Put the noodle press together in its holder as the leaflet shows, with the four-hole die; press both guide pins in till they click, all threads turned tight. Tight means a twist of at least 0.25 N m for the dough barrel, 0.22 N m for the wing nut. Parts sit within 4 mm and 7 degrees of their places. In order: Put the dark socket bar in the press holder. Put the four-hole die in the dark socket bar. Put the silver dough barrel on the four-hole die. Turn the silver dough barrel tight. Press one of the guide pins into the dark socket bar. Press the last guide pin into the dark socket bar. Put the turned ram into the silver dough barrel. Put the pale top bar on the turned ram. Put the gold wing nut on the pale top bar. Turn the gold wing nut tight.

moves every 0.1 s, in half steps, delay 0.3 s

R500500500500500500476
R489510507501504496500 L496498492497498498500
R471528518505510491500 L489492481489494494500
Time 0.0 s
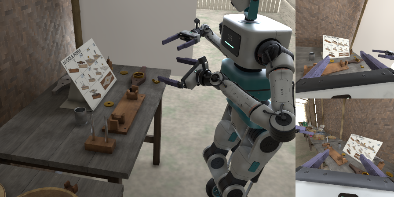C527 R534634673420519443442502582128e645661684 L525629573430510571563460567128e614635464

R450548532507518485500 L481488470482488491500
R434566545509524479500 L474484459477484487500
R428574550508526476500 L471482452475482486500
R425576553510528475500 L471482449473482486500
R425574553511530476500 L471482449473484486500
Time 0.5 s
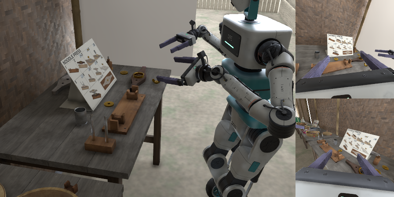C527 R524644679417530454453504588104e642660689 L521627566426523563554465576128e610627461

R428574553511530476500 L473480451473484486500
R428574553510528475500 L471480449473482486500
R428574553510528475500 L473480451474482485500
R437566548510526477500 L474480449474482485500
R453552537509520482500 L475480447473482486500
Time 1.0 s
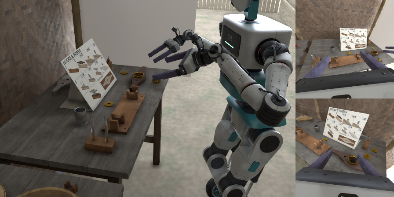C527 R503664693418553479477504597104e628657700 L514621552422547542537481591128e598616462

R472532523506514489500 L479480453476484489500
R489512511 L483484464482486491500
L490492477489492494500
hold
L498498499498498499500
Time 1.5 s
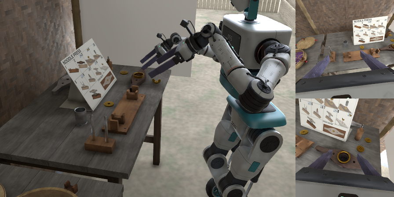C527 R492676701423564495493500600104e615657704 L508616540424563518521498598128e586607467

hold
L500500500
hold
hold
hold
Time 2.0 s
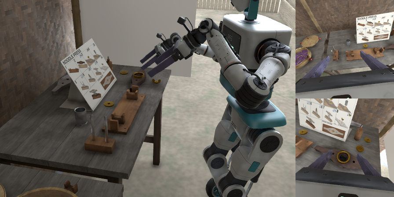C527 R492676702423564495493500600104e615657704 L507616539425565515519500598128e585606467

R487524497
R472546496
R470552497e478516483
R475550496e481516482
R487544497e490512487
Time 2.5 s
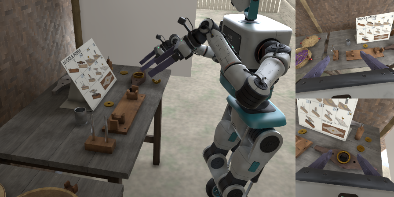C527 R489681701423564495493500600104e613658703 L507616538425564515519500598128e585606467

R496534499500500500500e497508490
R500520500
hold
hold
R500500500500500500460
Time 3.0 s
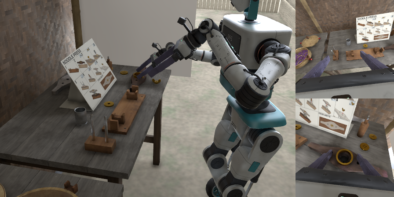C527 R486691700424564495493500600104e611661699 L507616539425564515519500598128e585606467

R500500500500500500460
R500500500500500500460
hold
R500500500500500500468
hold
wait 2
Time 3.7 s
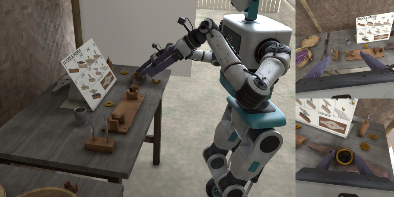C527 R486691700424564495493500600069e611661699 L507616539425564515519500598128e585606467

hold
hold
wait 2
R500480500
R498458496
R482440478
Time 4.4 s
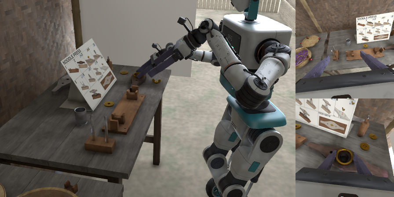C527 R486691700424564495493500600069e611661699 L507616539425564515519500598128e585606467

R470440454
R456450433
R449464419
R448472411 L500500500
R452474409
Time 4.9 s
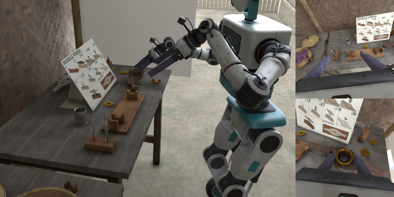C527 R480679691424565495493500600069e602660700 L507616539425564515519500598128e585606467

R460476405499500502500
R471478401e443514443
R486480398
R499482395e464506459
R511482395e460474512
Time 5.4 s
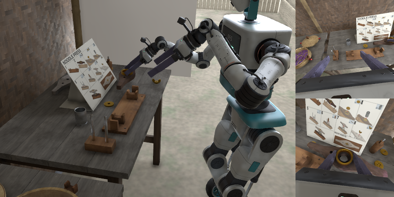C527 R468673666424565496494500600069e583663688 L507616539425565515519500598128e585606467

R521486395e450438557
R530492399497498500500e438416563
R538496403e430410541
R540494404498500499500e425416512
R537494404e422430482
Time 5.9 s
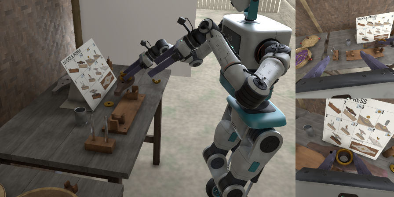C527 R471669637423564496495500600069e570654691 L507616539425565515519500598128e585606467

R535494403e427446460
R535494403e436460442
R536492402e443470427
R535492403e452478419
R530492419e465486427
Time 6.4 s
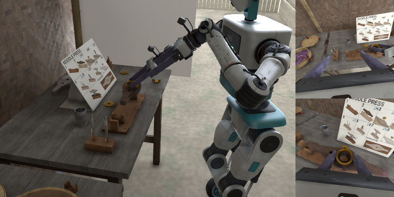C527 R481668610423564496495500600069e550637685 L507616539425565515519500598128e585606467

R523492442499500502500e476486446
R513496470e487488472
hold
hold
hold
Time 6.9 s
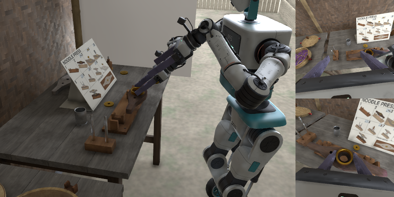C527 R488666591423564496496500600069e542633669 L507616539425564515519500598128e585606467

R500498500500500500500
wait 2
R465502508503502500500e486468502
R431508517504504498500e478442506
R426518520505504497500e484456500
R442528516507502498500
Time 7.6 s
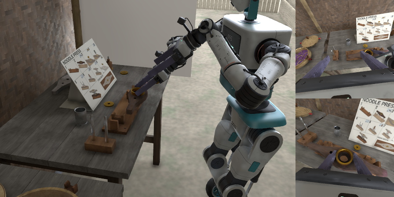C527 R487667591424564496495500600069e540630669 L507616539425564515519500598128e585606467

R468534508
R490534503
R499522494e499504494
R500508490e495492491
R499506494496500502500e497492500
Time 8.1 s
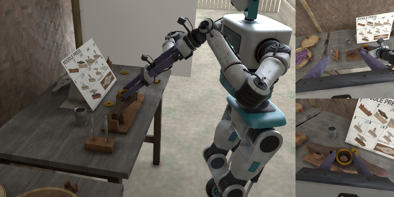C527 R472674595425566501498496600069e539626668 L507616539425565515519500598128e585606467

R502510501492500501500e501496511
R502510504e501498511
R502506504
hold
hold
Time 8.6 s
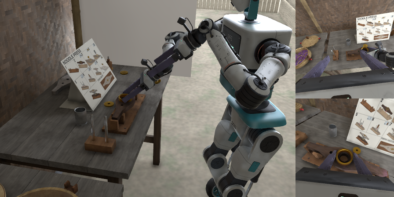C527 R472678595424565499498500600069e539625669 L507616539425564515519500598128e585606467

hold
R500500500500500500521
hold
hold
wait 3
R507490501
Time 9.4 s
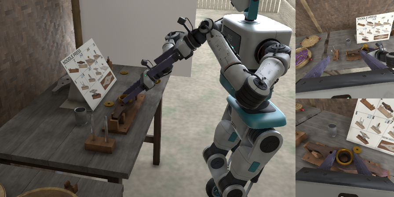C527 R472679595424565499498500600083e539625669 L507616539425564515519500598128e585606467

R516468502
R520456520
R517462554500502500500
R507478582500506500500
R498496597500506500500
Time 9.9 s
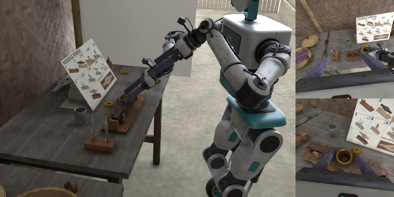C527 R475674595424565498498500600090e539623672 L507616539425564515519500598128e585606467

R493508603500506500500e537486582
R491512605502506501500e542486579
R491510605502506501500e546484574
R493510606500506500500
R493512606500506500500
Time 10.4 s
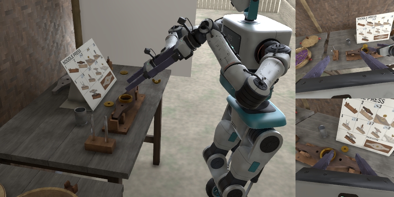C527 R475671620424565502502500600090e547620693 L507616539425564515519500598128e585606467

R491512605500506500500
R491510605500506500500
R491510605500506500500
R491510605500506500500e551474542
R493510603500506500500
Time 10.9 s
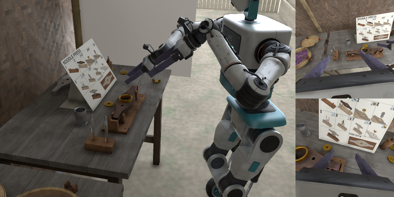C527 R473674649424565506507500600090e562616710 L507616539425564515519500598128e585606467

R491510605500506500500
R493512606500506500500
R493510606500506500500
R493510603500506500500
R491510605500506500500
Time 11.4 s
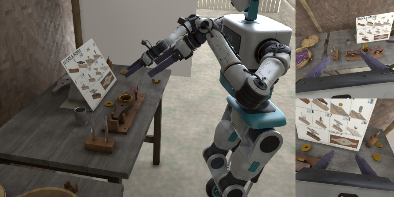C527 R471677678424565510513500599090e576610720 L507616539425564515519500598128e585606467

R491510605502506501500
R494510605
R494510605500506500500
R492508595500506500500
R493506573500504500500
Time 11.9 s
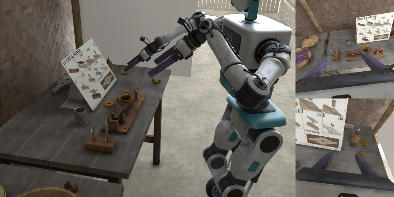C527 R468680707425564514518500598090e584607724 L507616539425564515519500598128e585606467

R497504549
hold
hold
hold
R500500500
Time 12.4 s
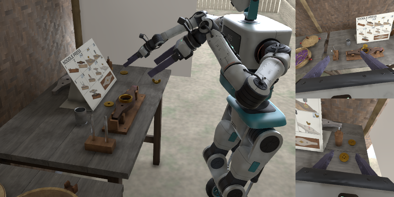C527 R467681727425564516521500598090e585607724 L507616539425564515519500598128e585606467

hold
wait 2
R486524502
R473546502e460518484
R470556502502502501500
R473550502502502501500
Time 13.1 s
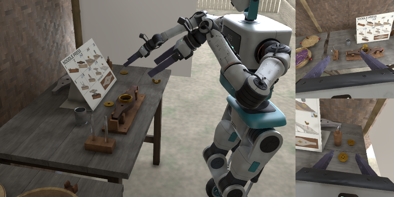C527 R466683727425564516521500598090e584608724 L507616539425564515519500598128e585606467

R486546502
R494534501
R500520500
hold
hold
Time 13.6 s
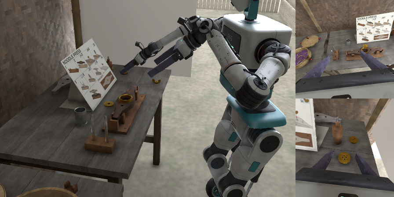C527 R460697727425564517522500598090e575614719 L507616539425564515519500598128e585606467

R500500500500500500460
R500500500500500500460
R500500500500500500460
hold
R500500500500500500467
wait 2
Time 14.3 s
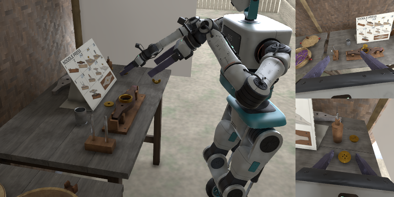C527 R460697727425564517522500598071e575615719 L507616539425564515519500598128e585606467

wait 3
R500480500500500500490
R501458496
R501446473500494500500
R504446442500486500500
R507460417500480500500
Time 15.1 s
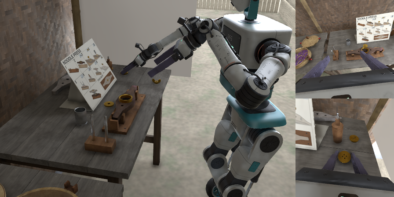C527 R460694727425564517522500598053e576613720 L507616539425565515519500598128e585606467

R506474398500476500500
R507482391500476500500
R507482391500476500500e496492499
R509482391499474502500e490490497
R509480391499474502500e487496495
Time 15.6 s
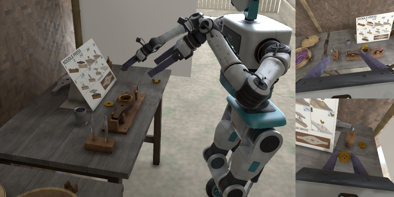C527 R462684707424564505506499600052e579609722 L507616539425564515519500598128e585606467

R509482391500476500500
R509482391498476499500
R509482391498474499500
R509482391499474502500
R511482392499476502500
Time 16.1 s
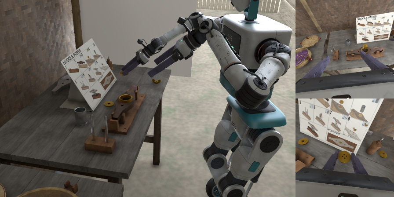C527 R464679677424564488483499599052e576609720 L507616539425564515519500598128e585606467

R513482393500476500500
R511480392500474500500e463500476
R511482392500474500500e458496472
R511482392499476502500e456498468
R511482392499476502500e457502467
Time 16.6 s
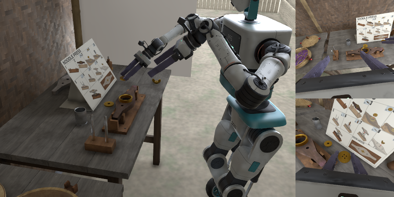C527 R467674647429564470460499592052e567610715 L507616539425564515519500598128e585606467

R513482393498476499500e456498463
R513482393500476500500e455494460
R513480393500476500500
R513482396500476500506
R511484415499480502500
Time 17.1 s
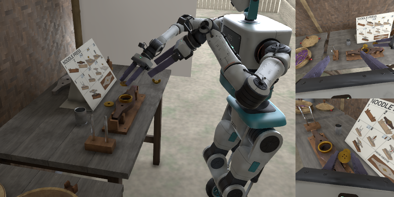C527 R471669617438564454440500580052e555609705 L507616539425565515519500598128e585606467

R509488436499484502500
R503492467
hold
R500498500
hold
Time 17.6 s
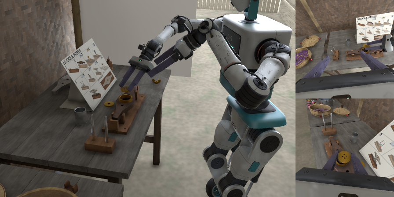C527 R473665594447564444426499568053e547609695 L507616539425564515519500598128e585606467

hold
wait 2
R500526500498500499500
R498548499e498518493
R500548500
R501532498500500500513
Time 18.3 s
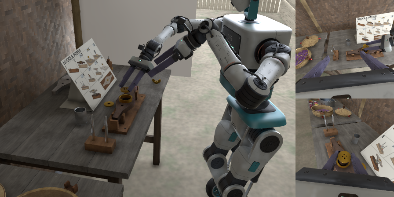C527 R473667594448564443427500568053e547610695 L507616539425564515519500598128e585606467

R500516500
R500504500
hold
hold
hold
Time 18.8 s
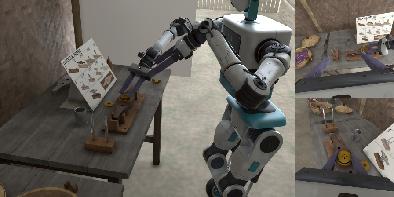C527 R473675593448563443426500568065e546613694 L507616539425564515519500598128e585606467

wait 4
R510458513
R520416523
R518394519e517446531
R509402507e508446516
R503438500
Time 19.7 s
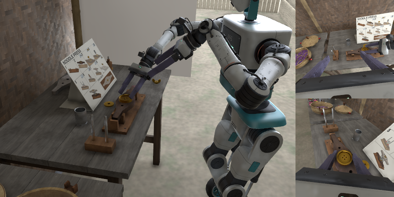C527 R475669595448563443427500568066e549609698 L507616539425565515519500598128e585606467

hold
hold
hold
B501500501
B508500509
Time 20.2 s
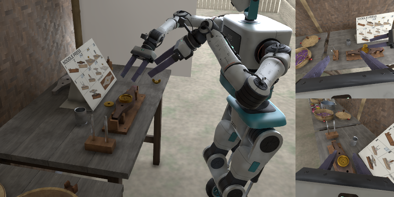C527 R477653597448564443427500568066e550602700 L507616539425564515519500598128e585606467

B521500524
R495502496 B536501540
L494504495 B547502553
B555503561
R500500497 B557504565
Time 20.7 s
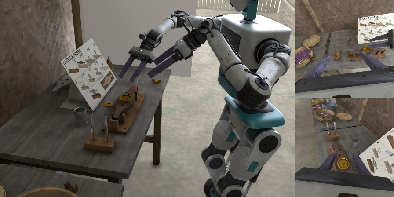C527 R471652589450563441423500564066e534602693 L505615532424564511515500599128e585606463

L501500498 B555504563
B549503555
B539501544
R502498504 B525501529
L502498504 B511500513
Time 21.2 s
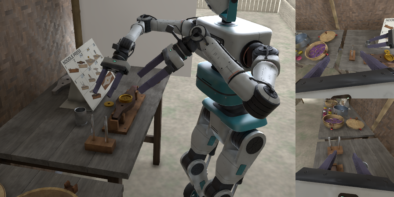C527 R447653543466564431410500545066e485602659 L493616495424565493491500600128e588606448

R502496507 L502498504
hold
hold
hold
L500500500
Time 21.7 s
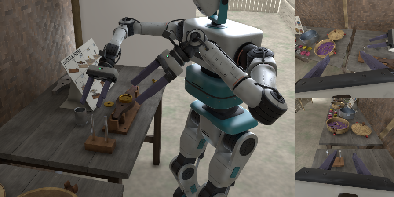C527 R442653529471564429408500538066e475602651 L491616484424564488484500599128e589606445

hold
hold
hold
R495506509507496501522
R488514521516490500500
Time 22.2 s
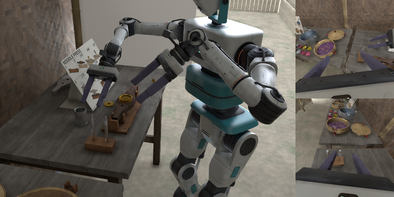C527 R442653529471564429408500538066e475602651 L491616485425564488484500599128e589606445

R483520532521484499500
R480524538527480498500
R478526541530480498500
R478526541528478499500
R478526544528478499500
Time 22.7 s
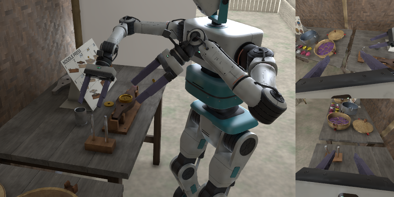C527 R440656534477572435405496529088e475600650 L491616485424564488484500599128e589606445

R477526546530480498500
R478526544531480499500
R478526544530478501500
R475524544528478499500
R475522544528480499500
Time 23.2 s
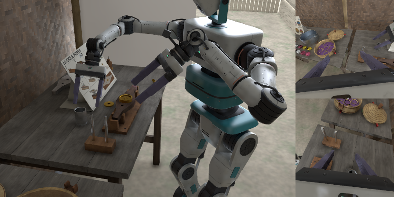C527 R433663546490588454401493508088e473598644 L491616485425564488484500599128e589606445

R475522544530480501500
R476524547530480501500
R476524547531480499500
R475522544528480499500
R480516535523484500500
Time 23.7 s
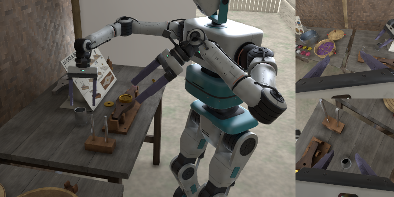C527 R427670558498598478401494486088e472598633 L491616485425564488484500599128e589606445

R486512527518488499500
R492506517
R496502505504498501500
hold
hold
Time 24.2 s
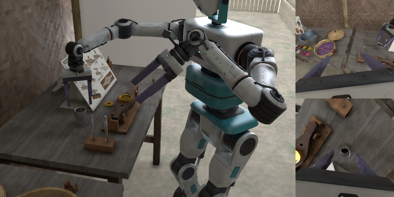C527 R422674568501600499405500470088e471598624 L491616485425564488484500599128e589606445

hold
hold
hold
R500538500
R500574500
R501578498e503530492
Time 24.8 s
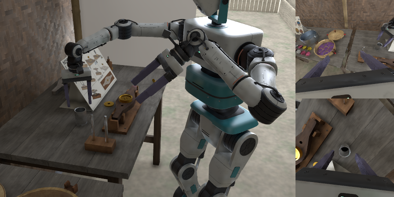C527 R422674568500600500405500470088e471598624 L491616485425564488484500599128e589606445

R501556498499500502500
R500530500
hold
R500500500
R501500498500500500460
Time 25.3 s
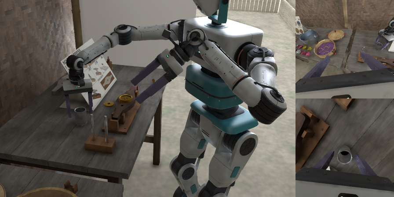C527 R422690568500600500405500470088e471605622 L491616485425564488484500599128e589606445

R500500500500500500460
R500500500500500500460
R500500500500500500463
hold
hold
hold
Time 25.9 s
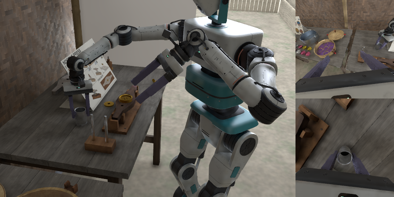C527 R422690568500600500405500470053e471605622 L491616485425564488484500599128e589606445

hold
hold
hold
R500478500
R503456502500498500500
R523436513500490500500
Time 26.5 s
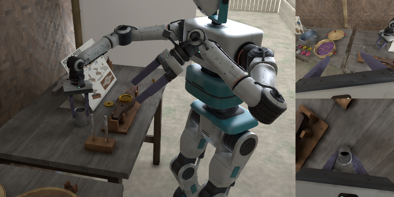C527 R422690568500600500405500470053e471605622 L491616485425564488484500599128e589606445

R547432524500480500500
R567436537500472500500
R581444546501468498500
R589452549501464498500
R594460548501462496500
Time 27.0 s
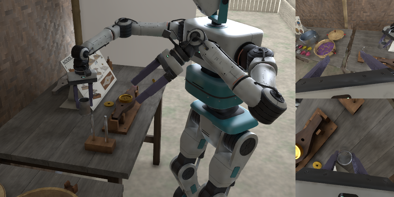C527 R431675573498600500410498457053e472596636 L491616485424564488484500599128e589606445

R597468548502464497500e528482575
R597474548501464498500
R600480548501462498500
R598486546502464497500
R582490538501470498500
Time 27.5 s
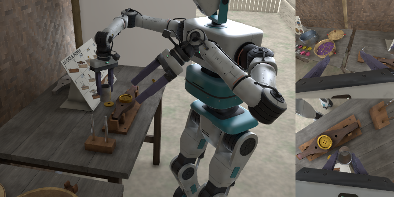C527 R456665586498600499429498429053e479591658 L491616484425564488484500599128e589606445

R562492528501470498500
R535496514502444497500
R510498503504412498500e500498503
R500500500503398500500e500492500
R500500500501396498500
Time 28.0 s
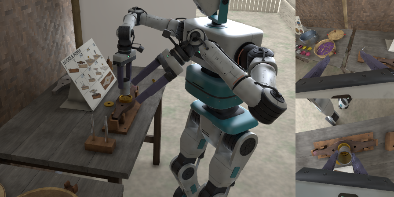C527 R475662595498600500461499408053e485593670 L491616485424564488484500599128e589606445

R502500501501396498500
R500500500502396501500
R500500500502396501500
R500498500503404500500
R500498500500440500500e502496501
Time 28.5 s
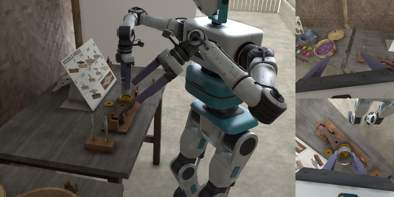C527 R475662595499600500555501416053e485593670 L491616485425564488484500599128e589606445

hold
R500500500
hold
hold
hold
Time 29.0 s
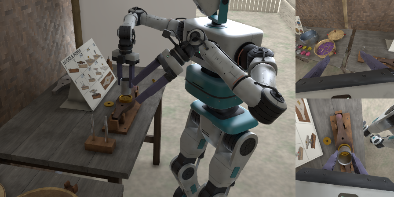C527 R475662595499600500586501450053e485593670 L491616485425564488484500599128e589606445

hold
R497512500500498497500
R494524498501498496500
R496532499
R498530499500508500500
R502518501500546500500
R498506499499588502500
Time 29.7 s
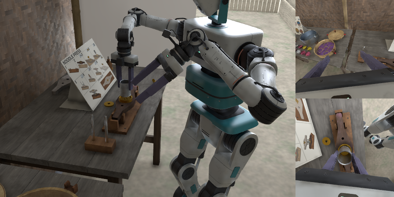C527 R474667595501600500587499450053e485594669 L491616485425564488484500599128e589606445

R498506499500608500500e500500500
R498506499500612500500
R498506499500612500500
R497506500500612500500e502498501
R497506500500610500500
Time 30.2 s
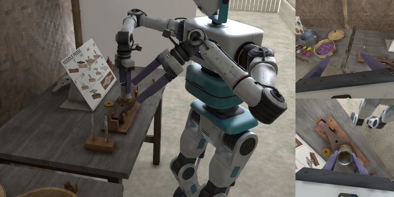C527 R474668595501600500529500404053e485595669 L491615485424564488484500599128e589606445

R498506499501610498500
R498506499501612498500
R498506499501612498500e500494500
R500506500503612500500
R500506500503612500500
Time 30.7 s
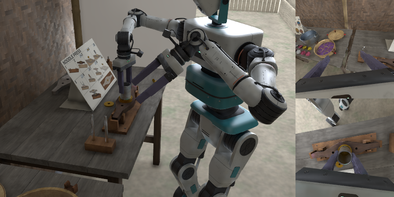C527 R474668595501600499432500427053e485595669 L491616485424564488484500599128e589606445

R498506499501612498500
R498506499501612498500
R500506500503610500500e497498495
R500506500503610500500
R498506499501612498500
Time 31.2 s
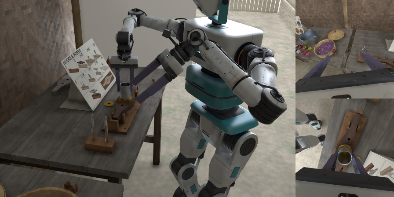C527 R474669595501600499403501523053e485595669 L491615485424564488484500599128e589606445

R498506499501612498500e498496496
R500506500501612498500
R500506500501612498500
R500506500501612498500
R500506500501612498500
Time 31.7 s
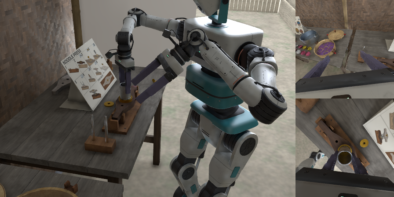C527 R474669595500600500471501596053e485594669 L491616485424564488484500599128e589606445

R500506500500610500500e500498497
R500506500500610500500
R500506500501612498500
R498506499500604497500e500500500
R500504500500566500500
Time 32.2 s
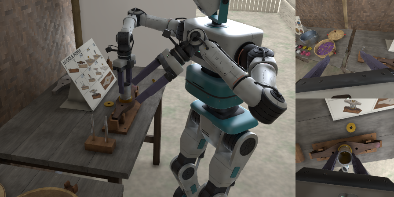C527 R474669595500600500568500573053e485594669 L491615485424564488484500599128e589606445

R500504500500524500500
hold
hold
R500506500498500499515
hold
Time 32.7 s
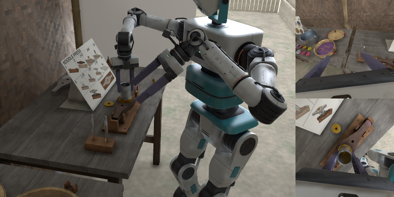C527 R474669595500600500595500532053e485593669 L491616485424564488484500599128e589606445

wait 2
R498504499500500500500
hold
R500500500500492500500
R500500500500454500500
R500500500498412499500
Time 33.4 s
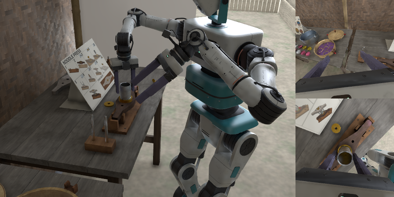C527 R474670595501600500595499532068e485594669 L491616485425564488484500599128e589606445

R500500500498394499500e502498504
R500500500499392502500
R500498500499390502500
R500500500500390500500
R500500500498390499500e500498500
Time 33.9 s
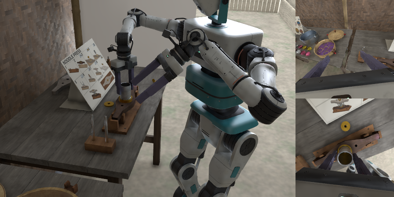C527 R474670595501600500556500583068e485594669 L491616485425564488484500599128e589607445

R500500500497390500500
R500500500497390500500
R500502500500390500500
R500500500500390500500e498496496
R500500500499390502500
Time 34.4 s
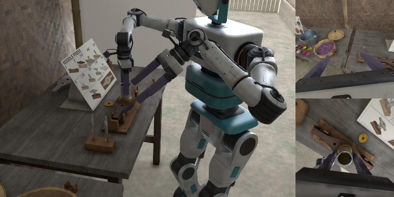C527 R474669595501600499456501590068e485594669 L491616485424564488484500599128e589606445

R500500500497390500500
R500500500498390499500
R500500500500390500500e500494500
R500500500500390500500
R500500500500390500500
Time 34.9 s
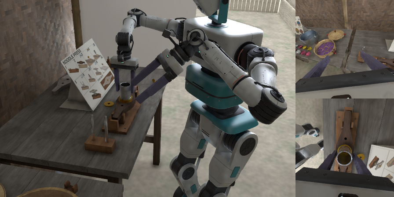C527 R474669595501600499400501507068e485595669 L491616485424564488484500599128e589606445

R500500500498390499500
R500500500497390500500
R500500500499390502500e500498497
R500500500500390500500
R500500500500398500500
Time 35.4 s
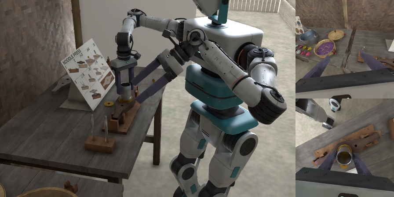C527 R474669595501600499444500417068e485595669 L491616485425564488484500599128e589606445

R500500500500436500500
R502500501
hold
R500500500500500500475
hold
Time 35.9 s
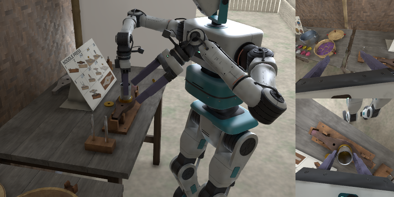C527 R474669595501600500521500402068e485595669 L491616485425564488484500599128e589606445

hold
hold
hold
hold
R500500500500508500500
R500500500500548500500
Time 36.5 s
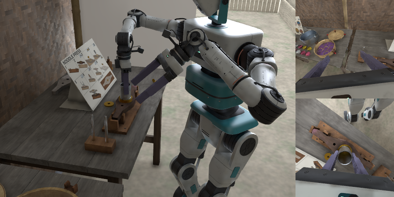C527 R474669595501600500521500402054e485595669 L491616485425564488484500599128e589606445

R500500500500588500500e502494501
R500502500500606500500
R500500500503608500500
R500500500501608498500
R500500500503610500500e498496499
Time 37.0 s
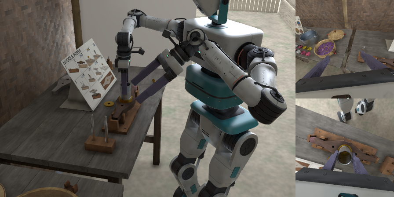C527 R474669595501600499477500403054e485595669 L491616485425564488484500599128e589606445

R500500500503610500500
R498500499503610500500
R498500499501610498500
R498500499501610498500e498494493
R500502500503610500500
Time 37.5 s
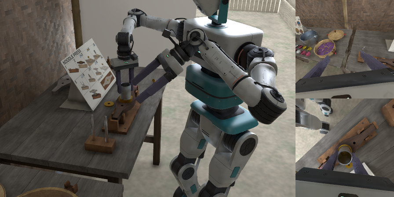C527 R474669595501600499404500470054e485595669 L491616485424564488484500599128e589606445

R500502500503608500500
R500502500503608500500
R500500500501610498500e500496500
R500500500503610500500
R500502500503610500500
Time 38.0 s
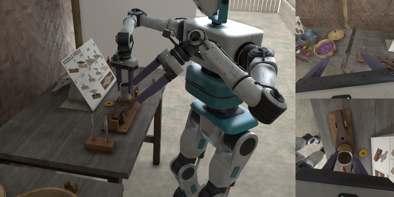C527 R474670595501600499426501567053e485595669 L491616485424564488484500599128e589606445

R500502500503610500500
R499500502501608498500e500496497
R499500502501608498500
R500500500502610501500
R500502500502610501500
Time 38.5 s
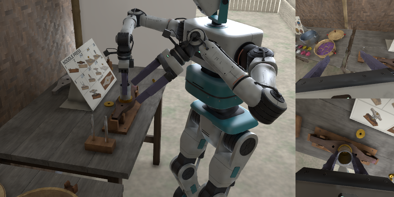C527 R474670595501600500521500598053e485594669 L491616485425564488484500599128e589606445

R499500502500602500500e502496501
R499500502500564500500
R500500500500522500500
hold
hold
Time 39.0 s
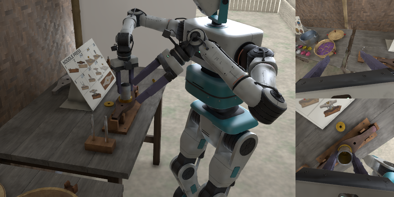C527 R474670595501600500592499538053e485593669 L491616484425564488484500599128e589606445

R500500500498500499514
hold
R500500500500500500500
hold
hold
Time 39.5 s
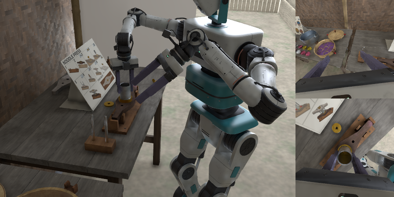C527 R474670595501600500594499534053e485594669 L491616485425564488484500599128e589606445

hold
R500500500500476500500
R500500500498430499500
R500500500498400499500
R500500500499392502500
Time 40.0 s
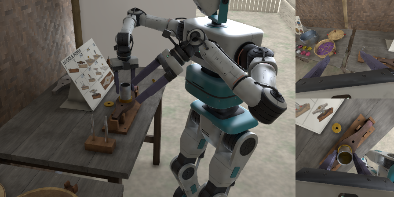C527 R474670595501600500591499541067e485594669 L491616485425564488484500599128e589606445

R500500500499390502500e502496504
R502500501500390500500
R500500500500390500500
R500500500498390499500
R500500500497390500500e501498498
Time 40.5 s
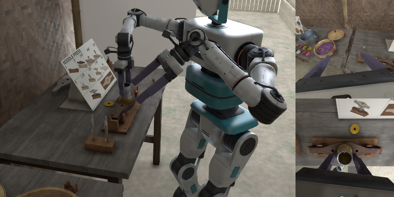C527 R474670595501600500515500599067e485594669 L491616485425564488484500599128e589607445

R500500500497390500500
R498500499499390502500
R500500500500390500500
R500500500500390500500e500496503
R500500500498390499500
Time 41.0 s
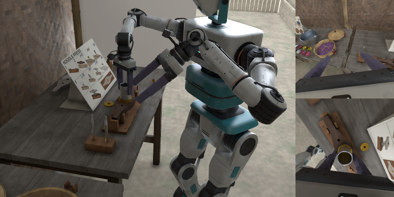C527 R474670595501600500422501562067e485595669 L491616485424564488484500599128e589606445

R500500500498390499500
R500500500500390500500
R500500500499390502500e500498497
R500500500497390500500
R500500500498390499500
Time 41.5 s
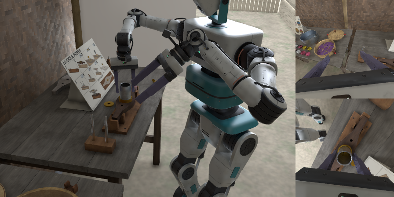C527 R474670595501600500407501463067e485595669 L491616485425564488484500599128e589606445

R500500500500390500500
R500500500500390500500e498496496
R500500500500390500500
R500500500499416502500
R500500500500460500500
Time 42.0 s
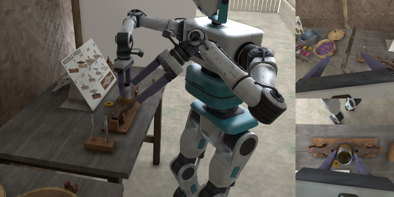C527 R474670595501600500486500401067e485595669 L491616485425564488484500599128e589606445

R500500500500490500500
R500500500
R502500501500502500475
hold
R500500500
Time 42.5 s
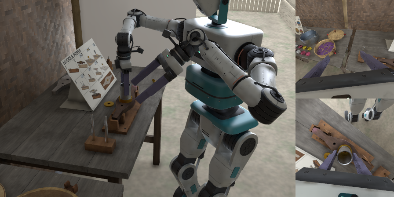C527 R474670595501600500524499403067e485595669 L491616485425564488484500599128e589606445

hold
hold
hold
R500500500500524500500
R500500500500568500500
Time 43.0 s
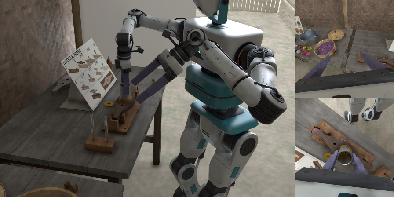C527 R474670595501600500524500403054e485595669 L491616485425564488484500599128e589606445

R500500500500600500500e502494501
R500500500501608498500
R500500500503608500500
R500500500503610500500
R500500500501610498500
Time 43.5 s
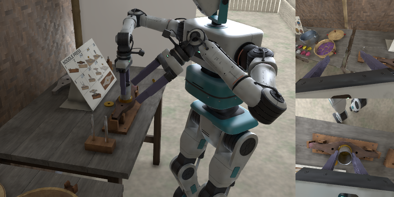C527 R474670595501600499460500408054e485594669 L491616485425564488484500599128e589606445

R500500500501610498500e498494493
R500500500503610500500
R500500500503608500500
R500500500501608498500
R500500500502610497500
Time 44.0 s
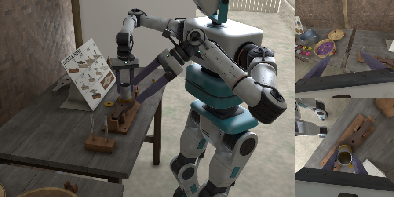C527 R474670595500600499401500488054e485594669 L491615485424564488484500599128e589606445

R500500500501610498500e498496493
R501500498503610500500
R501500498501610498500
R500500500501608498500e500496500
R500500500501608498500
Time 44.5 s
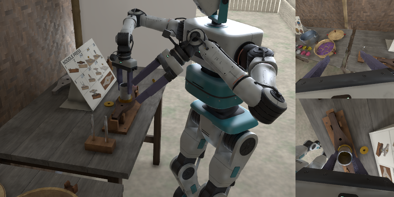C527 R474670595500600499440501580054e485594669 L491616485425564488484500599128e589606445

R500500500501610498500
R500500500501610498500
R500500500500610500500e502494501
R500500500500610500500
R500500500500610500500
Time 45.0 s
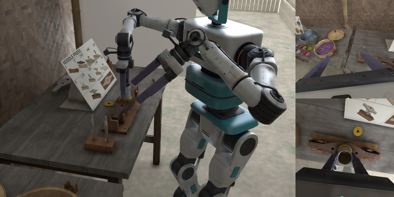C527 R474670595501600500538500593054e485594669 L491616485425564488484500599128e589606445

R500500500500584500500
R500500500500540500500
hold
hold
R500500500498500499514
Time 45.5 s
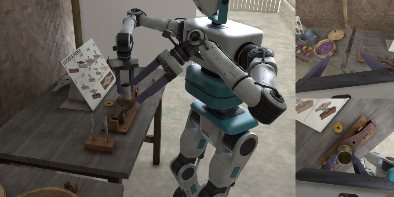C527 R474670595501600500593499537054e484594668 L491616485425564488484500599128e589606445

hold
hold
hold
hold
hold
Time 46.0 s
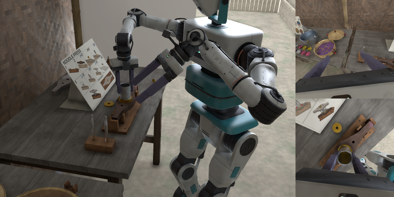C527 R474670595501600500593499537066e485594669 L491616485425564488484500599128e589606445

R500500500500492500500
R500500500500454500500
R500500500499412502500
R500500500499394502500e500496497
R500500500500390500500
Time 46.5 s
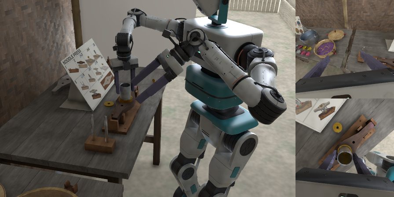C527 R474670595501600500586499550068e485594669 L491616485425564488484500599128e589606445

R498500499498390499500
R500500500498390499500
R500500500497390500500e502498501
R502500501499390502500
R500500500499390502500
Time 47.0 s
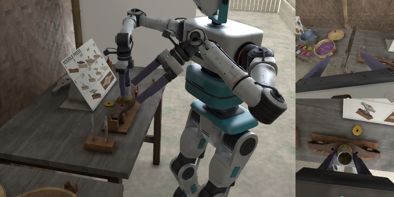C527 R474670595501600500501500600068e485595669 L491616485425564488484500599128e589606445

R500500500498390499500
R500500500498390499500e500498497
R500500500499390502500
R500500500499390502500
R500500500500390500500
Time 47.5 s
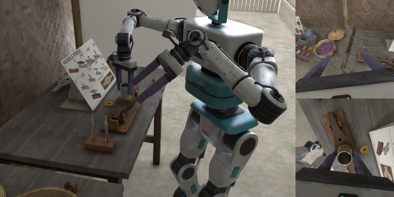C527 R474670595501600500414501551068e485594669 L491616485425564488484500599128e589606445

R500500500498390499500e500496497
R500500500498390499500
R500500500500392500500
R500500500499392502500
R500500500500390500500
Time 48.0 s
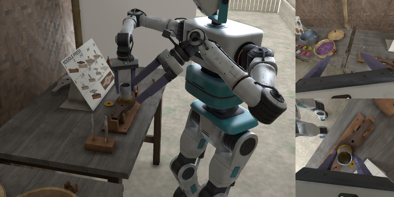C527 R474670595501600500413501451068e485594669 L491616485425564488484500599128e589606445

R500500500500390500500e500496503
R500500500498390499500
R500500500498398499500
R500500500500436500500
hold
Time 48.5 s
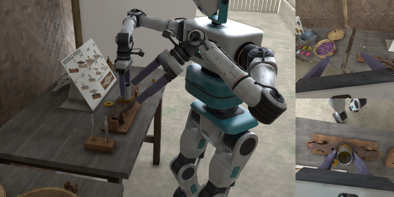C527 R474670595501600500498500400068e485595669 L491616485425564488484500599128e589606445

hold
R500500500500500500475
hold
hold
hold
hold
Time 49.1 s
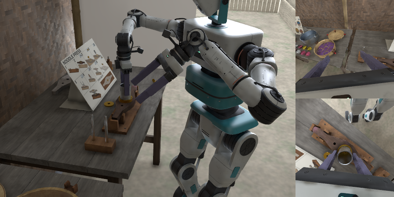C527 R474670595501600500527500404068e485595669 L491616485425564488484500599128e589606445

hold
R500500500500508500500
R500500500500546500500
R500500500500588500500e502492501
R500500500502606501500
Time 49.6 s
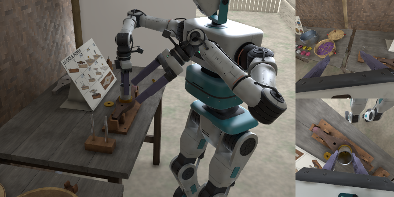C527 R474670595501600500524500403054e485595669 L491616485425564488484500599128e589606445

R500500500503608500500
R500500500501608498500
R500500500503610500500
R500500500503610500500e498494496
R500500500503610500500
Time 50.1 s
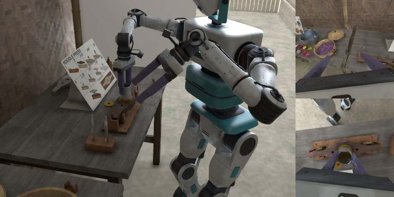C527 R474670595501600499436500423054e485595669 L491616485425564488484500599128e589606445

R500500500501610498500
R500500500501608498500
R498500499501608498500
R498500499503610500500e497494495
R500500500503610500500
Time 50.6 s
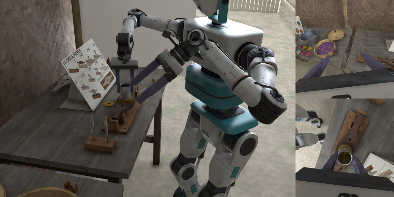C527 R474670595501600499401501516053e485595669 L491616485425564488484500599128e589606445

R500500500503610500500
R498500499501610498500
R498500499501610498500e498496496
R500500500502610501500
R500500500502608501500
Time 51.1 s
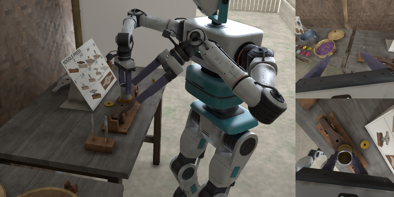C527 R474670595501600499464501593053e485595669 L491616485424564488484500599128e589606445

R500500500500608500500
R499500502500610500500e501494498
R499500502500610500500
R499500502500602500500
R499500502500564500500
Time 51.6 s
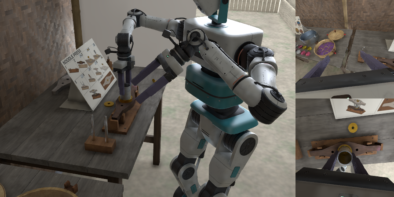C527 R474670595501600500562500578053e485594669 L491616484425564488484500599128e589606445

R500500500500524500500
hold
hold
R500500500500516500500
R500500500500526500500
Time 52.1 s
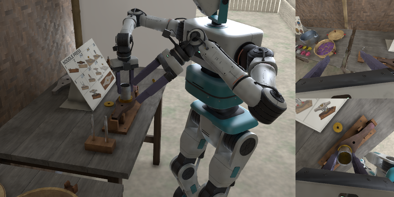C527 R474670595501600500591499541053e485594669 L491616485425564488484500599128e589606445

R500500500500522500500
hold
hold
R498500499500506500515
hold
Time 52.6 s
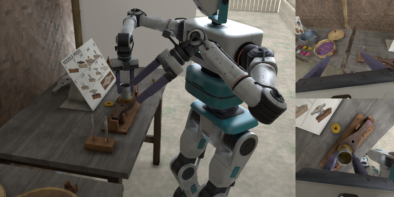C527 R474670595500600500595500531053e485594669 L491616485425564488484500599128e589606445

hold
hold
hold
hold
R502500501501494498500
R502500501500466500500
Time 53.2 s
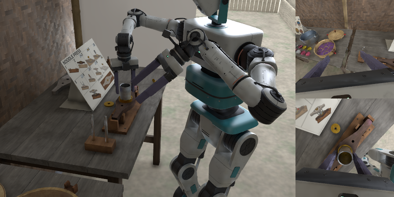C527 R474670595500600500596500528068e485594669 L491616485425564488484500599128e589606445

R500500500500438500500
R500500500498426499500e500494497
R500500500498422499500
R500498500499422502500
R500496503499428502500
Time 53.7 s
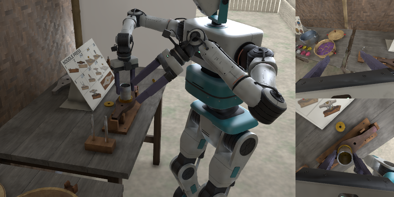C527 R474670595501600500578499563068e485594669 L491616485424564488484500599128e589606445

R500476500500456500500
R500454497500484500476
R500436487499490504500
R503430474497484508500
R504446460496478512500e490470480
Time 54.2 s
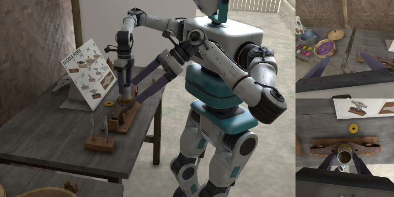C527 R474665595501600500538500593068e485593669 L491616485425564488484500599128e589606445

R504468452495472516500
R504482450494470518500
R501488450492470517500
R497496449492470517500
R495502448494470518500
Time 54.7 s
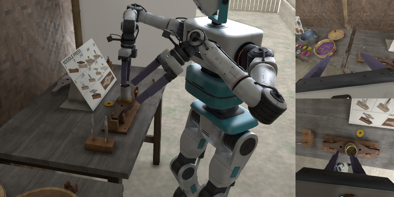C527 R475653584489599494516508598044e482587663 L491616484425564488484500599128e589606445

R494510449494470518500
R491514450492470517500
R488520450493470515500
R488522450494470518500
R488522450494470518500
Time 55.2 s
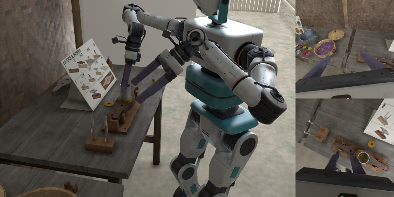C527 R474654570476596483485514598044e479587656 L491616485425564488484500599128e589606445

R488520450492470517500e492508484
R488522450492470517500
R488522450492470517500
R491522450492470517500
R491520450492472517500
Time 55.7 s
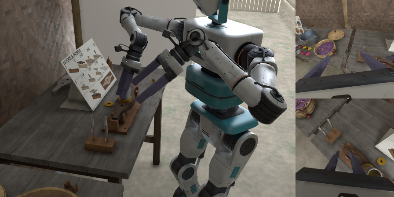C527 R470660556468590469456514589044e476589650 L491616485425564488484500599128e589606445

R491522450494470518500
R489522449494470518500
R491520450492470517500e495514483
R493520451492470517500
R491520450492470517500
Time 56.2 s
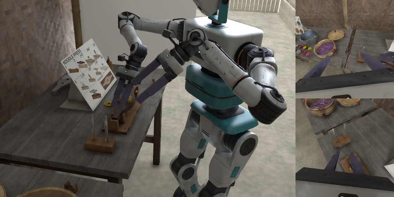C527 R468666542465582455431510572044e474595644 L491616485425564488484500599128e589606445

R491522453492470517500
R492516461493476515500
R495512471497482510500
R498506483498490506500
hold
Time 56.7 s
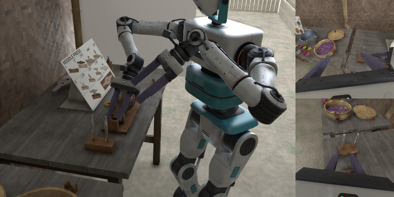C527 R465671529467573440413502550044e472600640 L491616485425564488484500599128e589606445

hold
hold
hold
hold
hold
R490524480
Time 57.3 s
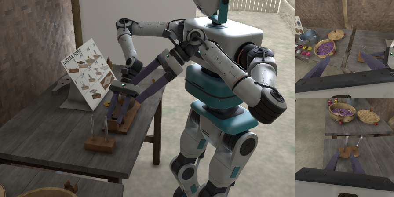C527 R465672527468572438411500546044e472601639 L491616485425564488484500599128e589606445

R480546461e495524455
R476550453e495522448
R477538454
R481526460498502499500
R483514466
R490506480500500500500
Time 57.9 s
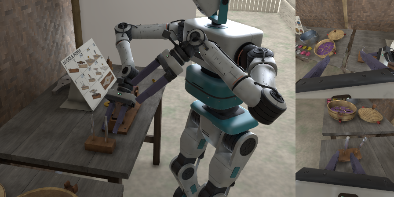C527 R460682518468572438411500546044e471606628 L491616484425565488484500599128e589607445

hold
hold
R499500502500500500462
R500500500
hold
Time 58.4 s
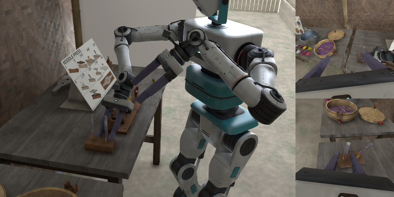C527 R458684513468572438411500546044e471607624 L491616485424564488484500599128e589607445

hold
hold
hold
hold
hold
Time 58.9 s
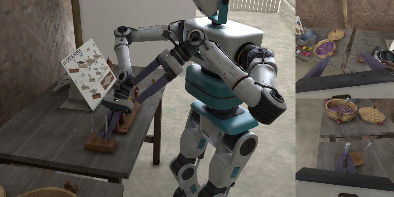C527 R458684513468572439411500546009e471607624 L491616485425564488484500599128e589607445

R500478500
R500454500e498466506
R500430500e497452508
R499418507e500446516
R506422535500498500500e504446541
R515434565500496500500
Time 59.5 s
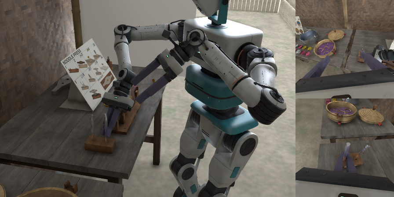C527 R458677513468572438411500546011e471601625 L491616485425564488484500599128e589606445

R517442585500494500500
R520448592500494500500
R522452596501494498500
R520454597501494498500e545480609
R520454597501494498500e555486609
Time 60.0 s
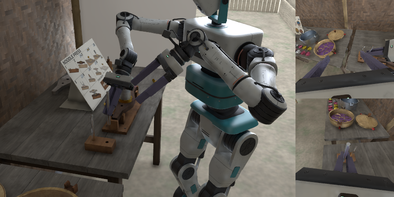C527 R461658528470572437410500544011e475590646 L491616485424564488484500599128e589606445

R522452598503494500500
R522452598503494500500
R520452597501494498500
R522452596500494500500
R522454596500492500500
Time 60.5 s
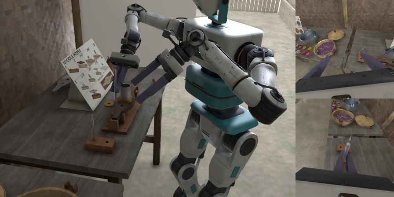C527 R467645555473572436408500539011e490590675 L491616485424564488484500599128e589606445

R520456597501492498500
R521464600501492498500
R521486603503492500500
R519514599503492500500e591576526
R514552582501492498500
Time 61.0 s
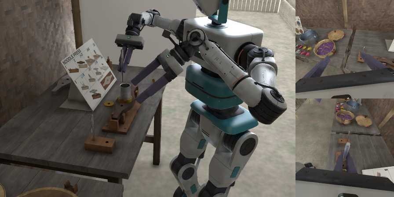C527 R473632581477572434406500533011e515605695 L491616485424564488484500599128e589606445

R509584560501492498500
R504602541503492500500e568532505
R501602528503494500500e548524500
R501586518501496498500
R500564513
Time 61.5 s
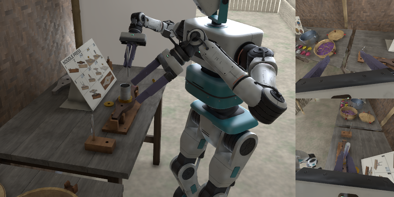C527 R477644603483572433403500525011e538621700 L491616485424564488484500599128e589606445

R499534507502498501500
R500510503
hold
R500500500
hold
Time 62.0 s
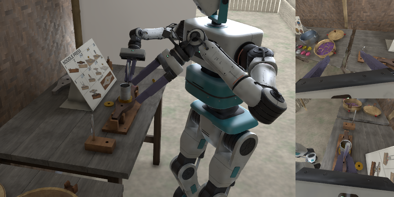C527 R477661607485573433402500522011e544622700 L491616485425564488484500599128e589606445

hold
R500498500
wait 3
R500510500500500497500
R500522500
R500524500
R500520500e506506499
R502518501e504508498
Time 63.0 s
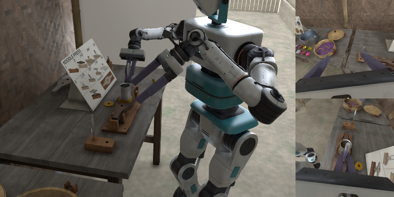C527 R477663607486573433402501522011e543621700 L491616485425564488484500599128e589606445

R500518500
R500512500
hold
hold
R502510501
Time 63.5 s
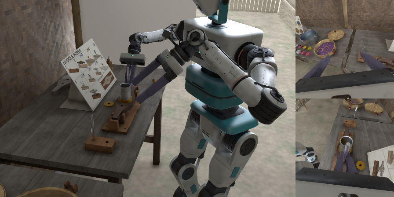C527 R477669606486573433402501522011e544622700 L491616485425564488484500599128e589606445

R502520501
R502526501
R502524501
R500522500
R502514501
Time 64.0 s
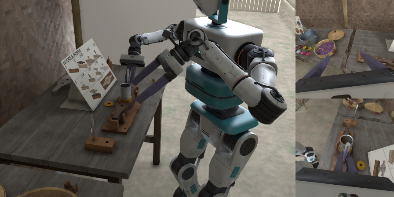C527 R477671607485573433402501522011e544622700 L491616485424564488484500599128e589606445

R502504501
R502496501
R502494501e498504499
hold
hold
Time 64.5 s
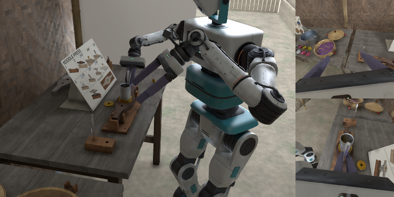C527 R477672606486573433402501522011e544622700 L491616484425565488484500599128e589607445

hold
R500496500500500500521 L489520511500504500460
L474542523500508500460
L460566535500512500460
L453578544500514500500
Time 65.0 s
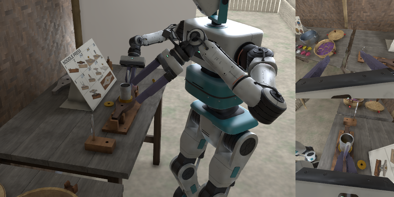C527 R477672607486573434402501522011e544622700 L491616485424564488484500599128e588607445

L449584549500516500460
L447584548500516503460
L447584548500516503460
R500498503 L449584549500516500475
R504490524 L449584549500518500500
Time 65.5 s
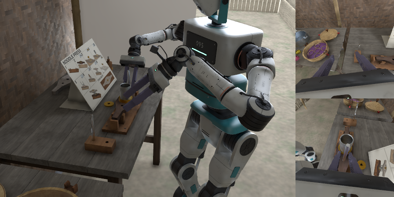C527 R477671607486573433402501522032e544622700 L479635496424565498497500600080e581618449

R507480546499502502524 L447584548502518501500
R500476571499510502500e566518493 L450582547502516501500
R488478590499520502500e571518490 L451580546499516502500
R476484596499530502500e568514487 L459568539499514502500
R469492592499536502500 L469550529502510501500
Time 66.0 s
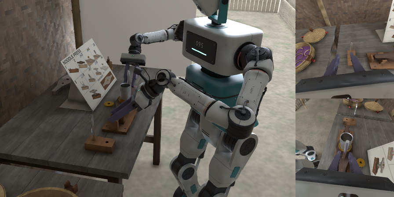C527 R478668614484573433403501524032e553624699 L464659509424565510513500599045e572629457

R464494588499538502500e546482496 L483526515
R464494588499538502500e540460504 L495510503
R464494591499538504500e537462501
R464494591499536504500e531482496
R464494591499536504500e523498493
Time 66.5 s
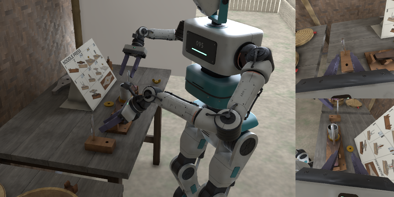C527 R470665639464571440414500552056e568622697 L456672517425564517522500598045e568634462

R466496593499538502500e519498495
R467494594499538502500e514500495
R469494592499538504500e511500496
R467494591499538504500e507498498
R467492594499538504500e502494501
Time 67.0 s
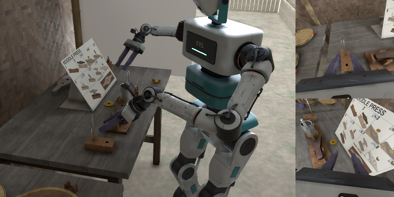C527 R461663664443570456438499578056e574620696 L456673517425564517522500598045e568634462

R467492594499538504500e495492503
R469494592500538503500e492496504
R470494593500538503500
R470494593498538503500
R472494595498538503500e481492508 L500500500
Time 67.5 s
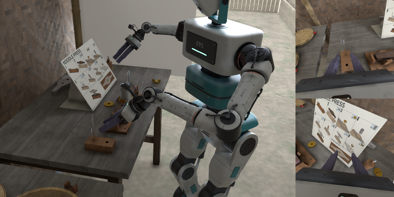C527 R452661690429567478469499595056e574619697 L456672517425564517522500598045e568634462

R471494592500536503500e475494509
R477494578500530503500
R484496556500524503500
R492498529502514501500
R498500509
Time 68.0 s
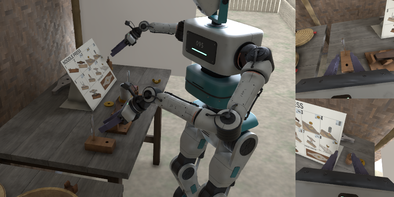C527 R444659715424565502503500600056e568617699 L456672517425564517522500598045e568634462

hold
hold
hold
hold
hold
L479524507
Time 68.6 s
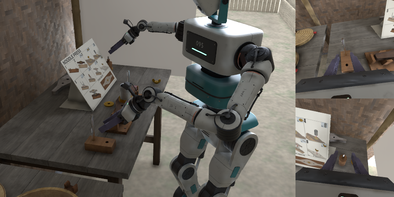C527 R442659721424564509511500599056e567616699 L456672517425564517522500598045e568634462

L459546511498500499500
L452548513
L455538513499500502500
L459526511
L463514509
L478506506
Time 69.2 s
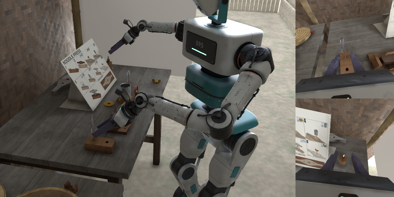C527 R442659721424564509511500599056e567616699 L447682519425565516522500598045e561637469

hold
hold
L500498500500500500462
hold
hold
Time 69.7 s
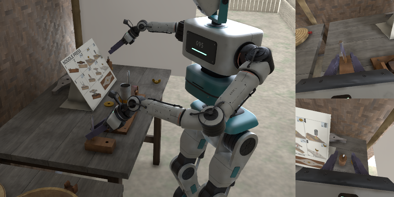C527 R442659721424564509511500599056e567616699 L442684520425564516522501598045e558637473

L500500500
hold
hold
hold
hold
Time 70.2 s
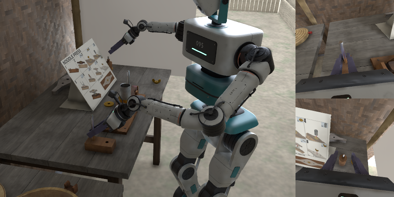C527 R442659721424564509511500599056e567616699 L442684520425564516522501598011e557637473

L500500500500500500495
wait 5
L500480500
L500456500
L500430500
L502422507
L514434537500504500500
L530458572500510500500e491498508
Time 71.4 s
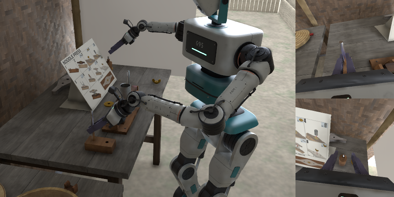C527 R442659721424564509511500599056e567616699 L442675520425564516522501598011e557633471

L538476594500512500500
L541488600502512501500
L542494602502512501500
L544494603500514500500
L544492603501514498500
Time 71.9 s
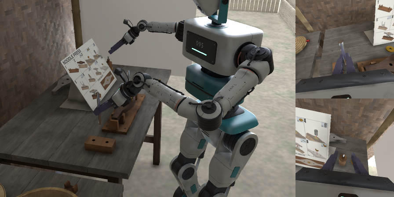C527 R442659721424564509511500599056e567616699 L449664539427564522529501596011e553631473

L542492602501514498500
L544494603500514500500
L541492600502512501500e477512548
L536494584500510500500e481512544
L526496561500508500500
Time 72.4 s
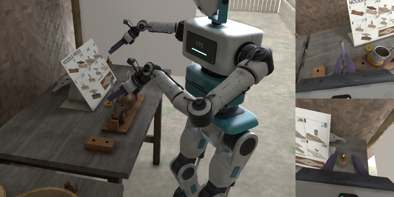C527 R442659721424564509511500599056e567616699 L461662568430564531541500591011e547633483

L515496532
L505498509
hold
hold
hold
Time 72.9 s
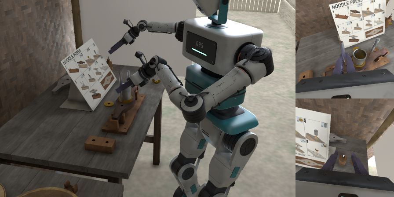C527 R442659721424564509511500599056e567616699 L467661581432564535546500589011e544635491

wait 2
L503510500
L504520501
L504524501
L501522498498500499500
L500520500
L500518500
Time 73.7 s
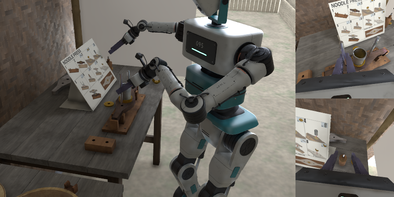C527 R442659721424564509511500599056e567616699 L468664582432564536546500589011e545636491

L500512500
hold
hold
R484524500500496500500 L500510500
R472546501500494500500 L500520500
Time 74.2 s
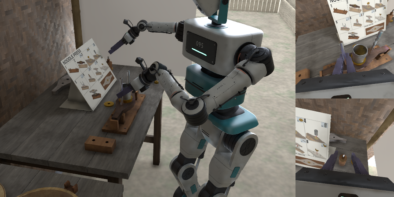C527 R442659721424564509511500599056e567616699 L468668582432564535546500589011e545638491

R469556501500494500500 L498528499
R474554500500494500500e470522499 L498526499
R484546500e478520498 L500526497
R492536501500498500460e488514499 L500518497
R497520500500500500460e496508499 L500508497
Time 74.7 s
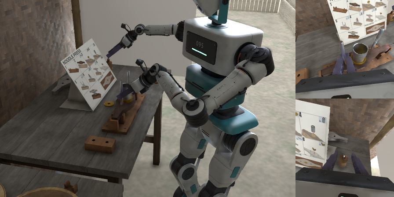C527 R437669721424564505507500600056e560619700 L468671582432564536546500589011e546639491

R500508500500500500460 L500498497
hold
R500498500 L501496498
R500498500500500500473
hold
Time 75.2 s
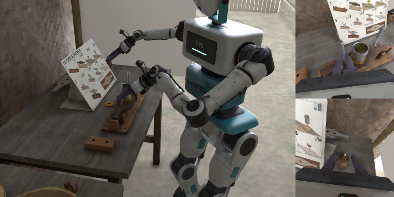C527 R435675721423564504505500600046e559622700 L468672582432564536546500589011e546639491

hold
hold
hold
R500478500 L500496500500500500521
R504456495
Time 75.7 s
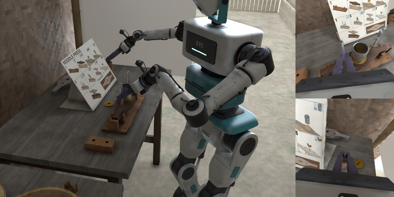C527 R435675721423564504505500600015e559621700 L468672582432565535546500589011e546639491

R523442480500492500500
R544438463500480500500e547498491
R563444445500472500500e561508484
R573452430499466502500e563506481
R567454418499462502500e552504482
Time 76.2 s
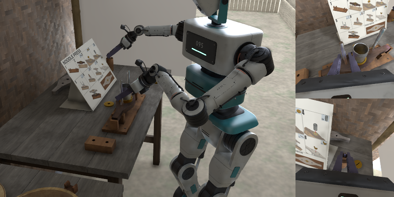C527 R440664717424565499499500600015e565618699 L468671582432564535546500589032e546638491

R555450411499460502500e533500487 L504500498
R534444405498462499500e514496495 L520492488
R519440401498462499500e493490505 L540482475
R512438397499462502500e483490509 L555468459
R510440399499462502500e476490512 L562456444
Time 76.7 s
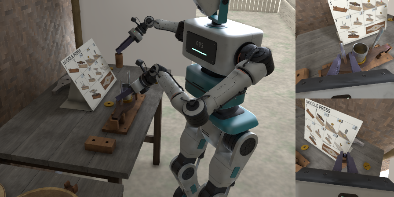C527 R456650695428565474466500594015e577618696 L470670581432565535546500589032e547638489

R510440399497464500500e467492513 L556448432
R510444396498464499500 L547446427
R510452393500462500500 L536456437e536478444
R509462391499462502500 L527466453
R508472389499462502500 L513484474
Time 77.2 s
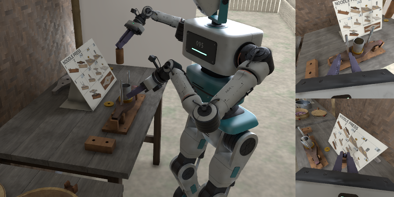C527 R459634667441565451436501577015e570615699 L484658565432564535546500589032e555634473

R508480389499464502500e439492510 L502494491
R506490388498464499500e430496509
R508498387498464499500 L500500500
R506506388500464500500
R505510392499466502500
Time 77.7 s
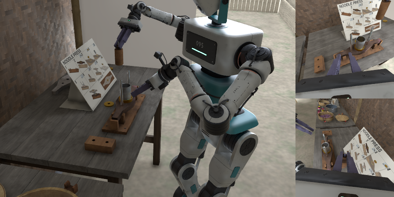C527 R462627637462564434413501550015e554612702 L488654558432564535546500589032e559632467

R505510410499472502500
R505506435499480502500
R503502467498490499500
R500500490498496499500
hold
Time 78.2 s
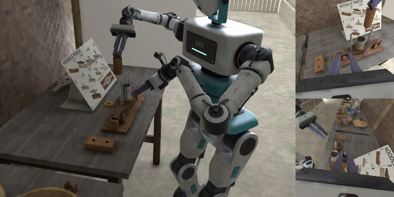C527 R463629610482564425403500523015e535607702 L488654558432565535546500589032e559632467

hold
hold
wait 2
R517500475e500506500
R532500449e497504500
R537500440500500503500e493498499
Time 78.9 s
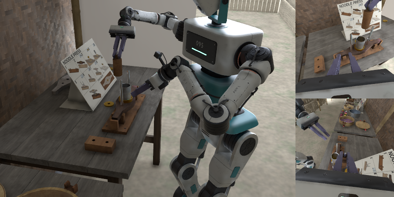C527 R463629609484564425402501522015e533606701 L488654558432565535546500589032e559632467

R537502443
R533512452
R523524464
R513536480
R505538494
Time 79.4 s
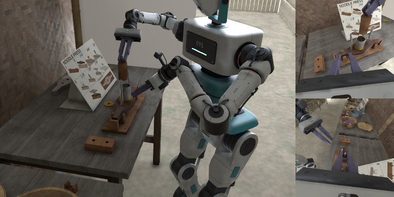C527 R472631595483564425402500522015e531606701 L488654558432565535546500589032e559632467

R500524500
R499508502
hold
R500500500500502500500
hold
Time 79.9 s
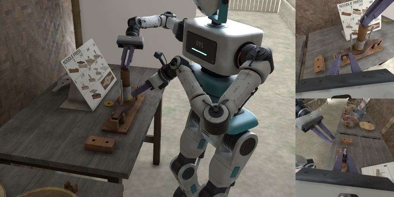C527 R474638592483564425402500522015e532605701 L488654558432565535546500589032e559632467

hold
R500526500
R500554500
R500564503e506504499
R500558503
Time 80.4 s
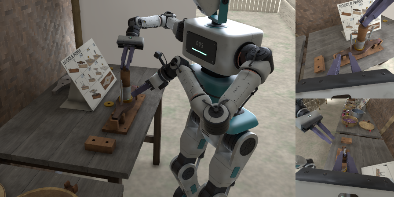C527 R474640592483564425403500522015e532605701 L488654558432565535546500589032e559632467

R500544500
R502532501
R500516503
hold
hold
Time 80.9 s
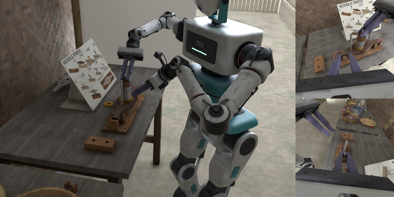C527 R474654592483564425403500522015e532604701 L488654558432565535546500589032e559631467

hold
R500502500500500500521
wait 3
R500500500
hold
R500488503
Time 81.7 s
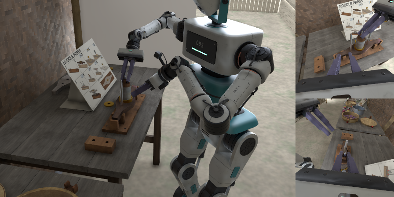C527 R474655592483563425403500522036e532604701 L488654558432565535546500589032e559632467

R501466506
R493444509500502500500
R480428512500506500500
R455432513500512500500
R427452512501518498500e462498493
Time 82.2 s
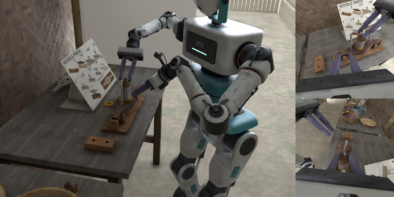C527 R474650593482563425403500523036e534605702 L488654558432565535546500589032e559631467

R407474511501524498500e450498486
R399494512500528500500
R402516512500528503500
R410542514502528501500
R416556513500528500500
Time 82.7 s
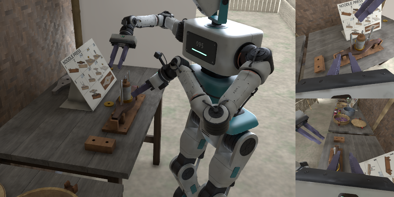C527 R456637597471564429408501538036e524604699 L488653558432565535546500589032e559632467

R422564512500528500500
R435562512502524501500
R450552509500518503500
R468534505499512502500
R488516503
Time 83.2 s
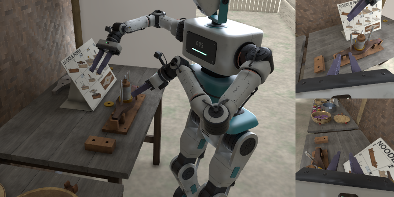C527 R433649600455565439420501560036e514601695 L488654558432565535546500589032e559632467

hold
hold
R500500500
B500500502
B501500507
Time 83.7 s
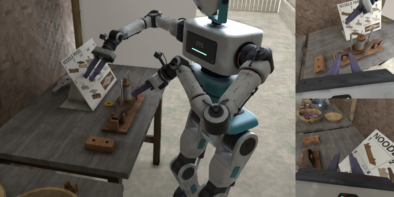C527 R427655601450564442424501565036e512601694 L488654558432565535546500589032e559632467

R500500500 B502500514
B504500523
B505500531
R500500497 B506500538
L501500498 B507500544
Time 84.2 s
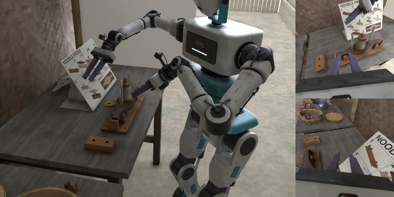C527 R426655596452564440422500563036e507601690 L488654555431565533543500590032e563632466

B508501551
B509501557
R500500497 B510501563
B511500567
B511500571
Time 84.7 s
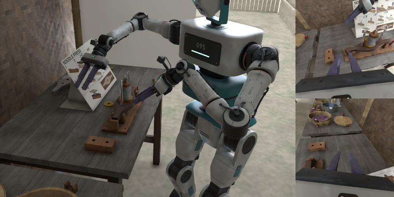C527 R422655566462564433413500549036e484601671 L490654536427565521528500596032e581632460

B512501575
L501500498 B513501578
R501500498 B513501580
B513501582
B513501583
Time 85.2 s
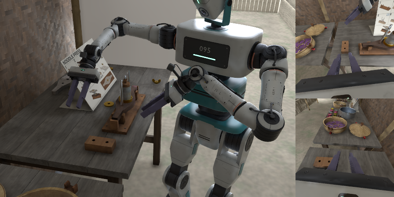C527 R427655518482564425403500524036e458601635 L500654508424565501501500600032e608632459

B513501582
B513501581
B513501579
B512501577
B511501574
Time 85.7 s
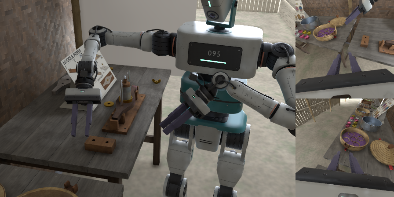C527 R448655466506564424400501493036e441601587 L521654479427565477470500595032e639632466

B511501571
B511501566
B510500561
B509500555
R499498502 B508500549
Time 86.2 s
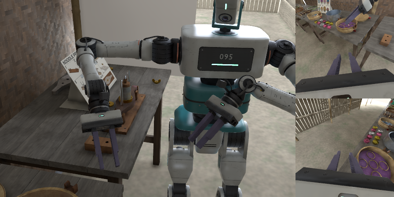C527 R481655426527564428406500465036e440601542 L547654460437564457444500583032e663632481

R499498502 B507501542
L498500499 B505501535
R499500502 B504500528
L499500502 B503500520
B502500512
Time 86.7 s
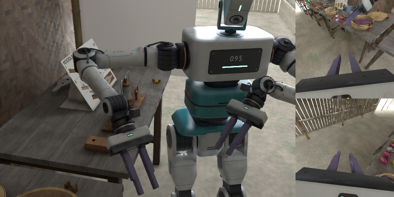C527 R508655406540564435415500448036e445601514 L567654452446565446429500571032e676632493

R497500500 L499500502
B495500497
L497500500 B487500488
B477500479
R496498505 B468501471
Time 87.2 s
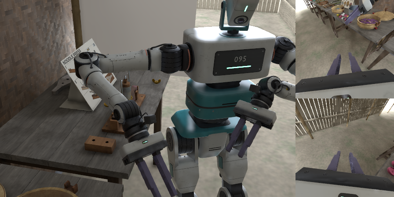C527 R516655402544564437418500443036e447601509 L572654450449565443426500567032e678632497

B460501464
L499498502 B453502457
B446502451
B441503446
B437503442
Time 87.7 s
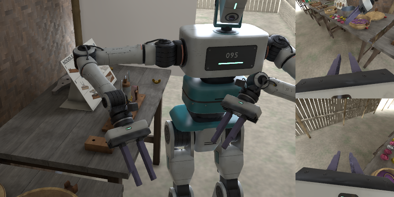C527 R497655425537564433412500452036e439601543 L558654467443565449433500574032e667632503

R499498502 B434504439
B432504438
B432504438
B434504439
L500500500 B436504441
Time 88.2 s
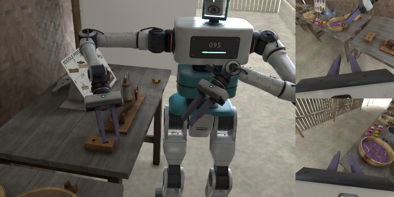C527 R466655480522564426404500472036e435601609 L535654508434565463451500587032e648632520

R501502498502502501500 B439503444
B444503448
R501500498 B450502454
B457502460
B465501468
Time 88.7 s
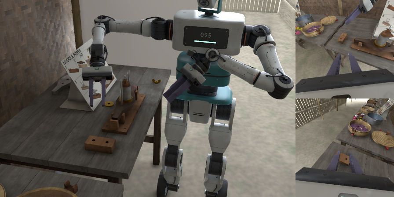C527 R447655542504564423400500495036e446601673 L521654554427565478472500596032e634632539

B474501475
R501502496 L501502496 B483500484
R502502494500498500500 B492500492
hold
hold
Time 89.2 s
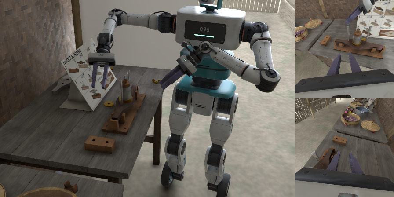C527 R444655579494564424400500508036e457601705 L518653581425564488484500599032e629632550

hold
hold
R489482517500502500540
R475462532500506500540
R463442550500508500540
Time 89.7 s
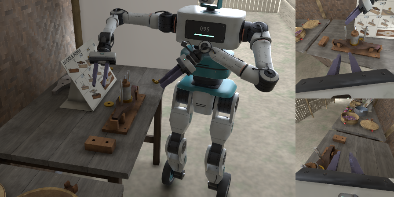C527 R444655580494564424400500508036e458601705 L518654582424565489485500599032e629632550

R455430561500510500540
R451424566500510500540
R451424566500510500540
R450428567500512500540
R446432569500512500531e520514523
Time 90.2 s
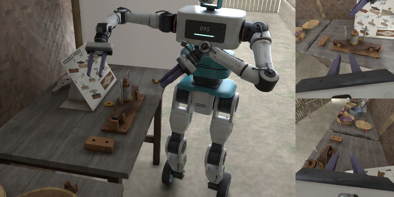C527 R435641592488564424401500515068e464602717 L518654582424565489485500599032e629632550

R442438571500512500500
R436448575500512500500
R433462579500512500500
R429474581500514500500
R425488583500514500500e510506510
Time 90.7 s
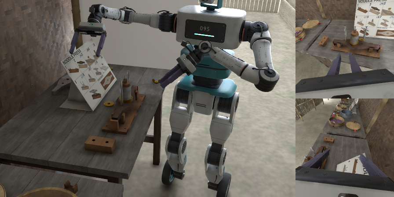C527 R420623611480564426403500526128e470604723 L518654582424565489485500599032e629631550

R423498582502512501500e503512502
R422504581502512501500
R422508581500512500500
R423510582500512500500
R425514583502512501500
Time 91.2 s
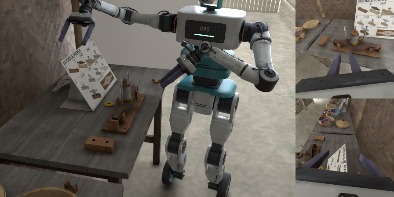C527 R400618634472564428407500536128e472606726 L518654582424565489485500599032e629632550

R429524581502512501500
R434536581502510501500e490504490
R442554577e491510488
R455568571500504500500
R467582565
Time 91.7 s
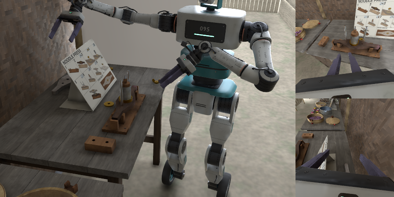C527 R380623657465564432411500546128e470605724 L518654582424564489485500599032e629632550

R478588561502500501500
R490594555502500501500
R502598550e511530506
R515598545500504500500e525540517
R528598539500506500500e535542527
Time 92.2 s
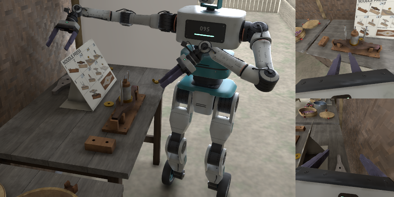C527 R370644675464564432412500547128e469609722 L518654582424565489485500599032e629632550

R537598537501508498500e544544532
R538594532501508498500
R533578526500506500500
R525558520500504500500
R513530510
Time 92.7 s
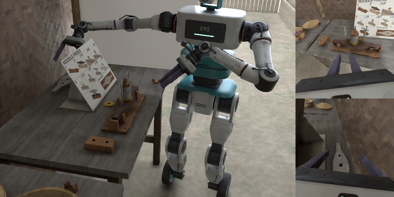C527 R376671686461564434414500551128e478620729 L518654582425565489485500599032e629632550

R503508502
hold
R502500501
hold
R500500500
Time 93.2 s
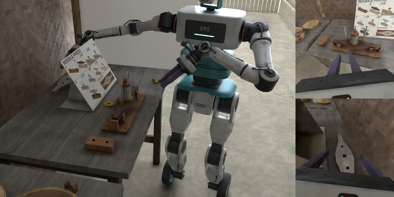C527 R381681690459564435415500553128e482624730 L518654582424565489485500599032e629632550

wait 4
R498500499
hold
hold
hold
R491522488
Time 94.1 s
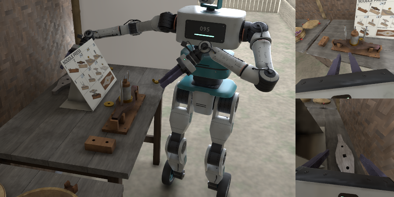C527 R380681690459564435415500553128e482624730 L518654582424565489485500599032e629632550

R483546476
R478552473
R482550478
R490544487
R497536495503500500500
R498520499
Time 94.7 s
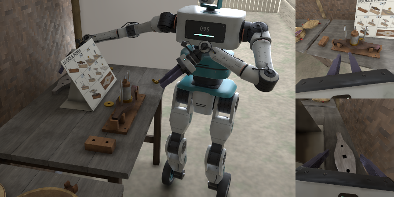C527 R377690685459564435415500553128e476628723 L518654582425565489485500599032e629632550

hold
hold
R500500500500500500460
R500500500500500500460
R500500500500500500460
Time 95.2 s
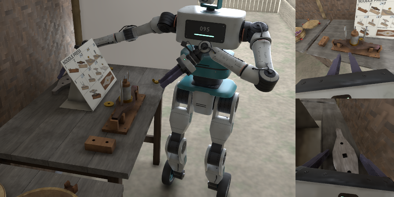C527 R376697684459565435415500553128e475630720 L518654582424565489485500599032e629632550

hold
R500500500500500500460
R500500500500500500479
hold
hold
hold
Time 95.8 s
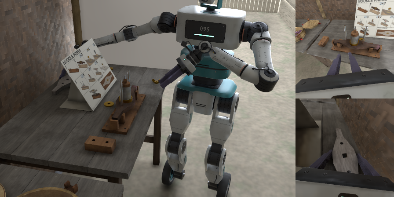C527 R376697684459565435415500553101e475630720 L518654582424565489485500599032e629632550

hold
hold
R496476502
R493452502
R493438499
R494444501
R497464500
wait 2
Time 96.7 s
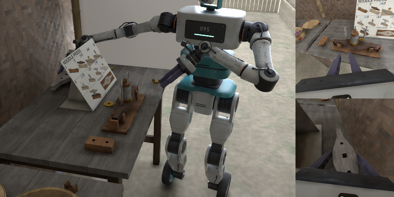C527 R375686684460565436415500553101e475624724 L518654582424565489485500599032e629632550

hold
R496476489500496500500 L514494485500496500500
R493450477500490500500 L529486467500492500500
R488426463500482500500e468472475 L543480448500490500500
R485412458499480502500 L552476437500488500500
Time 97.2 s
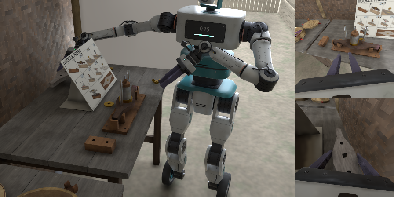C527 R374683683460565435415500552101e475623724 L519653581425565488484500599032e630631550

R484402452499480502500 L555474434500486500500
R488402450500480500500 L556472432500486500500
R493404447500482500500 L556474432500486500500
R500406444499486502500 L557474433500486500500
R509410443499490502500 L557474433500484500500
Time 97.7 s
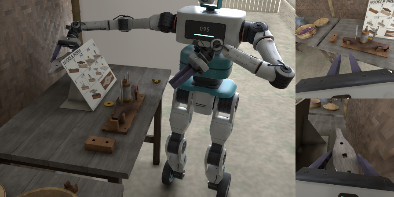C527 R371659672473565429406500535101e464612715 L533647564426564479472500596032e648625548

R516412441498494499500 L557474433500484500500
R522414436498496499500 L556474432500486500500
R529418434e502504501 L556474432500486500500
R540426432 L557474433498486499500
R548434429 L557474433498484499500
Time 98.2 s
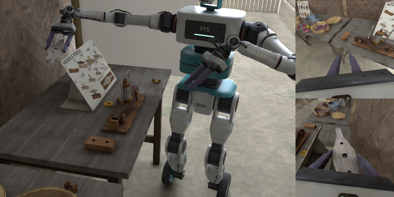C527 R374635655480565427404500527101e461605711 L548639546430564469459499591032e666618551

R560450427499496502500 L559472432500484500500
R568462426497492500500 L559472432500486500500
R575476427498490499500 L557474433500486500500
R582490427498490499500e507514508 L557476433500486500500
R585500430498490499500 L557474433500486500500
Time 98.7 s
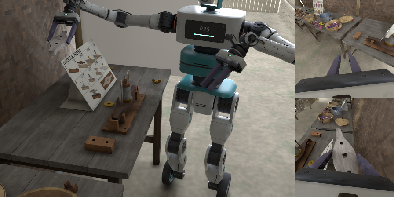C527 R388619636480564426403499525101e463607714 L564632527435564460447500585032e680612557

R587504431498488499500 L557472433500484500500
R586508433500486500500 L557472433500484500500
R586508433500486500500 L556474435498486499500
R587508434498488499500 L548480446498488499500
R589508435498488499500e493498489 L535486462500490500500
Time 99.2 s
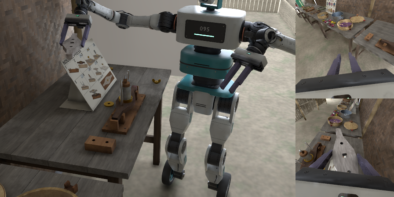C527 R411619616488564425401500516101e465609717 L580625509441565452436499577032e687608562

R591508439500484500500e491500488 L519492479
R593508443500482500500e490492487
R596512448498480499500e491492488
R600514454498478499500
R602516460498476499500
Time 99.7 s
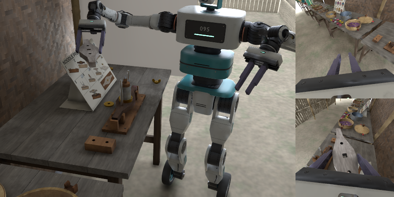C527 R436622599498565424400500503101e463608715 L588621500444565448431499572032e689607563

R606518466500474500500
R607518470500472500500
R608518473500470500500
R605518473500470500500
R606520471498472499500
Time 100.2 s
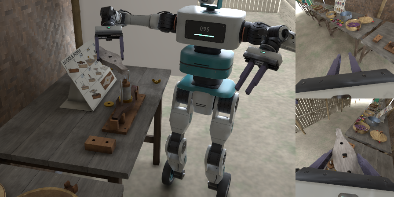C527 R464627588515564425402500480101e460605710 L588621500445565447431500572032e689606563

R608520473498472499500
R607518474500472500500
R607518474500472500500
R603518476500472500500e482470432
R584514480498476499500e487472439
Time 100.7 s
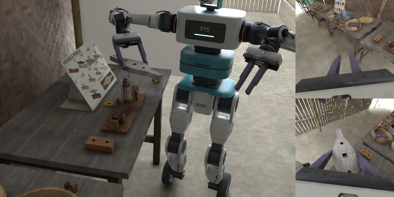C527 R494632580535564432411500454101e455599699 L588621500445565447431500572032e689607563

R561508484498484499500e491480453
R533506493500492500500
L500498500
hold
hold
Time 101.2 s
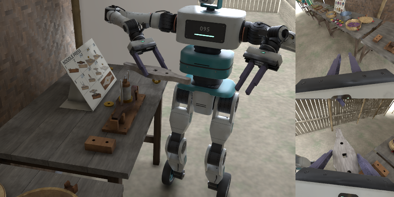C527 R514636575547564440421500439101e451594685 L588621500445565447431500572032e689606563

B501500501
B506500507
B515500519
L501502498 B525501532
R501500496501498498500 B535502544
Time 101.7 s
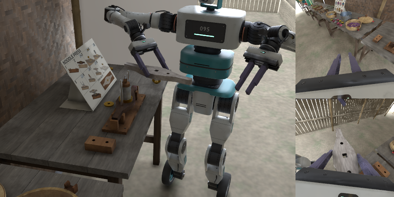C527 R514636575547564440422500438101e451594683 L588621499445564447430500572032e689606563

L502502497 B543502554
R501500496 B549502563
B554503569
L503502500 B557504573
B558504574
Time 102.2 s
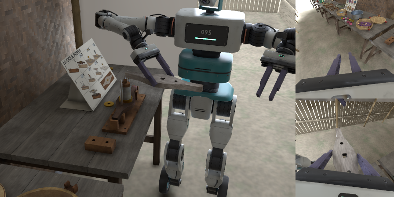C527 R523636544558564450434501424101e442594639 L610621483455564438419500558032e698606564

B556504573
B553504569
B548503563
L500498500 B542502554
B534502543
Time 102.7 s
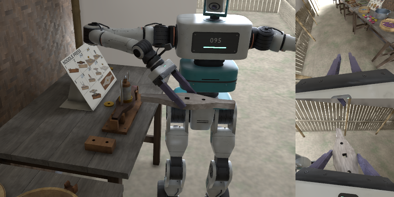C527 R548636500570564468458501409101e443593570 L648621466474565428406500534032e710606569

B524501532
B514500519
R496496505 L498498503
R495496503498502499500 L494498501 B500500496
B499500490
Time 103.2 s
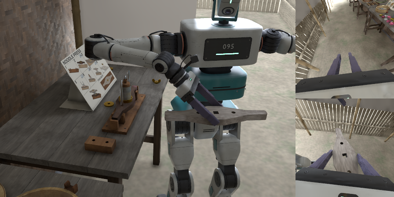C527 R567636481574564479472501404101e452593534 L671622461485565425402499520032e716606572

B500500484
B501500479
B501500473
B500500467
B500500462
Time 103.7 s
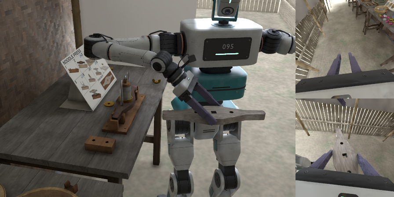C527 R561636482573564475467500406101e449594540 L664621458482565426403500524032e715606566

R499500502 B500500457
L498500499 B500500452
B500500446
R499498502 B500500442
B500500438
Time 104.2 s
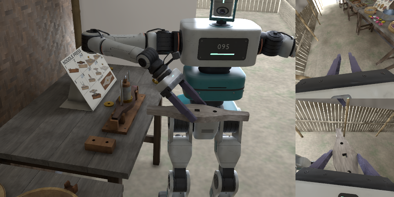C527 R545636486568564464453500412101e443594561 L643621446471565430408500538032e709606545

B500500434
B500500431
B500500428
L499498502 B500500424
B500500421
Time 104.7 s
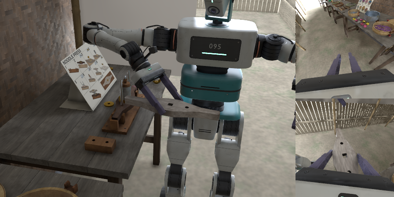C527 R520636497557564449433500426101e440594595 L606621435454565439420500560032e694606515

R497498500 B500500420
L500500500 B500500419
B500500417
B500500416
B500500416
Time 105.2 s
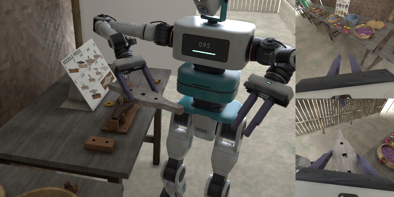C527 R495636519539564434414500449101e448594636 L558621434438565455441500581032e666606484

B500500416
B500500416
B500500417
B500500418
B500500420
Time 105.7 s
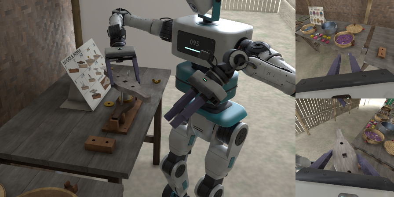C527 R476636550516564425402500479101e469594676 L509621449427565477470500595032e628607461

B500500422
B500500424
B500500427
B500500431
R501500498 B500500435
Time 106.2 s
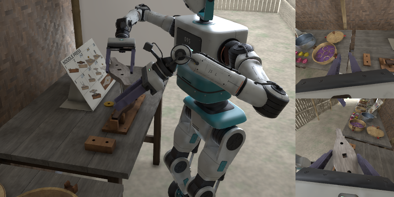C527 R469636583493564423400500510101e500594705 L469621477424565500500500600032e586607453

B500500438
B500500442
B500500447
L501500498 B500500452
B500500456
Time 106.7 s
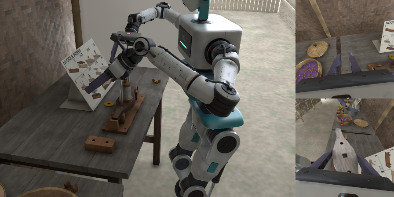C527 R470636610474564428406500534101e530594721 L445621507426565519525500597032e552607455

B500500462
B500500468
R500498497 L501500498 B500500473
B500500478
B500500484
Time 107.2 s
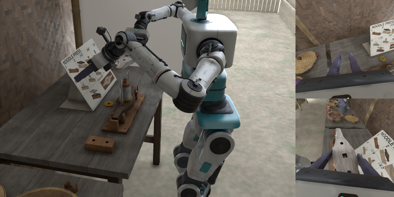C527 R474636627463564433413500548101e551594727 L433621529430565530540500592032e531606461

L500500497 B500500491
hold
L501500498
hold
hold
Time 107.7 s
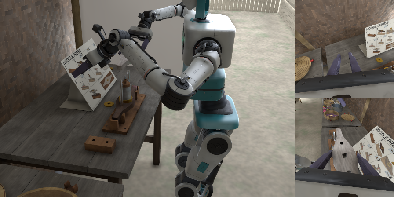C527 R476636632459564435415500553101e558594728 L430621537432565534544500590032e525606463

hold
R488500480
R470500457
R454502436
R446502422
R443502417500500500500e396464444
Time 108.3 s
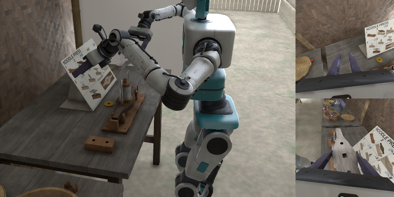C527 R474636629460564435415500553101e551592726 L431621537432565534544500590032e525606463

R443502417e406468442
R452500432e425478444
R465500450
R481498475
hold
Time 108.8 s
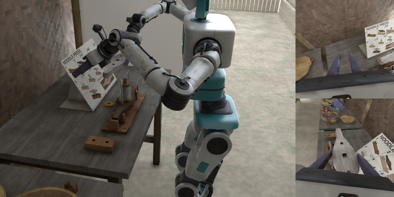C527 R460638607460565435415501552101e526584712 L431621536432565534544500590032e525606463

hold
hold
hold
hold
hold
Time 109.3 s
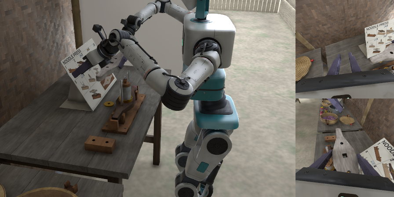C527 R456638603460564435415501553101e523583710 L431621536432565534544500590032e525606463

hold
R525498484500498500500
R550498468
R560500463
R557500463
R547512469
R536522477501498498500e487502490
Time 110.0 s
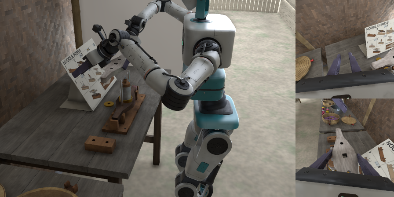C527 R465638597460564435415500552101e523581709 L431621536432565534544500590032e525606463

R520526488e489506491
R508522496e492510494
R503520500e496512502
R502520501e496514499
R500512500e497508500
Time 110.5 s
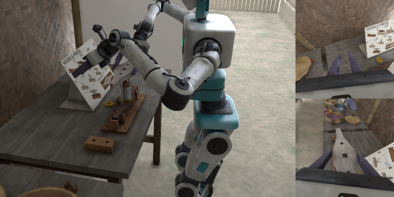C527 R472643592461565435414500552101e520582706 L431621536432565534544500590032e525606463

Re500502500
hold
hold
hold
hold
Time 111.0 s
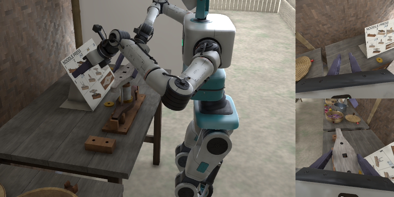C527 R473646592461565435414501552101e519584706 L431622536432565534544500590032e525607463

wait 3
R503508500
R504518498
R501522498
R501520498
R501512498
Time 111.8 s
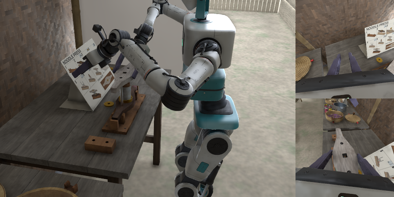C527 R473648592461565435414500552101e518585706 L431621536432565534544500590032e525607463

hold
hold
R500512500
R502526501e498516503
R502520501e499512504
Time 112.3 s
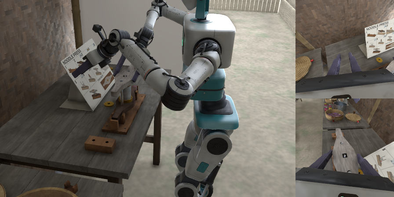C527 R473651592461565435414500552101e518588706 L431621536432565534544500590032e525607463

Re500502503
R500502500500500500500
hold
hold
R500502500500500500521
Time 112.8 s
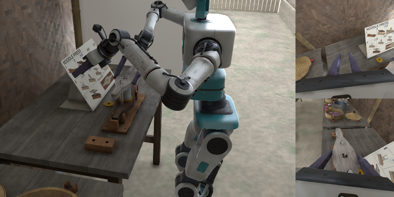C527 R473654592461565435414500551101e517590706 L431621536432565534544500590032e525606463

hold
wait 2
R500496500
R502476504
R506452512501498498464
R518440532504498498500
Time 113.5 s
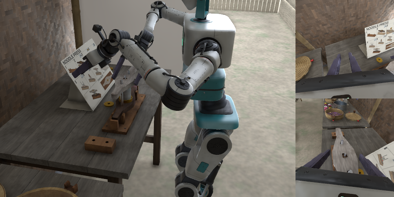C527 R473654592461565435414500552122e517590706 L431621536432565534544500590032e525606463

R529442553510496497500e561440532
R541468578518494494500
R548494594522490492500
R552508599523488490500
R554512600526488490500
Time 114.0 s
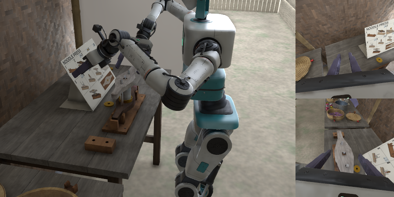C527 R479641604464570439413498549093e530578714 L431621536432564534544500590032e525606463

R554518600526488490500
R551526601526490490500e569526529
R551536601526490490500e564528522
R546542600527488488500
R543550597527490488500
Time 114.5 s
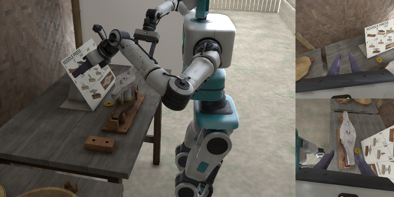C527 R493645631476584452408496539086e552585725 L431621536432565534544500590032e525607463

R542558596526490490500
R540562595527490491500
R538564594527490491500
R538566591526490490500
R538566591526490490500
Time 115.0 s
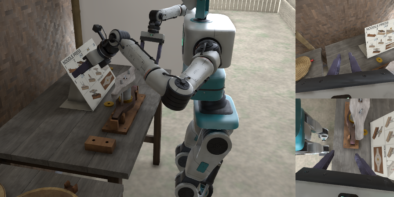C527 R505658657487595471404496529086e567596729 L431621536432565534544500590032e525606463

R537566592527490491500
R535562591527490491500
R530552575522492492500
R522538556517496495500
R511520531510498497500
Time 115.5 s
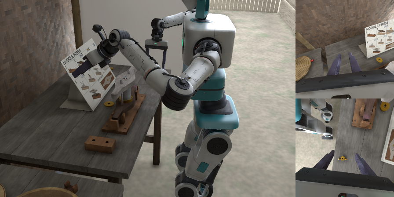C527 R515676681497600492402499519086e578603729 L431621536432565534544500590032e525606463

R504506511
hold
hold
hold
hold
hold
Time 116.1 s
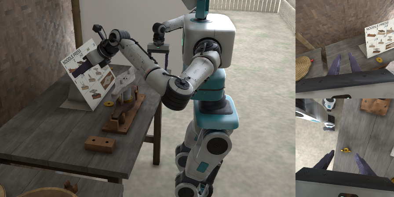C527 R518681688500600500401500516086e581605729 L431621536432565534544500590032e525606463

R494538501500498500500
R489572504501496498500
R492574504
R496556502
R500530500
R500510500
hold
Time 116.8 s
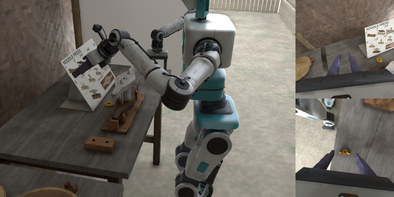C527 R516694689501600500401501515086e574602729 L430621536432565534544500590032e525606463

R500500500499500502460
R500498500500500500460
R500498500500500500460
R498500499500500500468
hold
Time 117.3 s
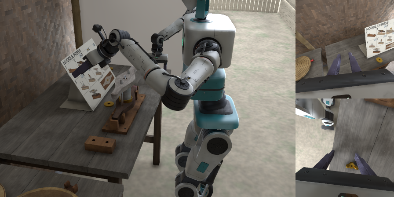C527 R516697689500600500401500515084e574603729 L431621536432565534544500590032e525606463

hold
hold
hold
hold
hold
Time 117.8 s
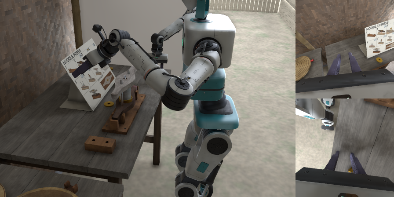C527 R516697689500600500401500515042e573602729 L431621536432565534544500590032e525606463

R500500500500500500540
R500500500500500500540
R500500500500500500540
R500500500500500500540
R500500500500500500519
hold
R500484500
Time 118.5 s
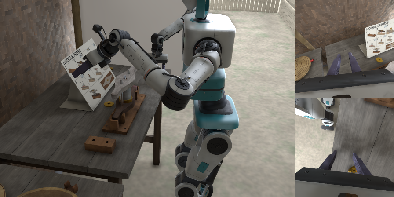C527 R516697689500600500401500515085e573602729 L431621536432565534544500590032e525606463

R500454500
R500434500
R503430500500500500500
R503446502
R502474501
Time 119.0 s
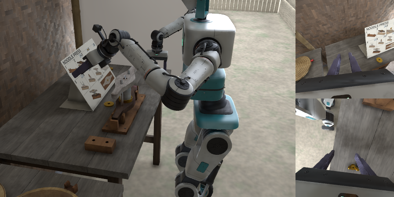C527 R516688689500600500401500515086e577603729 L431621536432565534544500590032e525606463

hold
hold
hold
hold
hold
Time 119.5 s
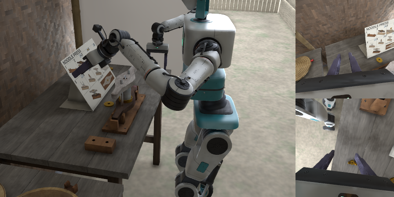C527 R517681689500600500401500515086e579603729 L431621536432565534544500590032e525606463

hold
R479500540500504500500
R458500576500510500500
R451502591500512500500
R453502585500510500500
R472498552
R491498518502502501500
hold
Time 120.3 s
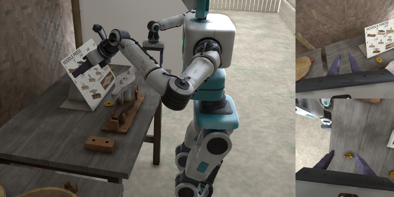C527 R508681705501600500402501521086e578603729 L431621536432565534544500590032e525606463

hold
hold
hold
hold
R498538499500498500500
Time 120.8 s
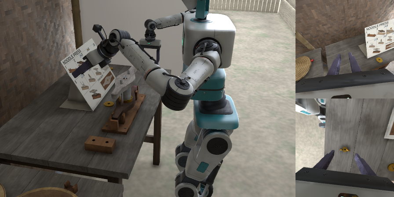C527 R506681709500600500403500523086e577602729 L431621536432565534544500590032e525606463

R497574498500496500500
R498576499
R501556498
R502530501
R500508500
hold
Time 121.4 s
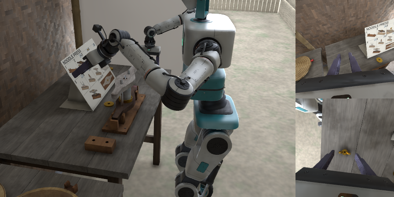C527 R505694709501600500402501521086e573602729 L431621536432565534544500590032e525606463

R500498500500500500460
R500500500500500500460
R500500500500500500460
hold
R500500500500500500468
hold
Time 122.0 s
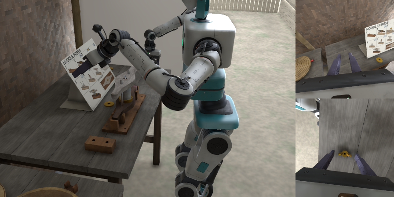C527 R505697709500600500402500521084e572602729 L431621536432565534544500590032e525606463

hold
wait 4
R500478500
R498456496500498500500
R489436479500490500500
R476428459500480500500
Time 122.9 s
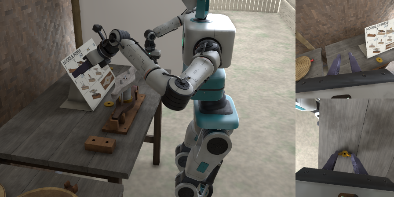C527 R505695709500600500402500521053e573602729 L431621536432565534544500590032e525606463

R468430440500470500500
R463436428500464500500
R459440422500462500500
R459440422498462499500
R461440424498462499500
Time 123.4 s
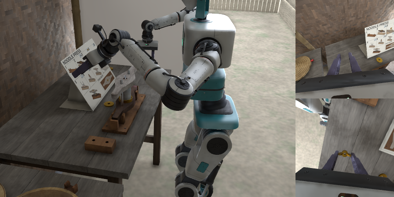C527 R499677697500600500400500500053e566599729 L431621536432565534544500590032e525606463

R461440424500462500500e422462477
R459442422500462500500e425454472
R459442422499462502500
R462446419500462500500
R463448418500462500500
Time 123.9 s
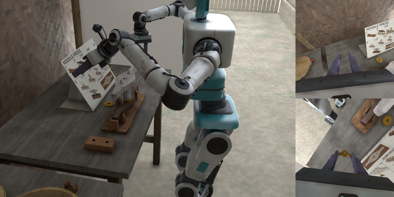C527 R488660675500600501407500464053e545590724 L431621536432565534544500590032e525607463

R463454415498464499500
R464460413497464500500
R466466410499462502500
R467470409499462502500e439474435
R468476404500462500500e441474426
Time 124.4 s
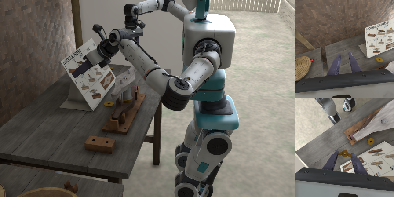C527 R478647652501600500425501434053e525581710 L431621536432565534544500590032e525607463

R468478401499462502500
R471482401499462502500
R473484405499464502500
R476488420499470502500
R481490440499478502500
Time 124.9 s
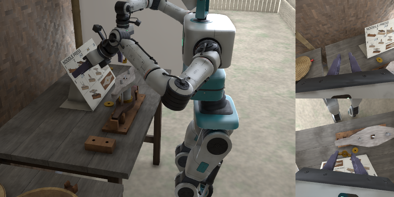C527 R469640626500600501454501411053e508575689 L431621536432565534544500590032e525607463

R489496469499488502500
hold
R500500500
hold
hold
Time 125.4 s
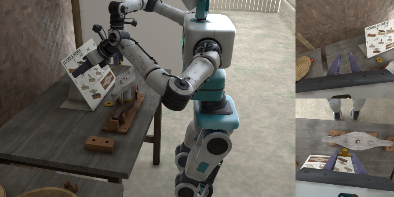C527 R465638612500600500471500404053e503575677 L431621536432565534544500590032e525607463

hold
hold
R513498474
R526498447
R532498436e492484455
R532502439
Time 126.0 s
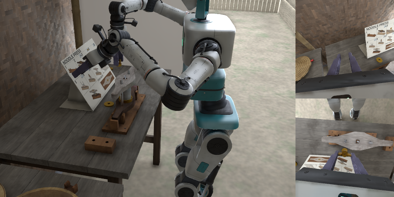C527 R466638610500600500470500404053e502575676 L431621537432565534544500590032e525607463

R527512450
R518522461
R510524477
R505522494
R502520501
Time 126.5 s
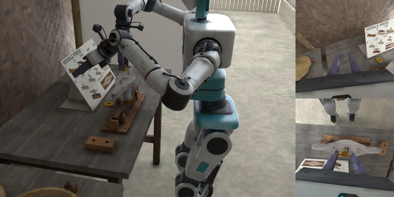C527 R474641595500600500470500404053e500574665 L431621536432565534544500590032e525606463

R499518502
R500512500
R500504500
hold
hold
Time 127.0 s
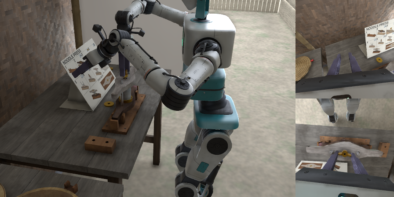C527 R474646594500600500470500404053e499576665 L431621536432565534544500590032e525606463

R500506500
R500514500500508500500
R500512500500544500500
R500506500500584500500
R500506500500602500500e507480495
R500506500500604500500
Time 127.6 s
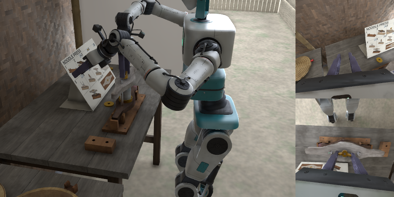C527 R474647595500600500457500410053e499576665 L431621536432565534544500590032e525606463

R498506499500606500500
R498506499499606502500
R498506499499606502500
R498506499500606500500e509476492
R498506499502606501500
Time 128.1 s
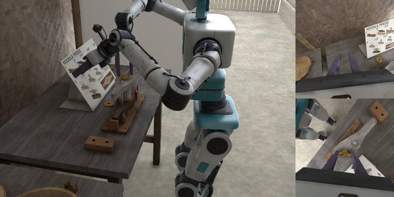C527 R474647595500600500401500485053e501571664 L431621536432565534544500590032e525607463

R498506499502608501500
R498506499499608502500
R498506499500606503500
R498506499502606501500e512472484
R497506500500606500500
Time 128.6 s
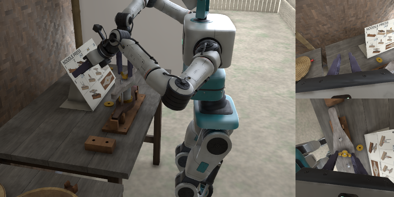C527 R475647594500600500434500575053e503565662 L431621536432564534544500590032e525606463

R497506500500606500500
R497506500502606501500
R498506499502606501500e520470475
R500506500502606501500
R499506502500606500500
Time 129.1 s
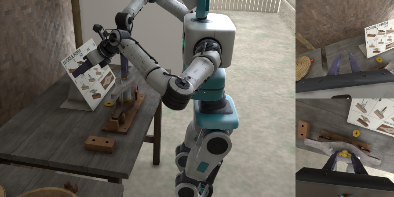C527 R474647594500600500527500596053e507558658 L431621536432564534544500590032e525606463

R497506500500600500500
R499506502502562501500
R500506500502522501500
hold
hold
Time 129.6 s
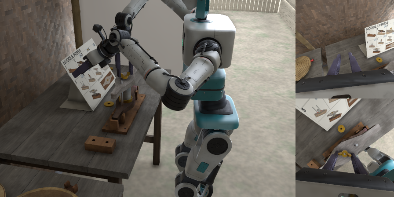C527 R474647594500600500591500543053e512551653 L431621536432565534544500590032e525607463

R499506502500500500514
hold
hold
hold
R500500500500492500500
R500498500500456500500
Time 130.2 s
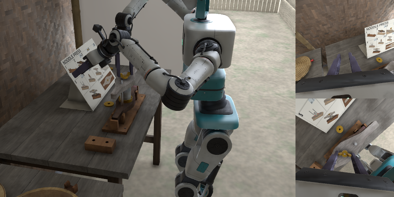C527 R474648594500600500591500541067e512551652 L431621536432565534544500590032e525607463

R500500500500418500500
R500500500500400500500
R500500500500396500500
R500500500500396500500
R500500500500398500500e486522515
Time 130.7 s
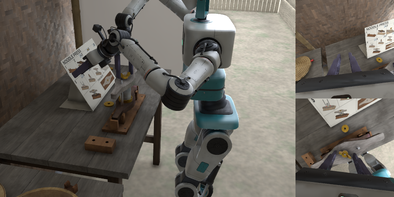C527 R474648594500600500559500581067e509555656 L431621536432565534544500590032e525607463

R500500500500398500500
R500498500500396500500
R500500500501396498500
R500500500501396498500
R500500500500398500500e491520508
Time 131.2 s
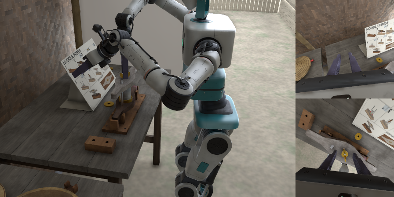C527 R474648594500600500465500594067e505562661 L431621536432565534544500590032e525606463

R500498500498398499500
R500498500498396499500
R500500500500396500500
R500500500500396500500
R500500500501404498500e494514501
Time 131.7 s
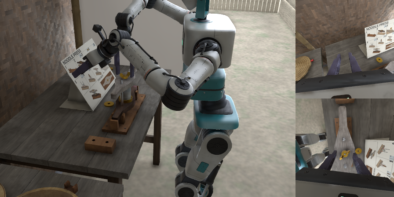C527 R474647594500600500402500522067e502569664 L431621536432565534544500590032e525606463

R500500500501442498500
R500500500500480500500
hold
R500500500500500500475
hold
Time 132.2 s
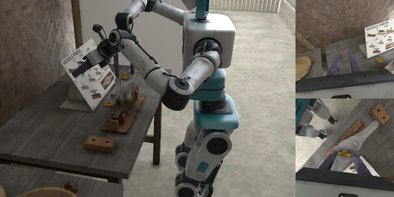C527 R474647594500600500409500458067e500572664 L431621536432565534544500590032e525606463

hold
hold
hold
hold
R500502500500504500500
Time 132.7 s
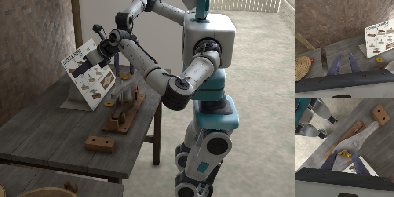C527 R474647594500600500410500457053e500572664 L431621536432565534544500590032e525606463

R500504500500516500500
R500506500500536500500
R498508499500568500500
R498508499500596500500
R500508500500608500500
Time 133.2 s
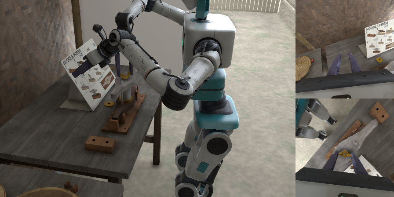C527 R474647594500600500405500470053e500572664 L431621536432564534544500590032e525606463

R500508500500610500500e510474490
R500508500502612501500
R500508500502612501500
R498508499500610500500
R497508500500610500500
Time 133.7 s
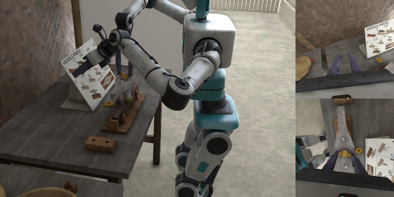C527 R474647594500600500422500563053e503566662 L431621536432564534544500590032e525606463

R499508502502612501500
R500508500502612501500e518468481
R500508500502612501500
R500508500502612501500
R499508502502610501500
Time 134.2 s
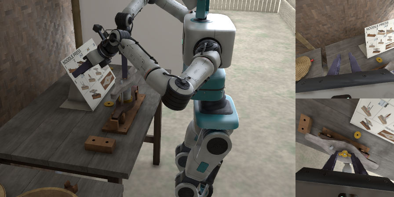C527 R474647594500600500515500599053e506559659 L431621536432565534544500590032e525606463

R499508502500602500500
R499508502500566500500
hold
hold
hold
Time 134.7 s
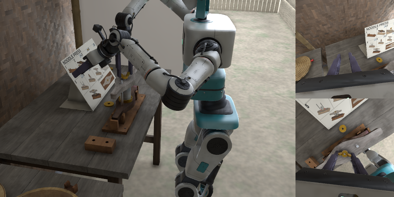C527 R474647594500600500587500550053e511552654 L431621536432564534544500590032e525606463

R500506500500500500514
hold
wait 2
R500500500500476500500
R500500500500434500500
R500500500500406500500
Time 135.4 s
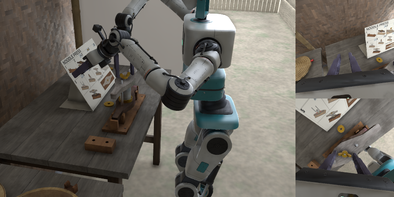C527 R474648594500600500588500548067e511552654 L431621536432565534544500590032e525606463

R500500500500398500500
R500500500500398500500e486522515
R500500500500398500500
R500498500500396500500
R500500500500396500500
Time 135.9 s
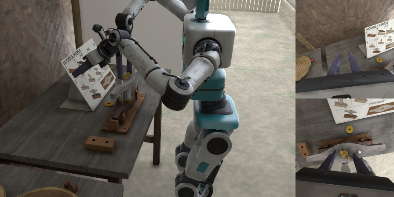C527 R474648594500600500534500594067e507558658 L431621536432565534544500590032e525606463

R500500500500396500500
R500500500500396500500
R500500500500398500500e491520508
R500500500501398498500
R500498500501396498500
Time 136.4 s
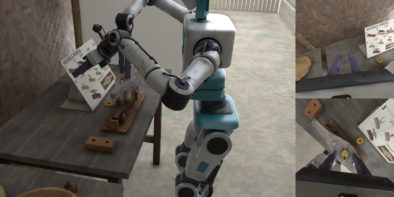C527 R474648594500600500440500580067e503566662 L431621536432565534544500590032e525606463

R500500500500396500500
R500500500500396500500
R500500500500396500500e495516503
R498500499500420500500
R500500500501462498500
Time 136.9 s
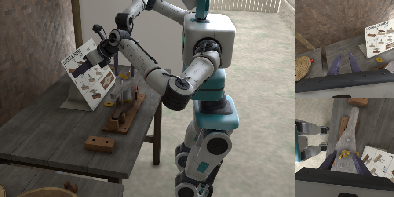C527 R474647594500600500400500495067e500572664 L431621536432565534544500590032e525606463

hold
hold
R500500500500502500475
hold
hold
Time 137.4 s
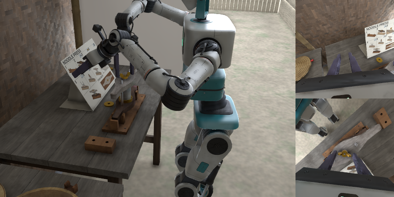C527 R474647594500600501413500450067e500573664 L431621536432565534544500590032e525607463

hold
hold
hold
R500502500500508500500
R500504500500524500500
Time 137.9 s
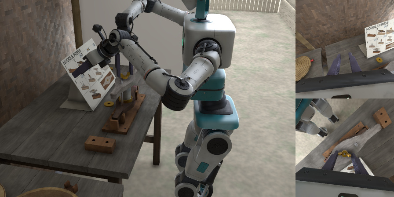C527 R474647594500600501413500451053e500573664 L431621536432565534544500590032e525607463

R500506500500552500500
R498506499499584502500
R498506499499604502500
R498506499500610500500e509476492
R498506499500610500500
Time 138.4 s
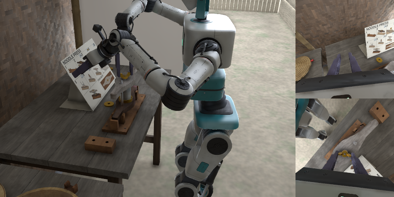C527 R474647594500600501403500478053e501572664 L431621536432564534544500590032e525607463

R500506500500610503500
R500506500500612503500
R497506500500612500500
R497506500500610500500e512472484
R500506500502610501500
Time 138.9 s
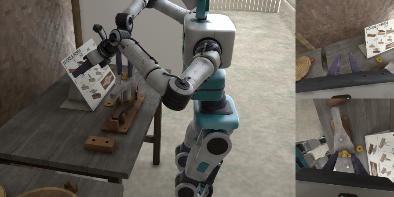C527 R474647594500600500431500572053e503565662 L431621536432565534544500590032e525607463

R500506500502612501500
R500506500502612501500
R499506502500612500500
R499506502500610500500
R500506500502586501500
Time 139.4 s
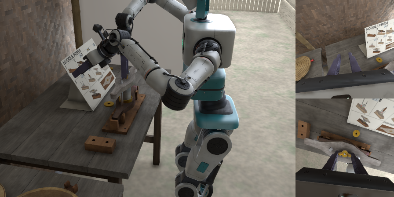C527 R474648594500600500528500596053e507558658 L431621536432564534544500590032e525606463

R500506500502542501500
hold
hold
R500506500500500500514
hold
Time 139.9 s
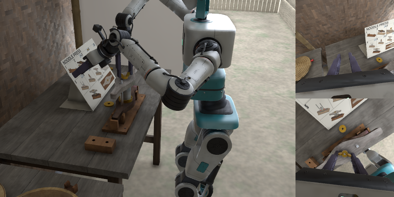C527 R474648594500600500583500555053e510553655 L431621536432565534544500590032e525606463

hold
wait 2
R500502500
R500500500500494500500e502498497
R500500500500456500500e496506505
R500498500500416500500
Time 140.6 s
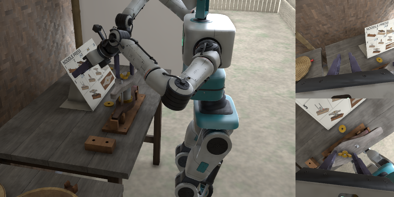C527 R474648594500600500583500555067e510554655 L431621536432565534544500590032e525606463

R500500500501400498500
R500500500501398498500
R500500500500396500500
R500500500498396499500
R499500502498396499500
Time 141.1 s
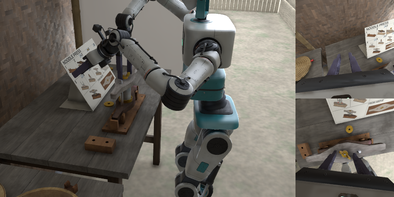C527 R474648594500600501536499593067e506559658 L431621536432565534544500590032e525607463

R499498502500398500500e490520510
R500498500500398500500
R501500498500396500500
R500500500500396500500
R500500500500396500500
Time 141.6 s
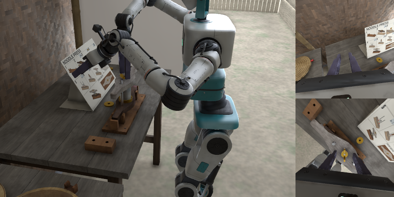C527 R474648595500600501442499582067e503565662 L431621536432565534544500590032e525606463

R500500500501396498500e493518505
R500500500501398498500
R501500498500398500500
R500500500500404500500
R500500500501440498500
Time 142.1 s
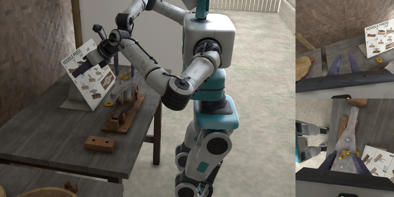C527 R474648594500600501400500496067e501572664 L431621536432565534544500590032e525607463

R498498499500478500500
R500500500
R500500500500502500475
hold
hold
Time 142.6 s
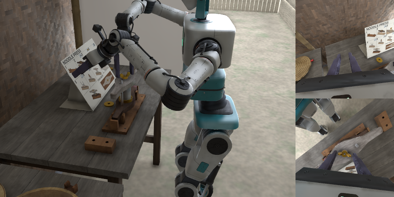C527 R474647594499600500418500443067e500575665 L431621536432565534544500590032e525607463

hold
R500500500
hold
R500502500500502500500
R500504500500516500500
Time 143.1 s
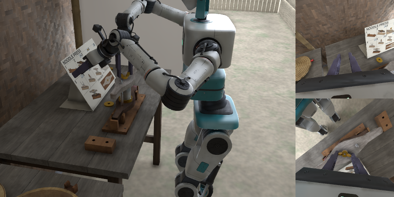C527 R474647594499600500417500444053e500575665 L431621536432565534544500590032e525607463

R500506500500536500500
R500506500500568500500e504486495
R500508500500596500500
R500508500500608500500
R500508500500610500500e509478495
R500508500500612500500e511474493
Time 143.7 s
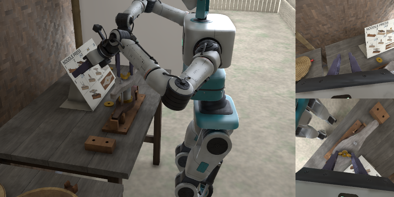C527 R474648594499600501402500479053e500572664 L431621536432564534544500590032e525606463

R500508500500612500500e510476490
R500508500500612500500
R500508500500612500500
R500508500500612500500
R500508500502610501500
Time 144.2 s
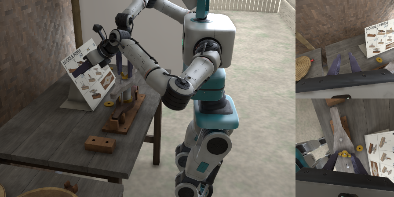C527 R474648594500600500432500574053e503565662 L431621536432565534544500590032e525607463

R500508500502610501500e515470481
R500508500500612500500e518468481
R500508500500612500500
R500508500502604501500
R500506500502566501500
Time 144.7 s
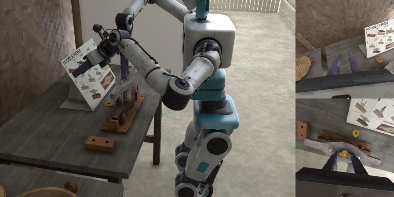C527 R474648594500600500530500595053e507558658 L431621536432564534544500590032e525606463

hold
hold
hold
R500506500500500500514
hold
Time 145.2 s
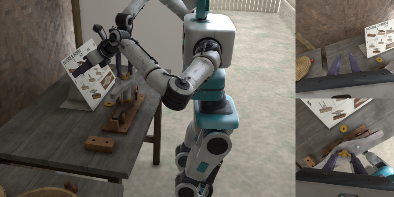C527 R474648594500600501579500562053e509554655 L431621536432565534544500590032e525606463

hold
hold
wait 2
R500500500500476500500
R500500500500434500500
R500500500500408500500
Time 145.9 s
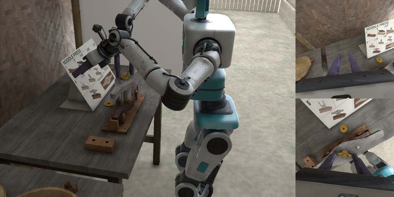C527 R474649594500600501579500562067e509554655 L431621536432565534544500590032e525606463

R499500502500398500500
R500500500501396498500
R500500500501396498500
R498498499498398499500
R500498500498398499500e490520513
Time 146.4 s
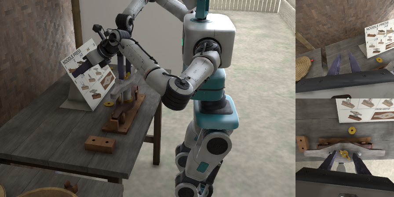C527 R474648594500600501519500598067e505561659 L431621536432565534544500590032e525606463

R500500500500396500500
R500500500500396500500
R500500500500396500500
R500500500500396500500
R500500500501396498500
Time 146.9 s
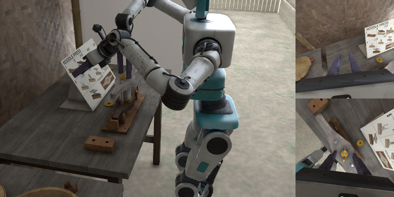C527 R474648594500600500428499570067e502567663 L431621536432564534544500590032e525606463

R500498500501398498500e495516503
R500500500500398500500
R501500498500396500500
R500500500500420500500
R500500500500462500500
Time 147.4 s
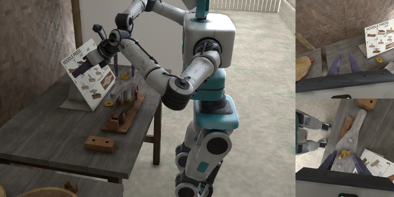C527 R474648594500600500402500479067e500573665 L431621536432565534544500590032e525606463

hold
hold
R500500500501500498475
hold
hold
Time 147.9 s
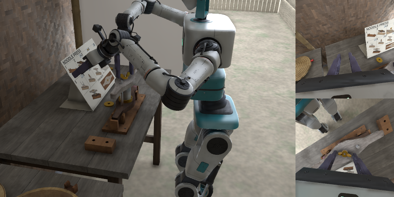C527 R474648594499600500422500437067e499575665 L431621536432565534544500590032e525606463

hold
hold
hold
R498502499499510502500
R498504499499526502500
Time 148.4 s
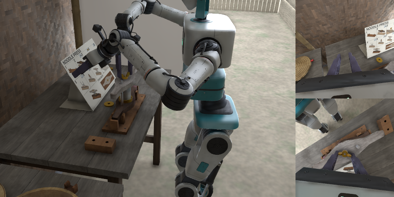C527 R474648594500600501422500437053e499575665 L431621536432565534544500590032e525606463

R498506499500552500500
R498506499500584500500e507482498
R500506500499604502500
R498506499499610502500
R498506499500610503500
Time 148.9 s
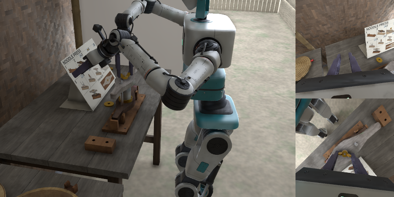C527 R474648594500600501404500471053e500573664 L431621537432565534544500590032e525606463

R498506499502612501500e510474490
R498506499500612500500
R498506499499612502500
R498506499500612503500
R498506499502610501500
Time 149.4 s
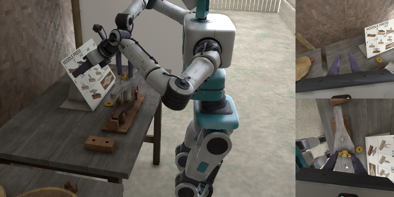C527 R474648594500600500427500568053e502567663 L431621536432565534544500590032e525606463

R497506500500610500500e514470483
R499506502500612500500
R500506500502612501500
R500506500502612501500
R499506502500586500500
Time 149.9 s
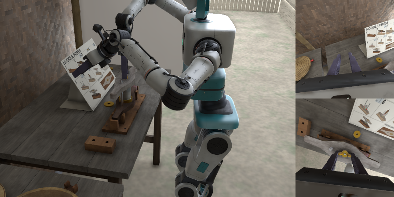C527 R474648594500600500522500598053e506560659 L431621536432564534544500590032e525606463

R499506502500542500500
hold
hold
R500506500500500500514
hold
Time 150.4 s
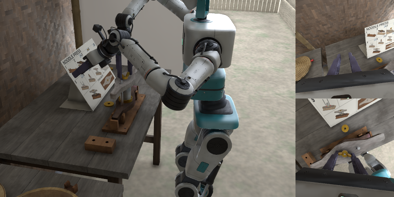C527 R474648594500600500574500568053e508555656 L431621536432565534544500590032e525606463

hold
hold
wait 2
R500498500500492500500
R500498500500456500500
R499500502500418500500
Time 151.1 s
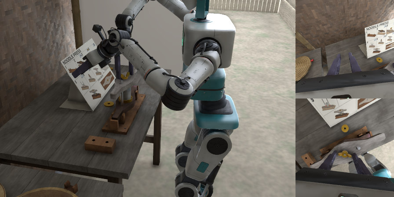C527 R474649594500600500574500568067e508556656 L431621536432565534544500590032e525606463

R499500502500400500500
R500500500500398500500
R500500500500396500500e490522510
R500500500500396500500
R500498500500396500500
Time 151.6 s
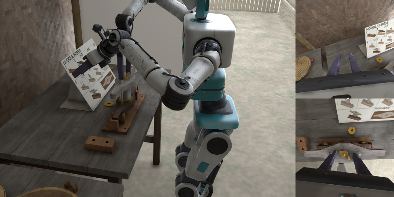C527 R474648594500600500521500598067e505561660 L431621536432565534544500590032e525606463

R500500500500396500500
R500500500501398498500
R500500500501398498500
R498500499500396500500e492518507
R500500500500396500500
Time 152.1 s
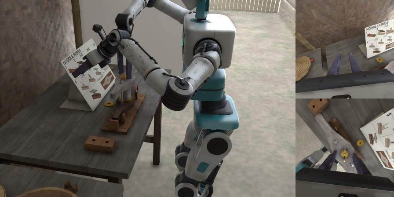C527 R474648595500600500429500571067e502568663 L431621536432565534544500590032e525607463

R500498500500396500500
R500500500500396500500
R500500500501398498500
R500500500501404498500
R501500498500440500500
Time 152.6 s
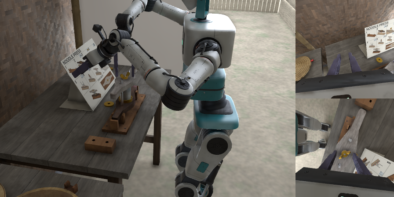C527 R474648594499600500402499480067e500574665 L431621536432565534544500590032e525606463

R500500500500480500500
hold
R500500500500500500475
Re503492500
hold
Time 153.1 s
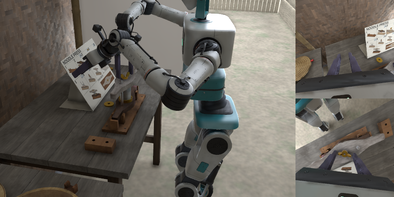C527 R474648594500600500427500431067e499577665 L431621536432565534544500590032e525606463

hold
R500500500500504500500
R500504500500516500500
R500506500500536500500
R498506499500568500500
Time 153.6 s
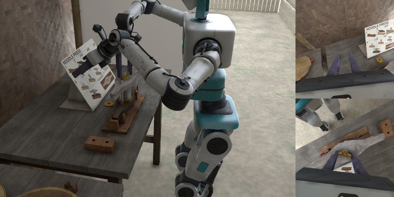C527 R474648595499600500427500431053e499576665 L431621536432565534544500590032e525606463

R498506499500596500500
R500506500500608500500
R498506499499612502500e509476495
R498506499499612502500
R498506499499612502500
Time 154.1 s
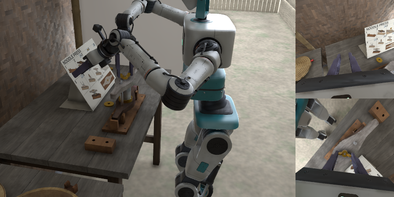C527 R474648595500600501401500483053e500573664 L431621536432564534544500590032e525606463

R498506499500612500500
R498506499500612500500
R498506499502610501500e513470487
R498506499502610501500
R497506500502612501500
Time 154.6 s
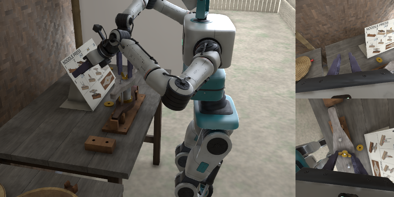C527 R474648594500600500436500577053e503567662 L431621536432565534544500590032e525607463

R497506500502612501500
R499506502502612501500
R499506502502604501500
R499506502500566500500
hold
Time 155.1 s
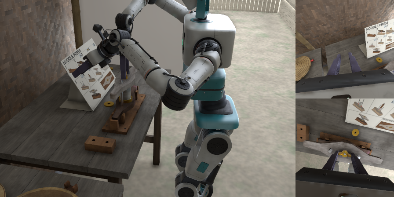C527 R474648594500600500534500594053e506559658 L431621536432564534544500590032e525606463

hold
hold
R500506500502500501514
hold
R499506502500500500500
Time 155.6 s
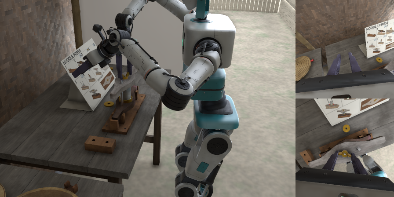C527 R474648594500600500568500574053e507557657 L431621536432565534544500590032e525606463

hold
hold
hold
R501500498500476500500e500500500
R500500500500436500500
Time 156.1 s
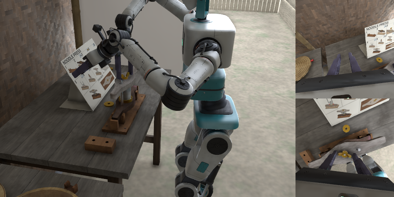C527 R474649595500600501568500573067e507557657 L431621536432565534544500590032e525606463

R500500500500406500500
R499500502500398500500
R498498499500396500500
R500498500500396500500
R500500500500396500500
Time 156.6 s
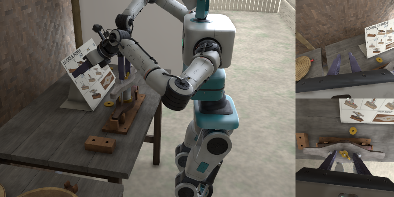C527 R474649594500600500513500599067e505561660 L431621536432565534544500590032e525606463

R500500500501398498500e491520508
R500500500501398498500
R500500500500396500500
R500500500500396500500
R500500500500396500500
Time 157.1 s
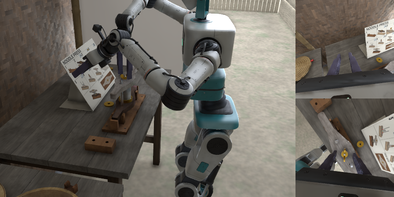C527 R474649594500600501424499566067e502568663 L431621536432565534544500590032e525606463

R500498500501396498500e495516506
R500498500501398498500
R500500500500398500500
R498500499498396499500
R500500500501420498500
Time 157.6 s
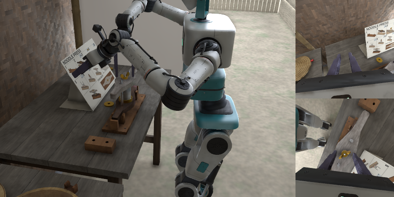C527 R474648594500600501404500473067e500574665 L431621536432565534544500590032e525606463

R500500500500462500500
R501500498500490500500
R500500500
R500500500500502500475
hold
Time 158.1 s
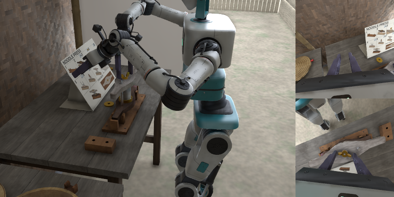C527 R474648594500600500434500425067e499577666 L431621536432565534544500590032e525606463

R500500500500500500500
hold
hold
hold
R500502500500508500500
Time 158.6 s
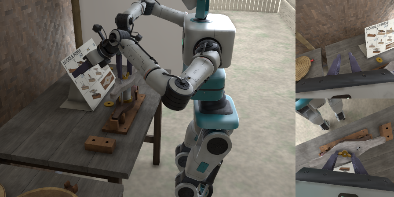C527 R474648594500600500433500426053e499577666 L431621536432565534544500590032e525606463

R500506500500524500500
R500506500500552500500e504486495
R500506500500584500500
R500506500500604500500
R500506500500610500500
R500506500500612500500
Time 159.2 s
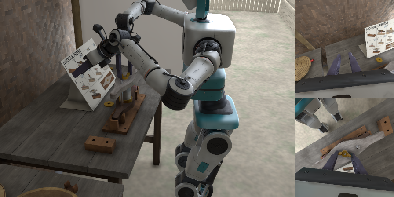C527 R474648594500600500415500448053e499575665 L431621536432564534544500590032e525606463

R500506500500612500500e509476492
R500506500502610501500
R500506500502610501500
R498506499500612500500
R498506499500612500500
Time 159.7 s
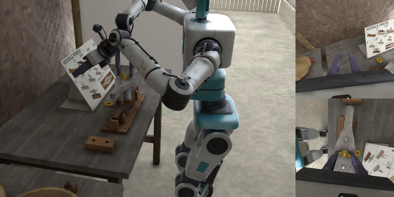C527 R474648594500600500411500547053e502569663 L431621536432565534544500590032e525607463

R500506500502612501500
R500506500502612501500e515468487
R499506502502610501500
R499506502502610501500
R499506502500586500500
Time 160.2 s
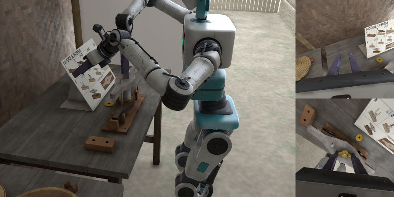C527 R474648594500600500496500600053e505562660 L431621536432565534544500590032e525606463

R499506502500542500500
hold
hold
R500506500500502500514
hold
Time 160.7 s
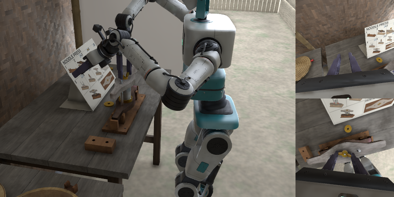C527 R474648594500600500561500579053e507558658 L431621536432565534544500590032e525606463

hold
hold
R500502500500492500500
R500500500500456500500
R500500500500418500500
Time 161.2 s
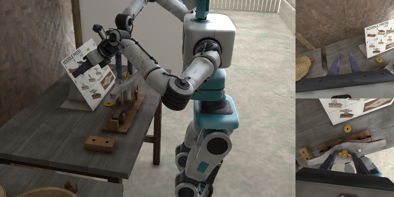C527 R474649594500600500562500578067e507558658 L431621536432565534544500590032e525606463

R500500500500400500500
R499498502500396500500e489522511
R500498500500396500500
R500500500500396500500
R500500500500396500500
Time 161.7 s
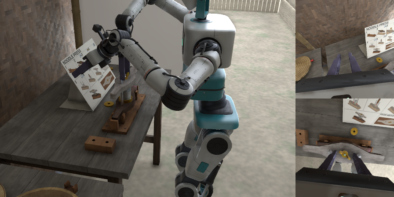C527 R474649594500600501505500600067e504563661 L431621536432565534544500590032e525606463

R498500499500398500500
R500500500500398500500e492518507
R500500500501396498500
R500498500501396498500
R500500500500396500500
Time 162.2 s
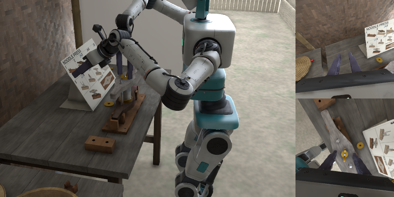C527 R474649594499600500419499559067e501570664 L431621536432565534544500590032e525606463

R500500500500396500500
R500500500501398498500
R498498499500398497500e496514502
R500500500500404500500
R501500498500440500500
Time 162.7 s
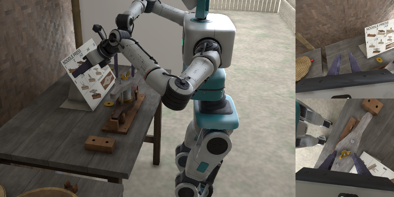C527 R474649594499600500406499465067e499576665 L431621536432565534544500590032e525606463

R503500500500478500500
R500500500
R500500500500500500475
hold
R500500500
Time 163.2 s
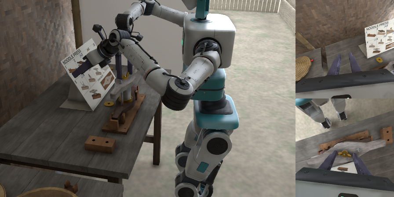C527 R474648594500600500440500420067e499577666 L431621536432565534544500590032e525606463

hold
hold
hold
R500500500500504500500
R500502500500518500500
R500506500500536500500
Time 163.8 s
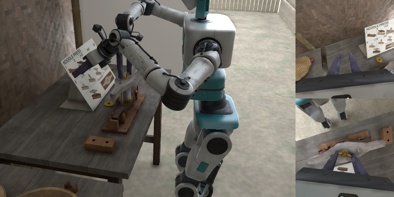C527 R474648594500600500440500420053e499577666 L431621536432565534544500590032e525606463

R500506500500566500500
R500506500500592500500
R500506500500604500500e507480495
R500506500500606500500
R500506500500606500500
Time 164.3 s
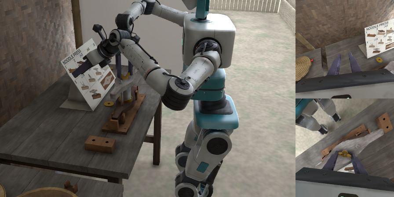C527 R474648594500600500410500457053e499576665 L431621536432564534544500590032e525606463

R500506500500606500500
R500506500500606500500
R500506500502606501500e510474490
R500506500502606501500
R499506502500606500500
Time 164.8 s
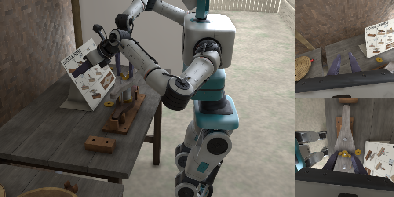C527 R474648594500600500415500553053e501570664 L431621536432565534544500590032e525607463

R499506502500606500500
R500506500502606501500
R500506500502606501500e513470480
R500506500502606501500
R500506500502606501500
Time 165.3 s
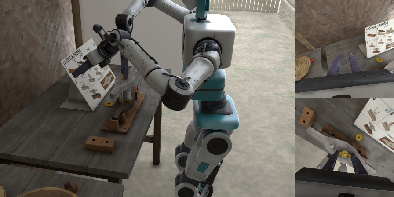C527 R474649594500600500498500600053e504564661 L431621536432565534544500590032e525607463

R500506500500600500500
R500506500500564500500
hold
hold
hold
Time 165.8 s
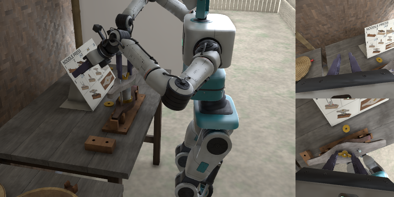C527 R474649594500600501574500567054e507557657 L431621536432565534544500590032e525606463

R500504500500520500500
R500504500500534500500
R500504500500526500500
hold
hold
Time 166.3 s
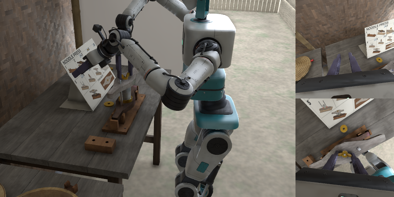C527 R474649594499600501582500557053e508556656 L431621536432565534544500590032e525606463

R500504500500520500500
R500504500500536500500
R500502500500526500500
hold
hold
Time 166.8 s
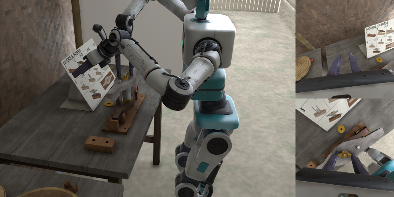C527 R474649594500600501590500543053e509555656 L431621536432565534544500590032e525606463

R500502500498534499500
R498502499498562499500
R498500499500544500500
R500500500
hold
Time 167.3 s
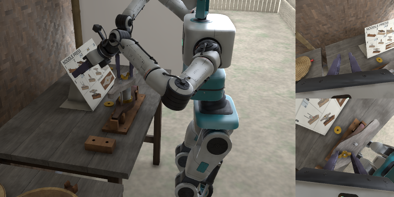C527 R474649594500600500599500517042e510554654 L431621536432565534544500590032e525606463

hold
hold
R500500500500500500525
hold
hold
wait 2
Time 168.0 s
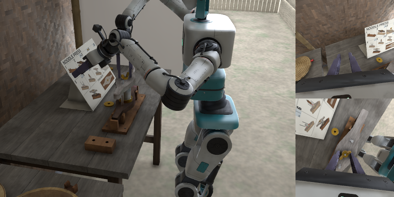C527 R474649594500600500599500511042e510553654 L431621536432565534544500590032e525606463

hold
hold
R503502500
R504502501500486500500
R502500501500448500500
R500502500500418500500
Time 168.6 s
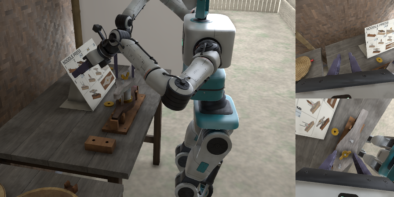C527 R475650594500600500599500511067e510553654 L431621536432565534544500590032e525606463

R500502500500408500500
R500502500500406500500
R500502500500404500500
R500502500500404500500
R500502500500406500500
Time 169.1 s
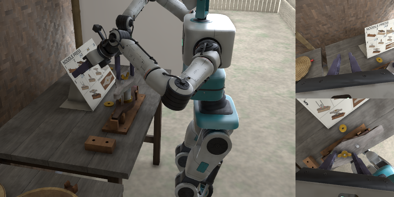C527 R475650595500600500568500573067e507558658 L431621536432565534544500590032e525606463

R500502500500406500500
R498502499500406500500
R500502500500420500500
R500500500500458500500
R500500500
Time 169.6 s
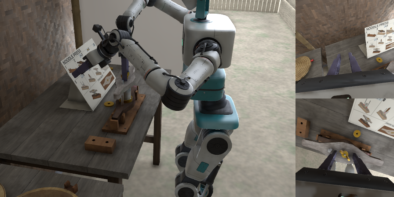C527 R475650594500600500485500599067e503566662 L431621536432565534544500590032e525606463

hold
R500500500500500500460
R500500500500500500460
R500500500500500500460
R500500500500500500460
R500500500500500500478
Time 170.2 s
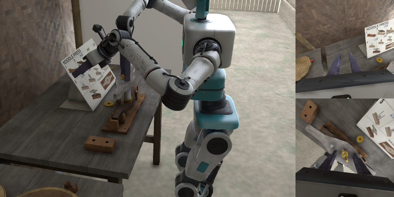C527 R475650595500600500466500594062e502567663 L431621536432565534544500590032e525606463

hold
hold
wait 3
R500500500500528500500e505488494
R500500500500556500500
R500500500500566500500
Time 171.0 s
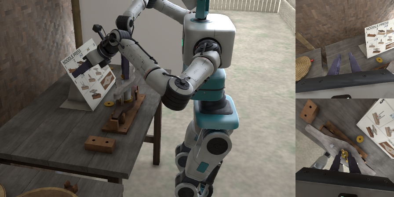C527 R475650595500600500466500594026e502567663 L431621536432565534544500590032e525606463

R500500500500562500500
R500500500500540500500
hold
hold
R500500500500492500500
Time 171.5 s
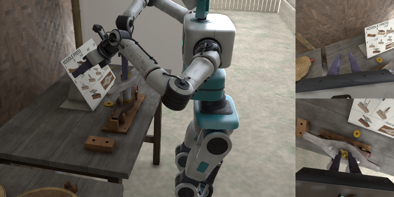C527 R475650595500600500512500599027e504564661 L431621536432565534544500590032e525606463

R500500500500482500500
R500500500500478500500
R502500501500476500500
R502500501500484500500
R500500500
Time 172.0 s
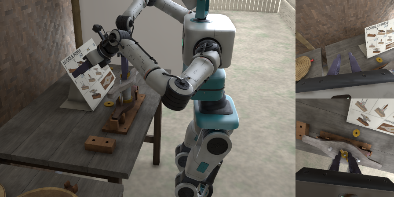C527 R475650594500600500505500600027e504564661 L431621536432565534544500590032e525606463

hold
hold
R500500500500500500533
hold
hold
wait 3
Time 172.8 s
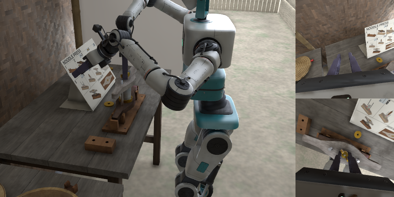C527 R475650595500600500496500600027e503565662 L431621536432565534544500590032e525606463

R500480500
R500446500
R505424504
R515422510
R529430518
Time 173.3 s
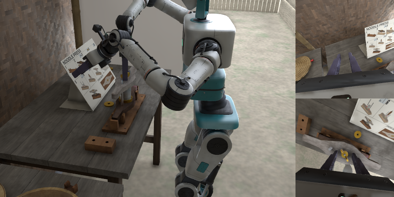C527 R475647594500600500496500600060e504563662 L431621536432565534544500590032e525606463

R544438525e533462529
R541456522
R521480512501500498500
hold
hold
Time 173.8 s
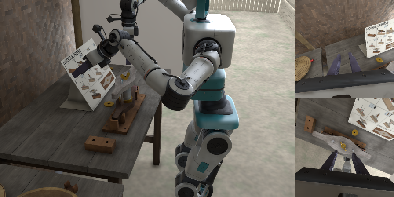C527 R482628599499600500496500600060e512554669 L431621536432565534544500590032e525607463

hold
hold
hold
hold
hold
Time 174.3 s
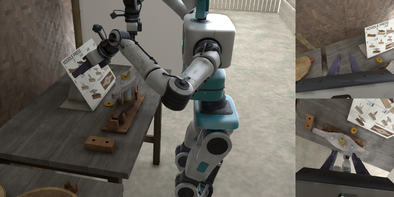C527 R484627600500600500496500600060e512553669 L431621536432565534544500590032e525607463

hold
hold
hold
hold
hold
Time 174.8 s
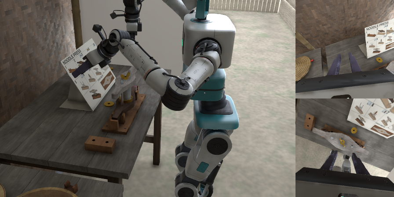C527 R484627600500600500496500600060e512553669 L431621536432565534544500590032e525607463

hold
hold
hold
hold
hold
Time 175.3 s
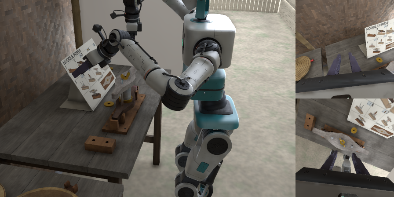C527 R484627600500600500496500600060e512553669 L431621536432565534544500590032e525607463

done
